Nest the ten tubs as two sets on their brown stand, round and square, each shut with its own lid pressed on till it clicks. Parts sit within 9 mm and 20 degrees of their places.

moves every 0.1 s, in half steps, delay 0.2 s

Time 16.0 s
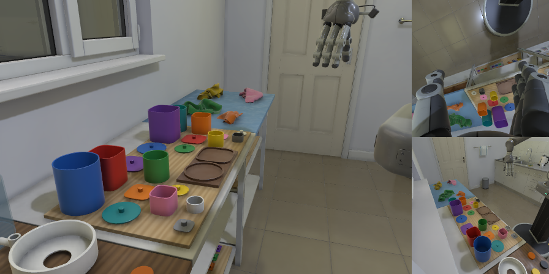C520 R605526512500600500434500425152t500408676i530590678m500590678r470590678e629423423

hold
B503500499
B512500495
B524500491
B535500487
B544499483
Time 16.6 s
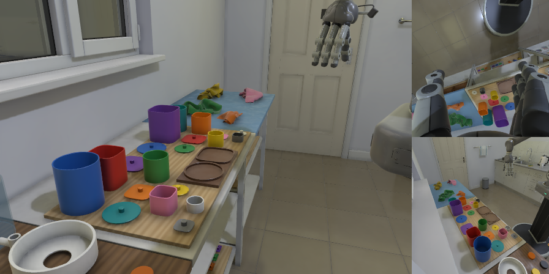C520 R604526514500600500433500425152t500408676i530590678m500590678r470590678e627423424

B552499479
B559499478
B563499477
B564498475
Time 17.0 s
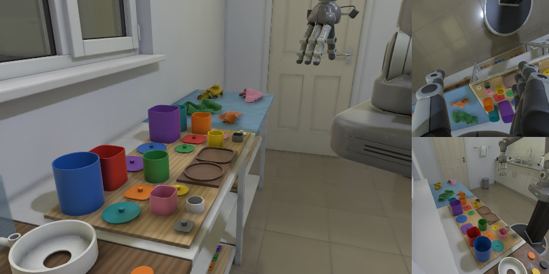C520 R596526530500600500430500429152t500408676i530590678m500590678r470590678e616423437

R502500500 B563498475
B560499479
B555499481
B549499481
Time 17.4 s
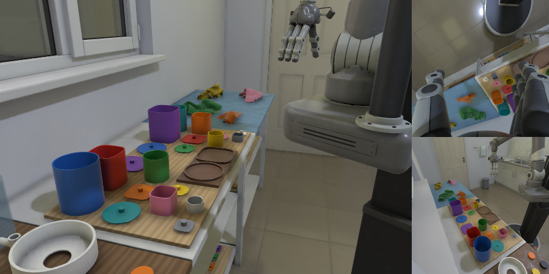C520 R587526552500600500424500435152t500408676i530590678m500590678r470590678e599423457

B539499485
B529500490
R501498496 B517500495
hold
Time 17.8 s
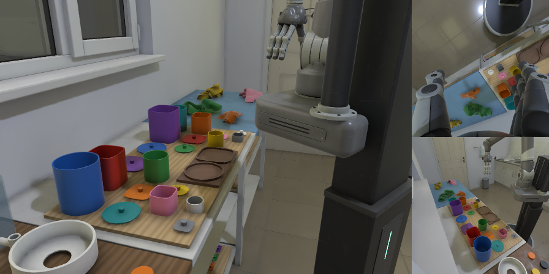C520 R581526568500600500421500439152t500408676i530590678m500590678r470590678e588423473

hold
hold
hold
hold
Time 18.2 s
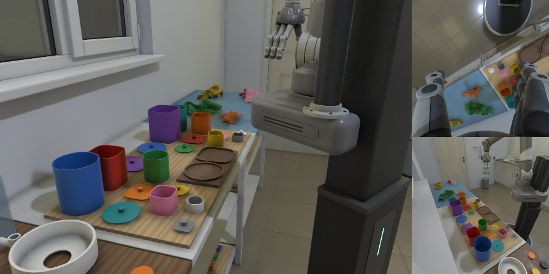C520 R580526569500600500421500439152t500408676i530590678m500590678r470590678e585423477

hold
hold
Ri500504499r500504499
Ri500514494r500514494
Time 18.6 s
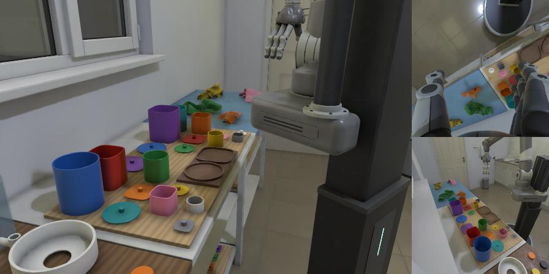C520 R580526569500600500421500439152t500408676i530590678m500590678r470590678e585423477

Ri500522488r500522488
Ri500521488r500521488
Ri500516489r500516489
Ri500513490r500513490
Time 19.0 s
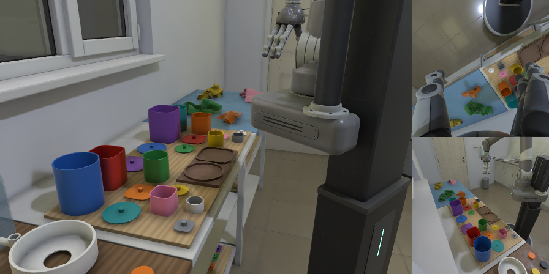C520 R580526569500600500421500439152t500408676i530606671m500590678r470606671e585423477

Ri500509492r500509492
Ri500511491r500511491
Rt500502500i500507494m500499500r500507494
R483500505500516500500t500510500m500490500
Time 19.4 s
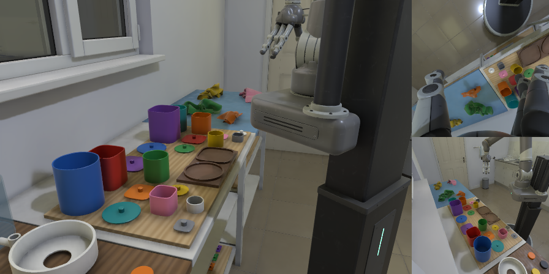C520 R580526569500600500421500439152t500407676i530619662m500590678r470619662e585423477

R461500514500540500500t500512500m500488500
R444506521500556500500t500511499m500489499
R437510524500566500500t500509499m500490499
R435518524500568500500t500508500m500489500
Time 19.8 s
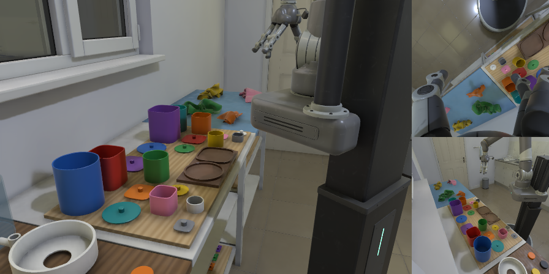C520 R574526571500600500410500456139t500417676i530625657m500580679r470625657e585423478

R436526522500566500500t500507500m500488500
R440534521502564500500t500507500m500488500
R444540521502560500500t500507500m500488500
R448548518502552500500t500507500m500488500
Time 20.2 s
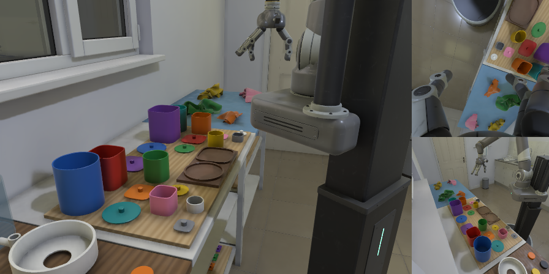C520 R560531577500600499400500506117t500426676i530625657m500567678r470625657e583426487

R455556517502546500500t500508500m500488500
R461560514502540502500t500509500m500488500
R466562513502536502500t500509500m500488500
R472566512502532500500t500509500m500488500e495524542
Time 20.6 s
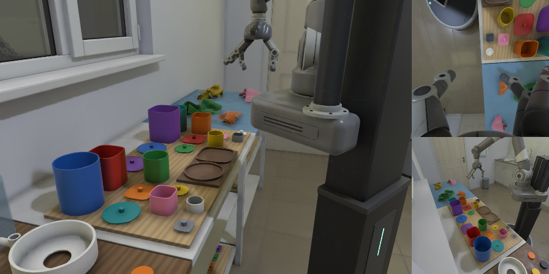C520 R549542581501600500410501544096t500434676i530625657m500552678r470625657e580430496

R474568510502526500500t500509500m500488500
R479570507502522502500t500510500m500488500
R483570505502518500500t500510500m500488500
R485572504502516500500t500511500m500488500
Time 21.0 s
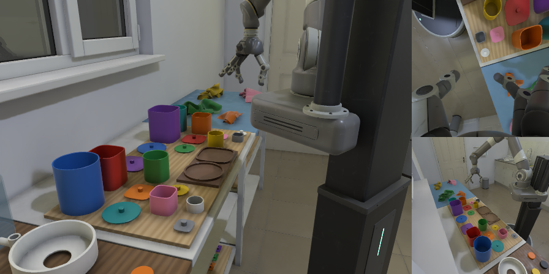C520 R542557583500600500423500564072t500443676i530625657m500539678r470625657e578435506

R487572504502514500500t500511500m500489500
R491572505500510500500t500512500m500495500
R493572503500508500500t500512500m500496500
R492572501502506502500t500513499
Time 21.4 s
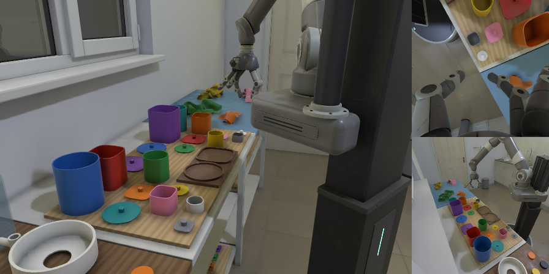C520 R539573584500600500432500573047t500455676i530625657m500525678r470625657e575441514

R496572501502506500500t500513499
R496566501502504500500t500506499m500498499
R498558502t500508498i500498502m500486496r500498502
R498550500t500504500i500500499m500499500r500499500
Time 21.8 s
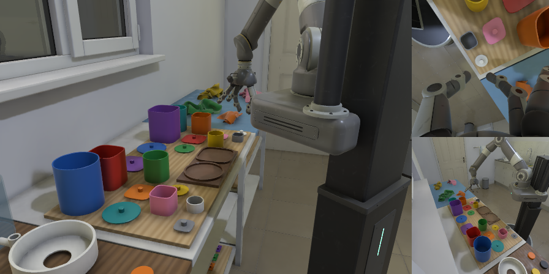C520 R538589584500600499435501576031t500469676i530625657m500523678r470625657e572449523

R500544498m500502501
R500530500500502500500t500503501i500501499r500501499
R500512500t500506498i500502499m500492497r500502498
R500500500502500500500t500501500i500505496m500502500r500506495
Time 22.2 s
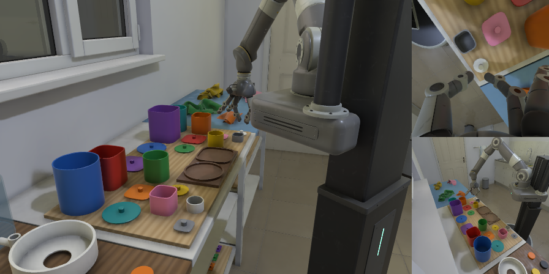C520 R538600584500600500436500577023t500473675i530621660m500520678r470620661e571456528

Rt500501500i500503497
Rt500499501m500506502
Rr500503497
R500514502e505512509
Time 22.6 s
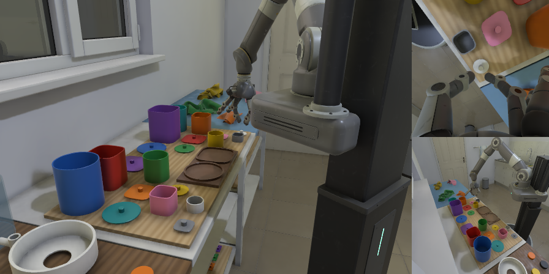C520 R538601585500600500436500577022t500476675i530624657m500521677r470623658e570457529

R497534504
R497544504
R498540502t500501500m500498500r500502498
R498530500t500504500m500495500
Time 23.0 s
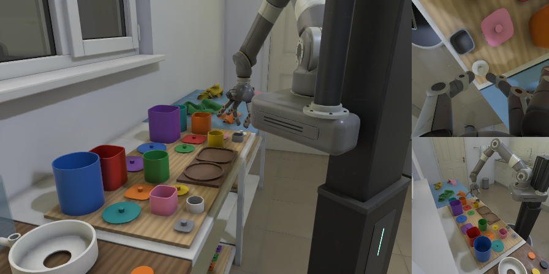C520 R537605585500600500436500577024t500475676i530624657m500522678r470622659e570459531

R500520500m500495500
R500510500t500504500m500495500
R500502500t500504500m500495500
Rt500504500m500495500
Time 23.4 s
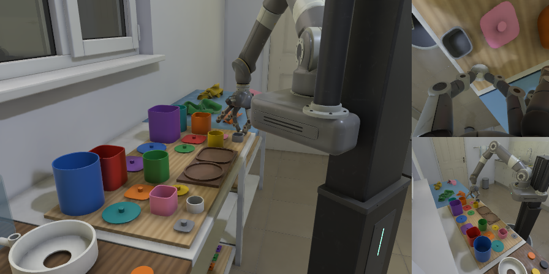C520 R537612585500600500436500577017t500478676i530624657m500518678r470622660e569464534

Rt500499500m500499499
Rt500504499i500498502m500493497r500502498
R500480500t500508497i500493506m500486494r500498502
R500450500t500512496m500483493r500494505
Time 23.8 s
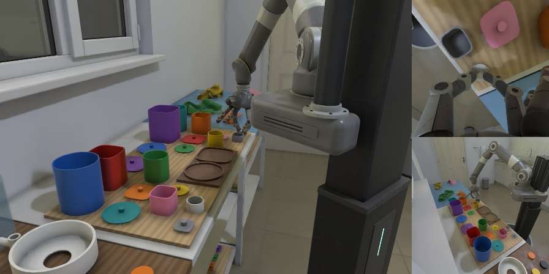C520 R537611585500600500436500577013t500480676i530624657m500516678r470622660e569464534

R488422484i500492506r500492506
R474408463t500512495i500492506m500484493r500491507
R453422438i500492506r500493505
R437446411i500492505r500493505
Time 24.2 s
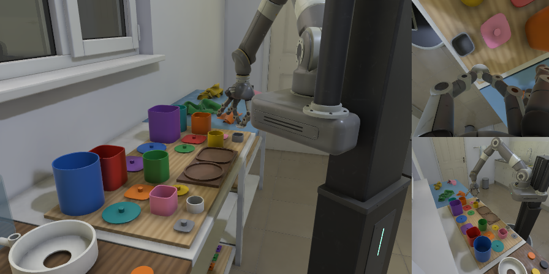C520 R536599583500600501436499577010t500481676i530617664m500514677r470615665e570457529

R432470396496500497500i500492505r500496502
R432484392i500492505r500497502e464466458
R435494388i500492505
R442498385i500492505r500496502
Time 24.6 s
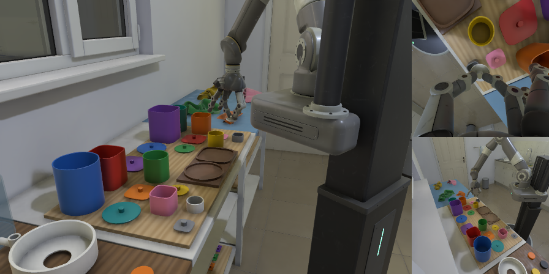C520 R522588563501600500436500577009t500481675i530607670m500514677r470607671e563444516

R444498384i500494503r500497502
R446500384
R450500383r500497501
R457500380496500499500i500498501r500499500
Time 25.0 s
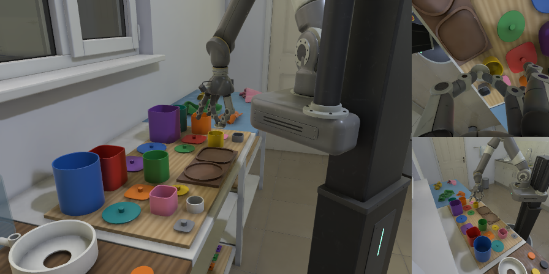C520 R509588538501600500436500577009t500481675i530598675m500514677r470605672e555437506

R461500378
R463500379i500498501r500497501
R465500377
R469500376r500495502
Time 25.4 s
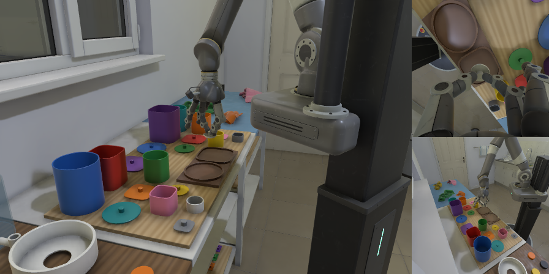C520 R500588511501600499436502577009t500481675i530596676m500514677r470603673e546433495

R474500374i500499500m500484494r500495502e469492454
R478500373498500500500e471496457
R482500374e470498451
R484500372496500499500e470498447
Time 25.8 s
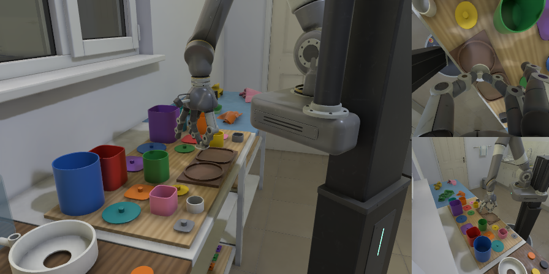C520 R493588484501600499436502577010t500481675i530595676m500514678r470597675e538431484

R488502372e470500445
R492504373e470504445
R496512376
R499524380498498500500
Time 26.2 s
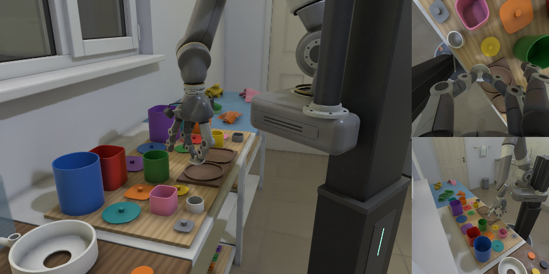C520 R490588456502600498436503577010t500481675i530595676m500514678r470596676e531430471

R500536411
R500544449498500500500
R501534480
R501514496
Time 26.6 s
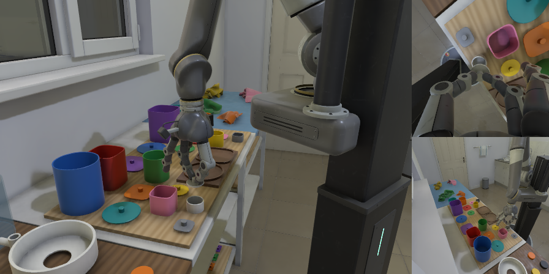C520 R490594433503600498436503577010t500481675i530595676m500514678r470596676e521433458

hold
hold
R499516504
R499534506498500500500
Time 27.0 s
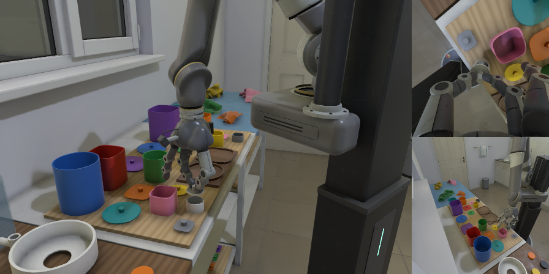C520 R490597432503600497436504577010t500481675i530595676m500514678r470596676e517436455

R499534506
R500524502500500502500
R502518500503500505500
R502516498505500505500
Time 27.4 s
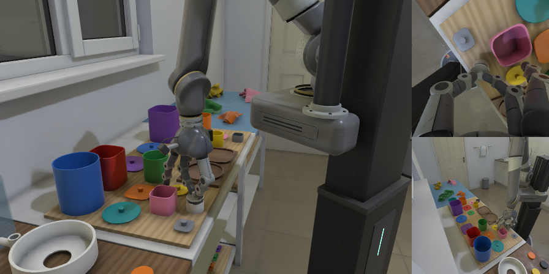C520 R490603433503600496436505577010t500481675i530595676m500514678r470596676e512440454

R500514500
R500518500
Rm500483493r500499501
R500516500
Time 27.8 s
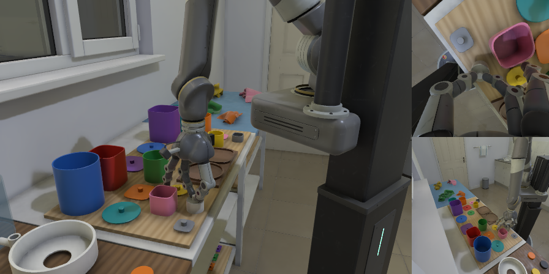C520 R490606433500600499436501577009t500481675i530595676m500514677r470596676e510441448

hold
hold
R500496500
R499472504
R501444518
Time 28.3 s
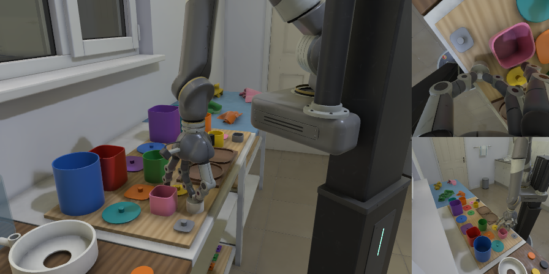C520 R490606433500600499436501577010t500481675i530595676m500514677r470595677e510441448

R502426541500498500500
R499436567500496500500
R498452587
R499468597500496498500
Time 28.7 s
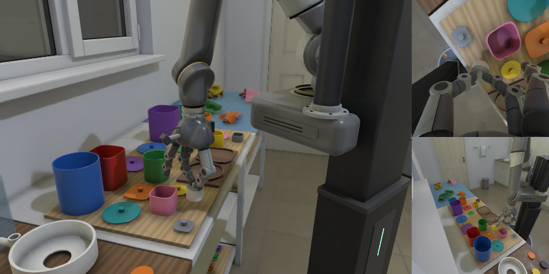C520 R490595437500600499436501576010t500481675i530595676m500514677r470595677e520434456

R502478602
R503488604500496500500
R505494604500496500500
R507496605502496500500e524504552
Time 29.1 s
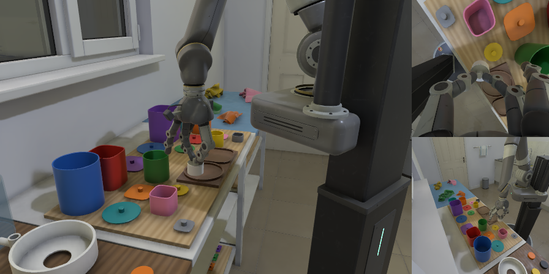C520 R490587457500600499433501575010t500481675i530595676m500514677r470595677e531429469

R510498603502496500500
R512500603
R512500603500498498500
R514500604502496498500
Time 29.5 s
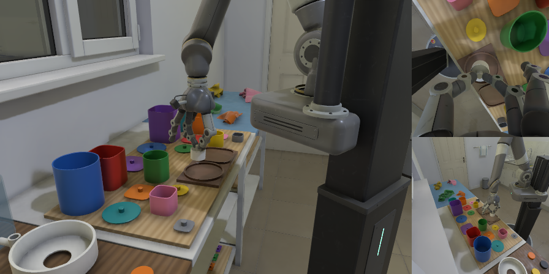C520 R491586480500600499431501572010t500481675i530595676m500514677r470595677e537430481

R516500602502496500500
R520498601502496500500
R520498602502496500500
R522500601
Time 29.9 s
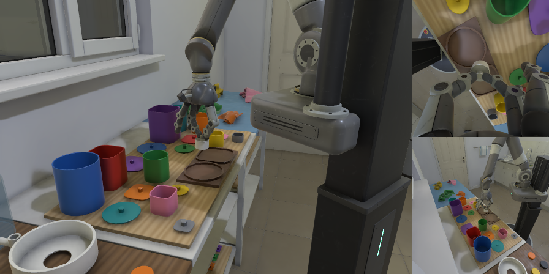C520 R494587503500600499429501570010t500481675i530595676m500514677r470595677e543432491

R524500601502498500500
R528500600502496500500
R529500598500496500500
R528500592500496500500
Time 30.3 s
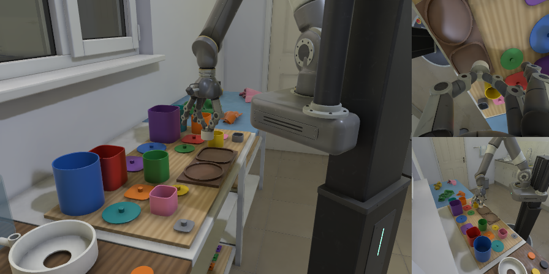C520 R499586525500600499427501569010t500481675i530595676m500514677r470595677e548435501

R525500581
R521500560502498500500
R516500541
R509500522
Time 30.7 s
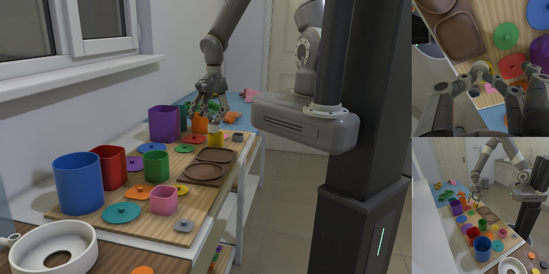C520 R505586545500600499425501566010t500481675i530595676m500514677r470595677e554440509

hold
hold
hold
R498516502501500496500e490512511
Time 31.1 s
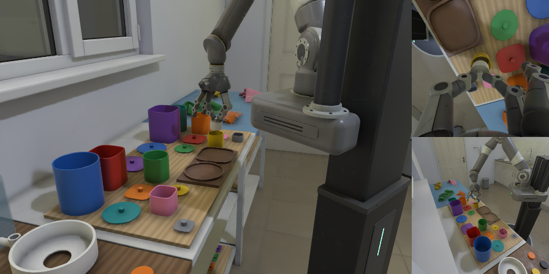C520 R507586551500600499425500566010t500481675i530595676m500514677r470595677e556441512

R498534502501500492500e478522521
R498546502e474526524
R498548500e478526523
R500546498
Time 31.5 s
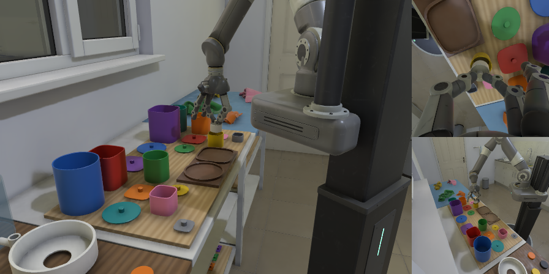C520 R507590551503600500425502566010t500481675i530595676m500514677r470595677e553443514

R500540500t500508497m500487495
R500524500t500503499m500496498
R500510500t500499500m500501500
Rt500498500m500502500
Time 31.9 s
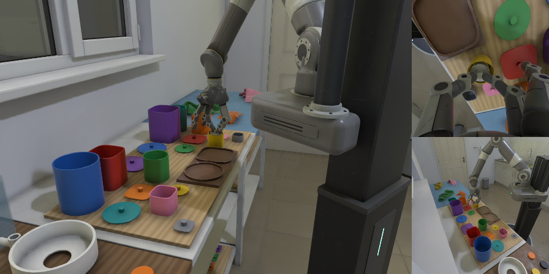C520 R507600551503600500425503566010t500481675i530595676m500514677r470595677e549449519

R500500500t500497500m500502500
Rt500498500
hold
hold
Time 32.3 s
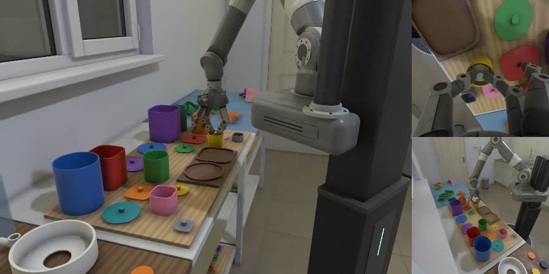C520 R507602551503600500425503566014t500479675i530595676m500516678r470595677e548450519

R499476496
R496452487500496500500t500497500m500502500
R487442457500488500500t500498500i500512494m500505500r500512493
R476448423500482500500i500519489r500517491
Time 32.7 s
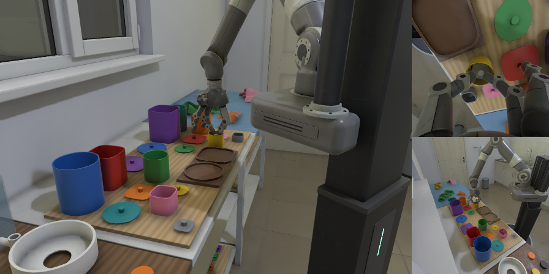C520 R507600551503600500425503566016t500478675i530595676m500517678r470595677e549449518

R467464402500476500500i500520488r500521487
R465480393498472500500i500516489r500516489
R465492391498472500500i500512491r500513490
R463496391498472502500i500509493r500509493
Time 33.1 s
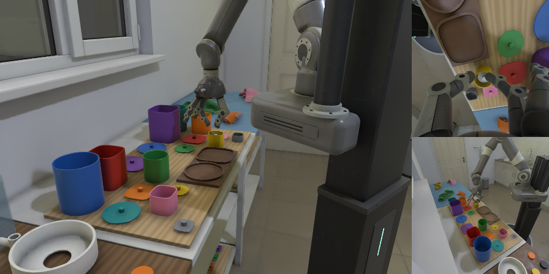C520 R502589536503600501417502556022t500476675i530611668m500521678r470610668e550439507

R461498388498472502500r500506495
R465500389498474500500
R465502391498472500500i500501499
R463502391498472502500r500501499e470498471
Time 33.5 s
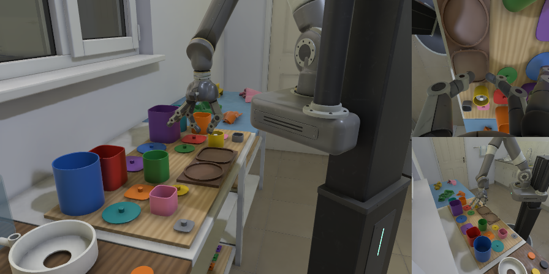C520 R494587512502600501407501536022t500476675i530624658m500522678r470623658e544435498

R463502389500472502500t500499501e468500471
R465502389500472502500e463502468
R463508391498472502500
R463516393498474502500
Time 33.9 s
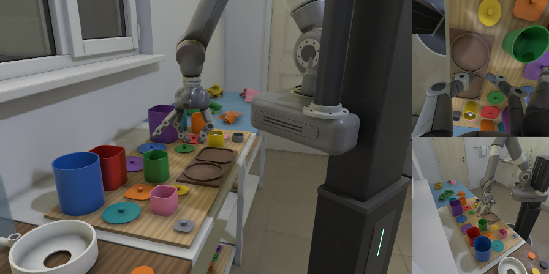C520 R486588488501600501401501516022t500476675i530625657m500522678r470624657e536434490

R468530400498476502500
R472544412498478502500
R483548445498486500500
R492544474500492502500
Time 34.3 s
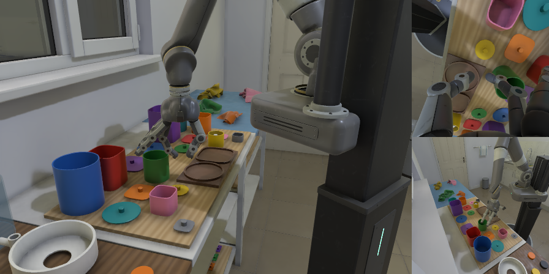C520 R478592464500600501400500495023t500475676i530625657m500522678r470625657e524437482

R499526494
hold
hold
R500498500
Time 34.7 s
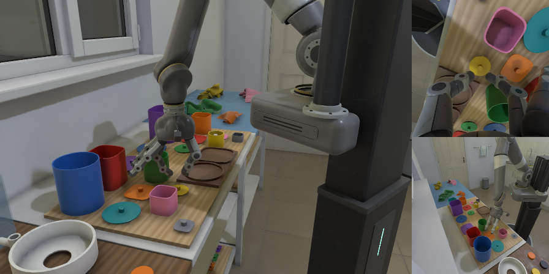C520 R475601456500600501401500488023t500475676i530625657m500522678r470625657e514443478

hold
hold
R500498500
hold
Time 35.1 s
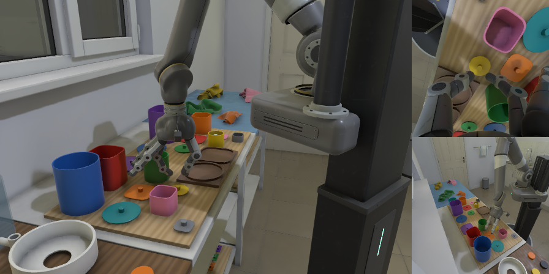C520 R475600456500600501401500488023t500475676i530625657m500522678r470625657e514443478

hold
hold
R500524500
R500546502
R500548500
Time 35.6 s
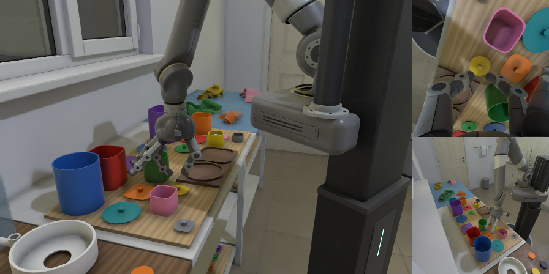C520 R475600456499600501401500488023t500475676i530625657m500522678r470625657e514443478

R500536500500500500500t500505500m500497501
R500524500t500506500m500496501
R500516500m500496500
R500508500t500506500m500494500
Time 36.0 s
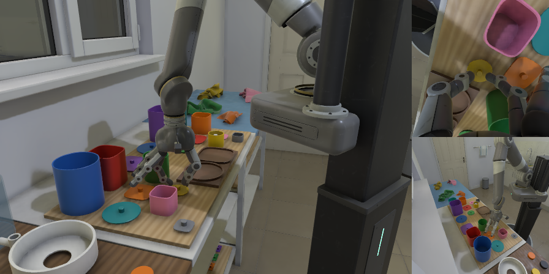C520 R475610456500600500401500488023t500476676i530625657m500521678r470625657e506449476

R502502500500500500500t500506500m500494500
Rm500499500
Rt500502499m500497499
R500500500t500505497i500497502m500490496r500497502
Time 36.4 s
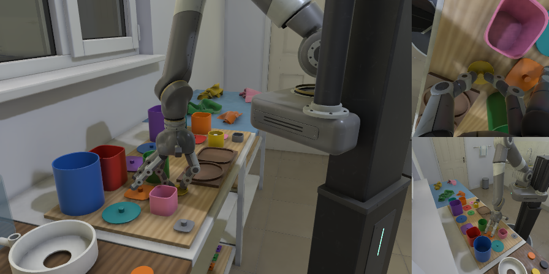C520 R475611456500600500401500488013t500481676i530625657m500517679r470625657e505450475

R498478500t500509496i500493506m500483493r500493506
R500446500t500512495i500493506m500480492r500493506
R503414505i500492506r500492506
R505400517500504500500i500492506r500492506
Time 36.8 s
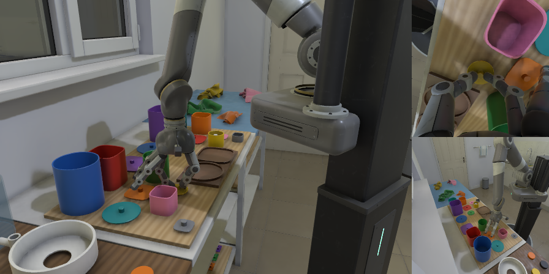C520 R475610456500600500401500488011t500482676i530622659m500516678r470622659e506449476

R517426555498512498500i500492506m500483493r500492506
R531464594498520498500i500492505r500492505
R536490613498522498500i500492505r500492505
R538498618500524498500i500492505r500492505e548498554
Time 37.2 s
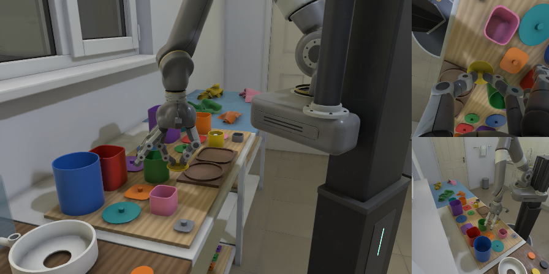C520 R477591462500600501400500492009t500482676i530613666m500515678r470613666e523437481

R538500616500524498500i500492505r500492505e544502552
R540500618501524496500i500492504r500492504
R540500618501524496500
R538500616500524498500r500495502
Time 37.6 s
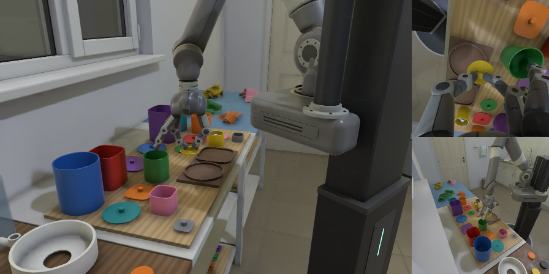C520 R485590487501600500400501510009t500482676i530603672m500515678r470603672e535436492

R538500616500524498500t500512495i500496501r500496502
R538498616500524498500
R536500615500524498500
R538500616500524498500
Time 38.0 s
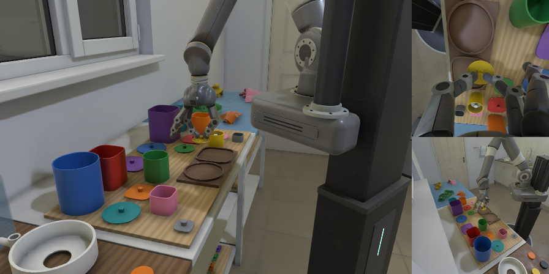C520 R494590512503600499404503528009t500482676i530597675m500515678r470596675e544437502

R536500613500522498500
R536500605502522498500
R527500583502518500500e523518530
R519498558500512500500e519516523
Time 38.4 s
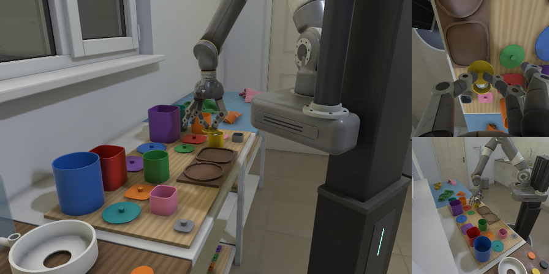C520 R502590538504600498411504545009t500483676i530594676m500515678r470594677e551442511

R509500530e509508509
R503500509e500502500
Re498498498
hold
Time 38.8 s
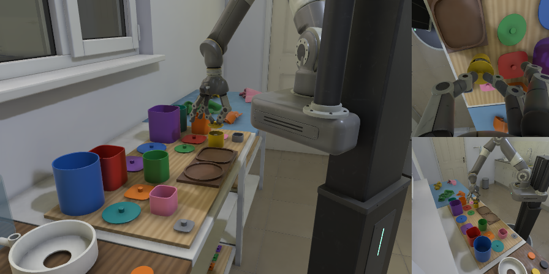C520 R507590551503600497415505553009t500483676i530594676m500515678r470594677e555445516

R500502500
R502518498
R505532497
R503534496
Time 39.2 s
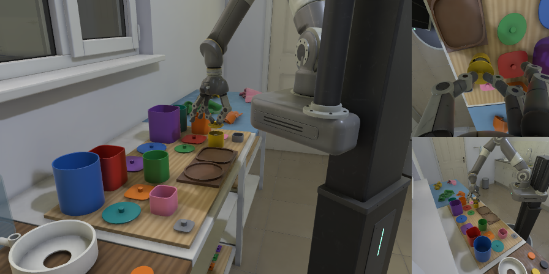C520 R507590552504600497415504553009t500483676i530594676m500515678r470594677e555445516

R500526498
R500518500504500503500
R500516500503502505500
R500516498503500505500
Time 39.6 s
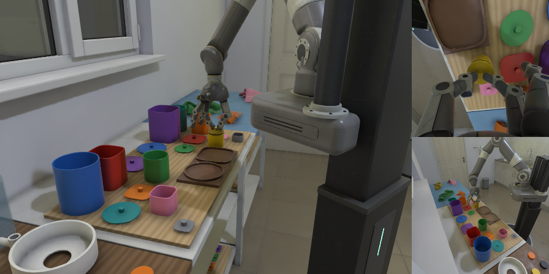C520 R507597551504600497415505553009t500483676i530594676m500515678r470594677e552448519

R502516498
hold
R500516500
hold
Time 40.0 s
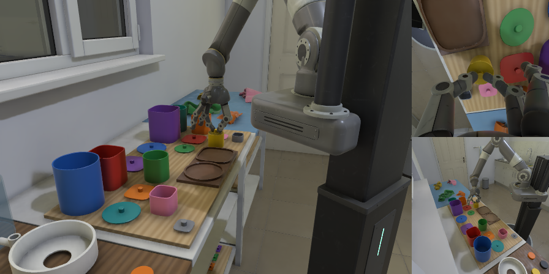C520 R507599551501600500415501553009t500483675i530594676m500515678r470594677e552448519

hold
R500492500
R498468498
R490436486
R480416471
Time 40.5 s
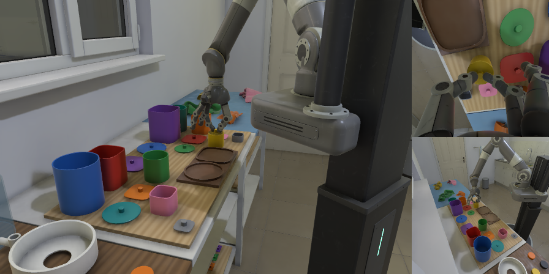C520 R507598551501600499415501553009t500482675i530594676m500515678r470594677e553448518

R466422450
R454438434e498462449
R446452422
R442464418
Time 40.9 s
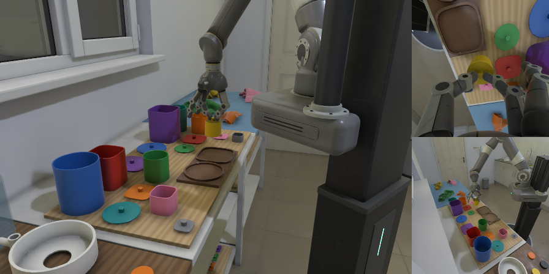C520 R503583545501600500415501553009t500483675i530594676m500515678r470594677e555439508

R437476413
R437484413
R437488413
R439492411
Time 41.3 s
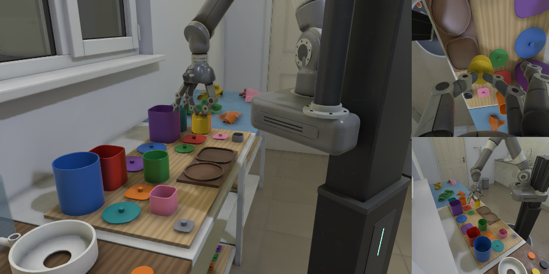C520 R490574527501600500415501553009t500483675i530594676m500515678r470594677e551433498

R437496411500500502500
R437498413
R437500413e460508485
R439500413e459512487
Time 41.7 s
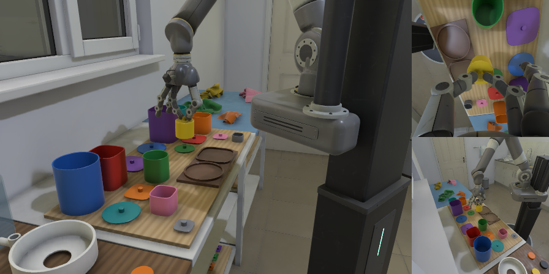C520 R476573507501600500415501553009t500483675i530594676m500515678r470594677e543432491

R443500416
R447498425
R461500441
R472500461
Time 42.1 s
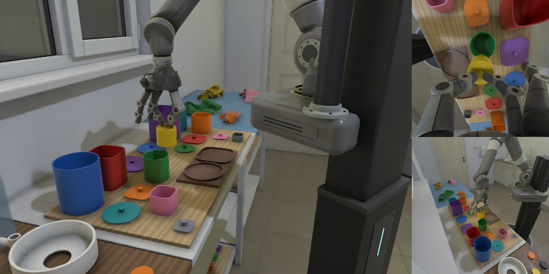C520 R463573488501600500415501553009t500483675i530594676m500515678r470594677e533434487

R487500482
hold
hold
hold
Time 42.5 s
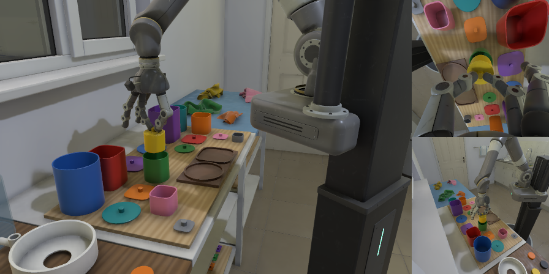C520 R456573479501600500415501553009t500483675i530594676m500515678r470594677e528436485

hold
hold
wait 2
R500518502498500498500
R499536504
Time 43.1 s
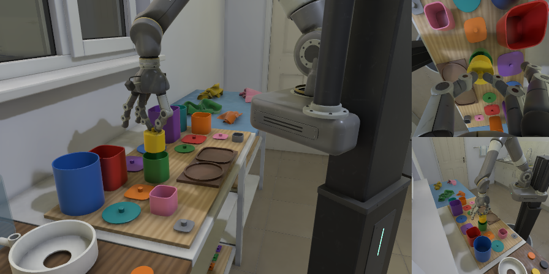C520 R456573479500600500415500553009t500483675i530594676m500515678r470594677e528436485

R499546504
R502552500
R502560498500500500500
R500566500
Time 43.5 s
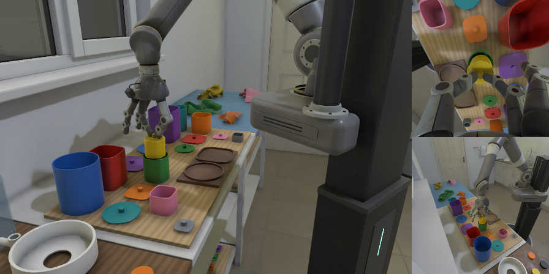C520 R456579480502600499415502553009t500483675i530594676m500515678r470594677e524439487

R500558502
R502544500t500509497m500486495
R500524498t500503499m500495498
R500510500t500499500m500501500
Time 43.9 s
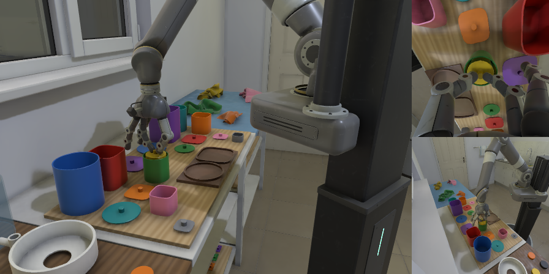C520 R456593480502600499415503553009t500483675i530594676m500515678r470594677e516446490

Rt500498500m500502500
Rt500497500m500503500
hold
Rt500498500i500510495m500502500r500510495
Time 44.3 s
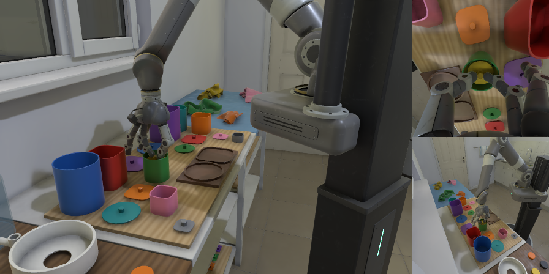C520 R456596479502600499415502553013t500481676i530594676m500517678r470594677e514448490

R500496500i500516492m500502500r500517491
R501476504t500499500i500522488r500517491
R506456513500498500500t500497500i500516490m500503500r500516489e531478507
R516456549500490500500i500514489r500513490
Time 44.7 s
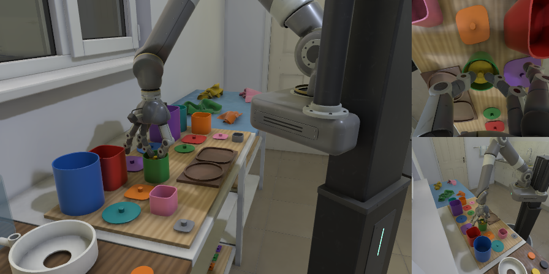C520 R456596479502600499415502553017t500479676i530602672m500519678r470602673e514448490

R526468587500480500500i500509493r500510492
R531484608500476500500i500507494r500508493
R534496613500476500500
R536502613500476500500
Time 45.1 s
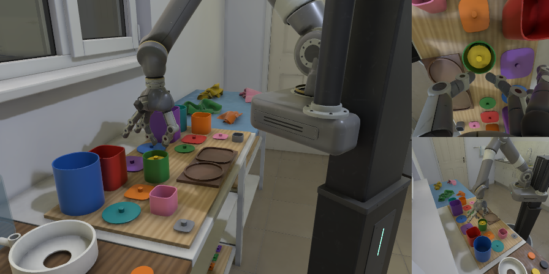C520 R460587490501600500411501546022t500476676i530621660m500522678r470620661e523443494

R534504613500476500500r500502499
R534508613502476500500
R533516611502476502500
R530532600500478502500e529538559
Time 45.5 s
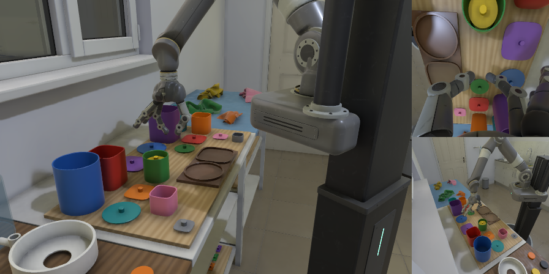C520 R467587515501600499404501529023t500476676i530624657m500522678r470624657e532445505

R528546588500480500500e519544558
R517550557502488500500e502540539
R508544528502494500500
R503526507
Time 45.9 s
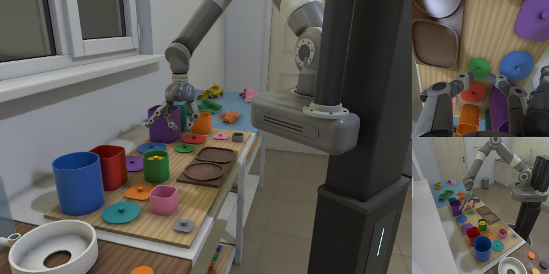C520 R474594537500600499401500512023t500476676i530624657m500522678r470625657e539453518

hold
R500500500
hold
R500504498
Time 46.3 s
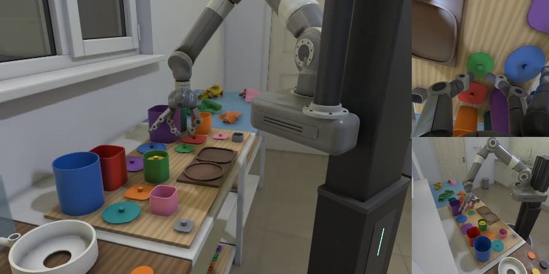C520 R475600541500600500400500509023t500476676i530624657m500522678r470625657e538457521

R500524498
R500542500
R498546500
R500538500t500505500m500495500
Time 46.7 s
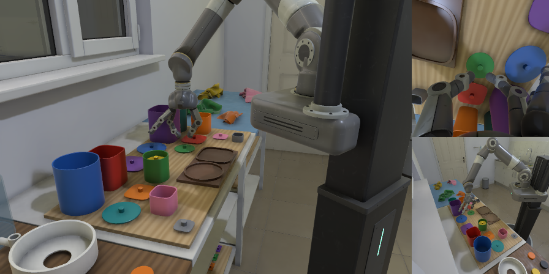C520 R475602540500600500400500509023t500476676i530624657m500522678r470625657e537458522

R500526500
R500516500t500505500m500494500
R500508500t500505500m500494500
Rt500501500m500494500
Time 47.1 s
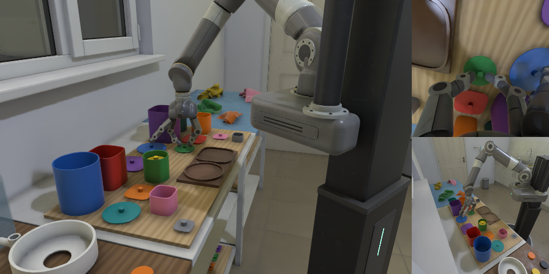C520 R475611540500600500400500509017t500479676i530624657m500519678r470625657e533464524

Rm500498499
Rt500505498i500498502m500492497r500498502
R502498500t500510496i500493505m500486494r500494505
R500476498t500514494i500493506m500480491r500492506
R497448491500502500500i500492506r500492506
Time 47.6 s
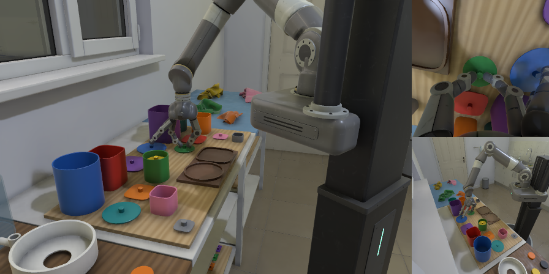C520 R475611540500600500400500509012t500480676i530624657m500516678r470625657e533464524

R492420472500506500500t500514495i500492506m500480491r500492506
R486410451500512500500i500492506r500492505
R476420425500518498500i500492505r500492505
R469438404499520496500i500492505r500492505e489454445
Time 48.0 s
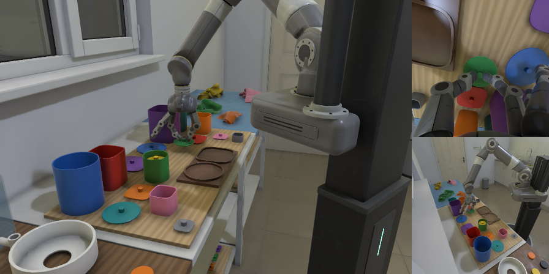C520 R474601538500600500401500511009t500482675i530615664m500514678r470615664e536457520

R465456391499522496500i500492505r500492505
R465470389498524498500i500492505r500492505
R464480387498526498500i500492504r500492504
R464488387498526498500i500493504r500493504
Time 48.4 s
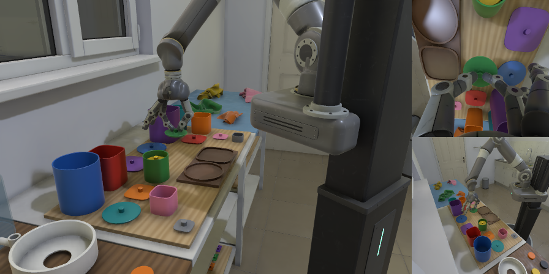C520 R468587518501600500403501526009t500482676i530606671m500514678r470606671e534446507

R463494389498524498500
R466496395496522497500i500496502r500496502
R475498417496518497500
R483500445498512500500
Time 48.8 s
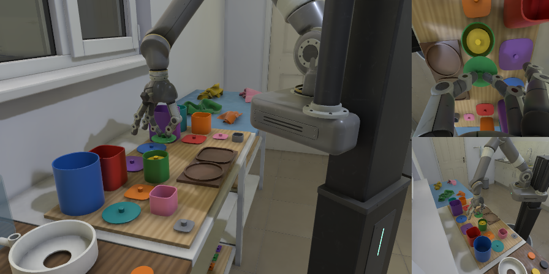C520 R460584493503600499410503544009t500482676i530597675m500514678r470597675e525442495

R490500472
R497500491498502500500
hold
hold
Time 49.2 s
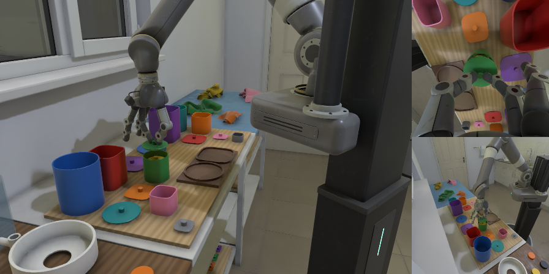C520 R456584480504600498415504553009t500482676i530595677m500514678r470595677e520442489

R502516500500500502500
R504532501
R504534503
R500526500e489514508
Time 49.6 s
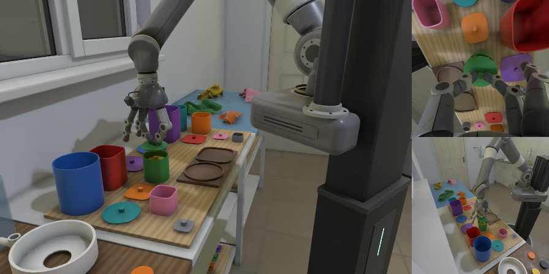C520 R456585480504600497416504553009t500482676i530595676m500514678r470595676e520443490

R500518500502500502500e493508503
R500516500503500505500e494502497
R500514500
R502518500502500502500
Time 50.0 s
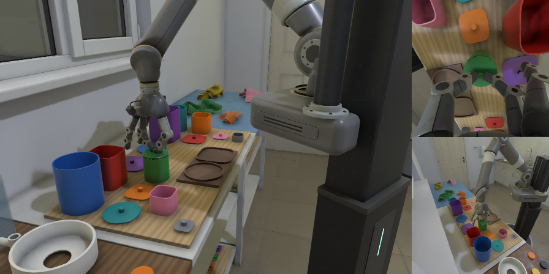C520 R456591480503600498416504553009t500482676i530595676m500514678r470595677e517446491

hold
hold
R500494502
R499468504
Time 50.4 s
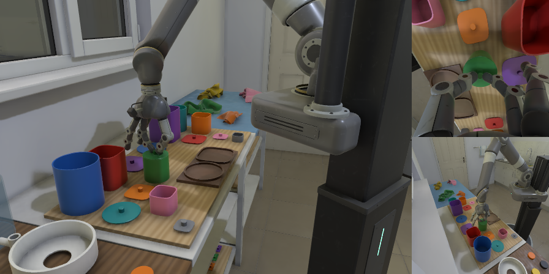C520 R456592480501600499415501553009t500482675i530595676m500514678r470595677e516446490

R500434510
R505410521
R504406539
R501412557
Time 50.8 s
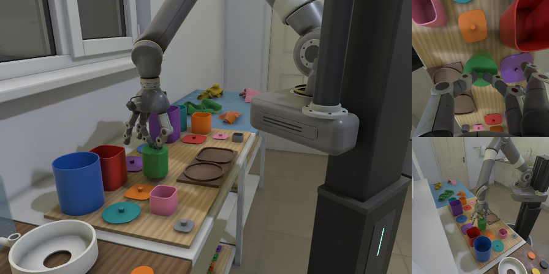C520 R456585481501600499415501553009t500482676i530595676m500514678r470595677e521442489

R502422573
R502432585
R505446596
R504458600
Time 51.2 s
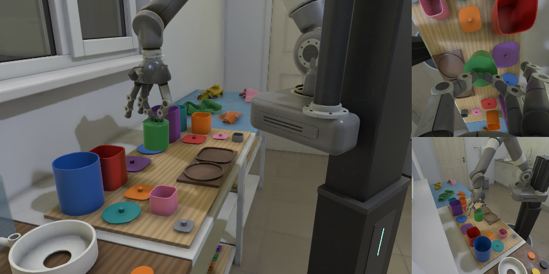C520 R457566492501600499415501553009t500482676i530595676m500514678r470595676e533435488

R504466602e517510533
R503470604
R505476606
R505482606
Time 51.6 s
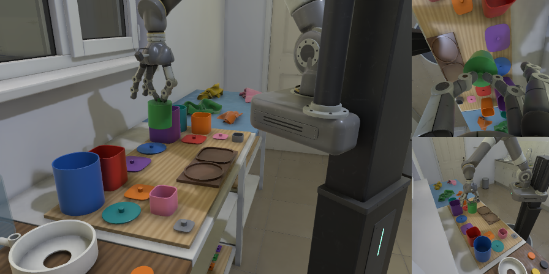C520 R458556514501600499415501553009t500482676i530595676m500514678r470595676e539435494

R505486606502500500500
R505488608
R505490608
R505494608
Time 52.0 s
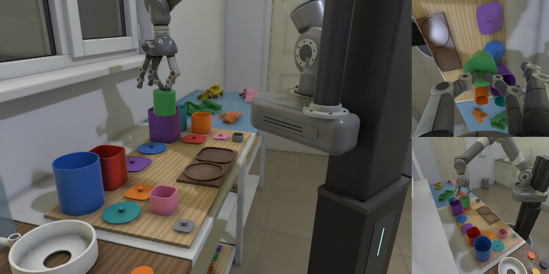C520 R459551538501600499415501553009t500482676i530595676m500514678r470595676e539439502

R505498608
R505498606
R505498608
R503500608
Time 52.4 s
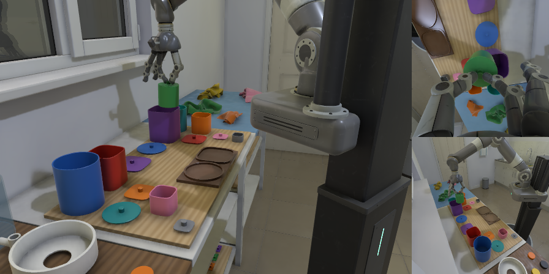C520 R460550561501600499415501553009t500482676i530595676m500514678r470595676e537448512

R505506608
R503510606
R504520598
R503532584
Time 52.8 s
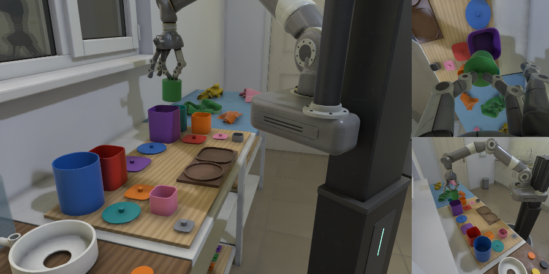C520 R461550585501600499415501553009t500482676i530595676m500514678r470595676e532462522

R501538555
R499534528
R500518510
hold
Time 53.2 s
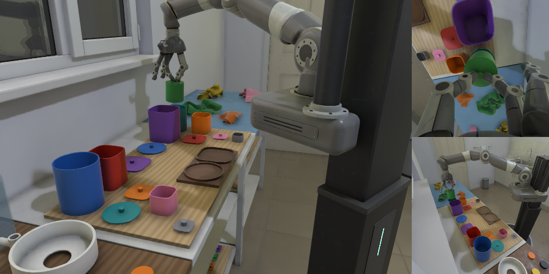C520 R461557603501600499415502553009t500482676i530595676m500514678r470595676e525481529

hold
hold
R498516502499500496500
R497534504495500493500
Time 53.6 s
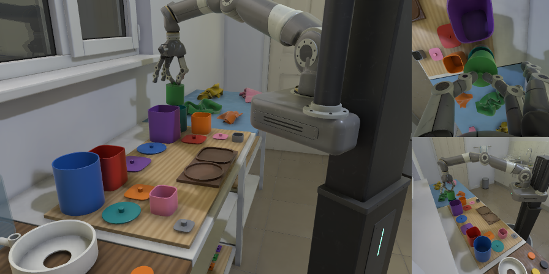C520 R461559604501600499415501553009t500482676i530595676m500514678r470595676e525483530

R496550501495500493500
R500554500
R502560498
R502566500
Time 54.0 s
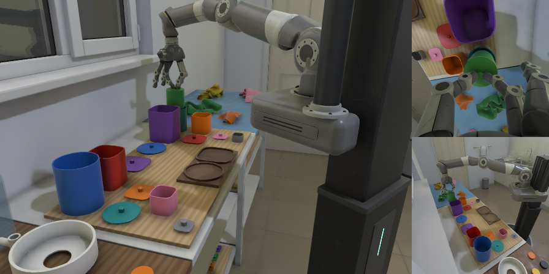C520 R461566605505600497415506553009t500482676i530595676m500514678r470595676e520492530

R500572502
R498568500
R500556500
R500542500t500510496m500485494
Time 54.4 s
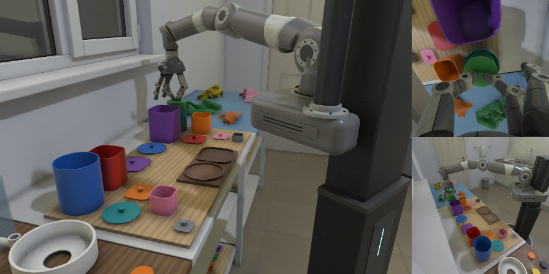C520 R461580605505600497416506553009t500482676i530595676m500514678r470595676e520498532

R500524502t500503499m500495498
R500510500t500499500m500501500
R500502500t500498500m500502500
Rt500497500m500503500
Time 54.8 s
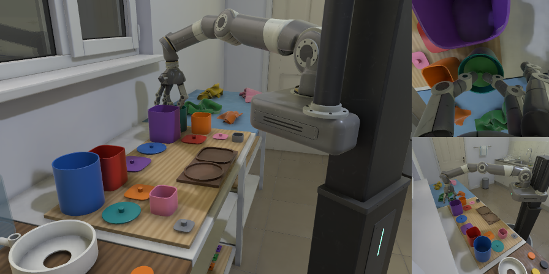C520 R461590605505600497416506553010t500482676i530595676m500515678r470595676e520503532

Rt500497500
Rm500502500
R500496500i500512494m500502500r500512494
R500478500i500517491r500517491
R499458496i500517490r500517490e512472500
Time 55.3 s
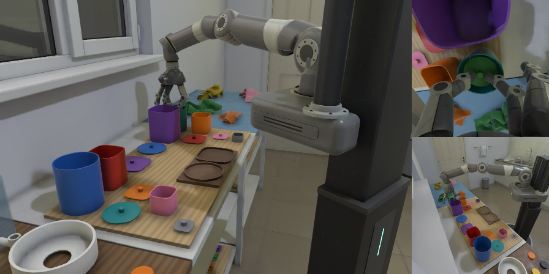C520 R461590605505600497416506553017t500478676i530595676m500518678r470595676e520502532

R494438477502494502500i500516489m500501500r500516489
R487432455502488502500t500498500i500514490m500503500r500514490
R479444430502484502500i500511491r500511491
R474468413502480502500i500507494r500507494
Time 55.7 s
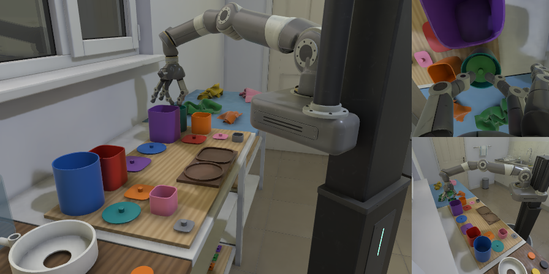C520 R460582603504600498415505552019t500478676i530613666m500520678r470613666e523494532

R471486406501478504500
R472494410499478504500
R479498430499482504500
R486500451500488502500
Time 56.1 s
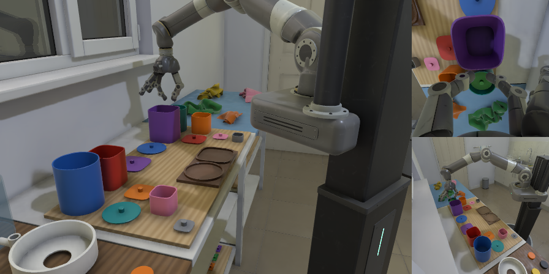C520 R455574585502600500408502539023t500476676i530624658m500522678r470624658e527474527

R492500474
hold
R500500500
hold
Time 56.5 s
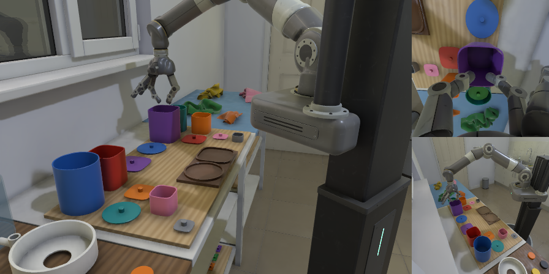C520 R451574574500600501404500530023t500476676i530624657m500522678r470624657e528468523

Rt500499500
Rt500491503i500496503m500508503r500496503
Rt500470507i500486511m500526505r500486511
Rt500448504i500475517m500548504r500475517
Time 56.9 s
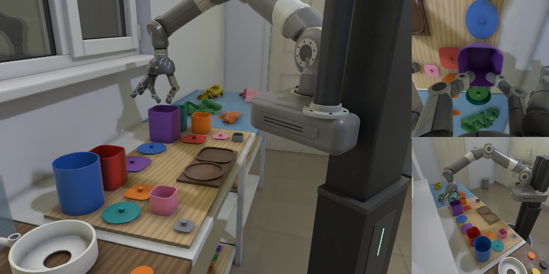C520 R451574574500600500405500530024t500476676i530624657m500522678r470624657e528468524

Rt500442498i500471517m500550500r500471517
Ri500478512m500545495r500478512
Rm500526494
Rt500486495
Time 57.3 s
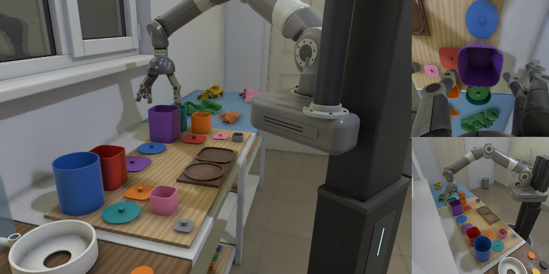C520 R451574574500600500405500530122t500426682i530598675m500571683r470598675e528468524

Rm500505498
R500502500t500499498i500496500m500498499r500496500
R500524500t500510499i500488500m500489500r500488500
R500548500t500511500m500488500
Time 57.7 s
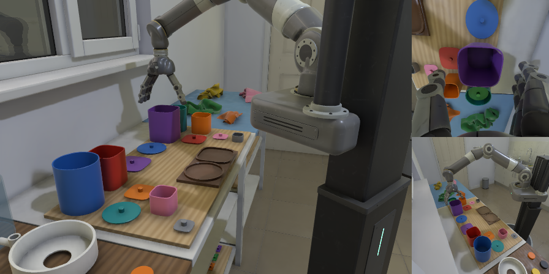C520 R451574574500600500405500530152t500408676i530591678m500590678r470591678e528468524

R500558500t500511500i500489500m500489500r500489500
R500552500t500508499i500489499m500489499r500489499
R502530498t500507500i500489500m500489500r500489500
R502510498t500506500i500489500m500489500r500489500
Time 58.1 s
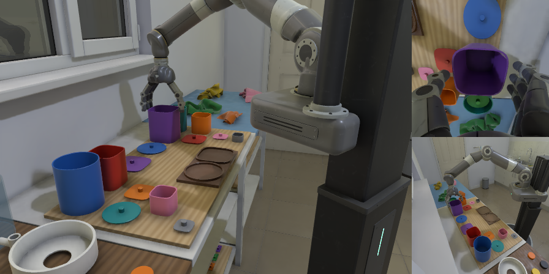C520 R451584574501600500405501530133t500420677i530577678m500576678r470577678e526472525

Rt500507500i500495500m500495500r500495500
Rt500507499i500496500m500501500r500496500
Rt500499500i500499500m500499500r500500499
Rt500503501i500496500m500494500r500497500
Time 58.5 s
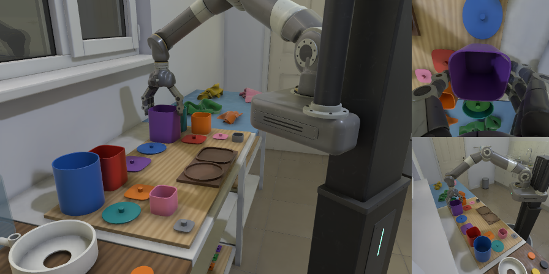C520 R451586574500600500405500530117t500427676i530566678m500567678r470566678e526474526

Rt500509503i500493501m500490501r500493501
Rt500514502i500492501r500492501
R500498500t500515501i500489500m500488500r500490500
R500484500t500517501m500488500
R505466495e516480499
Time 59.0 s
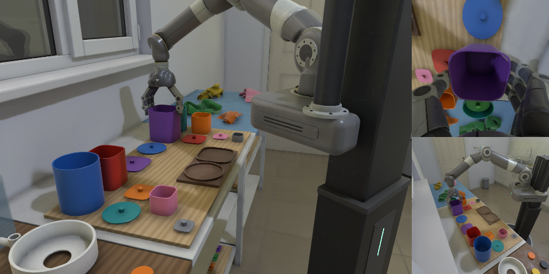C520 R451586574500600500405500530116t500427677i530565678m500566678r470564678e526473526

R524458476i500491500e534456491
R546462455
R561474439
R568486430
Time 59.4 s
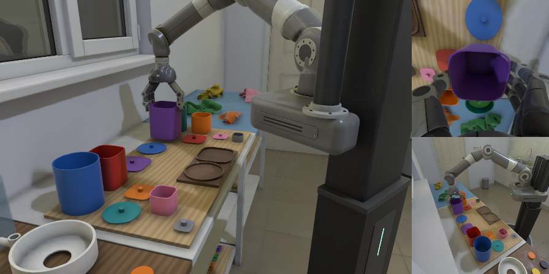C520 R453581572500600500405500530115t500427676i530564678m500565678r470563678e530468525

R570496428
R570498428498500500500
R570498428
R572498429
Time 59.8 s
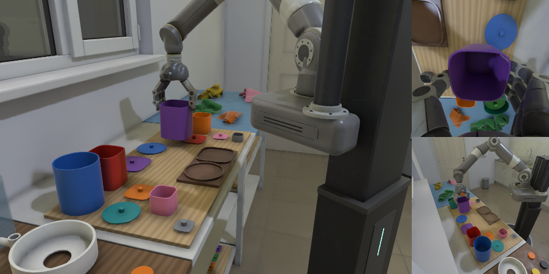C520 R468577557500600501405499530115t500427676i530564678m500565678r470563678e540453518

R572500429
R570500428e538460464
R570500428
R570500430
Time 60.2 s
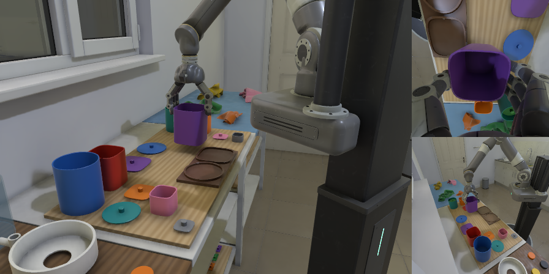C520 R484577541499600501405499530115t500427676i530564678m500565678r470563678e550441509

R563498433
R558498441
R546500455
R531500469
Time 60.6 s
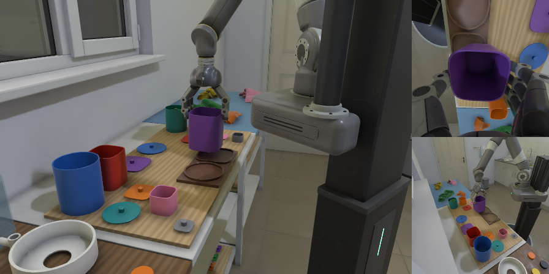C520 R499577526499600501405499530115t500427676i530564678m500565678r470563678e557432499

R517500484
hold
hold
hold
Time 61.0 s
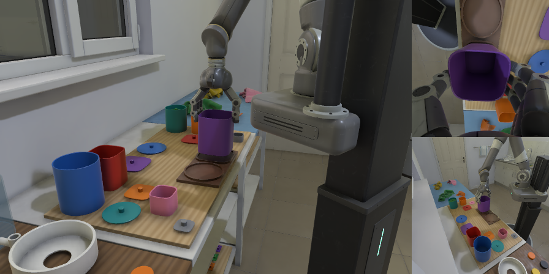C520 R506577518500600501405499530115t500427676i530564678m500565678r470563678e560429493

R498508502
R498516502
R498520502
R500518500
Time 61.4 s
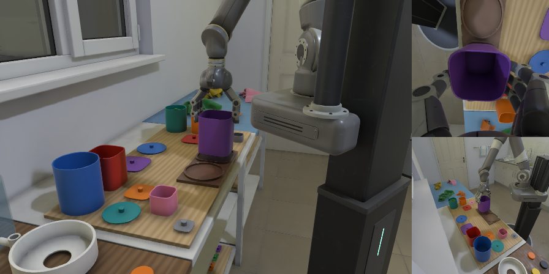C520 R506578518500600500405500530115t500427676i530564678m500565678r470563678e559429494

R500518498
R500518500
R500510500
hold
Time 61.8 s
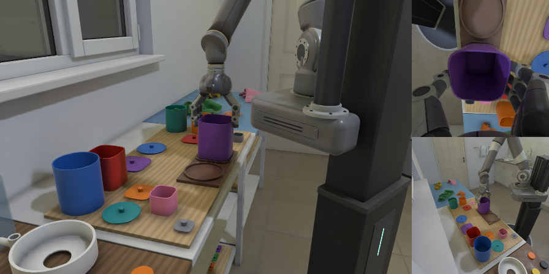C520 R506582519500600500405500530115t500427676i530564678m500565678r470563678e557431497

hold
R500502500t500515502i500495501m500491501r500496501
Rt500506503i500509501m500500503r500510501
Rt500490502i500537494m500513503r500538494
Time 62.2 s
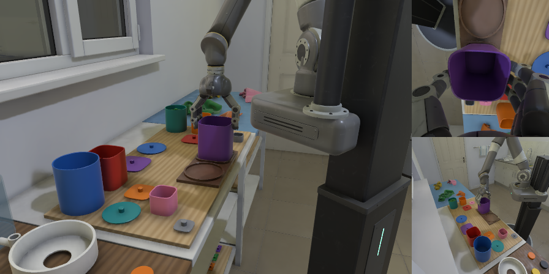C520 R506583518500600500405500530115t500427676i530564678m500565678r470563678e556432498

Rt500480499i500551485m500516501r500551485
Rt500483499i500547480m500520498r500547481
Ri500526485m500513498r500527484
Ri500513490m500509498r500513490
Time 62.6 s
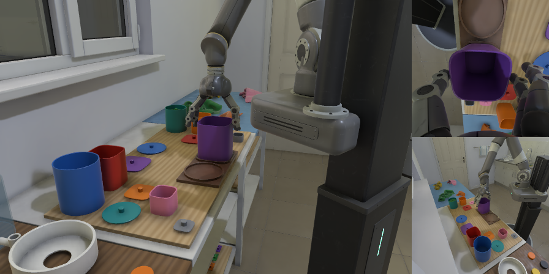C520 R506584519500600500405500530140t500416677i530605671m500579680r470604671e556432498

Rt500498500
Rt500497499m500501500r500503497
R500484500t500507499m500491500r500505496
R500458500t500511499m500488500
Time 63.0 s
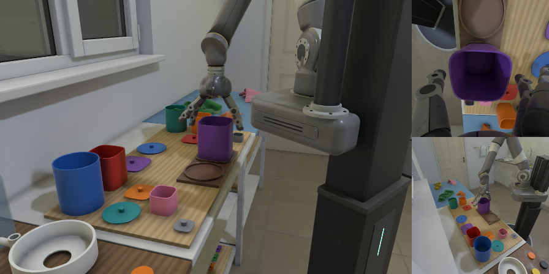C520 R506584519500600500405500530152t500409677i530624658m500590678r470620661e556432498

R498442488500508500500t500511500m500489500
R490440464500524500500t500509499m500489499
R481452444500536498500t500508500m500489500
R477472429498544498500t500507500m500489500
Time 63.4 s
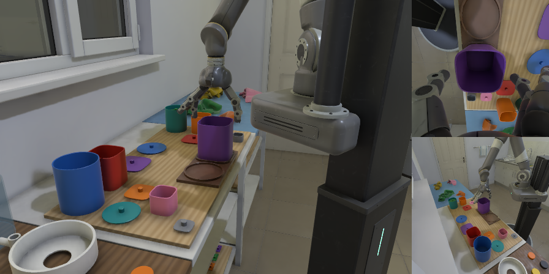C520 R505574517500600501406499535135t500420676i530624657m500578678r470623659e560428491

R476486423498550500500t500506500m500488500
R478494425498550502500t500506500m500488500
R478498422498550502500t500507500m500488500
R478500422500550500500t500508499m500488500
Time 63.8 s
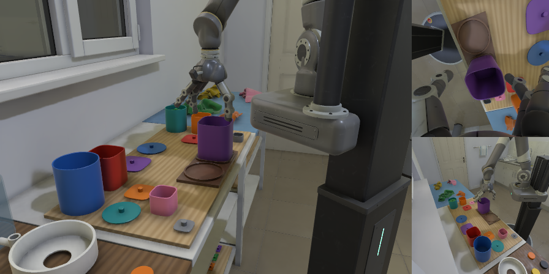C520 R500568501500600501424500565113t500428676i530624657m500564678r470623659e558423478

R478500422500550500500t500509499m500488500
R480500422498550502500t500509500m500488500
R480502422498550502500t500509500m500488500
R482504422498550500500t500509500m500488500
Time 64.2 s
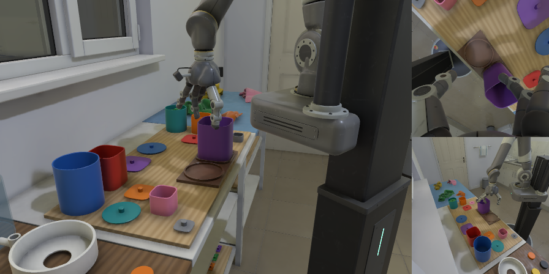C520 R495568484500600501454499589090t500436676i530624657m500550678r470623659e556422470

R483504420498550500500t500510500m500488500
R483504418498550502500t500510500m500488500
R485506419500550502500t500511500m500488500
R484510421500550500500t500512500m500488500
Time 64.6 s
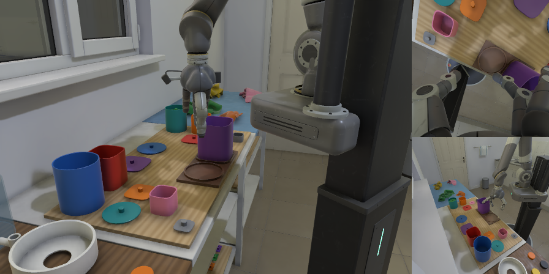C520 R491569466501600500491500600067t500446676i530624657m500536678r470623659e552422466

R484512421498550500500t500512500m500495500
R484514421498550502500t500512500m500495500
R487518419498550502500t500512500e461510492
R489522419500550502500t500512500e455514489
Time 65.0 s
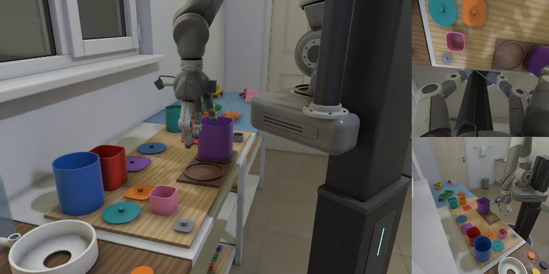C520 R488571448501600501530499596043t500458676i530624657m500525678r470623659e547423462

R488526421500550500500t500512500e451516478
R490532421498550500500t500503499i500499501m500494498r500501499
R493532432498542502500t500503500i500500499m500499500r500502498
R495528455500528502500t500503499i500499500m500496499r500501499
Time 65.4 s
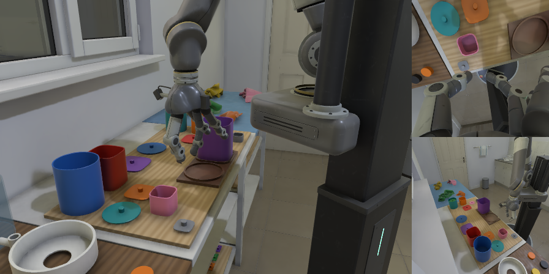C520 R485576431501600501563499577028t500471676i530624657m500522678r470623659e537426459

R497522471500518502500t500509498i500495504m500490497r500499501
R498522475500514502500t500501500i500501499m500500499r500502498e484508461
R498520475500516500500t500501500i500502499m500505501r500503497e491506442
R498524473500516500500t500499501e492508438
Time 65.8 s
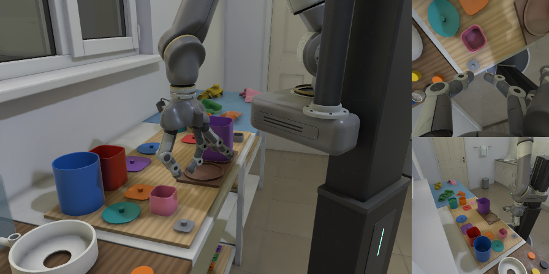C520 R484583421500600500578500563016t500476675i530622659m500515676r470622660e528430452

R498536475500516502500r500504496e484516435
R498548477500516502500e476524433
R498552477500514500500e472530437
R499552484500510500500e468532448
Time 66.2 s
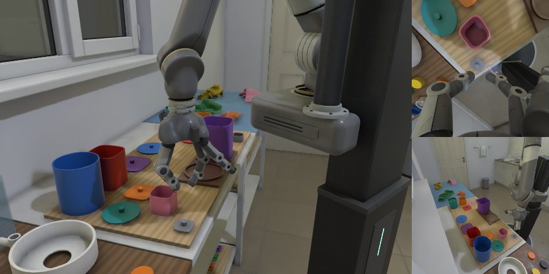C520 R484590415500600500585500552023t500475676i530625657m500522678r470622660e525432439

R499546492e471528465
R502526498
R502506500
hold
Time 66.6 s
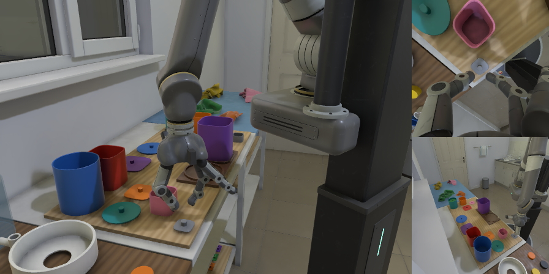C520 R483600412501600500588499547024t500475676i530625657m500522678r470622660e518439428

hold
R500524500
R500546500e470532475
R500548500e470534471
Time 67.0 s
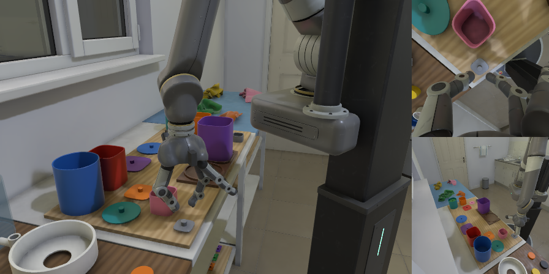C520 R484601412500600500588500547024t500475676i530625657m500522678r470622660e517439427

R500536500t500504500m500496500r500503497e477526478
R502524500t500505500e484520485
R500516502m500496500e491512491
R500508500t500505500m500495500
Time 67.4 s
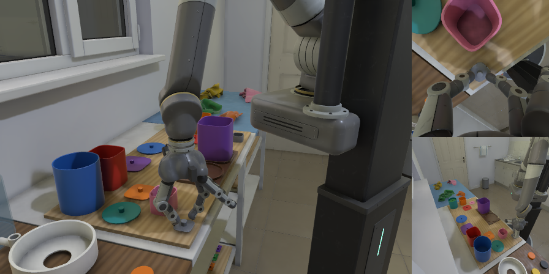C520 R484610412500600500588500547021t500477676i530625657m500521678r470621660e511446422

Rt500504500
Rt500504500m500495500
Rt500500501m500499500
R502498500t500504498i500499501m500493497r500503498
R502476502t500508496i500495504m500487494r500499501
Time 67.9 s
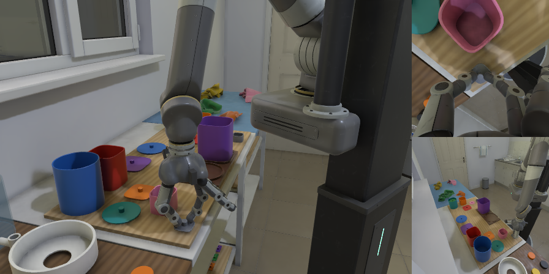C520 R483612412500600500588500547013t500481676i530625657m500517678r470621660e510448421

R501446504t500511495i500492506m500482492r500494505e547462499
R501416516i500492506m500484493r500492506e575442500
R503398531i500492506m500484494r500491507e588434518
R506398554i500492506r500492505
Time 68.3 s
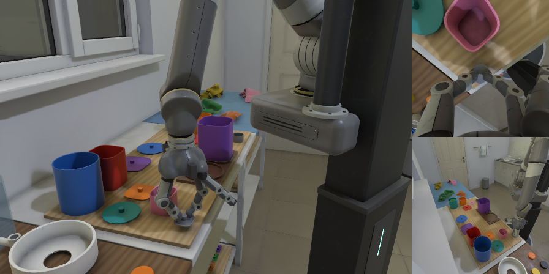C520 R484606413500600500588500547010t500482675i530620661m500515677r470620661e515443422

R506408574500502500500i500492505r500492505
R507422592i500492505r500492505
R510436603t500511496i500492505r500492505
R512448611i500492505r500492504
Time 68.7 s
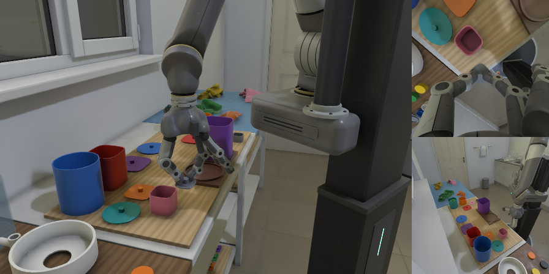C520 R484584424499600499588501547009t500482675i530611668m500515677r470609669e534429430

R516458616502500500500i500492505
R519468621i500493504r500496502
R521474621r500495502
R525480622
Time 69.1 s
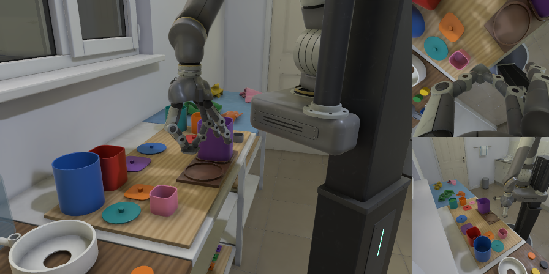C520 R487572447498600499588502547009t500482675i530601673m500515677r470600674e546423444

R527486622502500500500
R531490622
R533492623
R535496621
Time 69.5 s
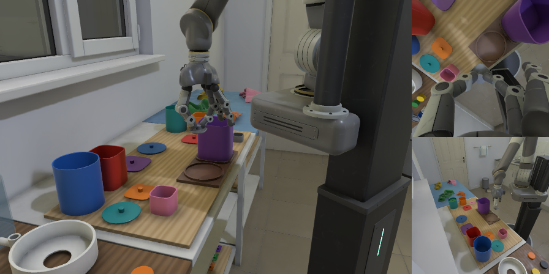C520 R492567473498600499588503547009t500482675i530597676m500515677r470595676e551421452

R537498621502500500500
R539500620
R544502618
R544506617
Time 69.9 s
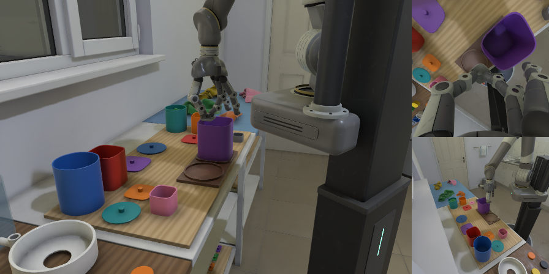C520 R500566499497600499588503547009t500482675i530597676m500515677r470595676e550422458

R546510615500500500500
R549514613
R553518610
R556526606502500500500
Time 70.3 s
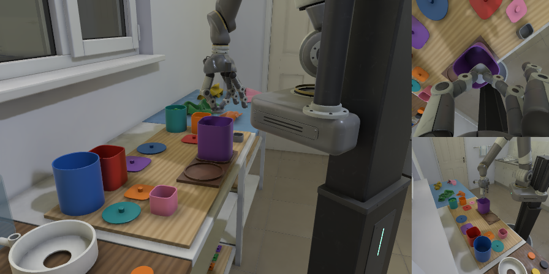C520 R509567525497600498588504547009t500482675i530597676m500515677r470595676e542425468

R554534602
R553546598
R550560589
R543578572502500502500
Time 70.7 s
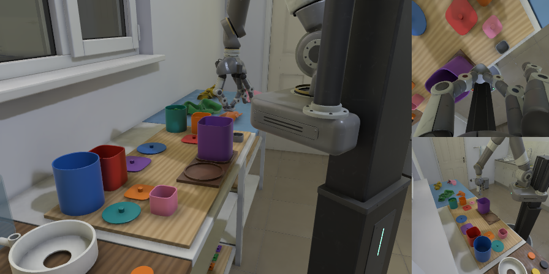C520 R521573549497600497588504547009t500482675i530597676m500515677r470595676e536432484

R534588554
R520578529
R506558511
R500530500
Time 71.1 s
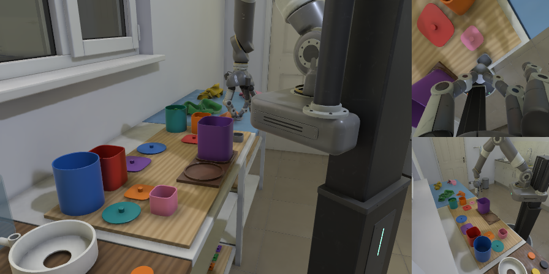C520 R531589565496600497588505548009t500482675i530597676m500515677r470595676e532444504

hold
hold
hold
hold
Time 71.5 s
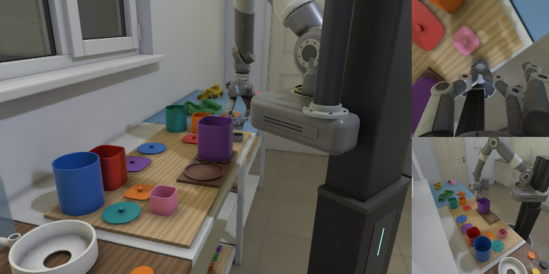C520 R532597566496600498588505548009t500482675i530597676m500515677r470595676e532449509

hold
R500518500502502500500
R500534500
R500534500502502500500
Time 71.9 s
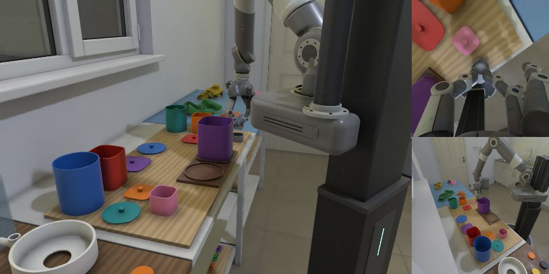C520 R532597567496600498588505547009t500482675i530597676m500515677r470595676e532449509

R500524502
R498518500500500498500
R498516500501500494500
R500516500
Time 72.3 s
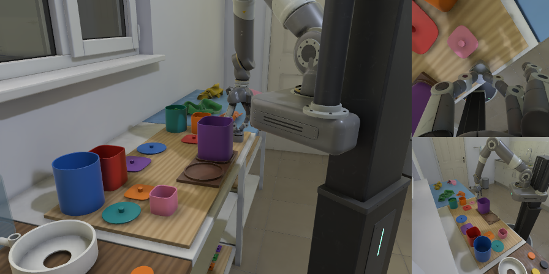C520 R532604567496600499589504546009t500482675i530597676m500515677r470595676e531452513

R500516498
hold
hold
R500492498500500498500
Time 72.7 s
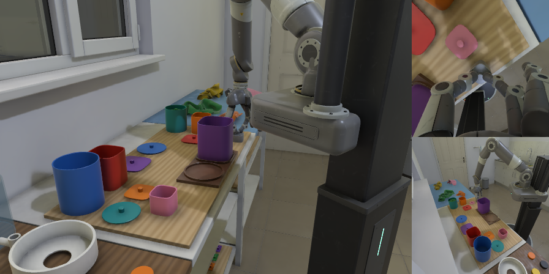C520 R531606567498600500589502546009t500482675i530597676m500515677r470595676e529454513

R500464498
R497430493
R494408485
R488402472
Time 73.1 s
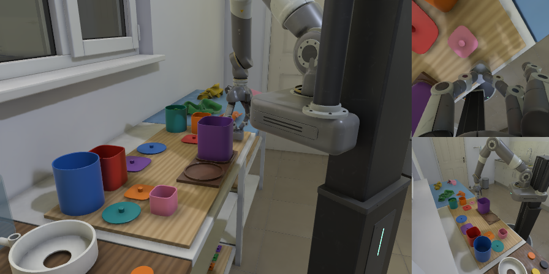C520 R531600566499600500589501546009t500482675i530597676m500515677r470595676e529452510

R480404458
R472410445
R468418434
R464430423
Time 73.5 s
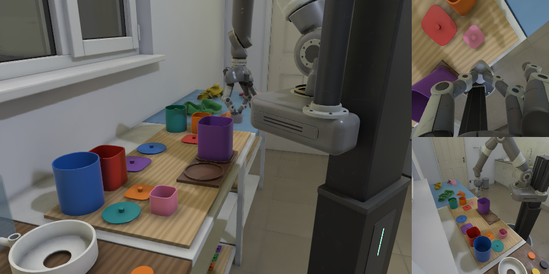C520 R528579559498600501589501546009t500482675i530597676m500515677r470595676e532439495

R459440414
R456452408
R456460406
R455468404
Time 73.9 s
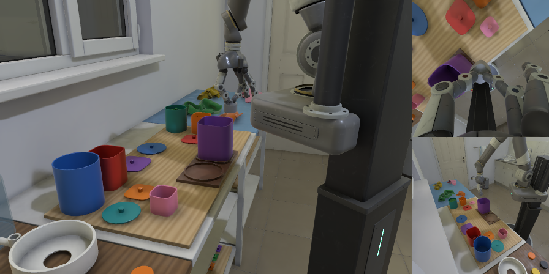C520 R520565542498600501589501546009t500482675i530597676m500515677r470595676e539427475

R453472403
R451478401
R451484399
R453488399
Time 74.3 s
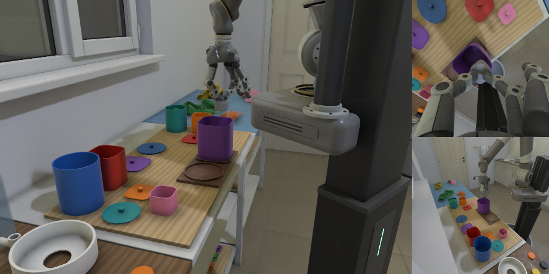C520 R510558521498600501589501546009t500482675i530597676m500515677r470595676e551422462

R453490401
R453494399
R451498399
R451500399
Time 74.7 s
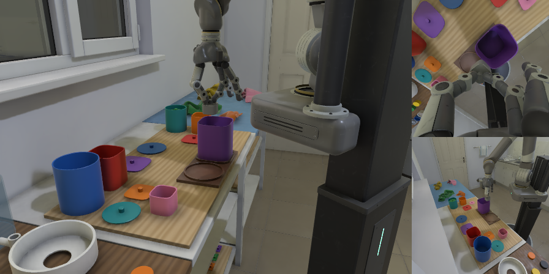C520 R499555499499600501589501546009t500482675i530597676m500515677r470595676e560420457

R453502401
R453506401
R453510401
R453516401
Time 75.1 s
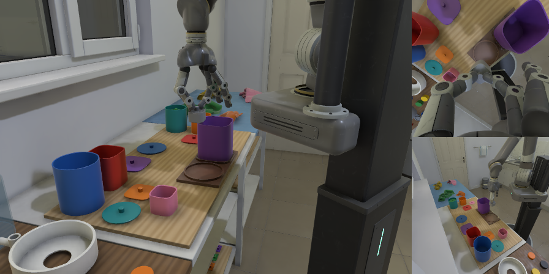C520 R489556476499600501589500546009t500482675i530597676m500515677r470595676e559420454

R453522401
R453530405e448514461
R456540410e440518456
R459554416
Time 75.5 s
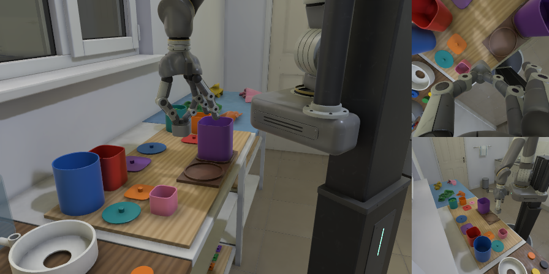C520 R478560454499600501589500546009t500482675i530597676m500515677r470595676e551421449

R463568427
R472580445
R481582465
R491568482
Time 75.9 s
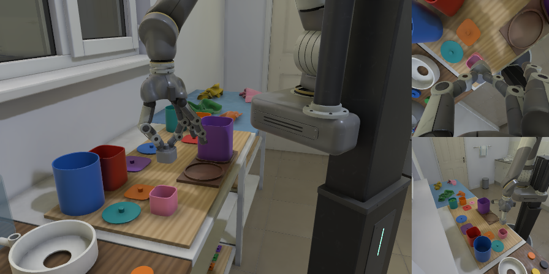C520 R470573437500600501589500546009t500482675i530597676m500515677r470595676e536427439

R497548495
R500526502
R500508502500500502500
hold
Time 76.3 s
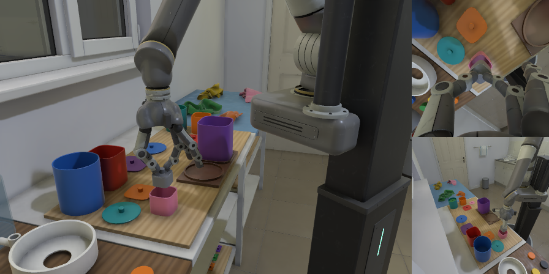C520 R468586433499600500589500546009t500482675i530597676m500515677r470595676e524434433

hold
hold
R500518502496500501500
R500536502494500501500
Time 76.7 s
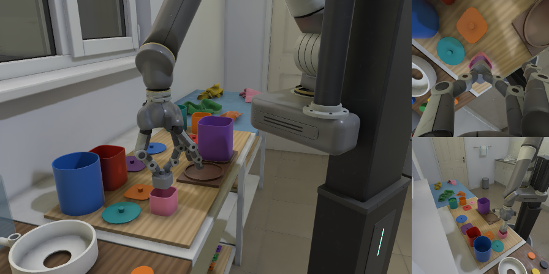C520 R468586433498600500589501546009t500482675i530597676m500515677r470595676e523434433

R497548504
R498550500
R502548498
R502540500t500508497m500487495
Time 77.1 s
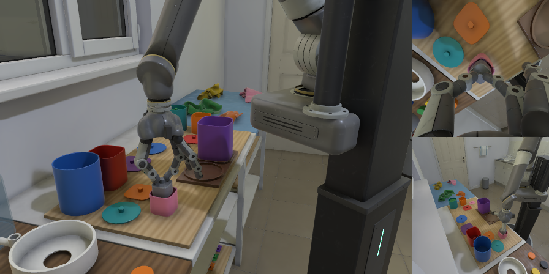C520 R468595433498600498589503546009t500482675i530597676m500515677r470595676e517438435

R500526502t500503499m500496498
R500512500t500499500m500501500
Rt500498500m500502500
Rt500497500m500502500
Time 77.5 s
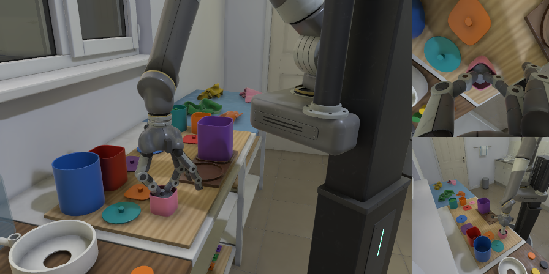C520 R468602433498600498589503546011t500482676i530597676m500516678r470595676e510443434

hold
Rm500501500
R500496502i500505497m500501500r500505497
R502472502m500501500
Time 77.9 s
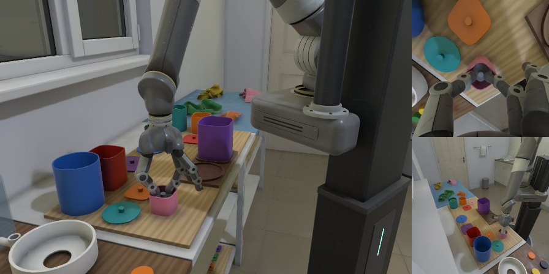C520 R468602433498600498589503546015t500480676i530597676m500518678r470595676e510443435

R503442507t500497500m500503500r500505498
R510414524i500511493r500511494
R517402547t500497500i500515490m500503500r500514492
R524412577i500518488r500516490
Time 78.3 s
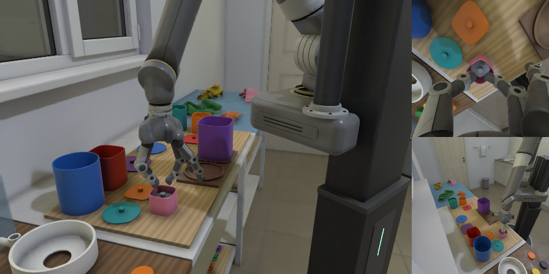C520 R468593434498600498589503546018t500478676i530602673m500520678r470600673e515439435

R529428598i500514490r500513491
R535448609i500509493r500511492
R536462615i500505496r500508493
R537472621i500503497
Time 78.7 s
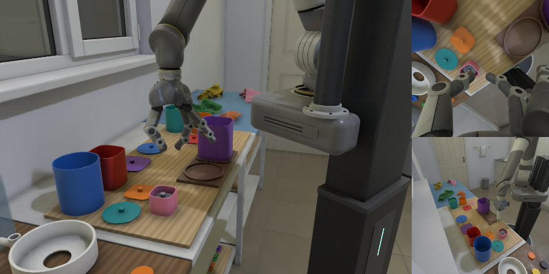C520 R473575452497600497589504546023t500476676i530620661m500522678r470617663e532428444

R539480624503500496500
R541488624r500502499
R539492622i500504496
R539496622i500505496
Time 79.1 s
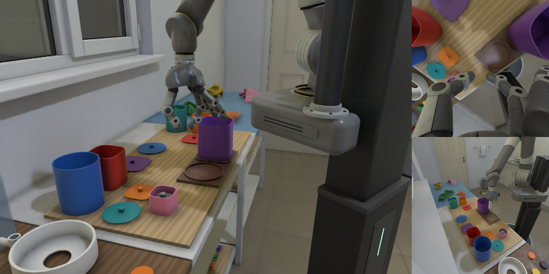C520 R482570478498600498588503547023t500476676i530621660m500522678r470624657e540424453

R539498622502500498500
R537500621i500505496
R539502622i500501498
R539504624
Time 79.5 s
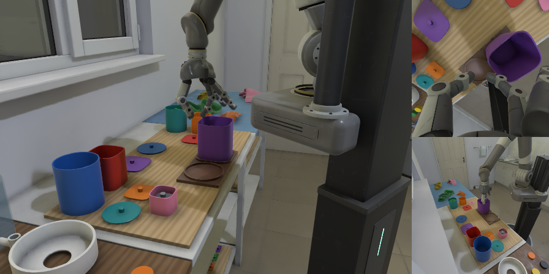C520 R491569505499600498588502547023t500476676i530624658m500522678r470625657e540425462

R539508622502500498500i500501499
R537512619i500505496
R537516619i500505496
R539524620
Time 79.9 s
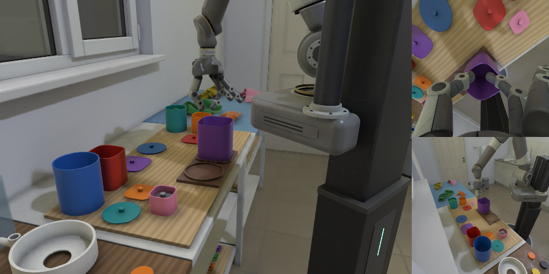C520 R499570532499600498588501547023t500476676i530621660m500522678r470625657e535429473

R538534618
R535548611504500501500
R532562602
R527578585
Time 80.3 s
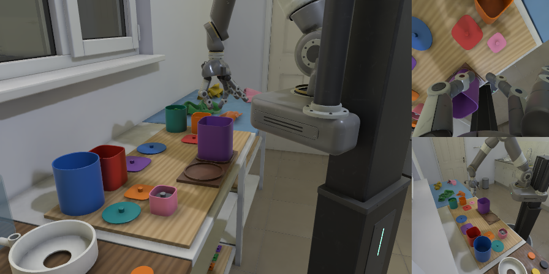C520 R508576558500600498588501547023t500476676i530624658m500522678r470625657e530437489

R520590564
R512582536
R504562515e495536534
R500532502504502501500e497516516
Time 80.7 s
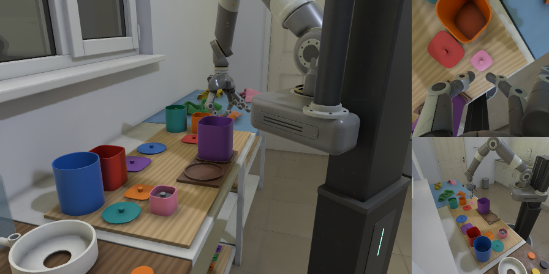C520 R513594575500600499588501547023t500476676i530624658m500522678r470625657e526451508

Re500502502
hold
hold
R498500500
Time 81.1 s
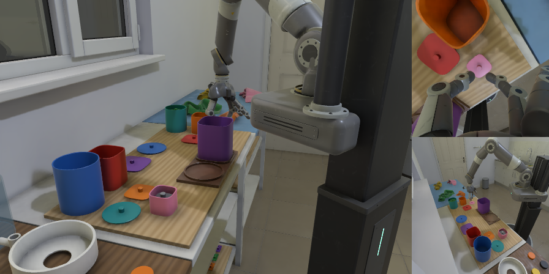C520 R514600576500600500589500546023t500476676i530624658m500522678r470625657e525456513

hold
R498500500
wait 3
R500524500
R498544500
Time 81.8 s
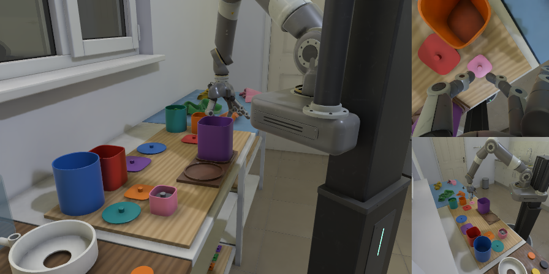C520 R513600576500600500589500546023t500476676i530624658m500522678r470625657e525456512

R498548500
R500538500t500504500i500501499m500496500
R502526498
R500516500t500504500m500496500
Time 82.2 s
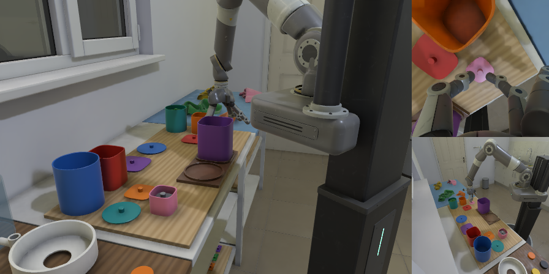C520 R513608576500600500589500546023t500476676i530624658m500522678r470625657e524461516

Rt500504500m500495500
R500502500t500504500
Rt500504500m500495500
Rt500501500m500499500
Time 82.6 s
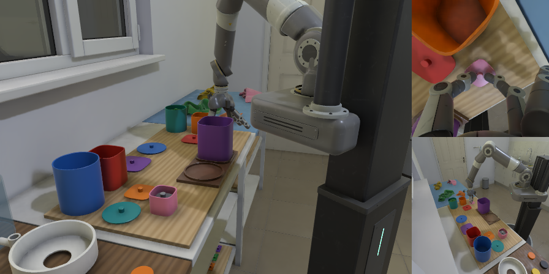C520 R513612576500600500589500546015t500480676i530623659m500518678r470625657e523463517

R500498500t500504498i500500499m500492497r500498501
R500474498t500508497i500496503m500486494r500495505
R499444496t500511495i500493506m500482492r500493506
R496414485i500493505m500484493r500492506
R493398470t500511495i500495504m500484493r500492506
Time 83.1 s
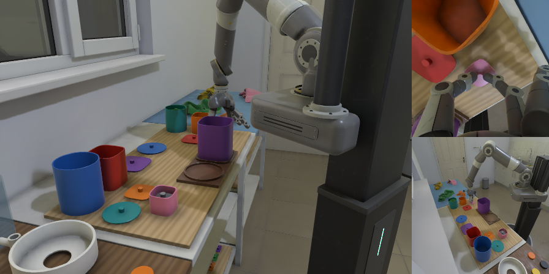C520 R513610576500600500589500546011t500482676i530619662m500515678r470622659e524462516

R486394451t500511496i500495503r500492506
R478402434i500493504r500492505
R473414417i500495503r500492505
R471428406i500493504r500492505
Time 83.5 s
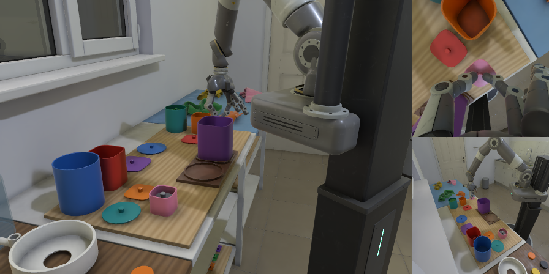C520 R511589570499600501589500546009t500482675i530611668m500515677r470613666e527447503

R468442398496500499500i500493504r500492505
R467452391r500492505
R466462387
R464470385498500500500i500497501r500497501
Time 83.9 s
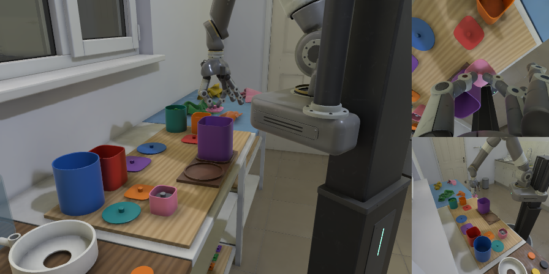C520 R505572550499600501589501546009t500482675i530603673m500515677r470604672e532434484

R462476382
R462482382i500497501
R464486383498500502500i500496502r500497501
R464490383
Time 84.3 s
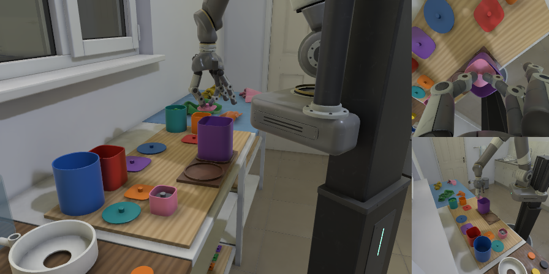C520 R497565525498600500589501546009t500482675i530598675m500515677r470598675e539426468

R462492382
R462496382
R464500383
R465502381498500502500
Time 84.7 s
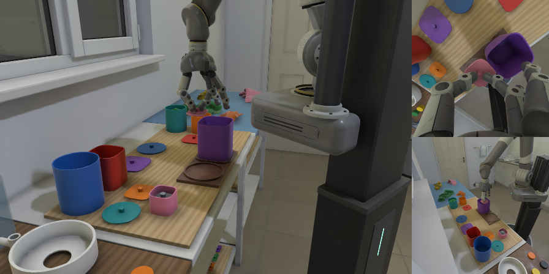C520 R489563499498600500589502546009t500482675i530595676m500515677r470595676e546422459

R464508383
R462512382498498502500
R462520384
R466528387498500502500
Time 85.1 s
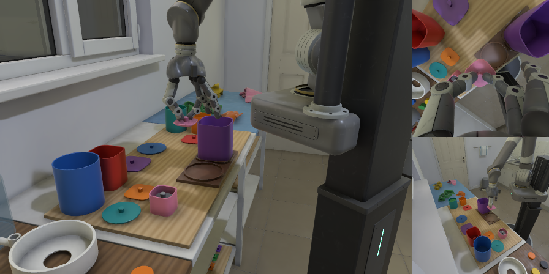C520 R481563473497600500589502546009t500482675i530594677m500515677r470595676e547422453

R467542391
R468556398
R473574417498500502500
R478586438497500504500
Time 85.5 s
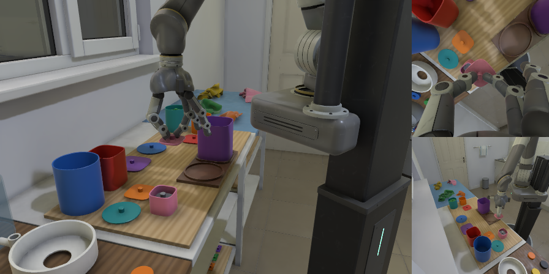C520 R473570448497600500589503546009t500482675i530594677m500515677r470595676e539425445

R487578466
R496558487
R500530498
R502510502
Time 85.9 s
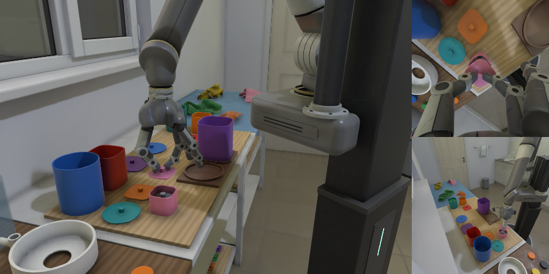C520 R468587433496600499589503546009t500482675i530594677m500515677r470595676e523434436

hold
hold
hold
hold
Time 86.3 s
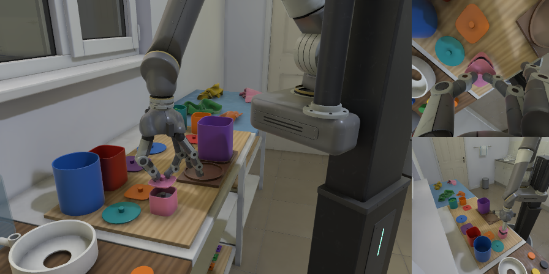C520 R468591433496600499589504546009t500482675i530594677m500515677r470595676e520436436

hold
R500498502
hold
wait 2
R500518498
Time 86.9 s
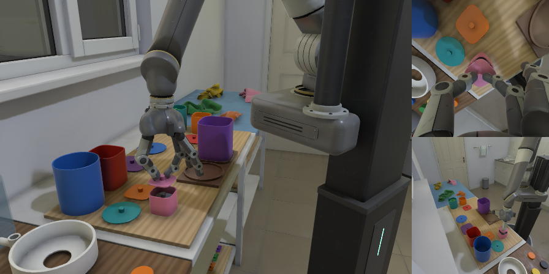C520 R468591433496600499589505546009t500482675i530594677m500515677r470595676e520435436

R500534498502500500500
R500532500
R502524500
R502518500500500498500
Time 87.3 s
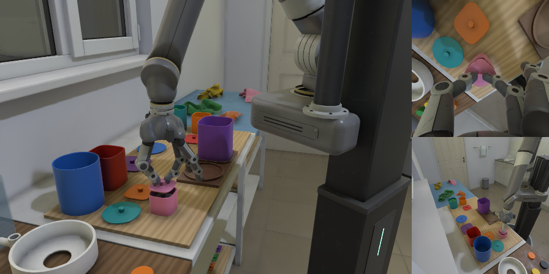C520 R468595433496600499589504546009t500482675i530594677m500515677r470595676e517438435

R500516500501500496500
R498514500501500496500
R500516500
R502516500500500498500
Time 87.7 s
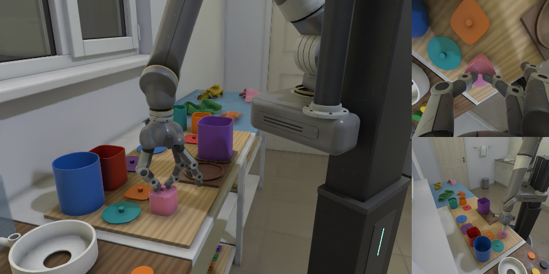C520 R468599433497600500589502546009t500482675i530594677m500515677r470595676e513440434

hold
hold
R502492502
R502466502
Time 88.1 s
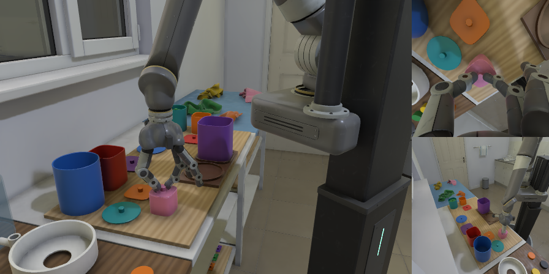C520 R468599433498600499589502546009t500483675i530594677m500515677r470595676e513441434

R501436508
R505414519e563452524
R506406537
R506410554
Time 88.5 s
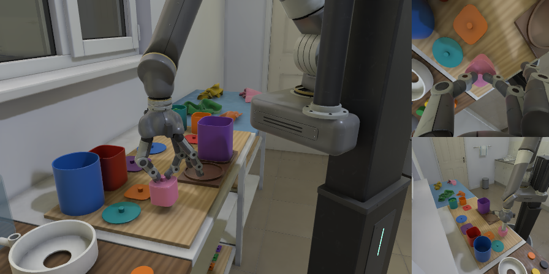C520 R468589434498600500589502546009t500482675i530594677m500515677r470595676e519437435

R509420568
R511430581
R514442589
R513452597
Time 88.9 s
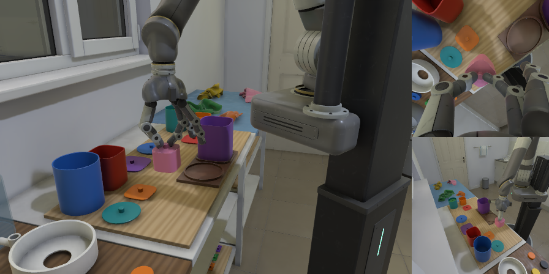C520 R470570447498600500589502546009t500482675i530594677m500515677r470595676e534427443

R514462602
R514468602
R514474604
R513478605
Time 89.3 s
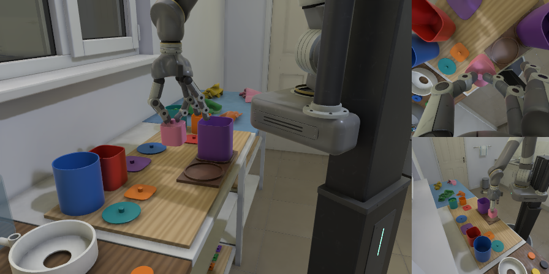C520 R473561468498600499589502546009t500482675i530594677m500515677r470595676e543423451

R515482606
R515486606
R515490606
R513492605
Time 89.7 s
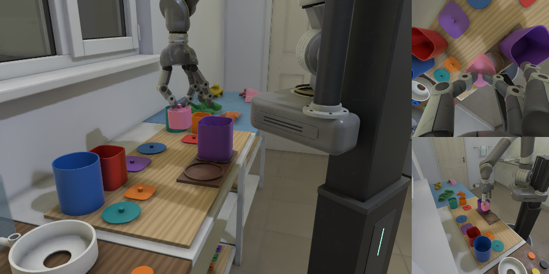C520 R476556491498600499589502546009t500482675i530594677m500515677r470595676e545423456

R515494608
R515496606
R515498606
R515498606
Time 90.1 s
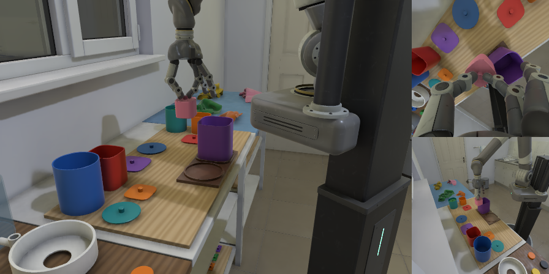C520 R480554515499600499589502546009t500482675i530594677m500515677r470595676e541425463

R515500606
R515500606
R515500608
R515500608
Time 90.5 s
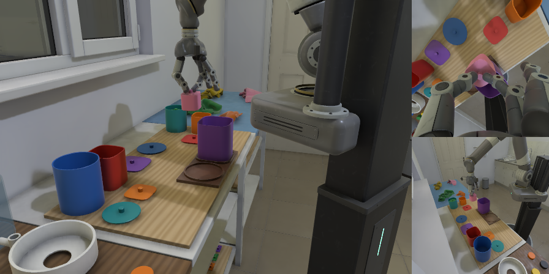C520 R483554538499600499589501546009t500482675i530594677m500515677r470595676e534429472

R515502606
R515504606
R513510605
R514516604
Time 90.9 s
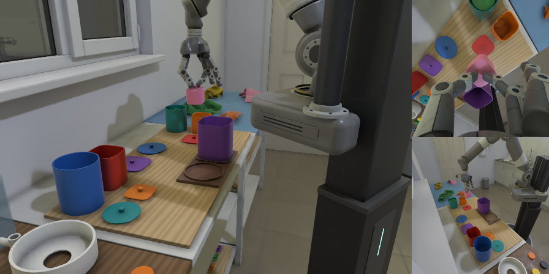C520 R486554562499600499589501546009t500482675i530594677m500515677r470595676e528436484

R514526602
R515536598502500502500
R513550581
R510560562
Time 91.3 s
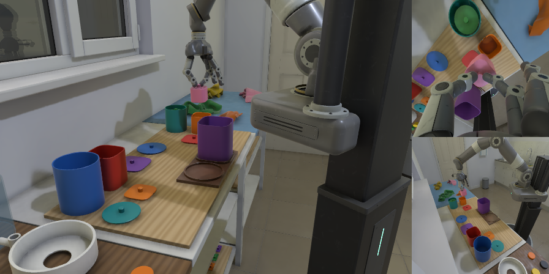C520 R489559585499600499589502546009t500482675i530594677m500515677r470595676e524447500

R504556535
R500542514
R498522502
hold
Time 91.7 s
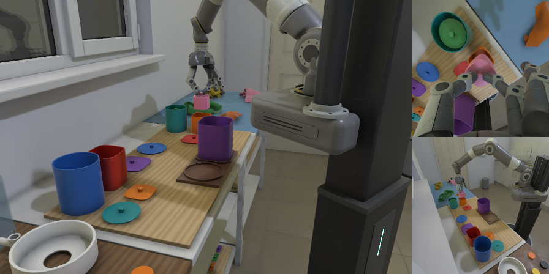C520 R491571596498600499589502546009t500482675i530594677m500515677r470595676e522459512

hold
hold
R502518500498498502500
R502536500495496505500
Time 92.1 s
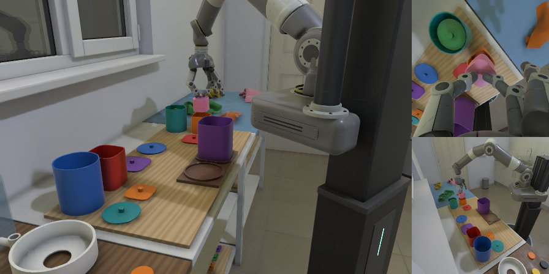C520 R491573596498600500589502546009t500482675i530594677m500515677r470595676e521460513

R502550502
R500554502498500502500
R498562498
R500566500
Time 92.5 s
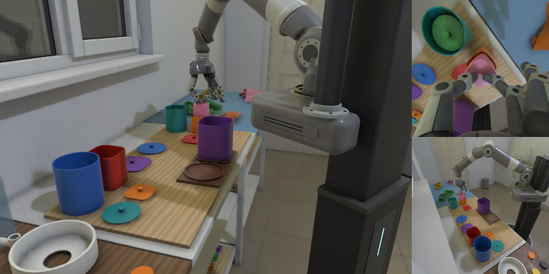C520 R491581597496600497588505548009t500482675i530594677m500515677r470595676e522463516

R500560500
R500546500t500508497m500488496
R500526500t500503499m500496499
R500510500t500499500m500501500
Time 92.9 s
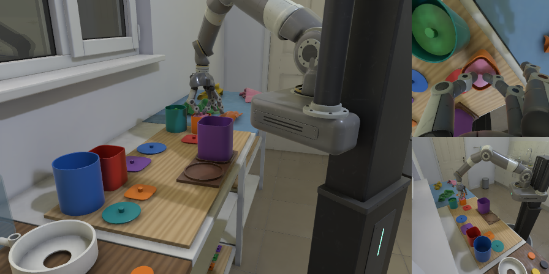C520 R491595597496600496588505548009t500482675i530594677m500515677r470595676e520471520

Rt500498500m500502500
R500502498t500497500
hold
hold
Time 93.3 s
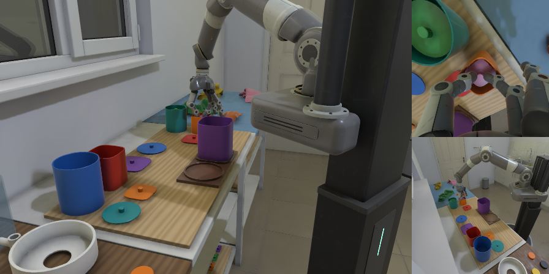C520 R491597597496600497588505547013t500481676i530594677m500517678r470595676e519473521

R500472500m500501500
R499442496t500498500m500503500
R492416474500502500500t500498500i500511494r500511494
R484410447500504500500t500497500i500517491m500503500r500519489
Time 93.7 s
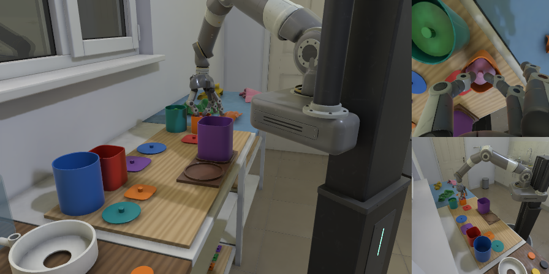C520 R491593597496600497588505547016t500479676i530594677m500518678r470595676e520472520

R475422419500504498500i500523486m500503500r500522486
R470444398500506498500r500519487
R466466385498508498500i500512491r500512491
R467478381498508498500i500508493r500507495
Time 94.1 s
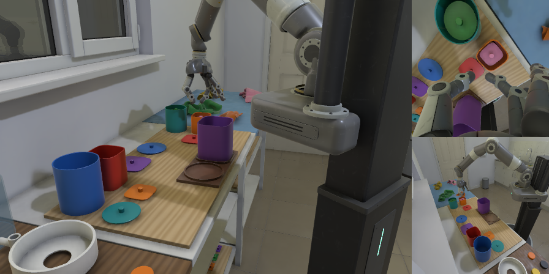C520 R487576583495600498589505545022t500476676i530613666m500521678r470614665e520457509

R465488381498506498500i500506495r500504497
R463492381498506498500
R463496381500508498500i500504496
R465498381500508498500i500502498
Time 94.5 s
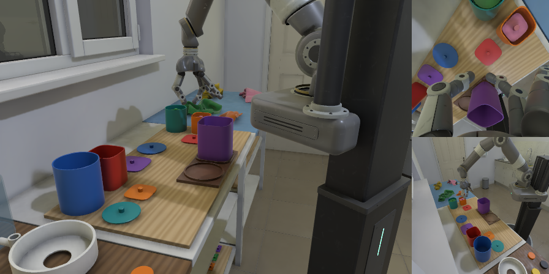C520 R479571557496600498592504540023t500476676i530622660m500522678r470624657e520444491

R465500379498508498500
R465502381498508498500i500503497
R464502383500506498500
R463500381500506498500
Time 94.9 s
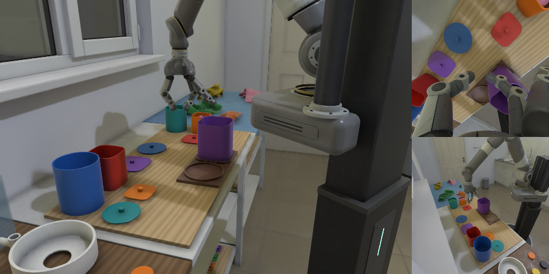C520 R471571531497600499594503534023t500476676i530622659m500522678r470625657e520438475

R465502379498508498500
R465506381498508498500
R464510383500508498500
R464516383500506498500
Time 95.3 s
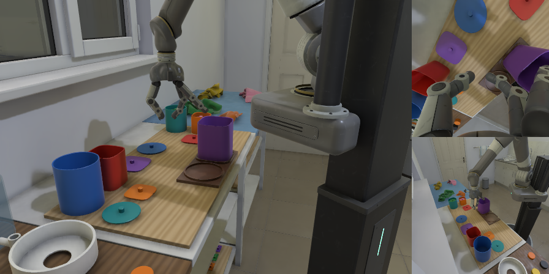C520 R463572504498600500596502528023t500476676i530622659m500522678r470625657e520434461

R466522383500506500500
R466530387500508500500
R467542391498508500500
R468556398498506500500
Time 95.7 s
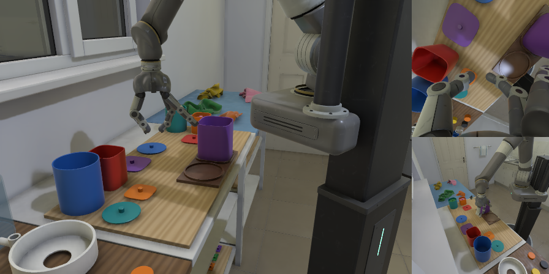C520 R455576478499600500597501522023t500476676i530622659m500522678r470625657e518435448

R473574415500504500500
R480584434500504500500
R490578462
R496558485
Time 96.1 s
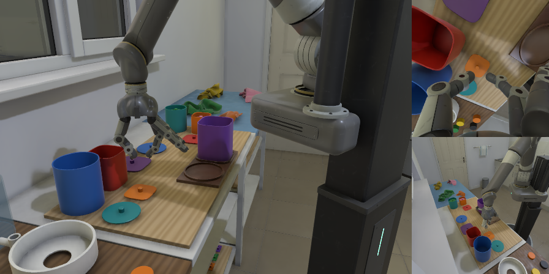C520 R449590458500600500598499518023t500476676i530622659m500522678r470625657e510443437

R500530498
R500508502
hold
hold
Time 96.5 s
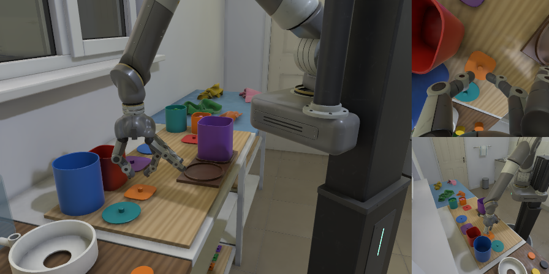C520 R448600454500600500599500517023t500476676i530622659m500522678r470624657e502451434

R500522502
R500544500
R500548500
R500538500t500504500i500503498m500497500
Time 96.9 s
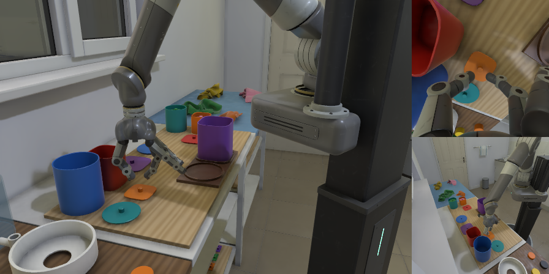C520 R448604454500600500599500517023t500476676i530622659m500522678r470624657e501452435

R500526500m500496500
R500516502t500505500
R500508502t500505500m500496500
R502502500t500504500m500496500
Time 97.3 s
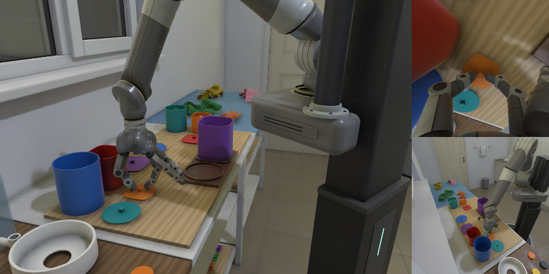C520 R448611454500600500599500517018t500478676i530624658m500520678r470624657e496458435

Rt500504500m500500501
Rt500505500m500501500
R502498500t500501500m500499500
R502476500t500504498i500498502m500491497r500499501
R501446504t500508496i500493506m500482493r500495504
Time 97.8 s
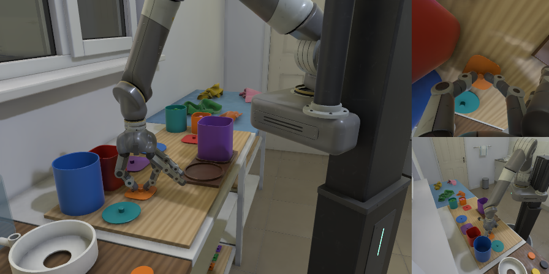C520 R448612454500600500599500517013t500482676i530625657m500518678r470624657e496458436

R505416519t500510495m500481492r500491507
R514400539t500509496i500492506m500485494r500492507
R520402562500500500500t500510496i500492506m500485494r500492506
R525414581t500511496i500492506m500483493r500492506
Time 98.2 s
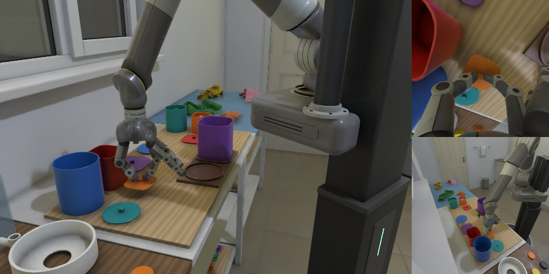C520 R448601456499600500599500517009t500483675i530620661m500516677r470620661e502451436

R529432596t500512495i500492505m500482492r500492505
R531446606i500492505m500481492r500492505
R534458613500500500500i500492505r500492505
R536466615i500492505r500492505
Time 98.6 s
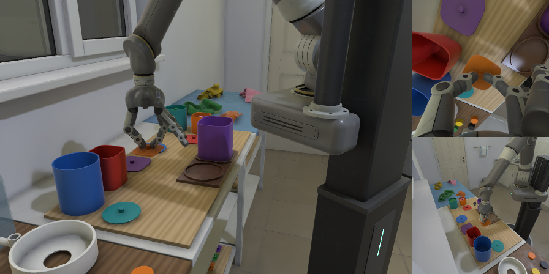C520 R453582472499600500599501517009t500483675i530611668m500516677r470610668e513439443

R536474615i500492505
R534480615500500500500e511496558
R534484617
R538488618
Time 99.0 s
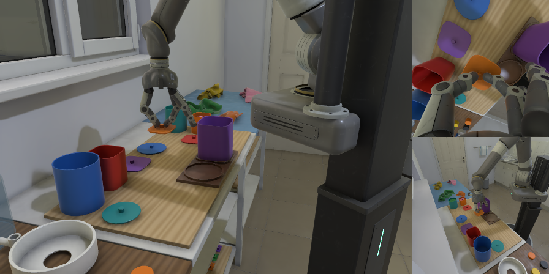C520 R461574497498600500598502517009t500483675i530601674m500515677r470601674e518435455

R536494617
R536496617
R536498617502500502500
R538498618
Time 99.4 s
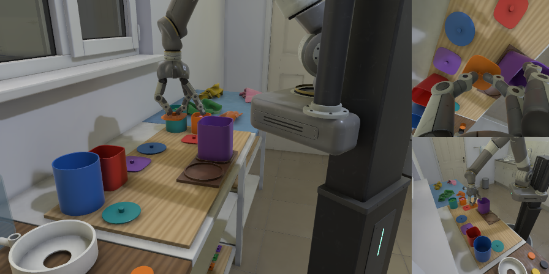C520 R469571523498600499598502517009t500483675i530598675m500515677r470600675e519436468

R538500618
R536500617t500511496m500485494
R536500617500500502500t500512495m500483493
R536500617t500511496m500485494
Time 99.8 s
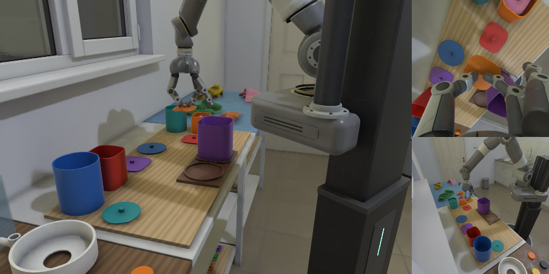C520 R477571549497600500598503518009t500483675i530598675m500515677r470600675e518441482

R538506618502502502500t500509496m500487495
R536514615t500508497m500489496
R533528607502500502500t500507498i500499500m500491497
R529542594t500506498m500492497
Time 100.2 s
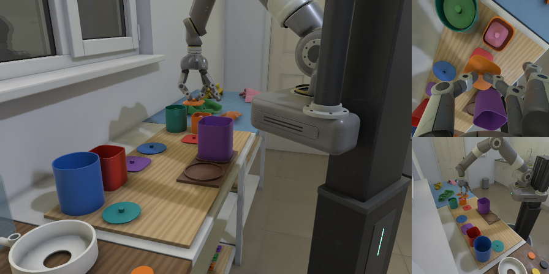C520 R485572575497600499598503517009t500483675i530598675m500515677r470600675e518450498

R518550564t500507497m500489496
R509548532t500509496i500498500m500487495
R501528508t500510496i500498501m500485494
Rt500511495m500483493
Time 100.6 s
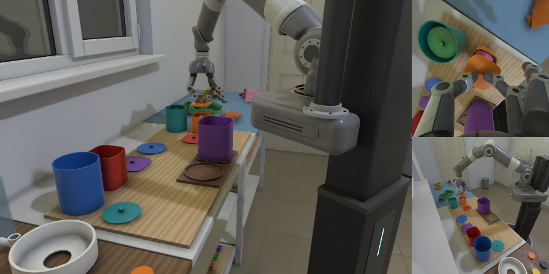C520 R491580596496600499598504517010t500483676i530597676m500516678r470600675e519463513

Rt500510496i500499500m500485494
Rt500506498i500498501m500492497r500499500
R500504500t500505498i500499500
R500520500
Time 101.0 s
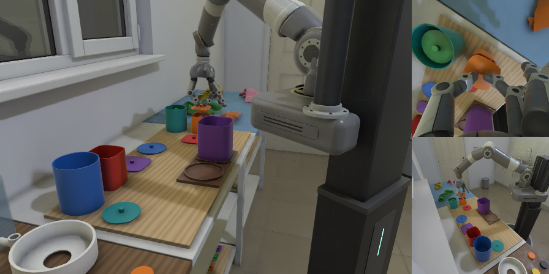C520 R491583597496600500598504517009t500483675i530595676m500516677r470600675e518465515

R500534500500498500500r500498501
R500534500m500492497r500497501
R500524500
R500518500501500496500
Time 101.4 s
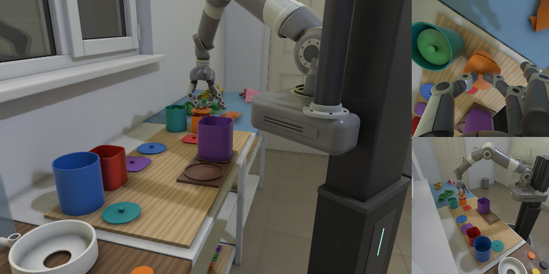C520 R491588597496600500598504518010t500483676i530594677m500516678r470599675e518467516

R498516500501500494500r500498500
R498516500
R502520500t500507498i500501500m500490497
R502522500t500508497m500488496
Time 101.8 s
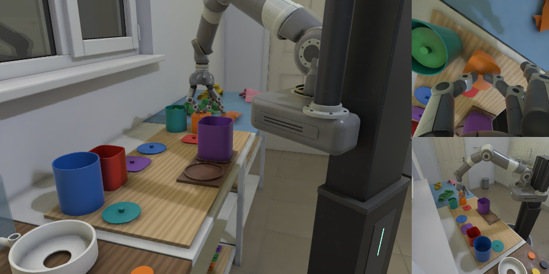C520 R491592597498600500598502518010t500483675i530594676m500516677r470595676e516470516

Rt500509497m500485495r500501500
Rt500510496m500483494
Rt500511496m500482493
R502516500t500512495m500481492
R502496500
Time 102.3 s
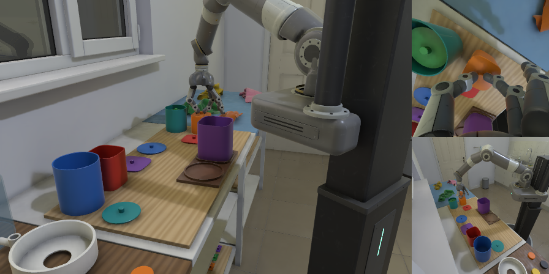C520 R491592597498600500598502518009t500483675i530595676m500516677r470595676e516470517

R500470498
R496436489t500510496i500499500m500484494
R488410476t500509497m500486495r500499501
R476410458t500507498m500488496
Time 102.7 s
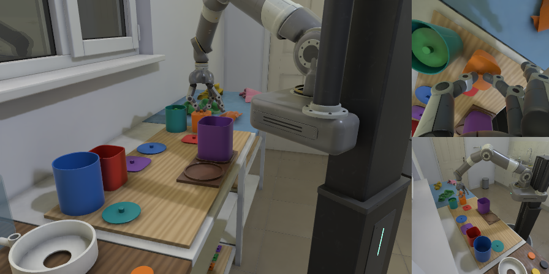C520 R491588596498600500598502518009t500483675i530595676m500515677r470595676e516469516

R465422442t500509497m500486495r500499500
R455436426t500511496m500484494
R453448415t500512495m500482493
R450460411t500513495m500481492r500501500
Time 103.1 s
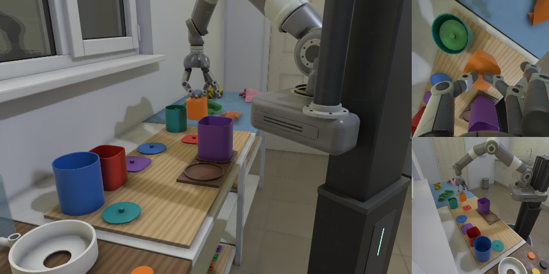C520 R485570586498600501598502518009t500483675i530594676m500515677r470594677e517456505

R448470409
R446478408
R446484406
R446488406
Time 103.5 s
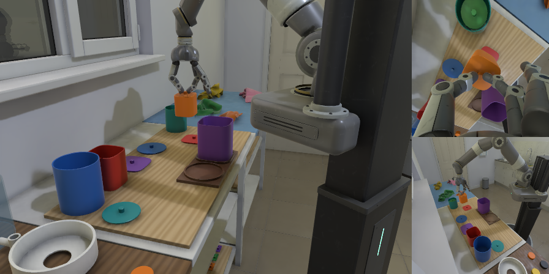C520 R474562566498600501598502518008t500483675i530594676m500515677r470595676e516447490

R446490406
R444494406
R444498406
R446500406
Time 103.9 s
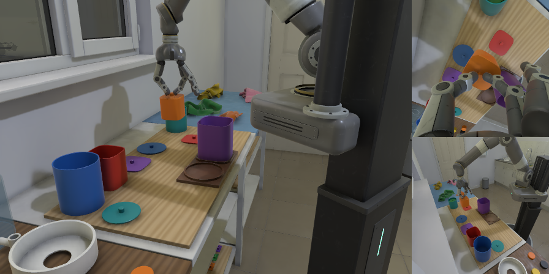C520 R462559546498600501598502518008t500483675i530594676m500515677r470595676e515442478

R446498406
R444498406
R446500406
R446500406
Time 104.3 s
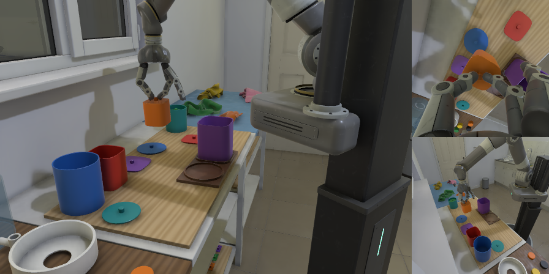C520 R450559525498600500598502518008t500483675i530594676m500515677r470595676e513440467

R446498406
R446498406
R446500406
R446500408
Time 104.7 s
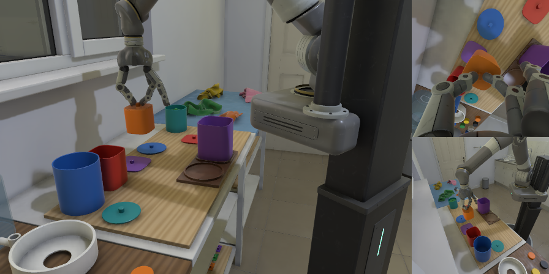C520 R438559504498600500598502518008t500483675i530594676m500515677r470595676e511441457

R446500408
R449500413
R454500420
R465500438
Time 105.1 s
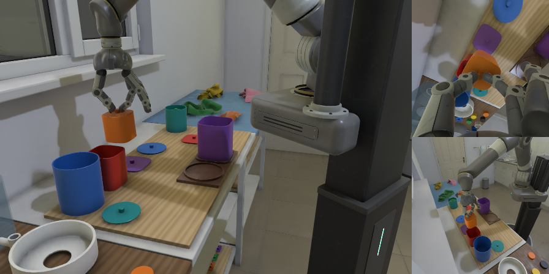C520 R426559484499600500598501518008t500483675i530594676m500515677r470595676e507444448

R476500458
R487498480
hold
hold
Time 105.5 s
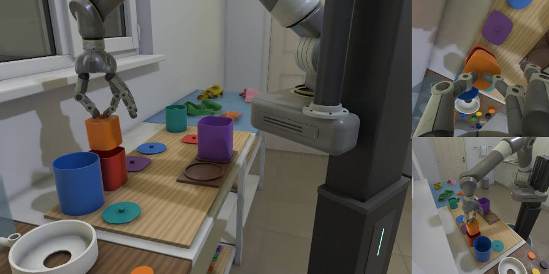C520 R419559471499600500598501518008t500483675i530594676m500515677r470595676e504447442

hold
hold
hold
hold
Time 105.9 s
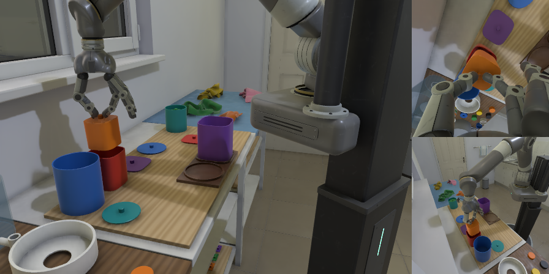C520 R418559471498600500598502518008t500483675i530594676m500515677r470595676e504447442

hold
hold
R504516501499500506500
R506534503497502508500
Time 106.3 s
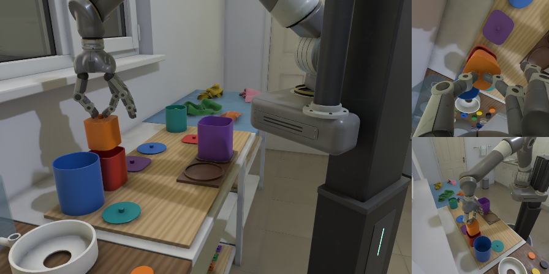C520 R418559471498600500598502518008t500483675i530594676m500515677r470595676e504447442

R506544503497502506500
R502552502
R500562500
R500568500
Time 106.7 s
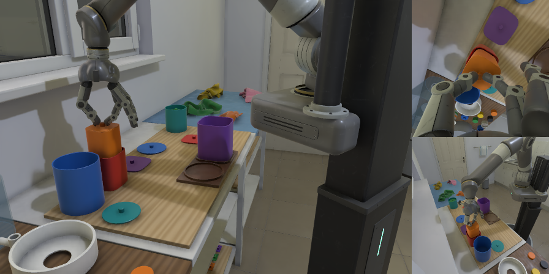C520 R419567472494600499598506517008t500483675i530594676m500515677r470595676e504448443

R500570502
R502568500
R502556498
R500542500t500510496m500486494
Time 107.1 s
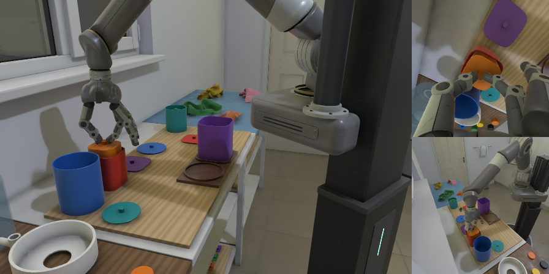C520 R419582472495600499598506517008t500483675i530594676m500515677r470595676e498454444

R500524500t500503499m500495498
R500510500t500499500m500501500
Rt500498500m500502500
R502500500t500497500m500503500
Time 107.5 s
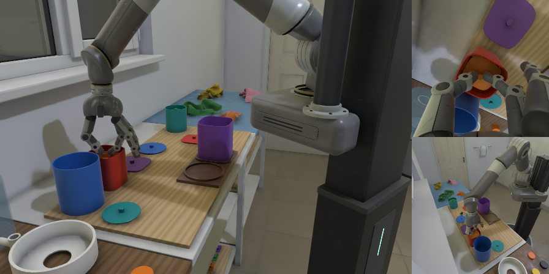C520 R419591472494600499598506517010t500483676i530594676m500516678r470595676e494459444

Rt500497500
hold
R500496500
R500478500
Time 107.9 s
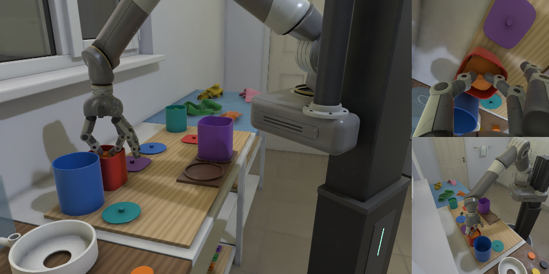C520 R419591472494600499598506517015t500480676i530594676m500518678r470595676e494459444

R499456496t500497500i500512494m500503500r500511494
R494438475i500520489r500519490
R486432451501500496500i500520489r500520488e522476477
R478448425501500494500i500518488r500516489
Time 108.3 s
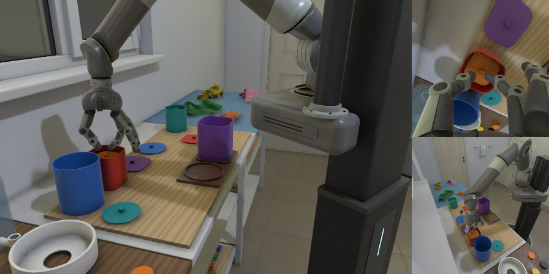C520 R419584471494600499598506517019t500478676i530599674m500520678r470599674e496456444

R473470406501500494500t500499500i500512490r500507494
R472488400503500494500i500508493m500501500r500507494
R473494406503500494500i500505495
R479500430
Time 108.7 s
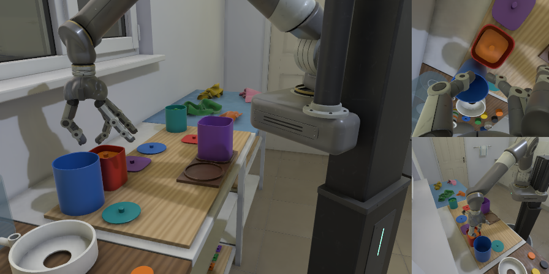C520 R414574453497600499598503517022t500476676i530620661m500522678r470614666e499454436

R485500453r500506495
R494500477498500500500i500501499
Rr500505496
hold
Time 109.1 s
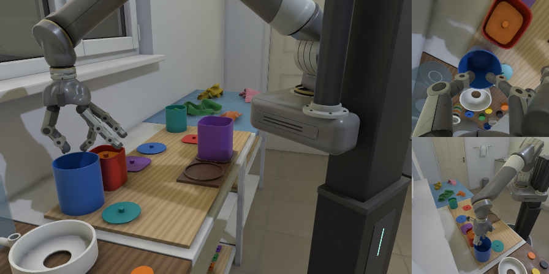C520 R410574439500600500599500517023t500476676i530624657m500522678r470616665e497459428

R502500502500500500500r500505496
Rt500499500r500508493
Rt500490503i500496504m500510503r500503497
Rt500468507i500485512m500532507r500491507
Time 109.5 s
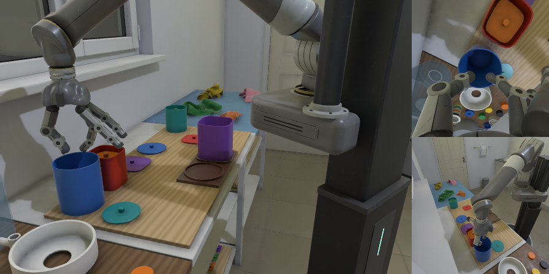C520 R410574439500600500599500517023t500476676i530624657m500522678r470619662e497459428

Rt500446504i500475517m500547504r500477515
Rt500445498i500471517m500557497r500479513
Rt500455493i500478511m500541494r500486508
Rt500475494i500488506r500496501
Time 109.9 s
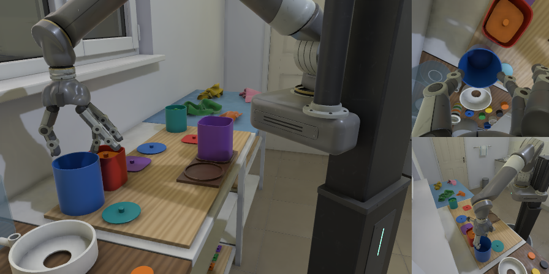C520 R410574439500600500599500517093t500441683i530607670m500558684r470605672e497459428

Rt500488496r500502498
Rt500495498m500503499r500505497
R500504500t500502499i500495500m500497499r500496498
R500526500t500510499i500488500m500489500r500488498
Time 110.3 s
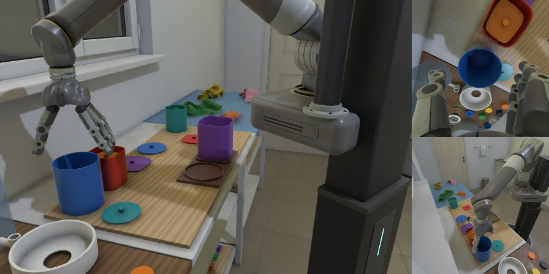C520 R410574439500600500599500517152t500409677i530591678m500589679r470590680e497459428

R500548500t500511500i500488500m500489500r500488498
R500558500t500510499i500489499m500489499
R500550500t500508500i500489500m500490500r500492499
R502530500t500507500i500489500m500489500r500490500
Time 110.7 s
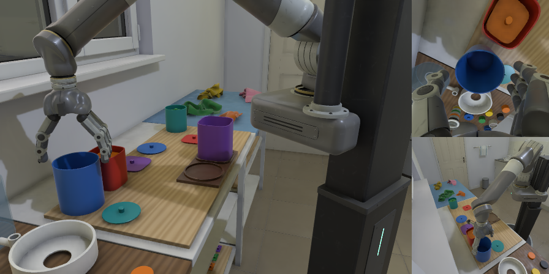C520 R410581439500600500599500517138t500418676i530579678m500579679r470578679e495462428

Rt500506500i500488500m500488500r500489500
Rt500507500i500495500m500496500r500490500
Rt500507500i500495500m500501500r500496500
Rt500496500r500496500
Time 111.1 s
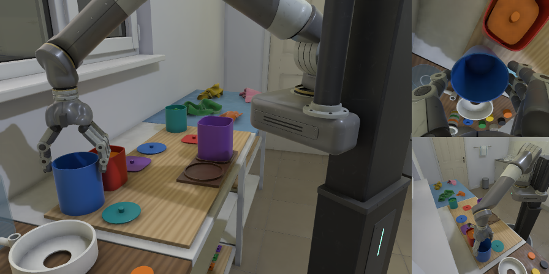C520 R410587439500600500599500517117t500426677i530565678m500566678r470568678e493465428

Rt500498500i500498500m500496500r500501500
Rt500505501i500496500m500493500r500497500
Rt500516501i500491500m500488500r500492500
Rt500517501i500491500m500489500r500491500
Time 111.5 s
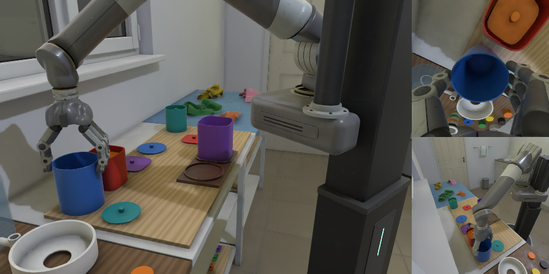C520 R410587439500600500599500517118t500426677i530563678m500567678r470564678e493465428

R500492500t500517500i500491500m500486500r500491500
R500470500m500485500r500491500
R500444500
R502418500
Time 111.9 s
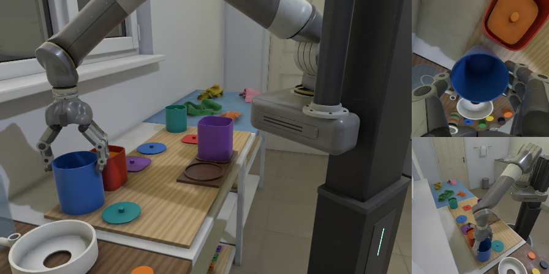C520 R410585439500600500599500517113t500430676i530558678m500566678r470561678e493465428

R502402500t500515501i500494500m500486501r500493500
R502394500t500513501i500495500m500489501r500494500
R515402508t500511501i500496500m500490501r500495500
R545424523t500510501i500497500
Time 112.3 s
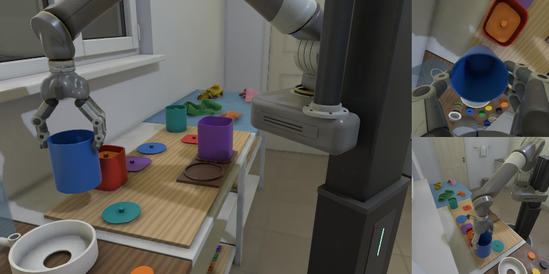C520 R410567439499600500599501517113t500429676i530558678m500566678r470561678e498457428

R575450540r500496500
R591476549t500509501
R597492550i500497500
R597500550
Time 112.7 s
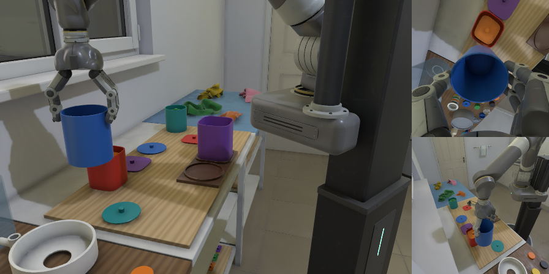C520 R421553445499600500599501517114t500429676i530558678m500566678r470561678e509445431

R597500550
R597500550
R597500552
R597500552
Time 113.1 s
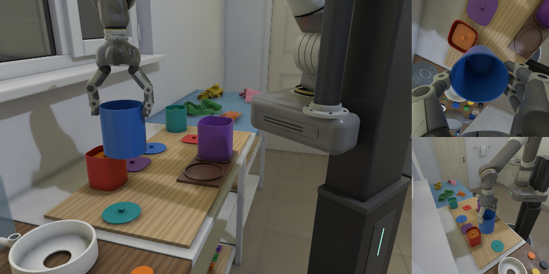C520 R443552456499600500599501517114t500429676i530558678m500566678r470561678e524433436

R597502550
R597504550
R595510550
R593520551
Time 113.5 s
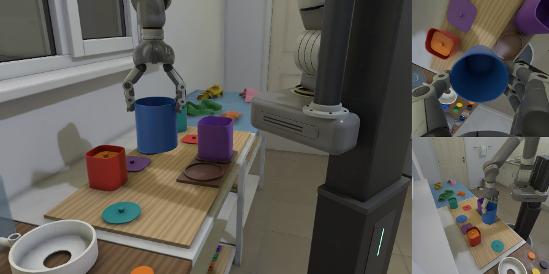C520 R464553468499600500599501517114t500429676i530558678m500566678r470561678e538425444

R591532549
R586546544
R573560538
R554572529
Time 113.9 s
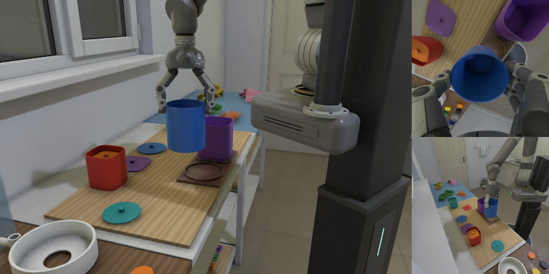C520 R484559479499600500599501517114t500429676i530558678m500566678r470561678e550421450

R535572520
R519558509
R508538503
R502518500
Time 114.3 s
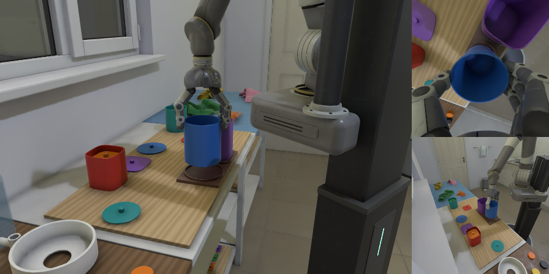C520 R495574484500600500599500517114t500429676i530558678m500566678r470561678e543423452

hold
R500498500
hold
R500502500
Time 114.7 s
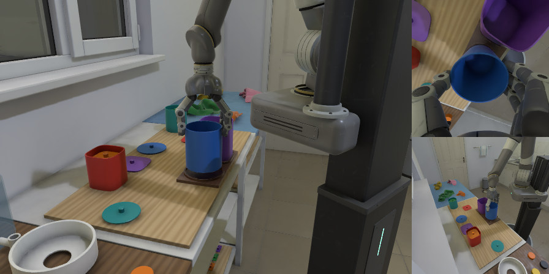C520 R495578484500600500599500517114t500429676i530558678m500566678r470561678e537425452

R500510500
R500518500
R500520500
R502518500
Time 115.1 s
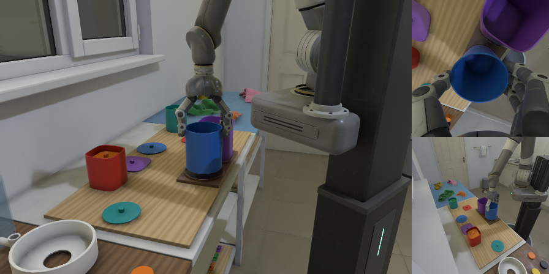C520 R496579484500600500599500517114t500429676i530558678m500566678r470561678e536425452

R500518500
R500516500
R500508500
hold
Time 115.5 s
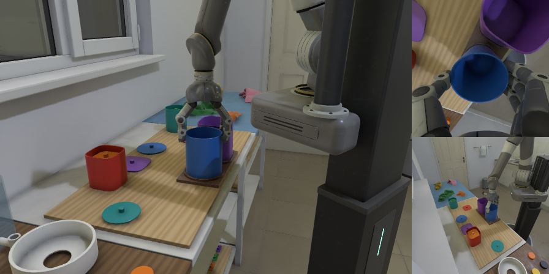C520 R496583484500600500599500517114t500429676i530558678m500566678r470561678e532427453

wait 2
Ri500499500m500491501r500499500
Rt500502503i500514501m500498502r500507500
Rt500492503i500536497m500505503r500531498
Rt500481500i500552488m500519501r500546491
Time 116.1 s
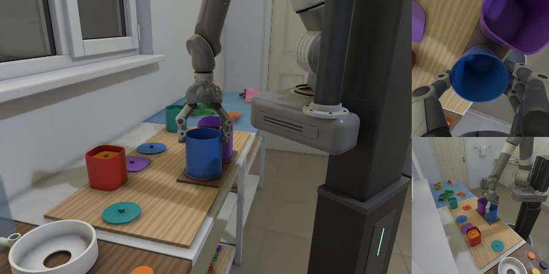C520 R496584484500600500599500517114t500429676i530558678m500566678r470561678e531428453

Rt500483499i500546484m500522499r500546486
Rt500488499i500531484r500533483
Rt500496500i500518487m500508498r500519487
Rr500511491
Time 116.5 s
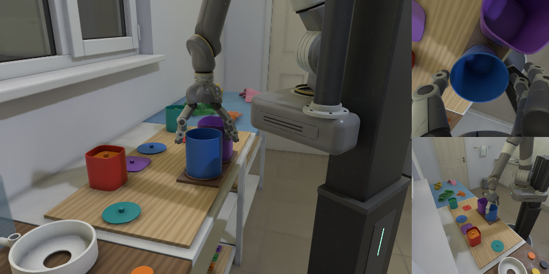C520 R496584484500600500599500517145t500414677i530607670m500582680r470604672e531428453

Rt500497499
R500490500t500504499m500493500r500503497
R500466500t500510499m500488500
R497446495m500488500
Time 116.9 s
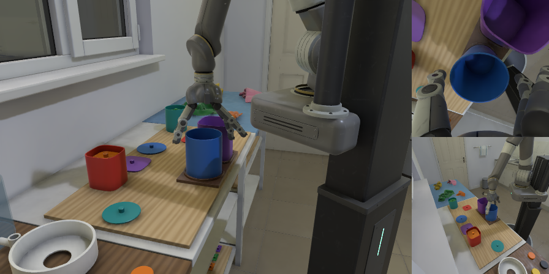C520 R496584484500600500599500517152t500410677i530624658m500590678r470623658e531428453

R488442486t500509499m500489500
R476452476t500507499m500489500
R463466464t500507500m500489500
R457480455t500507500m500489500
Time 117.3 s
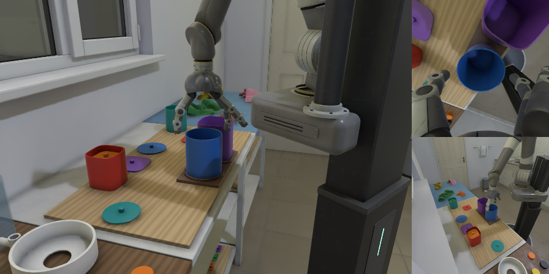C520 R494574483499600500599501517133t500420676i530625657m500576678r470624657e541424451

R455490452t500507500m500489500
R453496452t500507500m500488500
R451498452t500508500m500488500
R453502450t500508500m500488500
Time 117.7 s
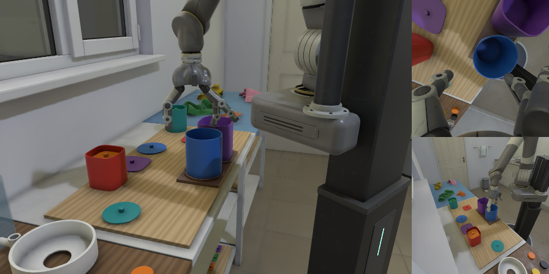C520 R486569474500600500599500517112t500428676i530625657m500563678r470624657e543423447

R453504450t500509500m500488496
R453504452t500509500m500488491
R453506452t500510500m500488485
R453508452t500510500m500488486
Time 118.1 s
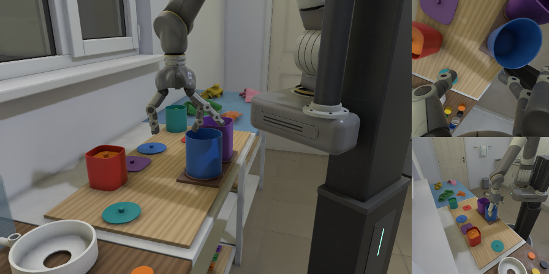C520 R475569463500600500599500517089t500436676i530625657m500548678r470624657e537426442

R455510452t500510499m500489490
R455514452t500510496m500490496
R455516452t500511490m500491499
R455520454t500512485m500495499
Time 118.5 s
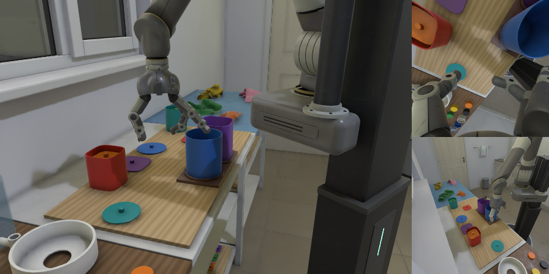C520 R465571452500600500599499517063t500447676i530625657m500533661r470624657e530429436

R457524455t500512485m500495500
R458528457t500511490
R460532459t500508495
R462538459t500506499
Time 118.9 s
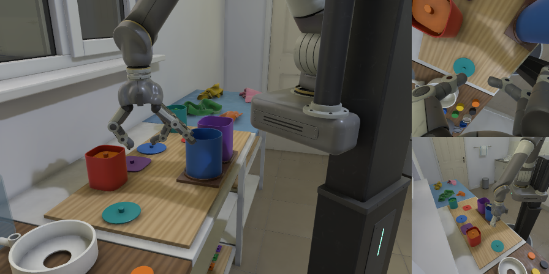C520 R455575442501600500599499517039t500462663i530625657m500525660r470624657e522435430

R465544464t500505500
R469550469t500506501
R474554473t500504499i500499500m500497498r500499501
R479558478t500501500i500500499m500500499r500501500
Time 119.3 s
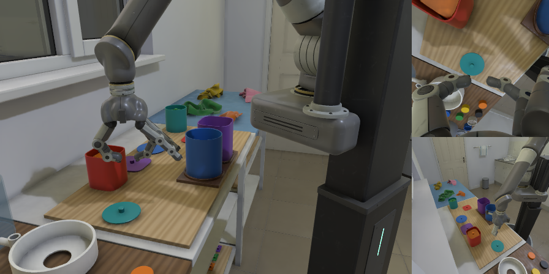C520 R446584433501600500599499517029t500470658i530625657m500522660r470624657e514443424

R484562485t500501499i500500499m500497499r500500501
R491562491t500504499i500499500m500494498r500494505
R495552495t500501500i500504496m500500501r500499500
R498538498t500501501i500505496m500503501r500502498
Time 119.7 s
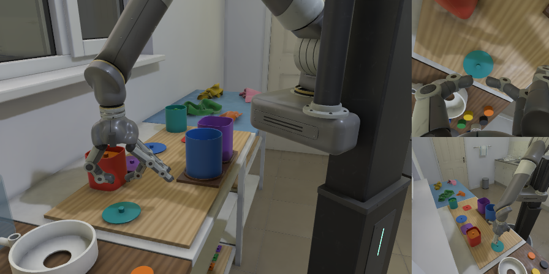C520 R441597428501600500599499517024t500474657i530620661m500521659r470625656e505453420

R500518500i500509492r500508493
Rr500508493
Ri500504496r500504496
Ri500503497r500501499
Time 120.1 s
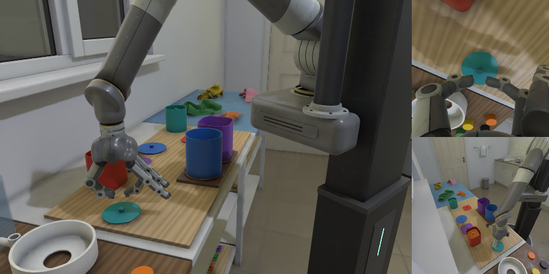C520 R440606427500600500599500517023t500475658i530621660m500521660r470621660e501458420

R500508500
R500530500i500504496
R500544500
R500544500
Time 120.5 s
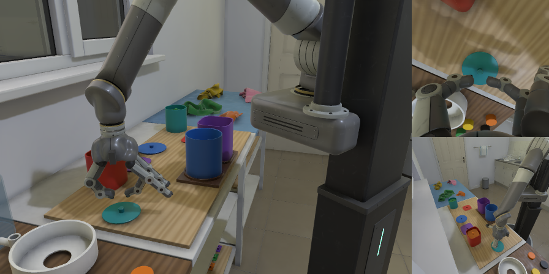C520 R440606427500600500599500517024t500475658i530622659m500522660r470625656e500459420

R500534500t500505500i500502498m500495501
R502524500
R500514500t500505500m500495500
R500506500t500504500i500503497m500494500
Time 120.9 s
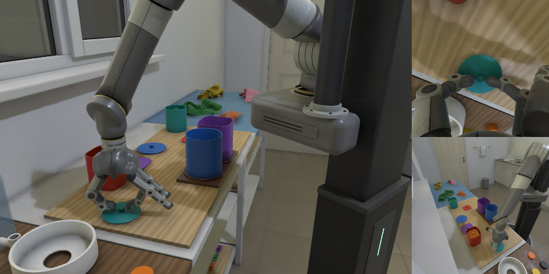C520 R440615427500600500599500517023t500476658i530622659m500522660r470625657e496465419

R502504500t500503500m500495500
Rt500503500m500500499
Rt500500499m500497498r500498501
R500494500t500503497i500501499m500492496r500495504
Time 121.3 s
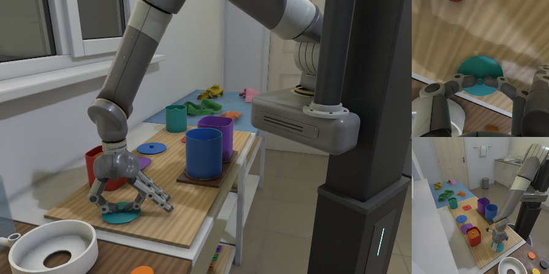C520 R440617427500600500599500517012t500480658i530621661m500516660r470625657e495466419

R502468502t500506496i500497502m500486493r500493506
R503434509i500494505r500492506
R504406525t500504498i500493506m500493497r500492506
R505396543t500505498i500495504m500492497r500492506
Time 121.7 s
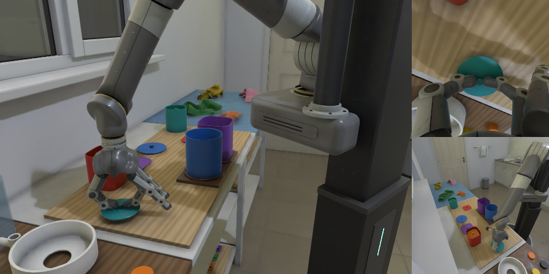C520 R440612427500600500599500517010t500481657i530616664m500514659r470620661e497464419

R507402568t500506498i500496503m500490496r500492505
R510414587t500507496i500496503m500488494r500492505
R512428601t500508496i500498501m500487493r500492505
R515442610t500509495m500485492r500492505
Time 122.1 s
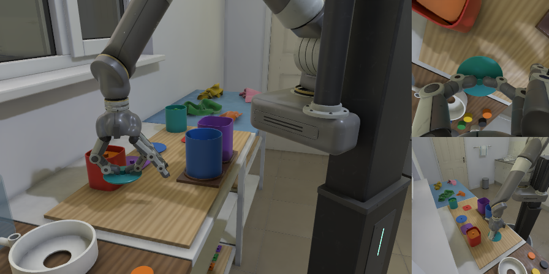C520 R442591439499600500599501517010t500481657i530610669m500514660r470610668e506450425

R514454616t500510495m500485491r500492505
R513464620t500511495i500497502m500484491r500491504
R515472620i500495503
R515476622
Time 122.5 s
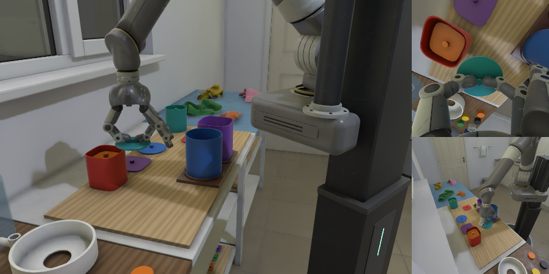C520 R445578463499600500599501517009t500481657i530608670m500514659r470601674e512441437

R514482624i500498501r500498501
R514488624i500498501
R514492624
R514492624
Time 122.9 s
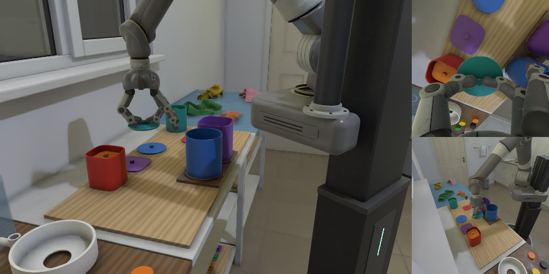C520 R448574490500600500599500517009t500482657i530603673m500514659r470595676e512440449

R514494624i500498501
R514498624
R514500624t500509496i500497501m500484492
R515500622t500510495
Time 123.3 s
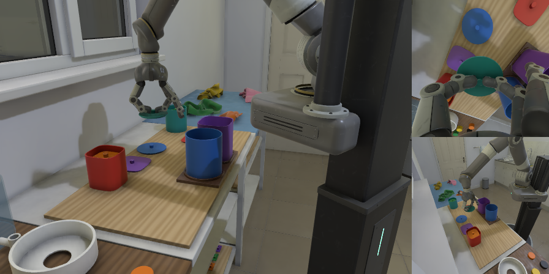C520 R451572518500600500599500517009t500482657i530602674m500514659r470594676e509443462

R514500624i500498501m500483491
R514500624t500509496i500496501m500485492
R514500624t500507497i500496502m500488494r500499501
R516500624t500505498m500492496
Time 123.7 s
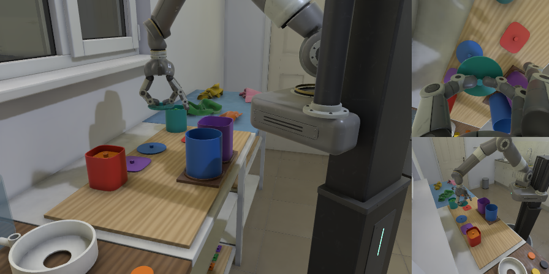C520 R454572545500600500599500517009t500482657i530599675m500514660r470594676e506450477

R516500624i500498501r500499500
R514500624t500506497m500490495
R514502624t500507496m500488493r500501499
R513508620t500509495m500486492
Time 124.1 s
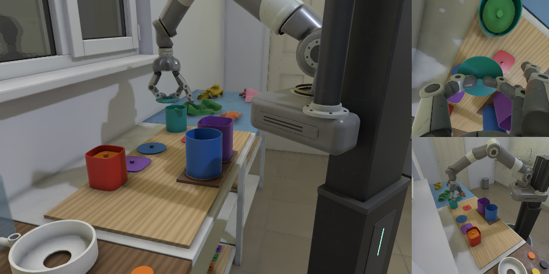C520 R457572572501600499599500517010t500481658i530595676m500514660r470593677e505460494

R513518607m500484491
R511528593t500510495m500483491
R508538566
R504542537
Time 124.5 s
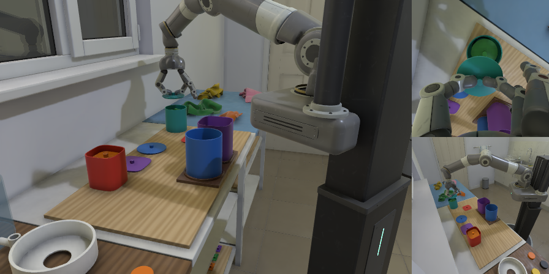C520 R460575597501600499599499517009t500481657i530594677m500514660r470594676e507478513

R498526514
Rt500509496m500486492
R498498500t500508496m500487493
Rt500505498i500499500m500492496r500499501
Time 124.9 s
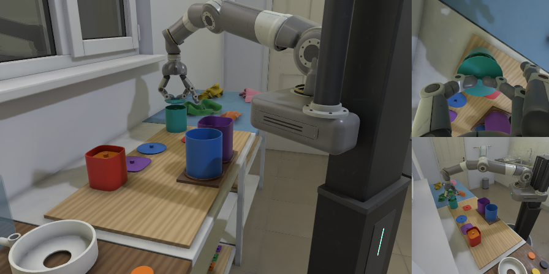C520 R461582605500600500599500517009t500481657i530594677m500514660r470594676e509491521

R500504500
R502520500i500500499
R502538500t500505498i500501500
R502538502
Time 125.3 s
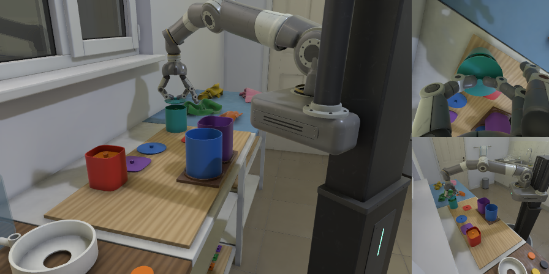C520 R461582605500600500599500517010t500481658i530593677m500514660r470594677e509491521

R500528500i500501500r500501499
R500518500
R500518500
R502522500
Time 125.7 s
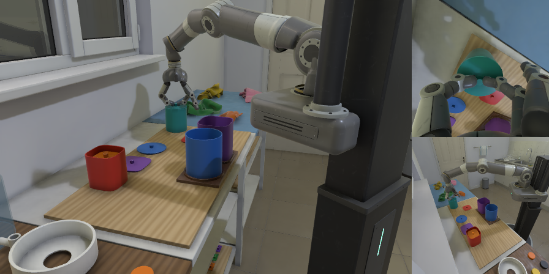C520 R461590605500600500599500517010t500481658i530594677m500514660r470593677e509495522

R502528500t500506497m500489495
R502528500t500507497m500488495
Rt500508497m500486494
Rt500509497m500484494
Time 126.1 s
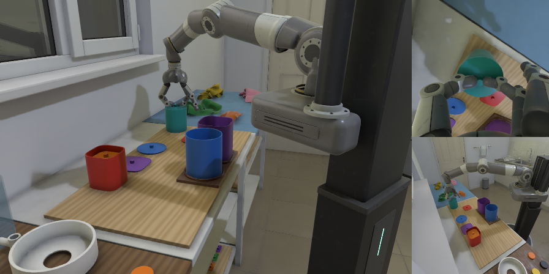C520 R461591605499600501599501517010t500482656i530594676m500515658r470594676e508495522

Rt500510496m500483492
R502522500
R502504500
R502478498
R503442494
R505410485t500509496m500485492
R509402467t500510495m500483491
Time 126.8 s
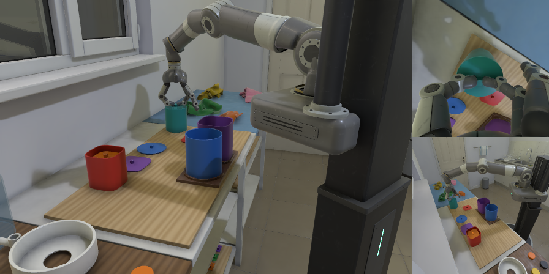C520 R461590605500600500599500517009t500482657i530594676m500514659r470594676e508494522

R514408452
R519416434
R523426421
R525440411
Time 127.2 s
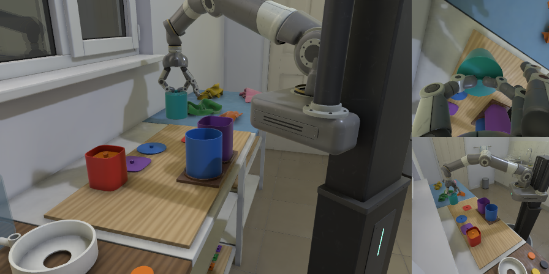C520 R463570599499600501599501517009t500482657i530594676m500514660r470594676e509476514

R527452405
R528460401
R528466399
R529474397
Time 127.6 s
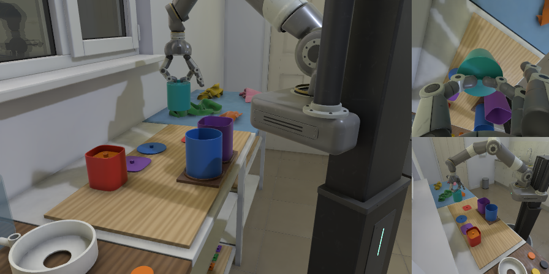C520 R468557580499600501599501517009t500482657i530594676m500514660r470594676e513454497

R529480397
R529482395
R529486395
R529490395
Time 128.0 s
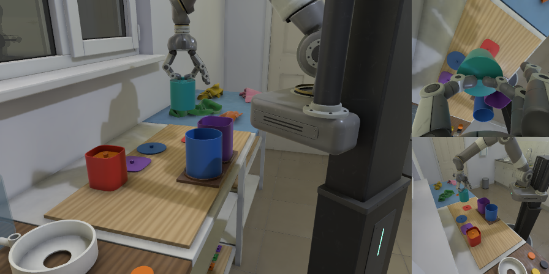C520 R475551558499600501599501517009t500482657i530594676m500514660r470594676e521438481

R529492395
R529494395
R531496396
R529498395
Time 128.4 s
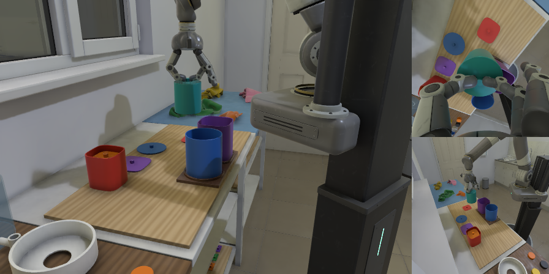C520 R481548535499600501599501517009t500482657i530594676m500514660r470594676e533428467

R529498397
R529498397
R529498397
R528498403
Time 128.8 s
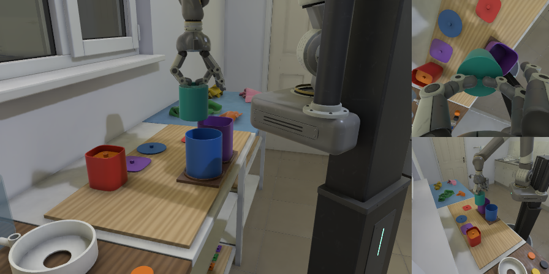C520 R487548512499600501599501517009t500482657i530594676m500514660r470594676e549422459

R524500413
R519500432
R514500454
R506498477
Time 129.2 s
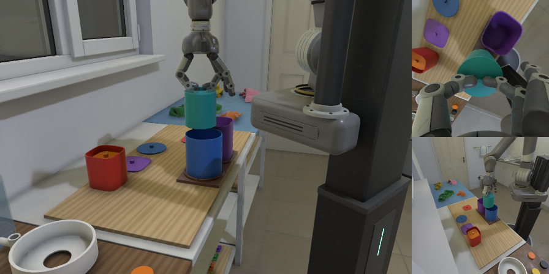C520 R493548491499600501599500517009t500482657i530594676m500514660r470594676e565419456

hold
hold
R500500500
hold
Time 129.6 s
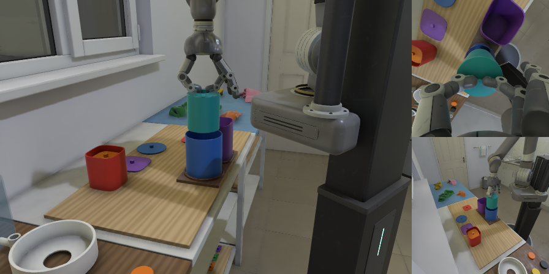C520 R495548484500600500599500517009t500482657i530594676m500514660r470594676e569419456

hold
R502514500
R502532500
R502542500
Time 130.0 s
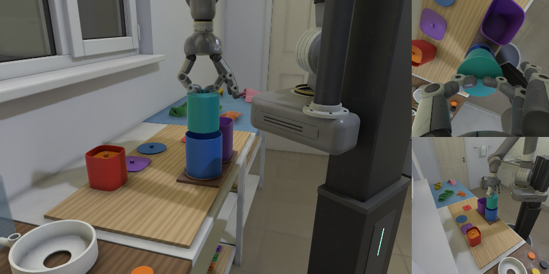C520 R495548484500600500599500517009t500482657i530594676m500514660r470594676e568419456

R502548500
R502556500
R500564500
R500566500
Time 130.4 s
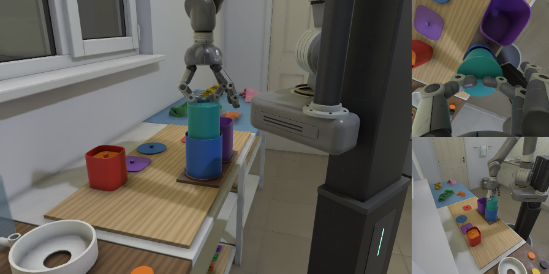C520 R496557484500600500599500517009t500482657i530594676m500514660r470594676e561419455

R500566500
R500566500
R502564500
R502552500
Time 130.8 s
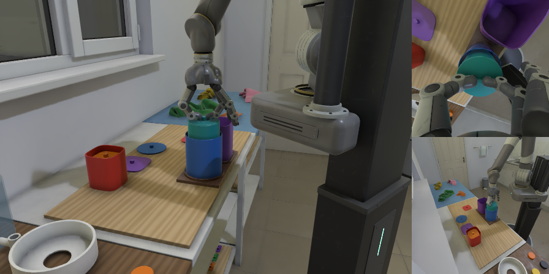C520 R495572484500600500599500517009t500482657i530594676m500514660r470594676e545422455

R502540500t500508497m500487493
R500522500t500503499m500495498
R500508500t500499500m500501500
Rt500498499m500502500
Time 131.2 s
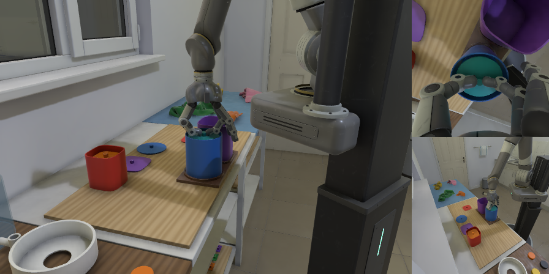C520 R496584484500600500599500517009t500482657i530594676m500514660r470594676e532427458

Rt500497499m500503499
R500500500t500496499m500503499
Rt500497500i500502499m500503500r500502499
R500496500t500499500m500503500
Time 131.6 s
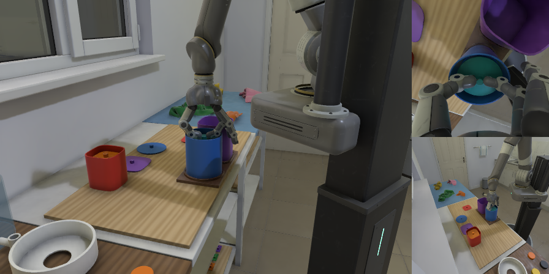C520 R496585484500600500599500517014t500479657i530594676m500516660r470594676e531428458

R500472500m500504501
R495448505t500497501i500506497m500505501r500506497
R473434528i500515491r500517491
R448434556t500498501i500517490m500502500r500520488
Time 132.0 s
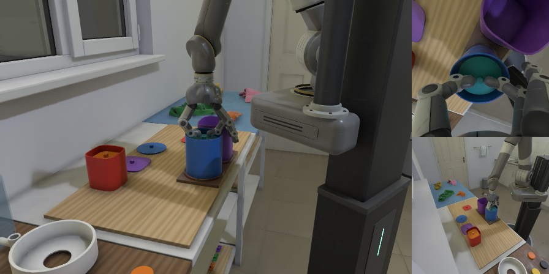C520 R495583484500600500599500517018t500478657i530596676m500519660r470596675e534427457

R427456577i500516490r500516490
R419480588i500512492r500513491
R414496593i500510493r500509493
R414506593i500508493r500506495
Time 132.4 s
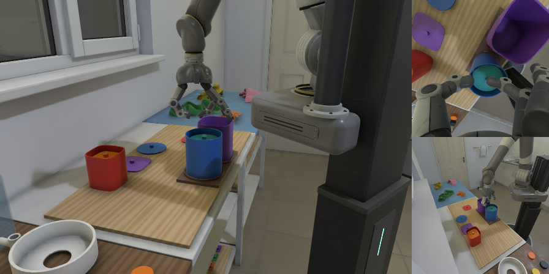C520 R486570495500600500599500517023t500476658i530612666m500522660r470614665e538425458

R416514592i500506495r500502498
R417522590r500505496
R419534588
R422546585r500504496
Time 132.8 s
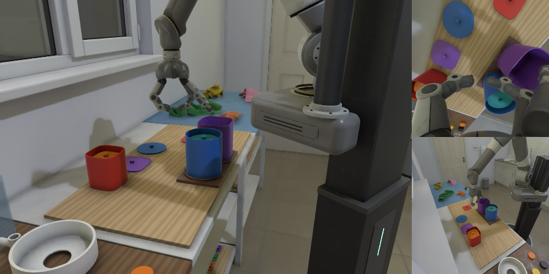C520 R467571515501600500599499517024t500475658i530622658m500522660r470620661e520435466

R429564578r500501499
R438580569
R453594551
R466600533
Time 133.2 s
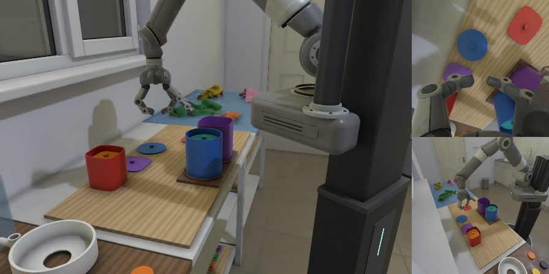C520 R450581533501600499599499517024t500475658i530625657m500522660r470625657e504452478

R483588518
R494564509
R500532502
R500510498
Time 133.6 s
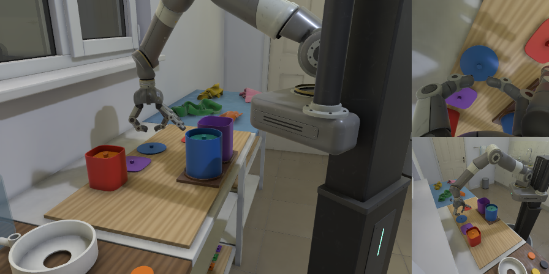C520 R442601542501600499599499517024t500475658i530624657m500522660r470625657e494469487

hold
hold
R500522500
R500544500
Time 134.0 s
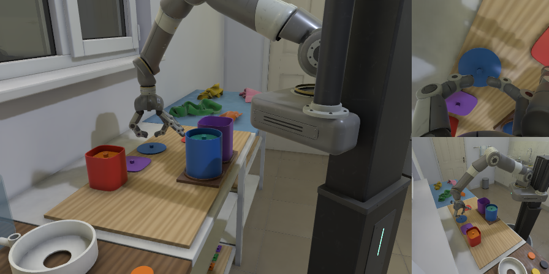C520 R442605542500600500599500517024t500475658i530624657m500522660r470625657e493472487

R500548500
R500538500t500504500m500496500
R502528500t500505500m500495500
R500518502t500505500
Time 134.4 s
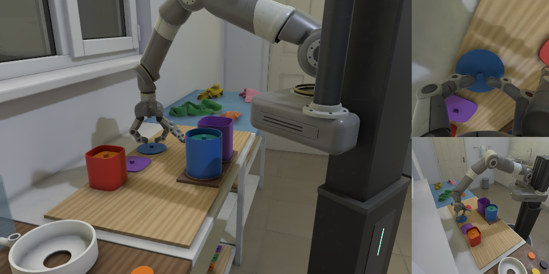C520 R442613542500600500599500517024t500475658i530624657m500522660r470625657e491476489

Rt500504500m500495500
R502502500t500503500m500495500
Rt500499500m500499500
Rt500501499i500498501m500497498r500498502
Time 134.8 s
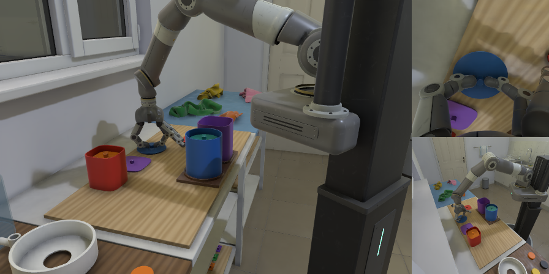C520 R441617542500600500599500517014t500480658i530624657m500518660r470625657e491479490

R500498500t500503497i500493506m500493496r500494505
R500474500t500507496i500493506m500489494r500493506
R500444500i500492506m500489494r500493506
R502410498t500507497i500492506m500490495r500492506
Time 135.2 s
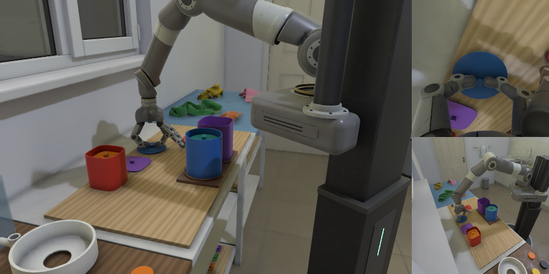C520 R442616542500600500599500517011t500481657i530621660m500515659r470621660e491479490

R507388493t500506498i500492506m500491496r500492506
R518382479t500505498i500492505m500493497r500492506
R534388463i500492505m500491496r500492505e551412462
R552406444t500506497i500492505m500489495r500493504e558410455
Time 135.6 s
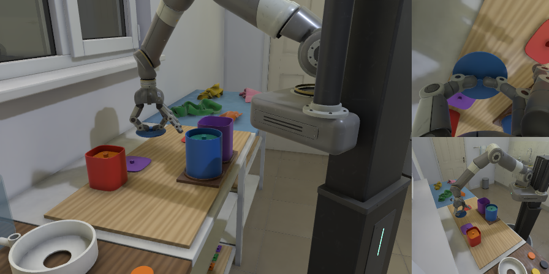C520 R443595541499600500599501517010t500481657i530612667m500515659r470612667e495467485

R566426428t500507497i500492505m500488494r500497502
R576448417i500492504r500495502
R581464412t500508496i500493503m500488494r500495503
R586478408i500495502r500496502
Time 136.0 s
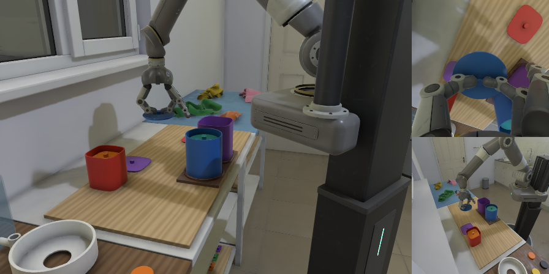C520 R455577528499600501599501517010t500481657i530602673m500514659r470606671e508447475

R588488407i500496502r500496502
R588494407
R586498407
R584500408r500497501
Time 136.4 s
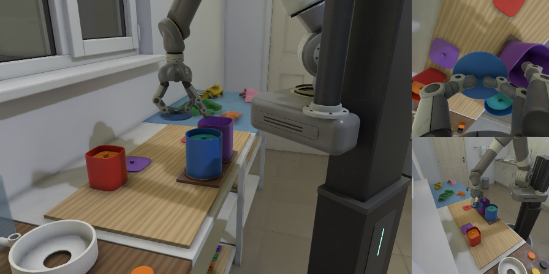C520 R473572508499600501599501517010t500482657i530596676m500515659r470600674e523433464

R581500414
R566500432
R544500452t500506497m500489495r500497501
R522502477t500507497m500488494r500498501
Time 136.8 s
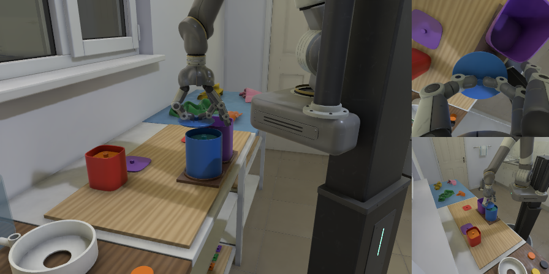C520 R491572489499600501599501517010t500482657i530594676m500515659r470597676e539424456

Rm500489495
R500500500t500504498i500499500m500493497r500499501
Rt500503499m500494498r500499500
R500502500
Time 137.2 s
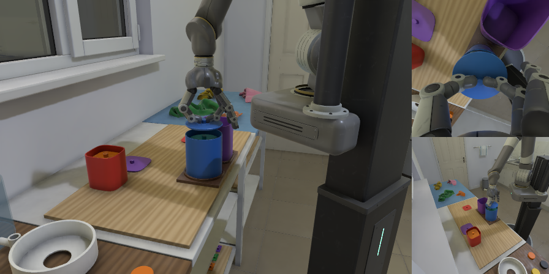C520 R495572484500600500599500517010t500482657i530594676m500515660r470595676e545423455

R500518500i500501500
R500534502r500501500
R500536502
R500526500t500504498m500493496
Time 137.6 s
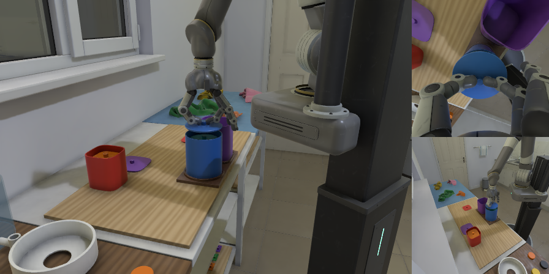C520 R495575484500600500599500517011t500481658i530594676m500515660r470594676e543423455

R502518500t500505498m500492496
R502516500t500504498m500493496
R500518500m500494498
R500522500m500493497
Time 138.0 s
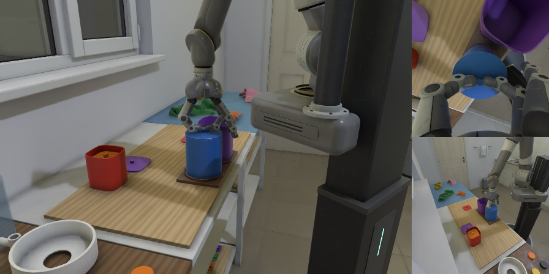C520 R495580485500600500599500517010t500481657i530594677m500515659r470595677e536426456

R500520500t500505499m500491497
Rm500489497
Rt500506499m500488497
Rt500507499m500487497
Rm500487496
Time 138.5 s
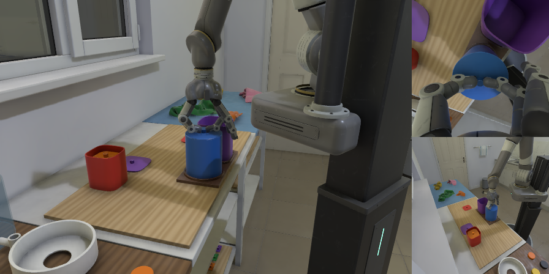C520 R495581484499600500599501517010t500482655i530594677m500515657r470595677e535426456

R502516502t500505499m500490497
R502506500t500502500m500496500
R502496500t500499500m500501500
R502494502t500497500m500502500
Rt500497499m500503499
R500498500
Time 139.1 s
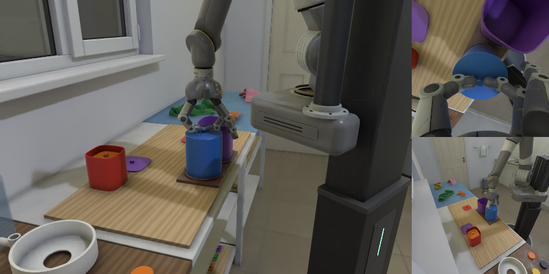C520 R495581484500600500599500517012t500481656i530594677m500516658r470595677e536426456

hold
Rt500498501i500509496m500502501r500509496
Rt500498502i500517491m500503502r500517491
R499488504t500497502i500523486r500518489
R498466512500498500500t500498502i500520486m500502502r500514490
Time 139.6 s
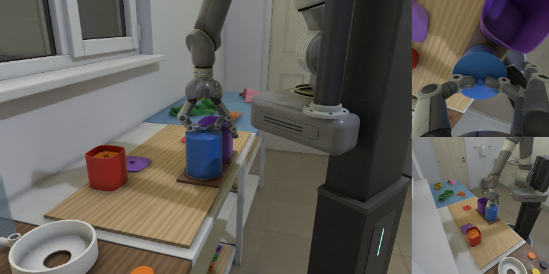C520 R495580485500600500599500517017t500479655i530596676m500519657r470596676e536426456

R494458539500496500500m500502501r500512491
R489468581500492500500t500499501i500508493r500512491
R484484611500488500500i500505496r500509493
R483496621500488500500
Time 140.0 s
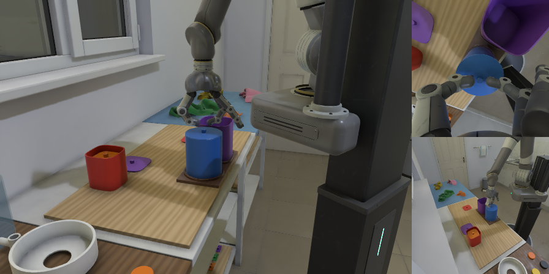C520 R495574488500600500598500518022t500476657i530620661m500521659r470615664e541424456

R485504619500488500500
R485508619500486500500r500502498
R484512621502486500500
R485518619502488500500
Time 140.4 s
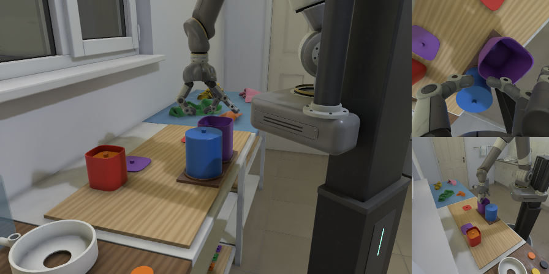C520 R491573513500600499596500527024t500475658i530625657m500522660r470622659e533428466

R485526617502488500500
R483532615502488500500
R484544609502488502500
R486560601502490502500
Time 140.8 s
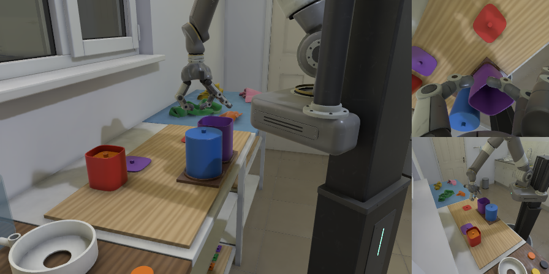C520 R488577540501600499593500537024t500475658i530625657m500522660r470622659e523437481

R490576588502492502500
R489590565502494502500
R493586541502496500500
R497570520
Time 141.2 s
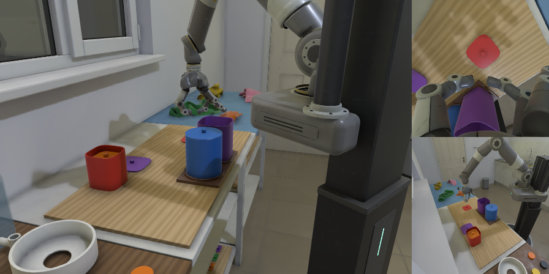C520 R485589562501600499589500545024t500475658i530625657m500522660r470622659e516452498

R499544506504500503500
R498518498
R498502498
hold
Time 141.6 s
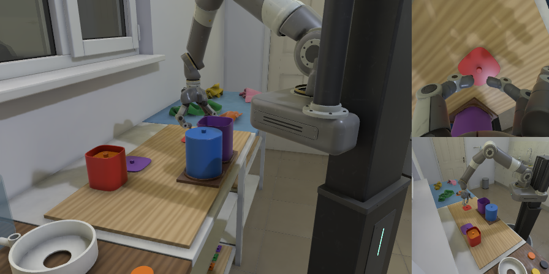C520 R484605568501600499588500547024t500475658i530625657m500522660r470622659e512464507

hold
R500524500
R500544500
R500548500
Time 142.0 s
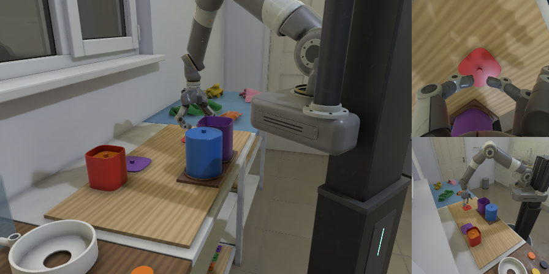C520 R484605568500600500589500546024t500475658i530625657m500522660r470622659e512464507

R500538502t500504500m500496500
R502526500t500505500
R500518498m500496500
Rt500504500m500496500
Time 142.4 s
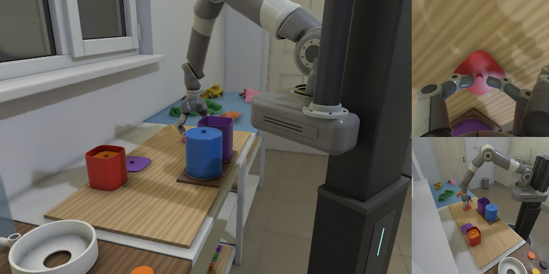C520 R484615568500600500589500547023t500476658i530625657m500522660r470622659e510470510

Rt500498500m500496500
R502502500m500496500
Rt500499500m500499500
R500496500t500504499i500498502m500496498r500500499
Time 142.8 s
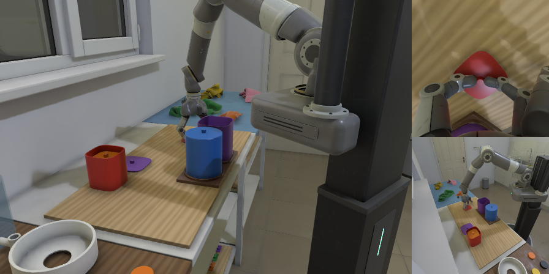C520 R484617568500600500589500546014t500480658i530625657m500517660r470622659e509471511

R498474498t500508497i500494505m500491495r500497503
R495444493t500511495i500491508m500486492r500493505e513460482
R487414480i500491507r500493506
R475400464t500510495i500492506m500485492r500492506
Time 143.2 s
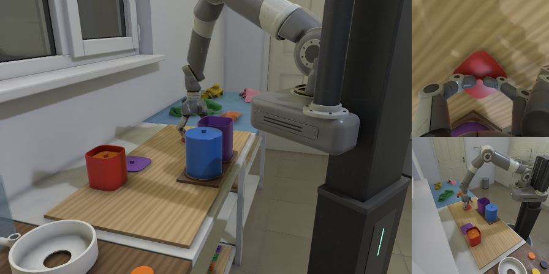C520 R484615568500600500589500546011t500480657i530623659m500515659r470619662e510470510

R459406441i500492506r500492505
R449420425i500492505r500493505
R439436411i500492505r500495503
R436450405i500496503r500494504
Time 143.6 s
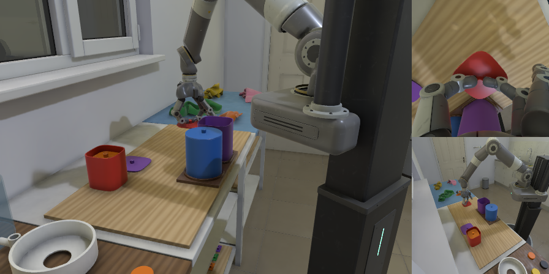C520 R479595560499600501589500546009t500482657i530613667m500515659r470611668e512455499

R433462400i500494503r500497502
R431472398i500496502r500497501
R431480398i500501499r500499500
R429484397
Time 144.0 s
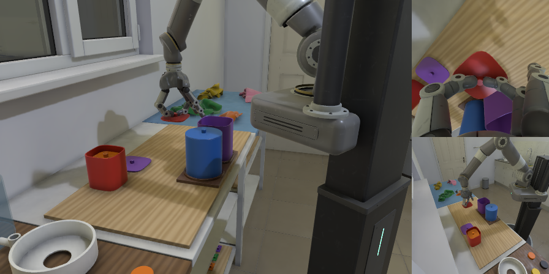C520 R465583540499600501589500546009t500482657i530607671m500515659r470604673e511447482

R429488397r500496502
R432492396
R432498396
R430500395r500497501
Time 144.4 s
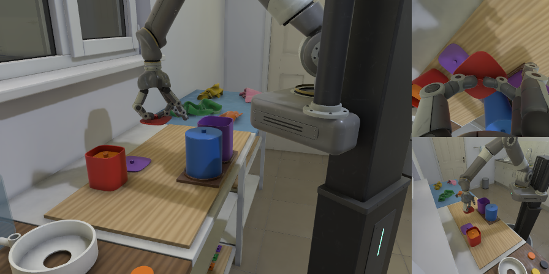C520 R449579517500600500589500546009t500482657i530602674m500515659r470602673e507446469

R430500395
R431500398r500497501
R433502400
R436504405
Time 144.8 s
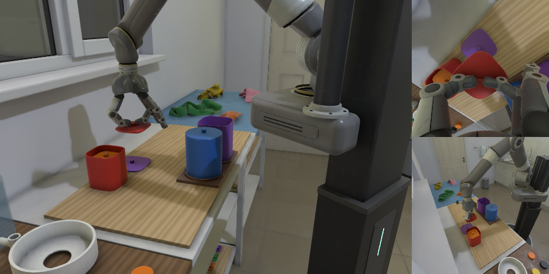C520 R434579494500600500589500546009t500482657i530603674m500515659r470597675e502449457

R453512428
R469518452
R485512479
hold
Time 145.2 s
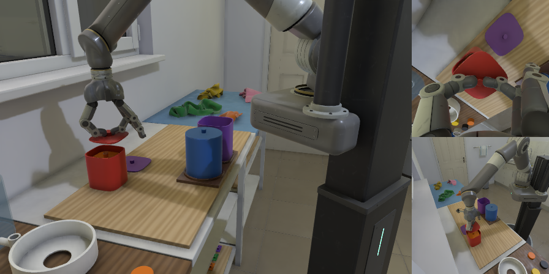C520 R421580474501600501589499546009t500482657i530603674m500515659r470596676e497454447

hold
hold
R498520502
R498538502
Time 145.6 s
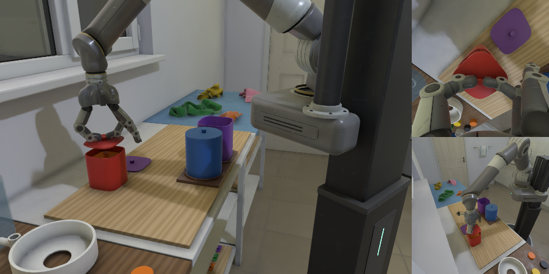C520 R419582471500600500589500546009t500482657i530603674m500515659r470596676e496456446

R500538502500498500500
R500526500
R502518500
R502518500
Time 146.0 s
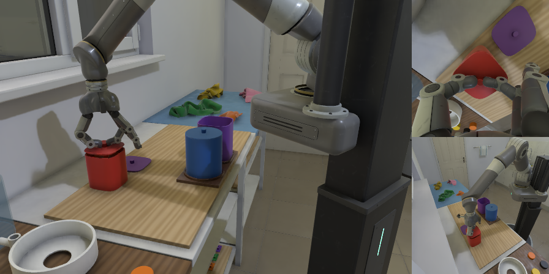C520 R419588471500600500588500547009t500482657i530603674m500515659r470596676e493459446

R500518500
R500524500
R502524500
hold
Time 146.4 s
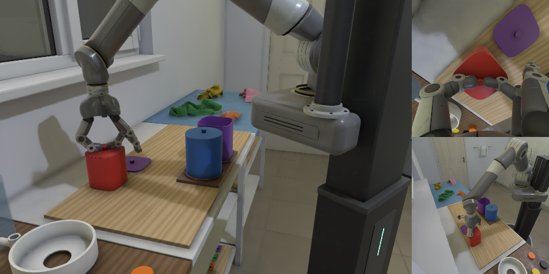C520 R419590471499600500588501547009t500482656i530603674m500515658r470596676e492461446

hold
R502498502
R502474502
R505438505e525464506
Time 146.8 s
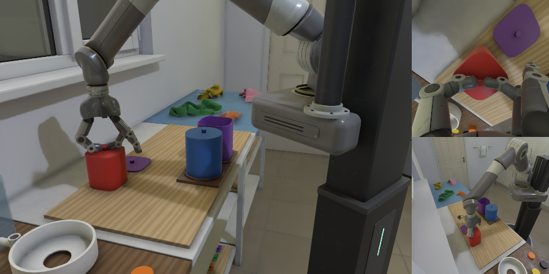C520 R419591471499600500588501547009t500483655i530603674m500515657r470596676e492461446

R515408506
R530398515
R541404521
R554414529
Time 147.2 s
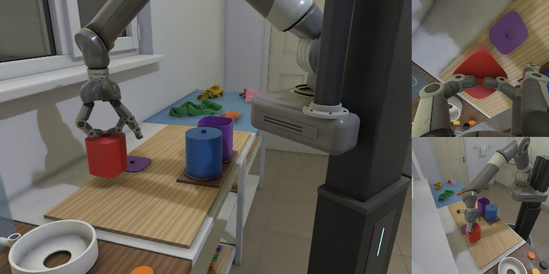C520 R421577472499600500588501547009t500482657i530603674m500515659r470596676e498454447

R567424535
R578436543
R584446546
R588456547
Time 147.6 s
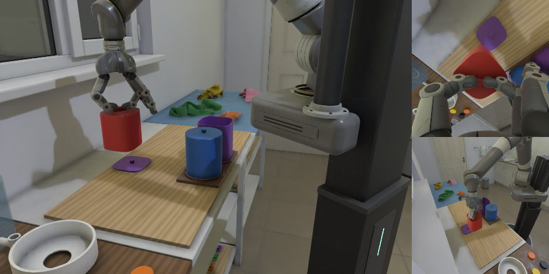C520 R434559479499600500588501547009t500482657i530603674m500515659r470596676e512440449

R591464549
R593470550
R593476551
R593482551
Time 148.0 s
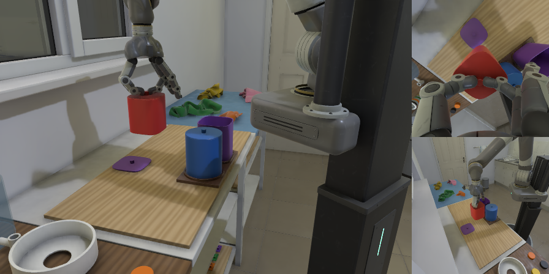C520 R453550489499600500588501547009t500482657i530603674m500515659r470596676e527429452

R595486552
R597488552
R595490550
R595494552
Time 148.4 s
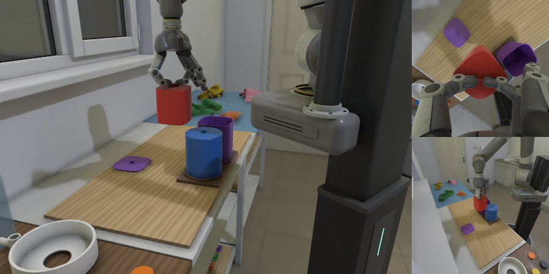C520 R474546501499600500588501547009t500482657i530603674m500515659r470596676e542423456

R595498552
R589500549
R580504543
R558512530
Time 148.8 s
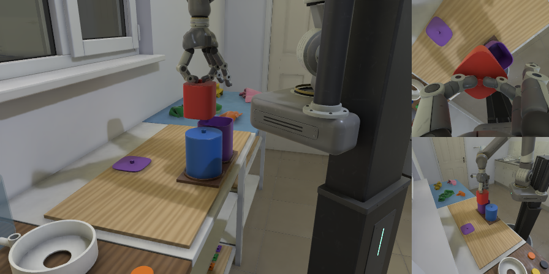C520 R494545512499600500588501547009t500482657i530603674m500515659r470596676e555420459

R535516520
R515512510
hold
hold
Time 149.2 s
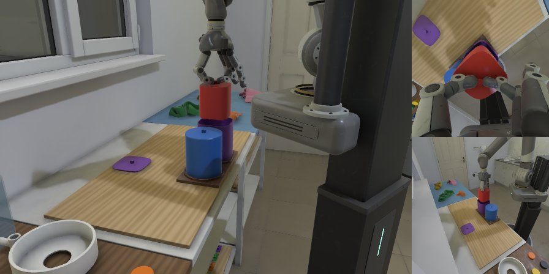C520 R506548518499600500588501547009t500482657i530603674m500515659r470596676e560420460

hold
hold
hold
hold
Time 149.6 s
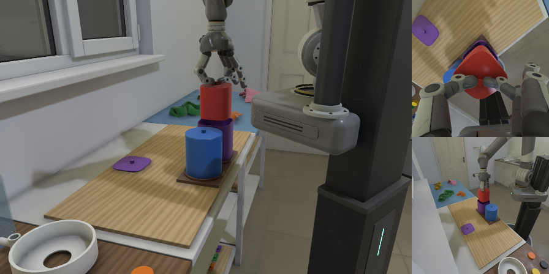C520 R506548518500600500588500547009t500482657i530603674m500515659r470596676e559420460

hold
hold
hold
hold
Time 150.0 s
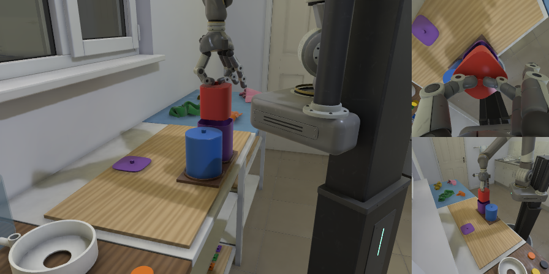C520 R506548518500600500588500547009t500482657i530603674m500515659r470596676e559420460

hold
hold
hold
hold
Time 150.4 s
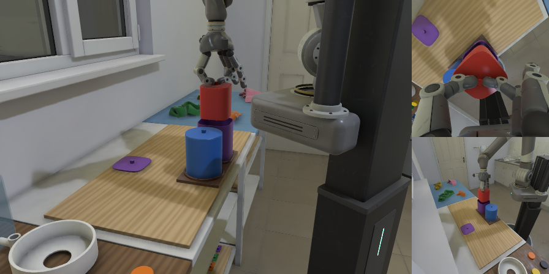C520 R506548518500600500588500547009t500482657i530603674m500515659r470596676e559420460

R502514500498498500500
R502532500496498497500
R500544502
R500548500
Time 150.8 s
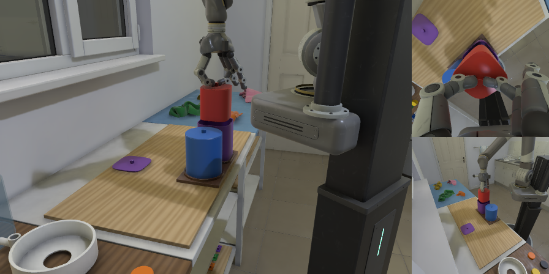C520 R506551518500600499588500548009t500482657i530603674m500515659r470596676e558420460

R502556498
R500564500500500502500
R500568502
R500568500
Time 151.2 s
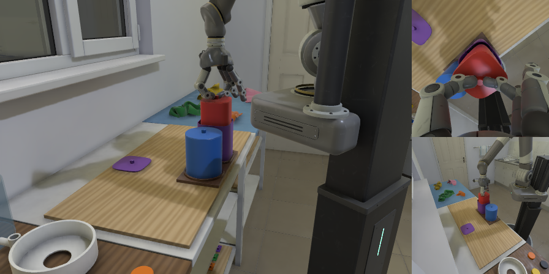C520 R506563518501600498588500548009t500482657i530603674m500515659r470596676e547422463

R502566500
R502562500
R500552500
R500540500t500507497i500504498m500488494r500499500
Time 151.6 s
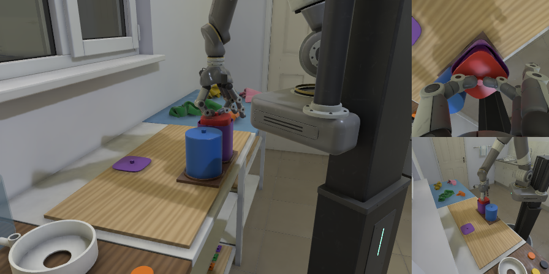C520 R506578518501600498588500548009t500482657i530603674m500515659r470596676e535428469

R500524498t500502499i500502499m500496498
R500510498t500499500i500501500m500501500r500501500
R500500500t500498500i500498501m500502500r500501500
Rt500497500m500503500
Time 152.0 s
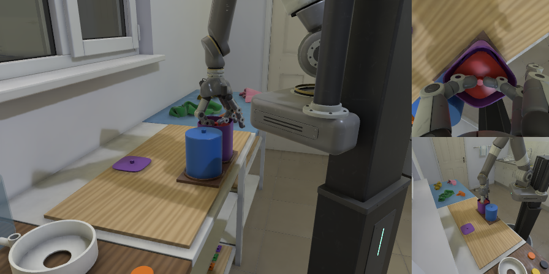C520 R506586518501600498588500548011t500481657i530605672m500515659r470595676e528432474

hold
Rt500498500i500503498r500503498
R500496500i500507496m500501500r500509495
R500474500i500514490m500501500r500517490
R496450499t500497500i500513491m500503500r500516490
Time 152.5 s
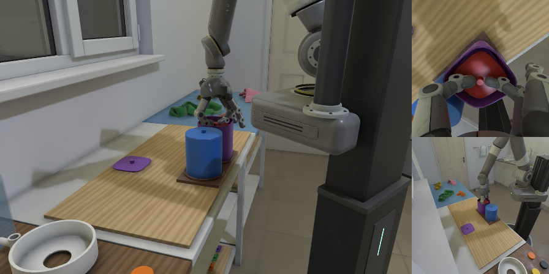C520 R506586518501600498588500548017t500478657i530604673m500518660r470597675e528432474

R467440493t500497501i500511492r500515490
R431444487i500510492r500512491
R401466484r500509493
R385490482i500505496m500501500r500507495e447524475
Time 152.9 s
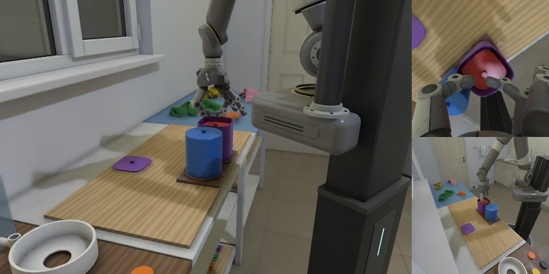C520 R501575517500600498588501548021t500476657i530619662m500521660r470616664e533428469

R380504479502500500500e434532479
R380508479e436534484
R382512479i500502498
R384518479500502502500
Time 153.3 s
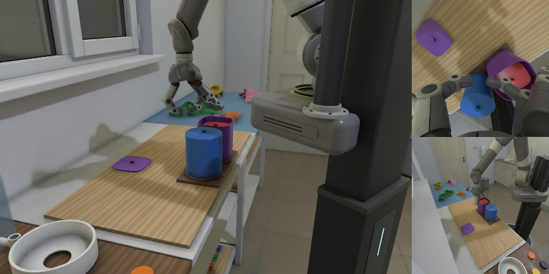C520 R476573513501600499588500548023t500475658i530623659m500522660r470625657e524432463

R386528480
R390540480i500503497
R398556481502500502500
R409572485
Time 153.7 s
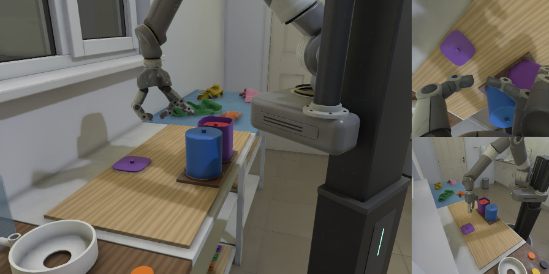C520 R451578508501600499588499547024t500475658i530622659m500522660r470624657e509443461

R429586489
R452594494
R476580498
R490558500
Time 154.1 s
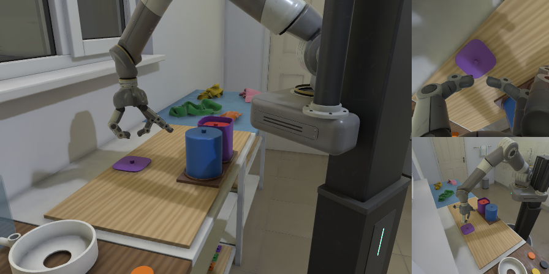C520 R432595505502600500588499547024t500475658i530622659m500522660r470624657e494459460

R498530502
hold
R502500500
hold
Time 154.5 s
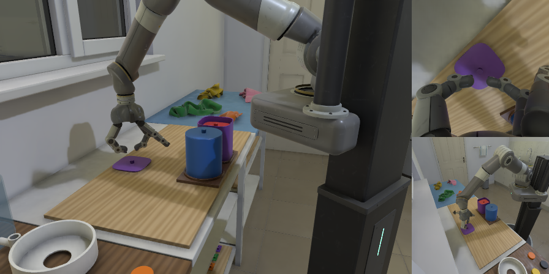C520 R430605505501600500588499547024t500475658i530622659m500522660r470624657e488469462

R502504500
R500522502
R500542500
R500546500
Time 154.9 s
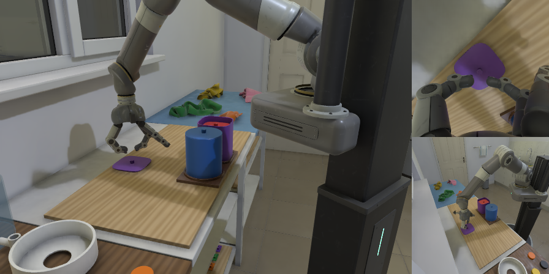C520 R430606505500600500588500547024t500475658i530622659m500522660r470624657e488469462

R500538502t500505500i500502498m500496501
R500526502
R500518500t500505500m500495500
Rt500504500i500503497m500494500
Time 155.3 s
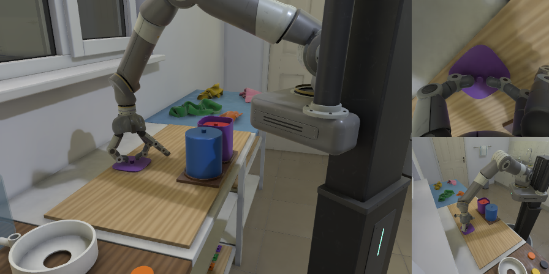C520 R430615505501600500588500547021t500477658i530622660m500521660r470624657e485475464

R502504498t500499500m500495500
Rt500498500m500495500
Rt500501499i500503497m500497498
R500498498t500505497i500499500m500494496r500496503
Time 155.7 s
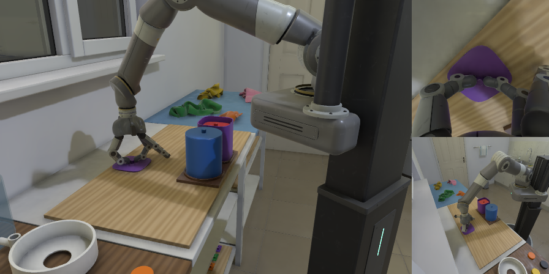C520 R430617505500600500588500547013t500480658i530621660m500516660r470624657e484476464

R500476498t500508496i500496503m500490494r500493506
R504446501i500494505m500489494r500493506
R512414502i500495504m500490495r500492506
R523394506t500506498i500496503m500492496r500492506
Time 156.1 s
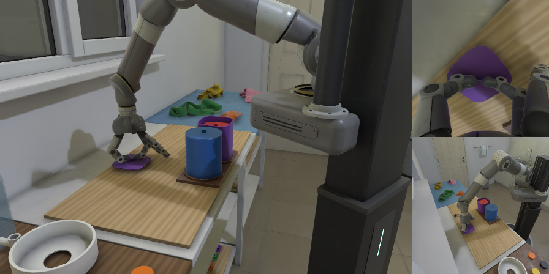C520 R430613505500600500588500547010t500481657i530615665m500514659r470620661e485475464

R541390509t500505498i500496502m500493497r500492506
R559396512t500506498i500497502m500492496r500492505
R577410514m500490495r500492505
R591422517t500507497i500495503m500489494
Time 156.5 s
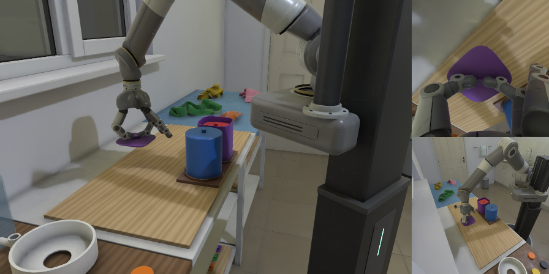C520 R437591506499600500588501547010t500481657i530609670m500514659r470611668e494459461

R602438519i500496502m500488494r500493504
R612450522t500508497m500487494
R616462523i500497501
R618472523i500495502r500497501
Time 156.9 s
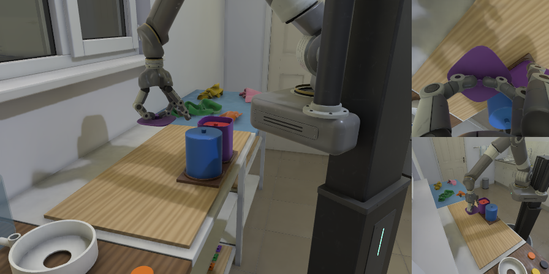C520 R457575510499600500588501547010t500481657i530604672m500514659r470603673e510442460

R620482521
R622488522t500508496i500494503m500487493r500498501
R618496521i500494503r500496501
R610502522
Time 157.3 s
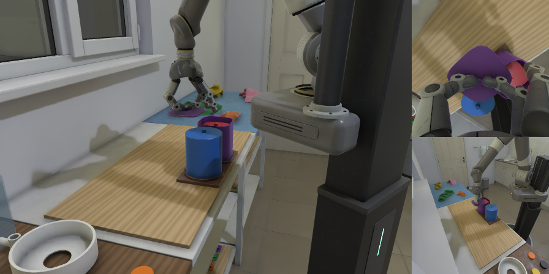C520 R483570515499600500588501547009t500481658i530600674m500514660r470598675e527431462

R583512515
R553520509
R526514504
Rt500505497m500491495r500500501
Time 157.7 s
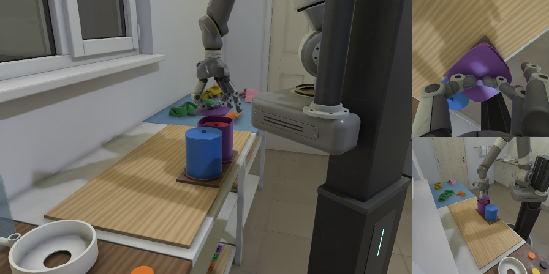C520 R504571518499600500588501547009t500481658i530595676m500514660r470594676e538426465

R502500500t500504498m500492496r500499501
Rt500503498i500499500m500494497
R500504500r500499500
R500520502500502500500
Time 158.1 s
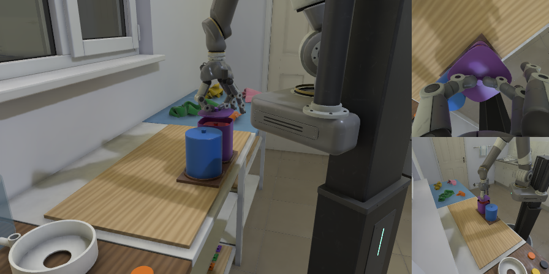C520 R506572519500600500588500547010t500481658i530595677m500514660r470594676e538426466

R500534502500502502500i500501500
R500534502
R500524500t500505498m500493496r500501500
R502518498t500506498m500491496
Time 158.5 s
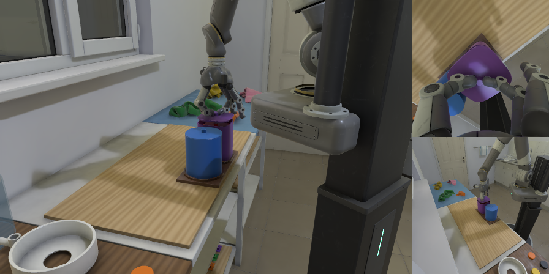C520 R506577519500600500589501546010t500481658i530594677m500514660r470594676e534428468

R500516498t500504498m500494497
R500518500
R500522500500500498500t500505498m500492497
R502520500m500491497
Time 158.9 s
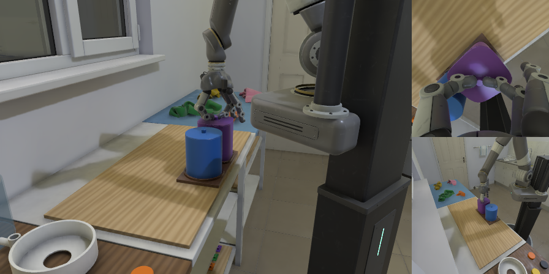C520 R506580519499600500589501546010t500481657i530595677m500514659r470595676e531429470

Rt500507499m500489497
R502518500t500507499m500488497
Rt500508498m500487495
R502516500t500506499m500490497
R502506500t500502500m500496499
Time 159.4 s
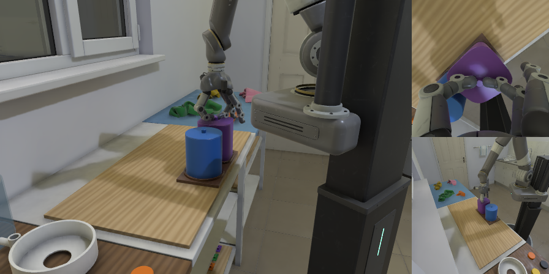C520 R506581519499600500589500546010t500481655i530595677m500514657r470595676e531430470

R502496500t500499500m500501500
R502496500t500498500m500502500
Rt500497499m500503499
R502498500t500497500
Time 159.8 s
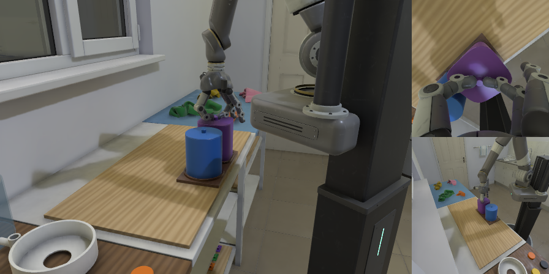C520 R506581519500600500589500546012t500480656i530595677m500515658r470595676e531430470

Rm500502500
R500494500t500497500i500502499m500504501r500502499
R500472500t500488503i500516491m500513502r500515492
R498448500t500485507i500517491m500521511r500520489
R500428500t500484509i500517490m500519510r500520488
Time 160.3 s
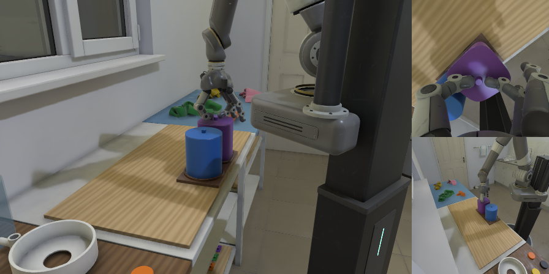C520 R506579519500600500589500546020t500476656i530595676m500519658r470595676e531429469

R500420500i500515489m500512508r500515489
R500428500t500494504i500512491r500510491
R500444500i500510492m500502501r500508493
R500470500i500506495
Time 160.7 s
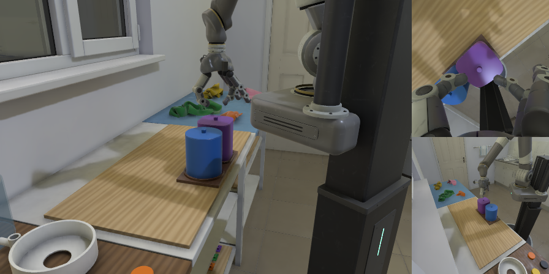C520 R506563519500600500589500546056t500460664i530616664m500539668r470618663e543424463

R500492500
hold
Rt500499500
hold
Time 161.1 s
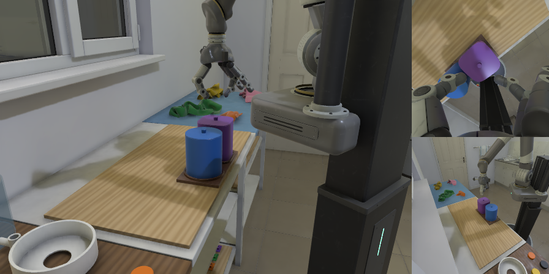C520 R506558519500600500589500546058t500459666i530624658m500540669r470625657e550422461

Rt500499501
hold
hold
hold
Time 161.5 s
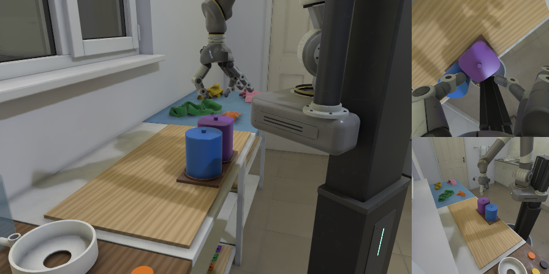C520 R506558519500600500589500546059t500458667i530623658m500540669r470625657e550422461

hold
hold
hold
hold
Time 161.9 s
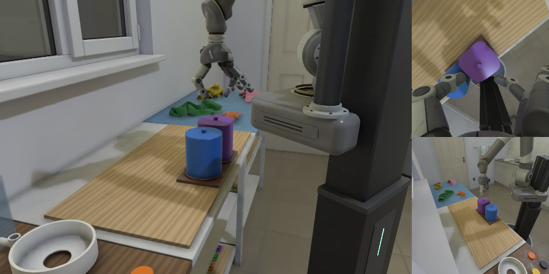C520 R506558519500600500589500546060t500457667i530623658m500540669r470625657e550422461

done
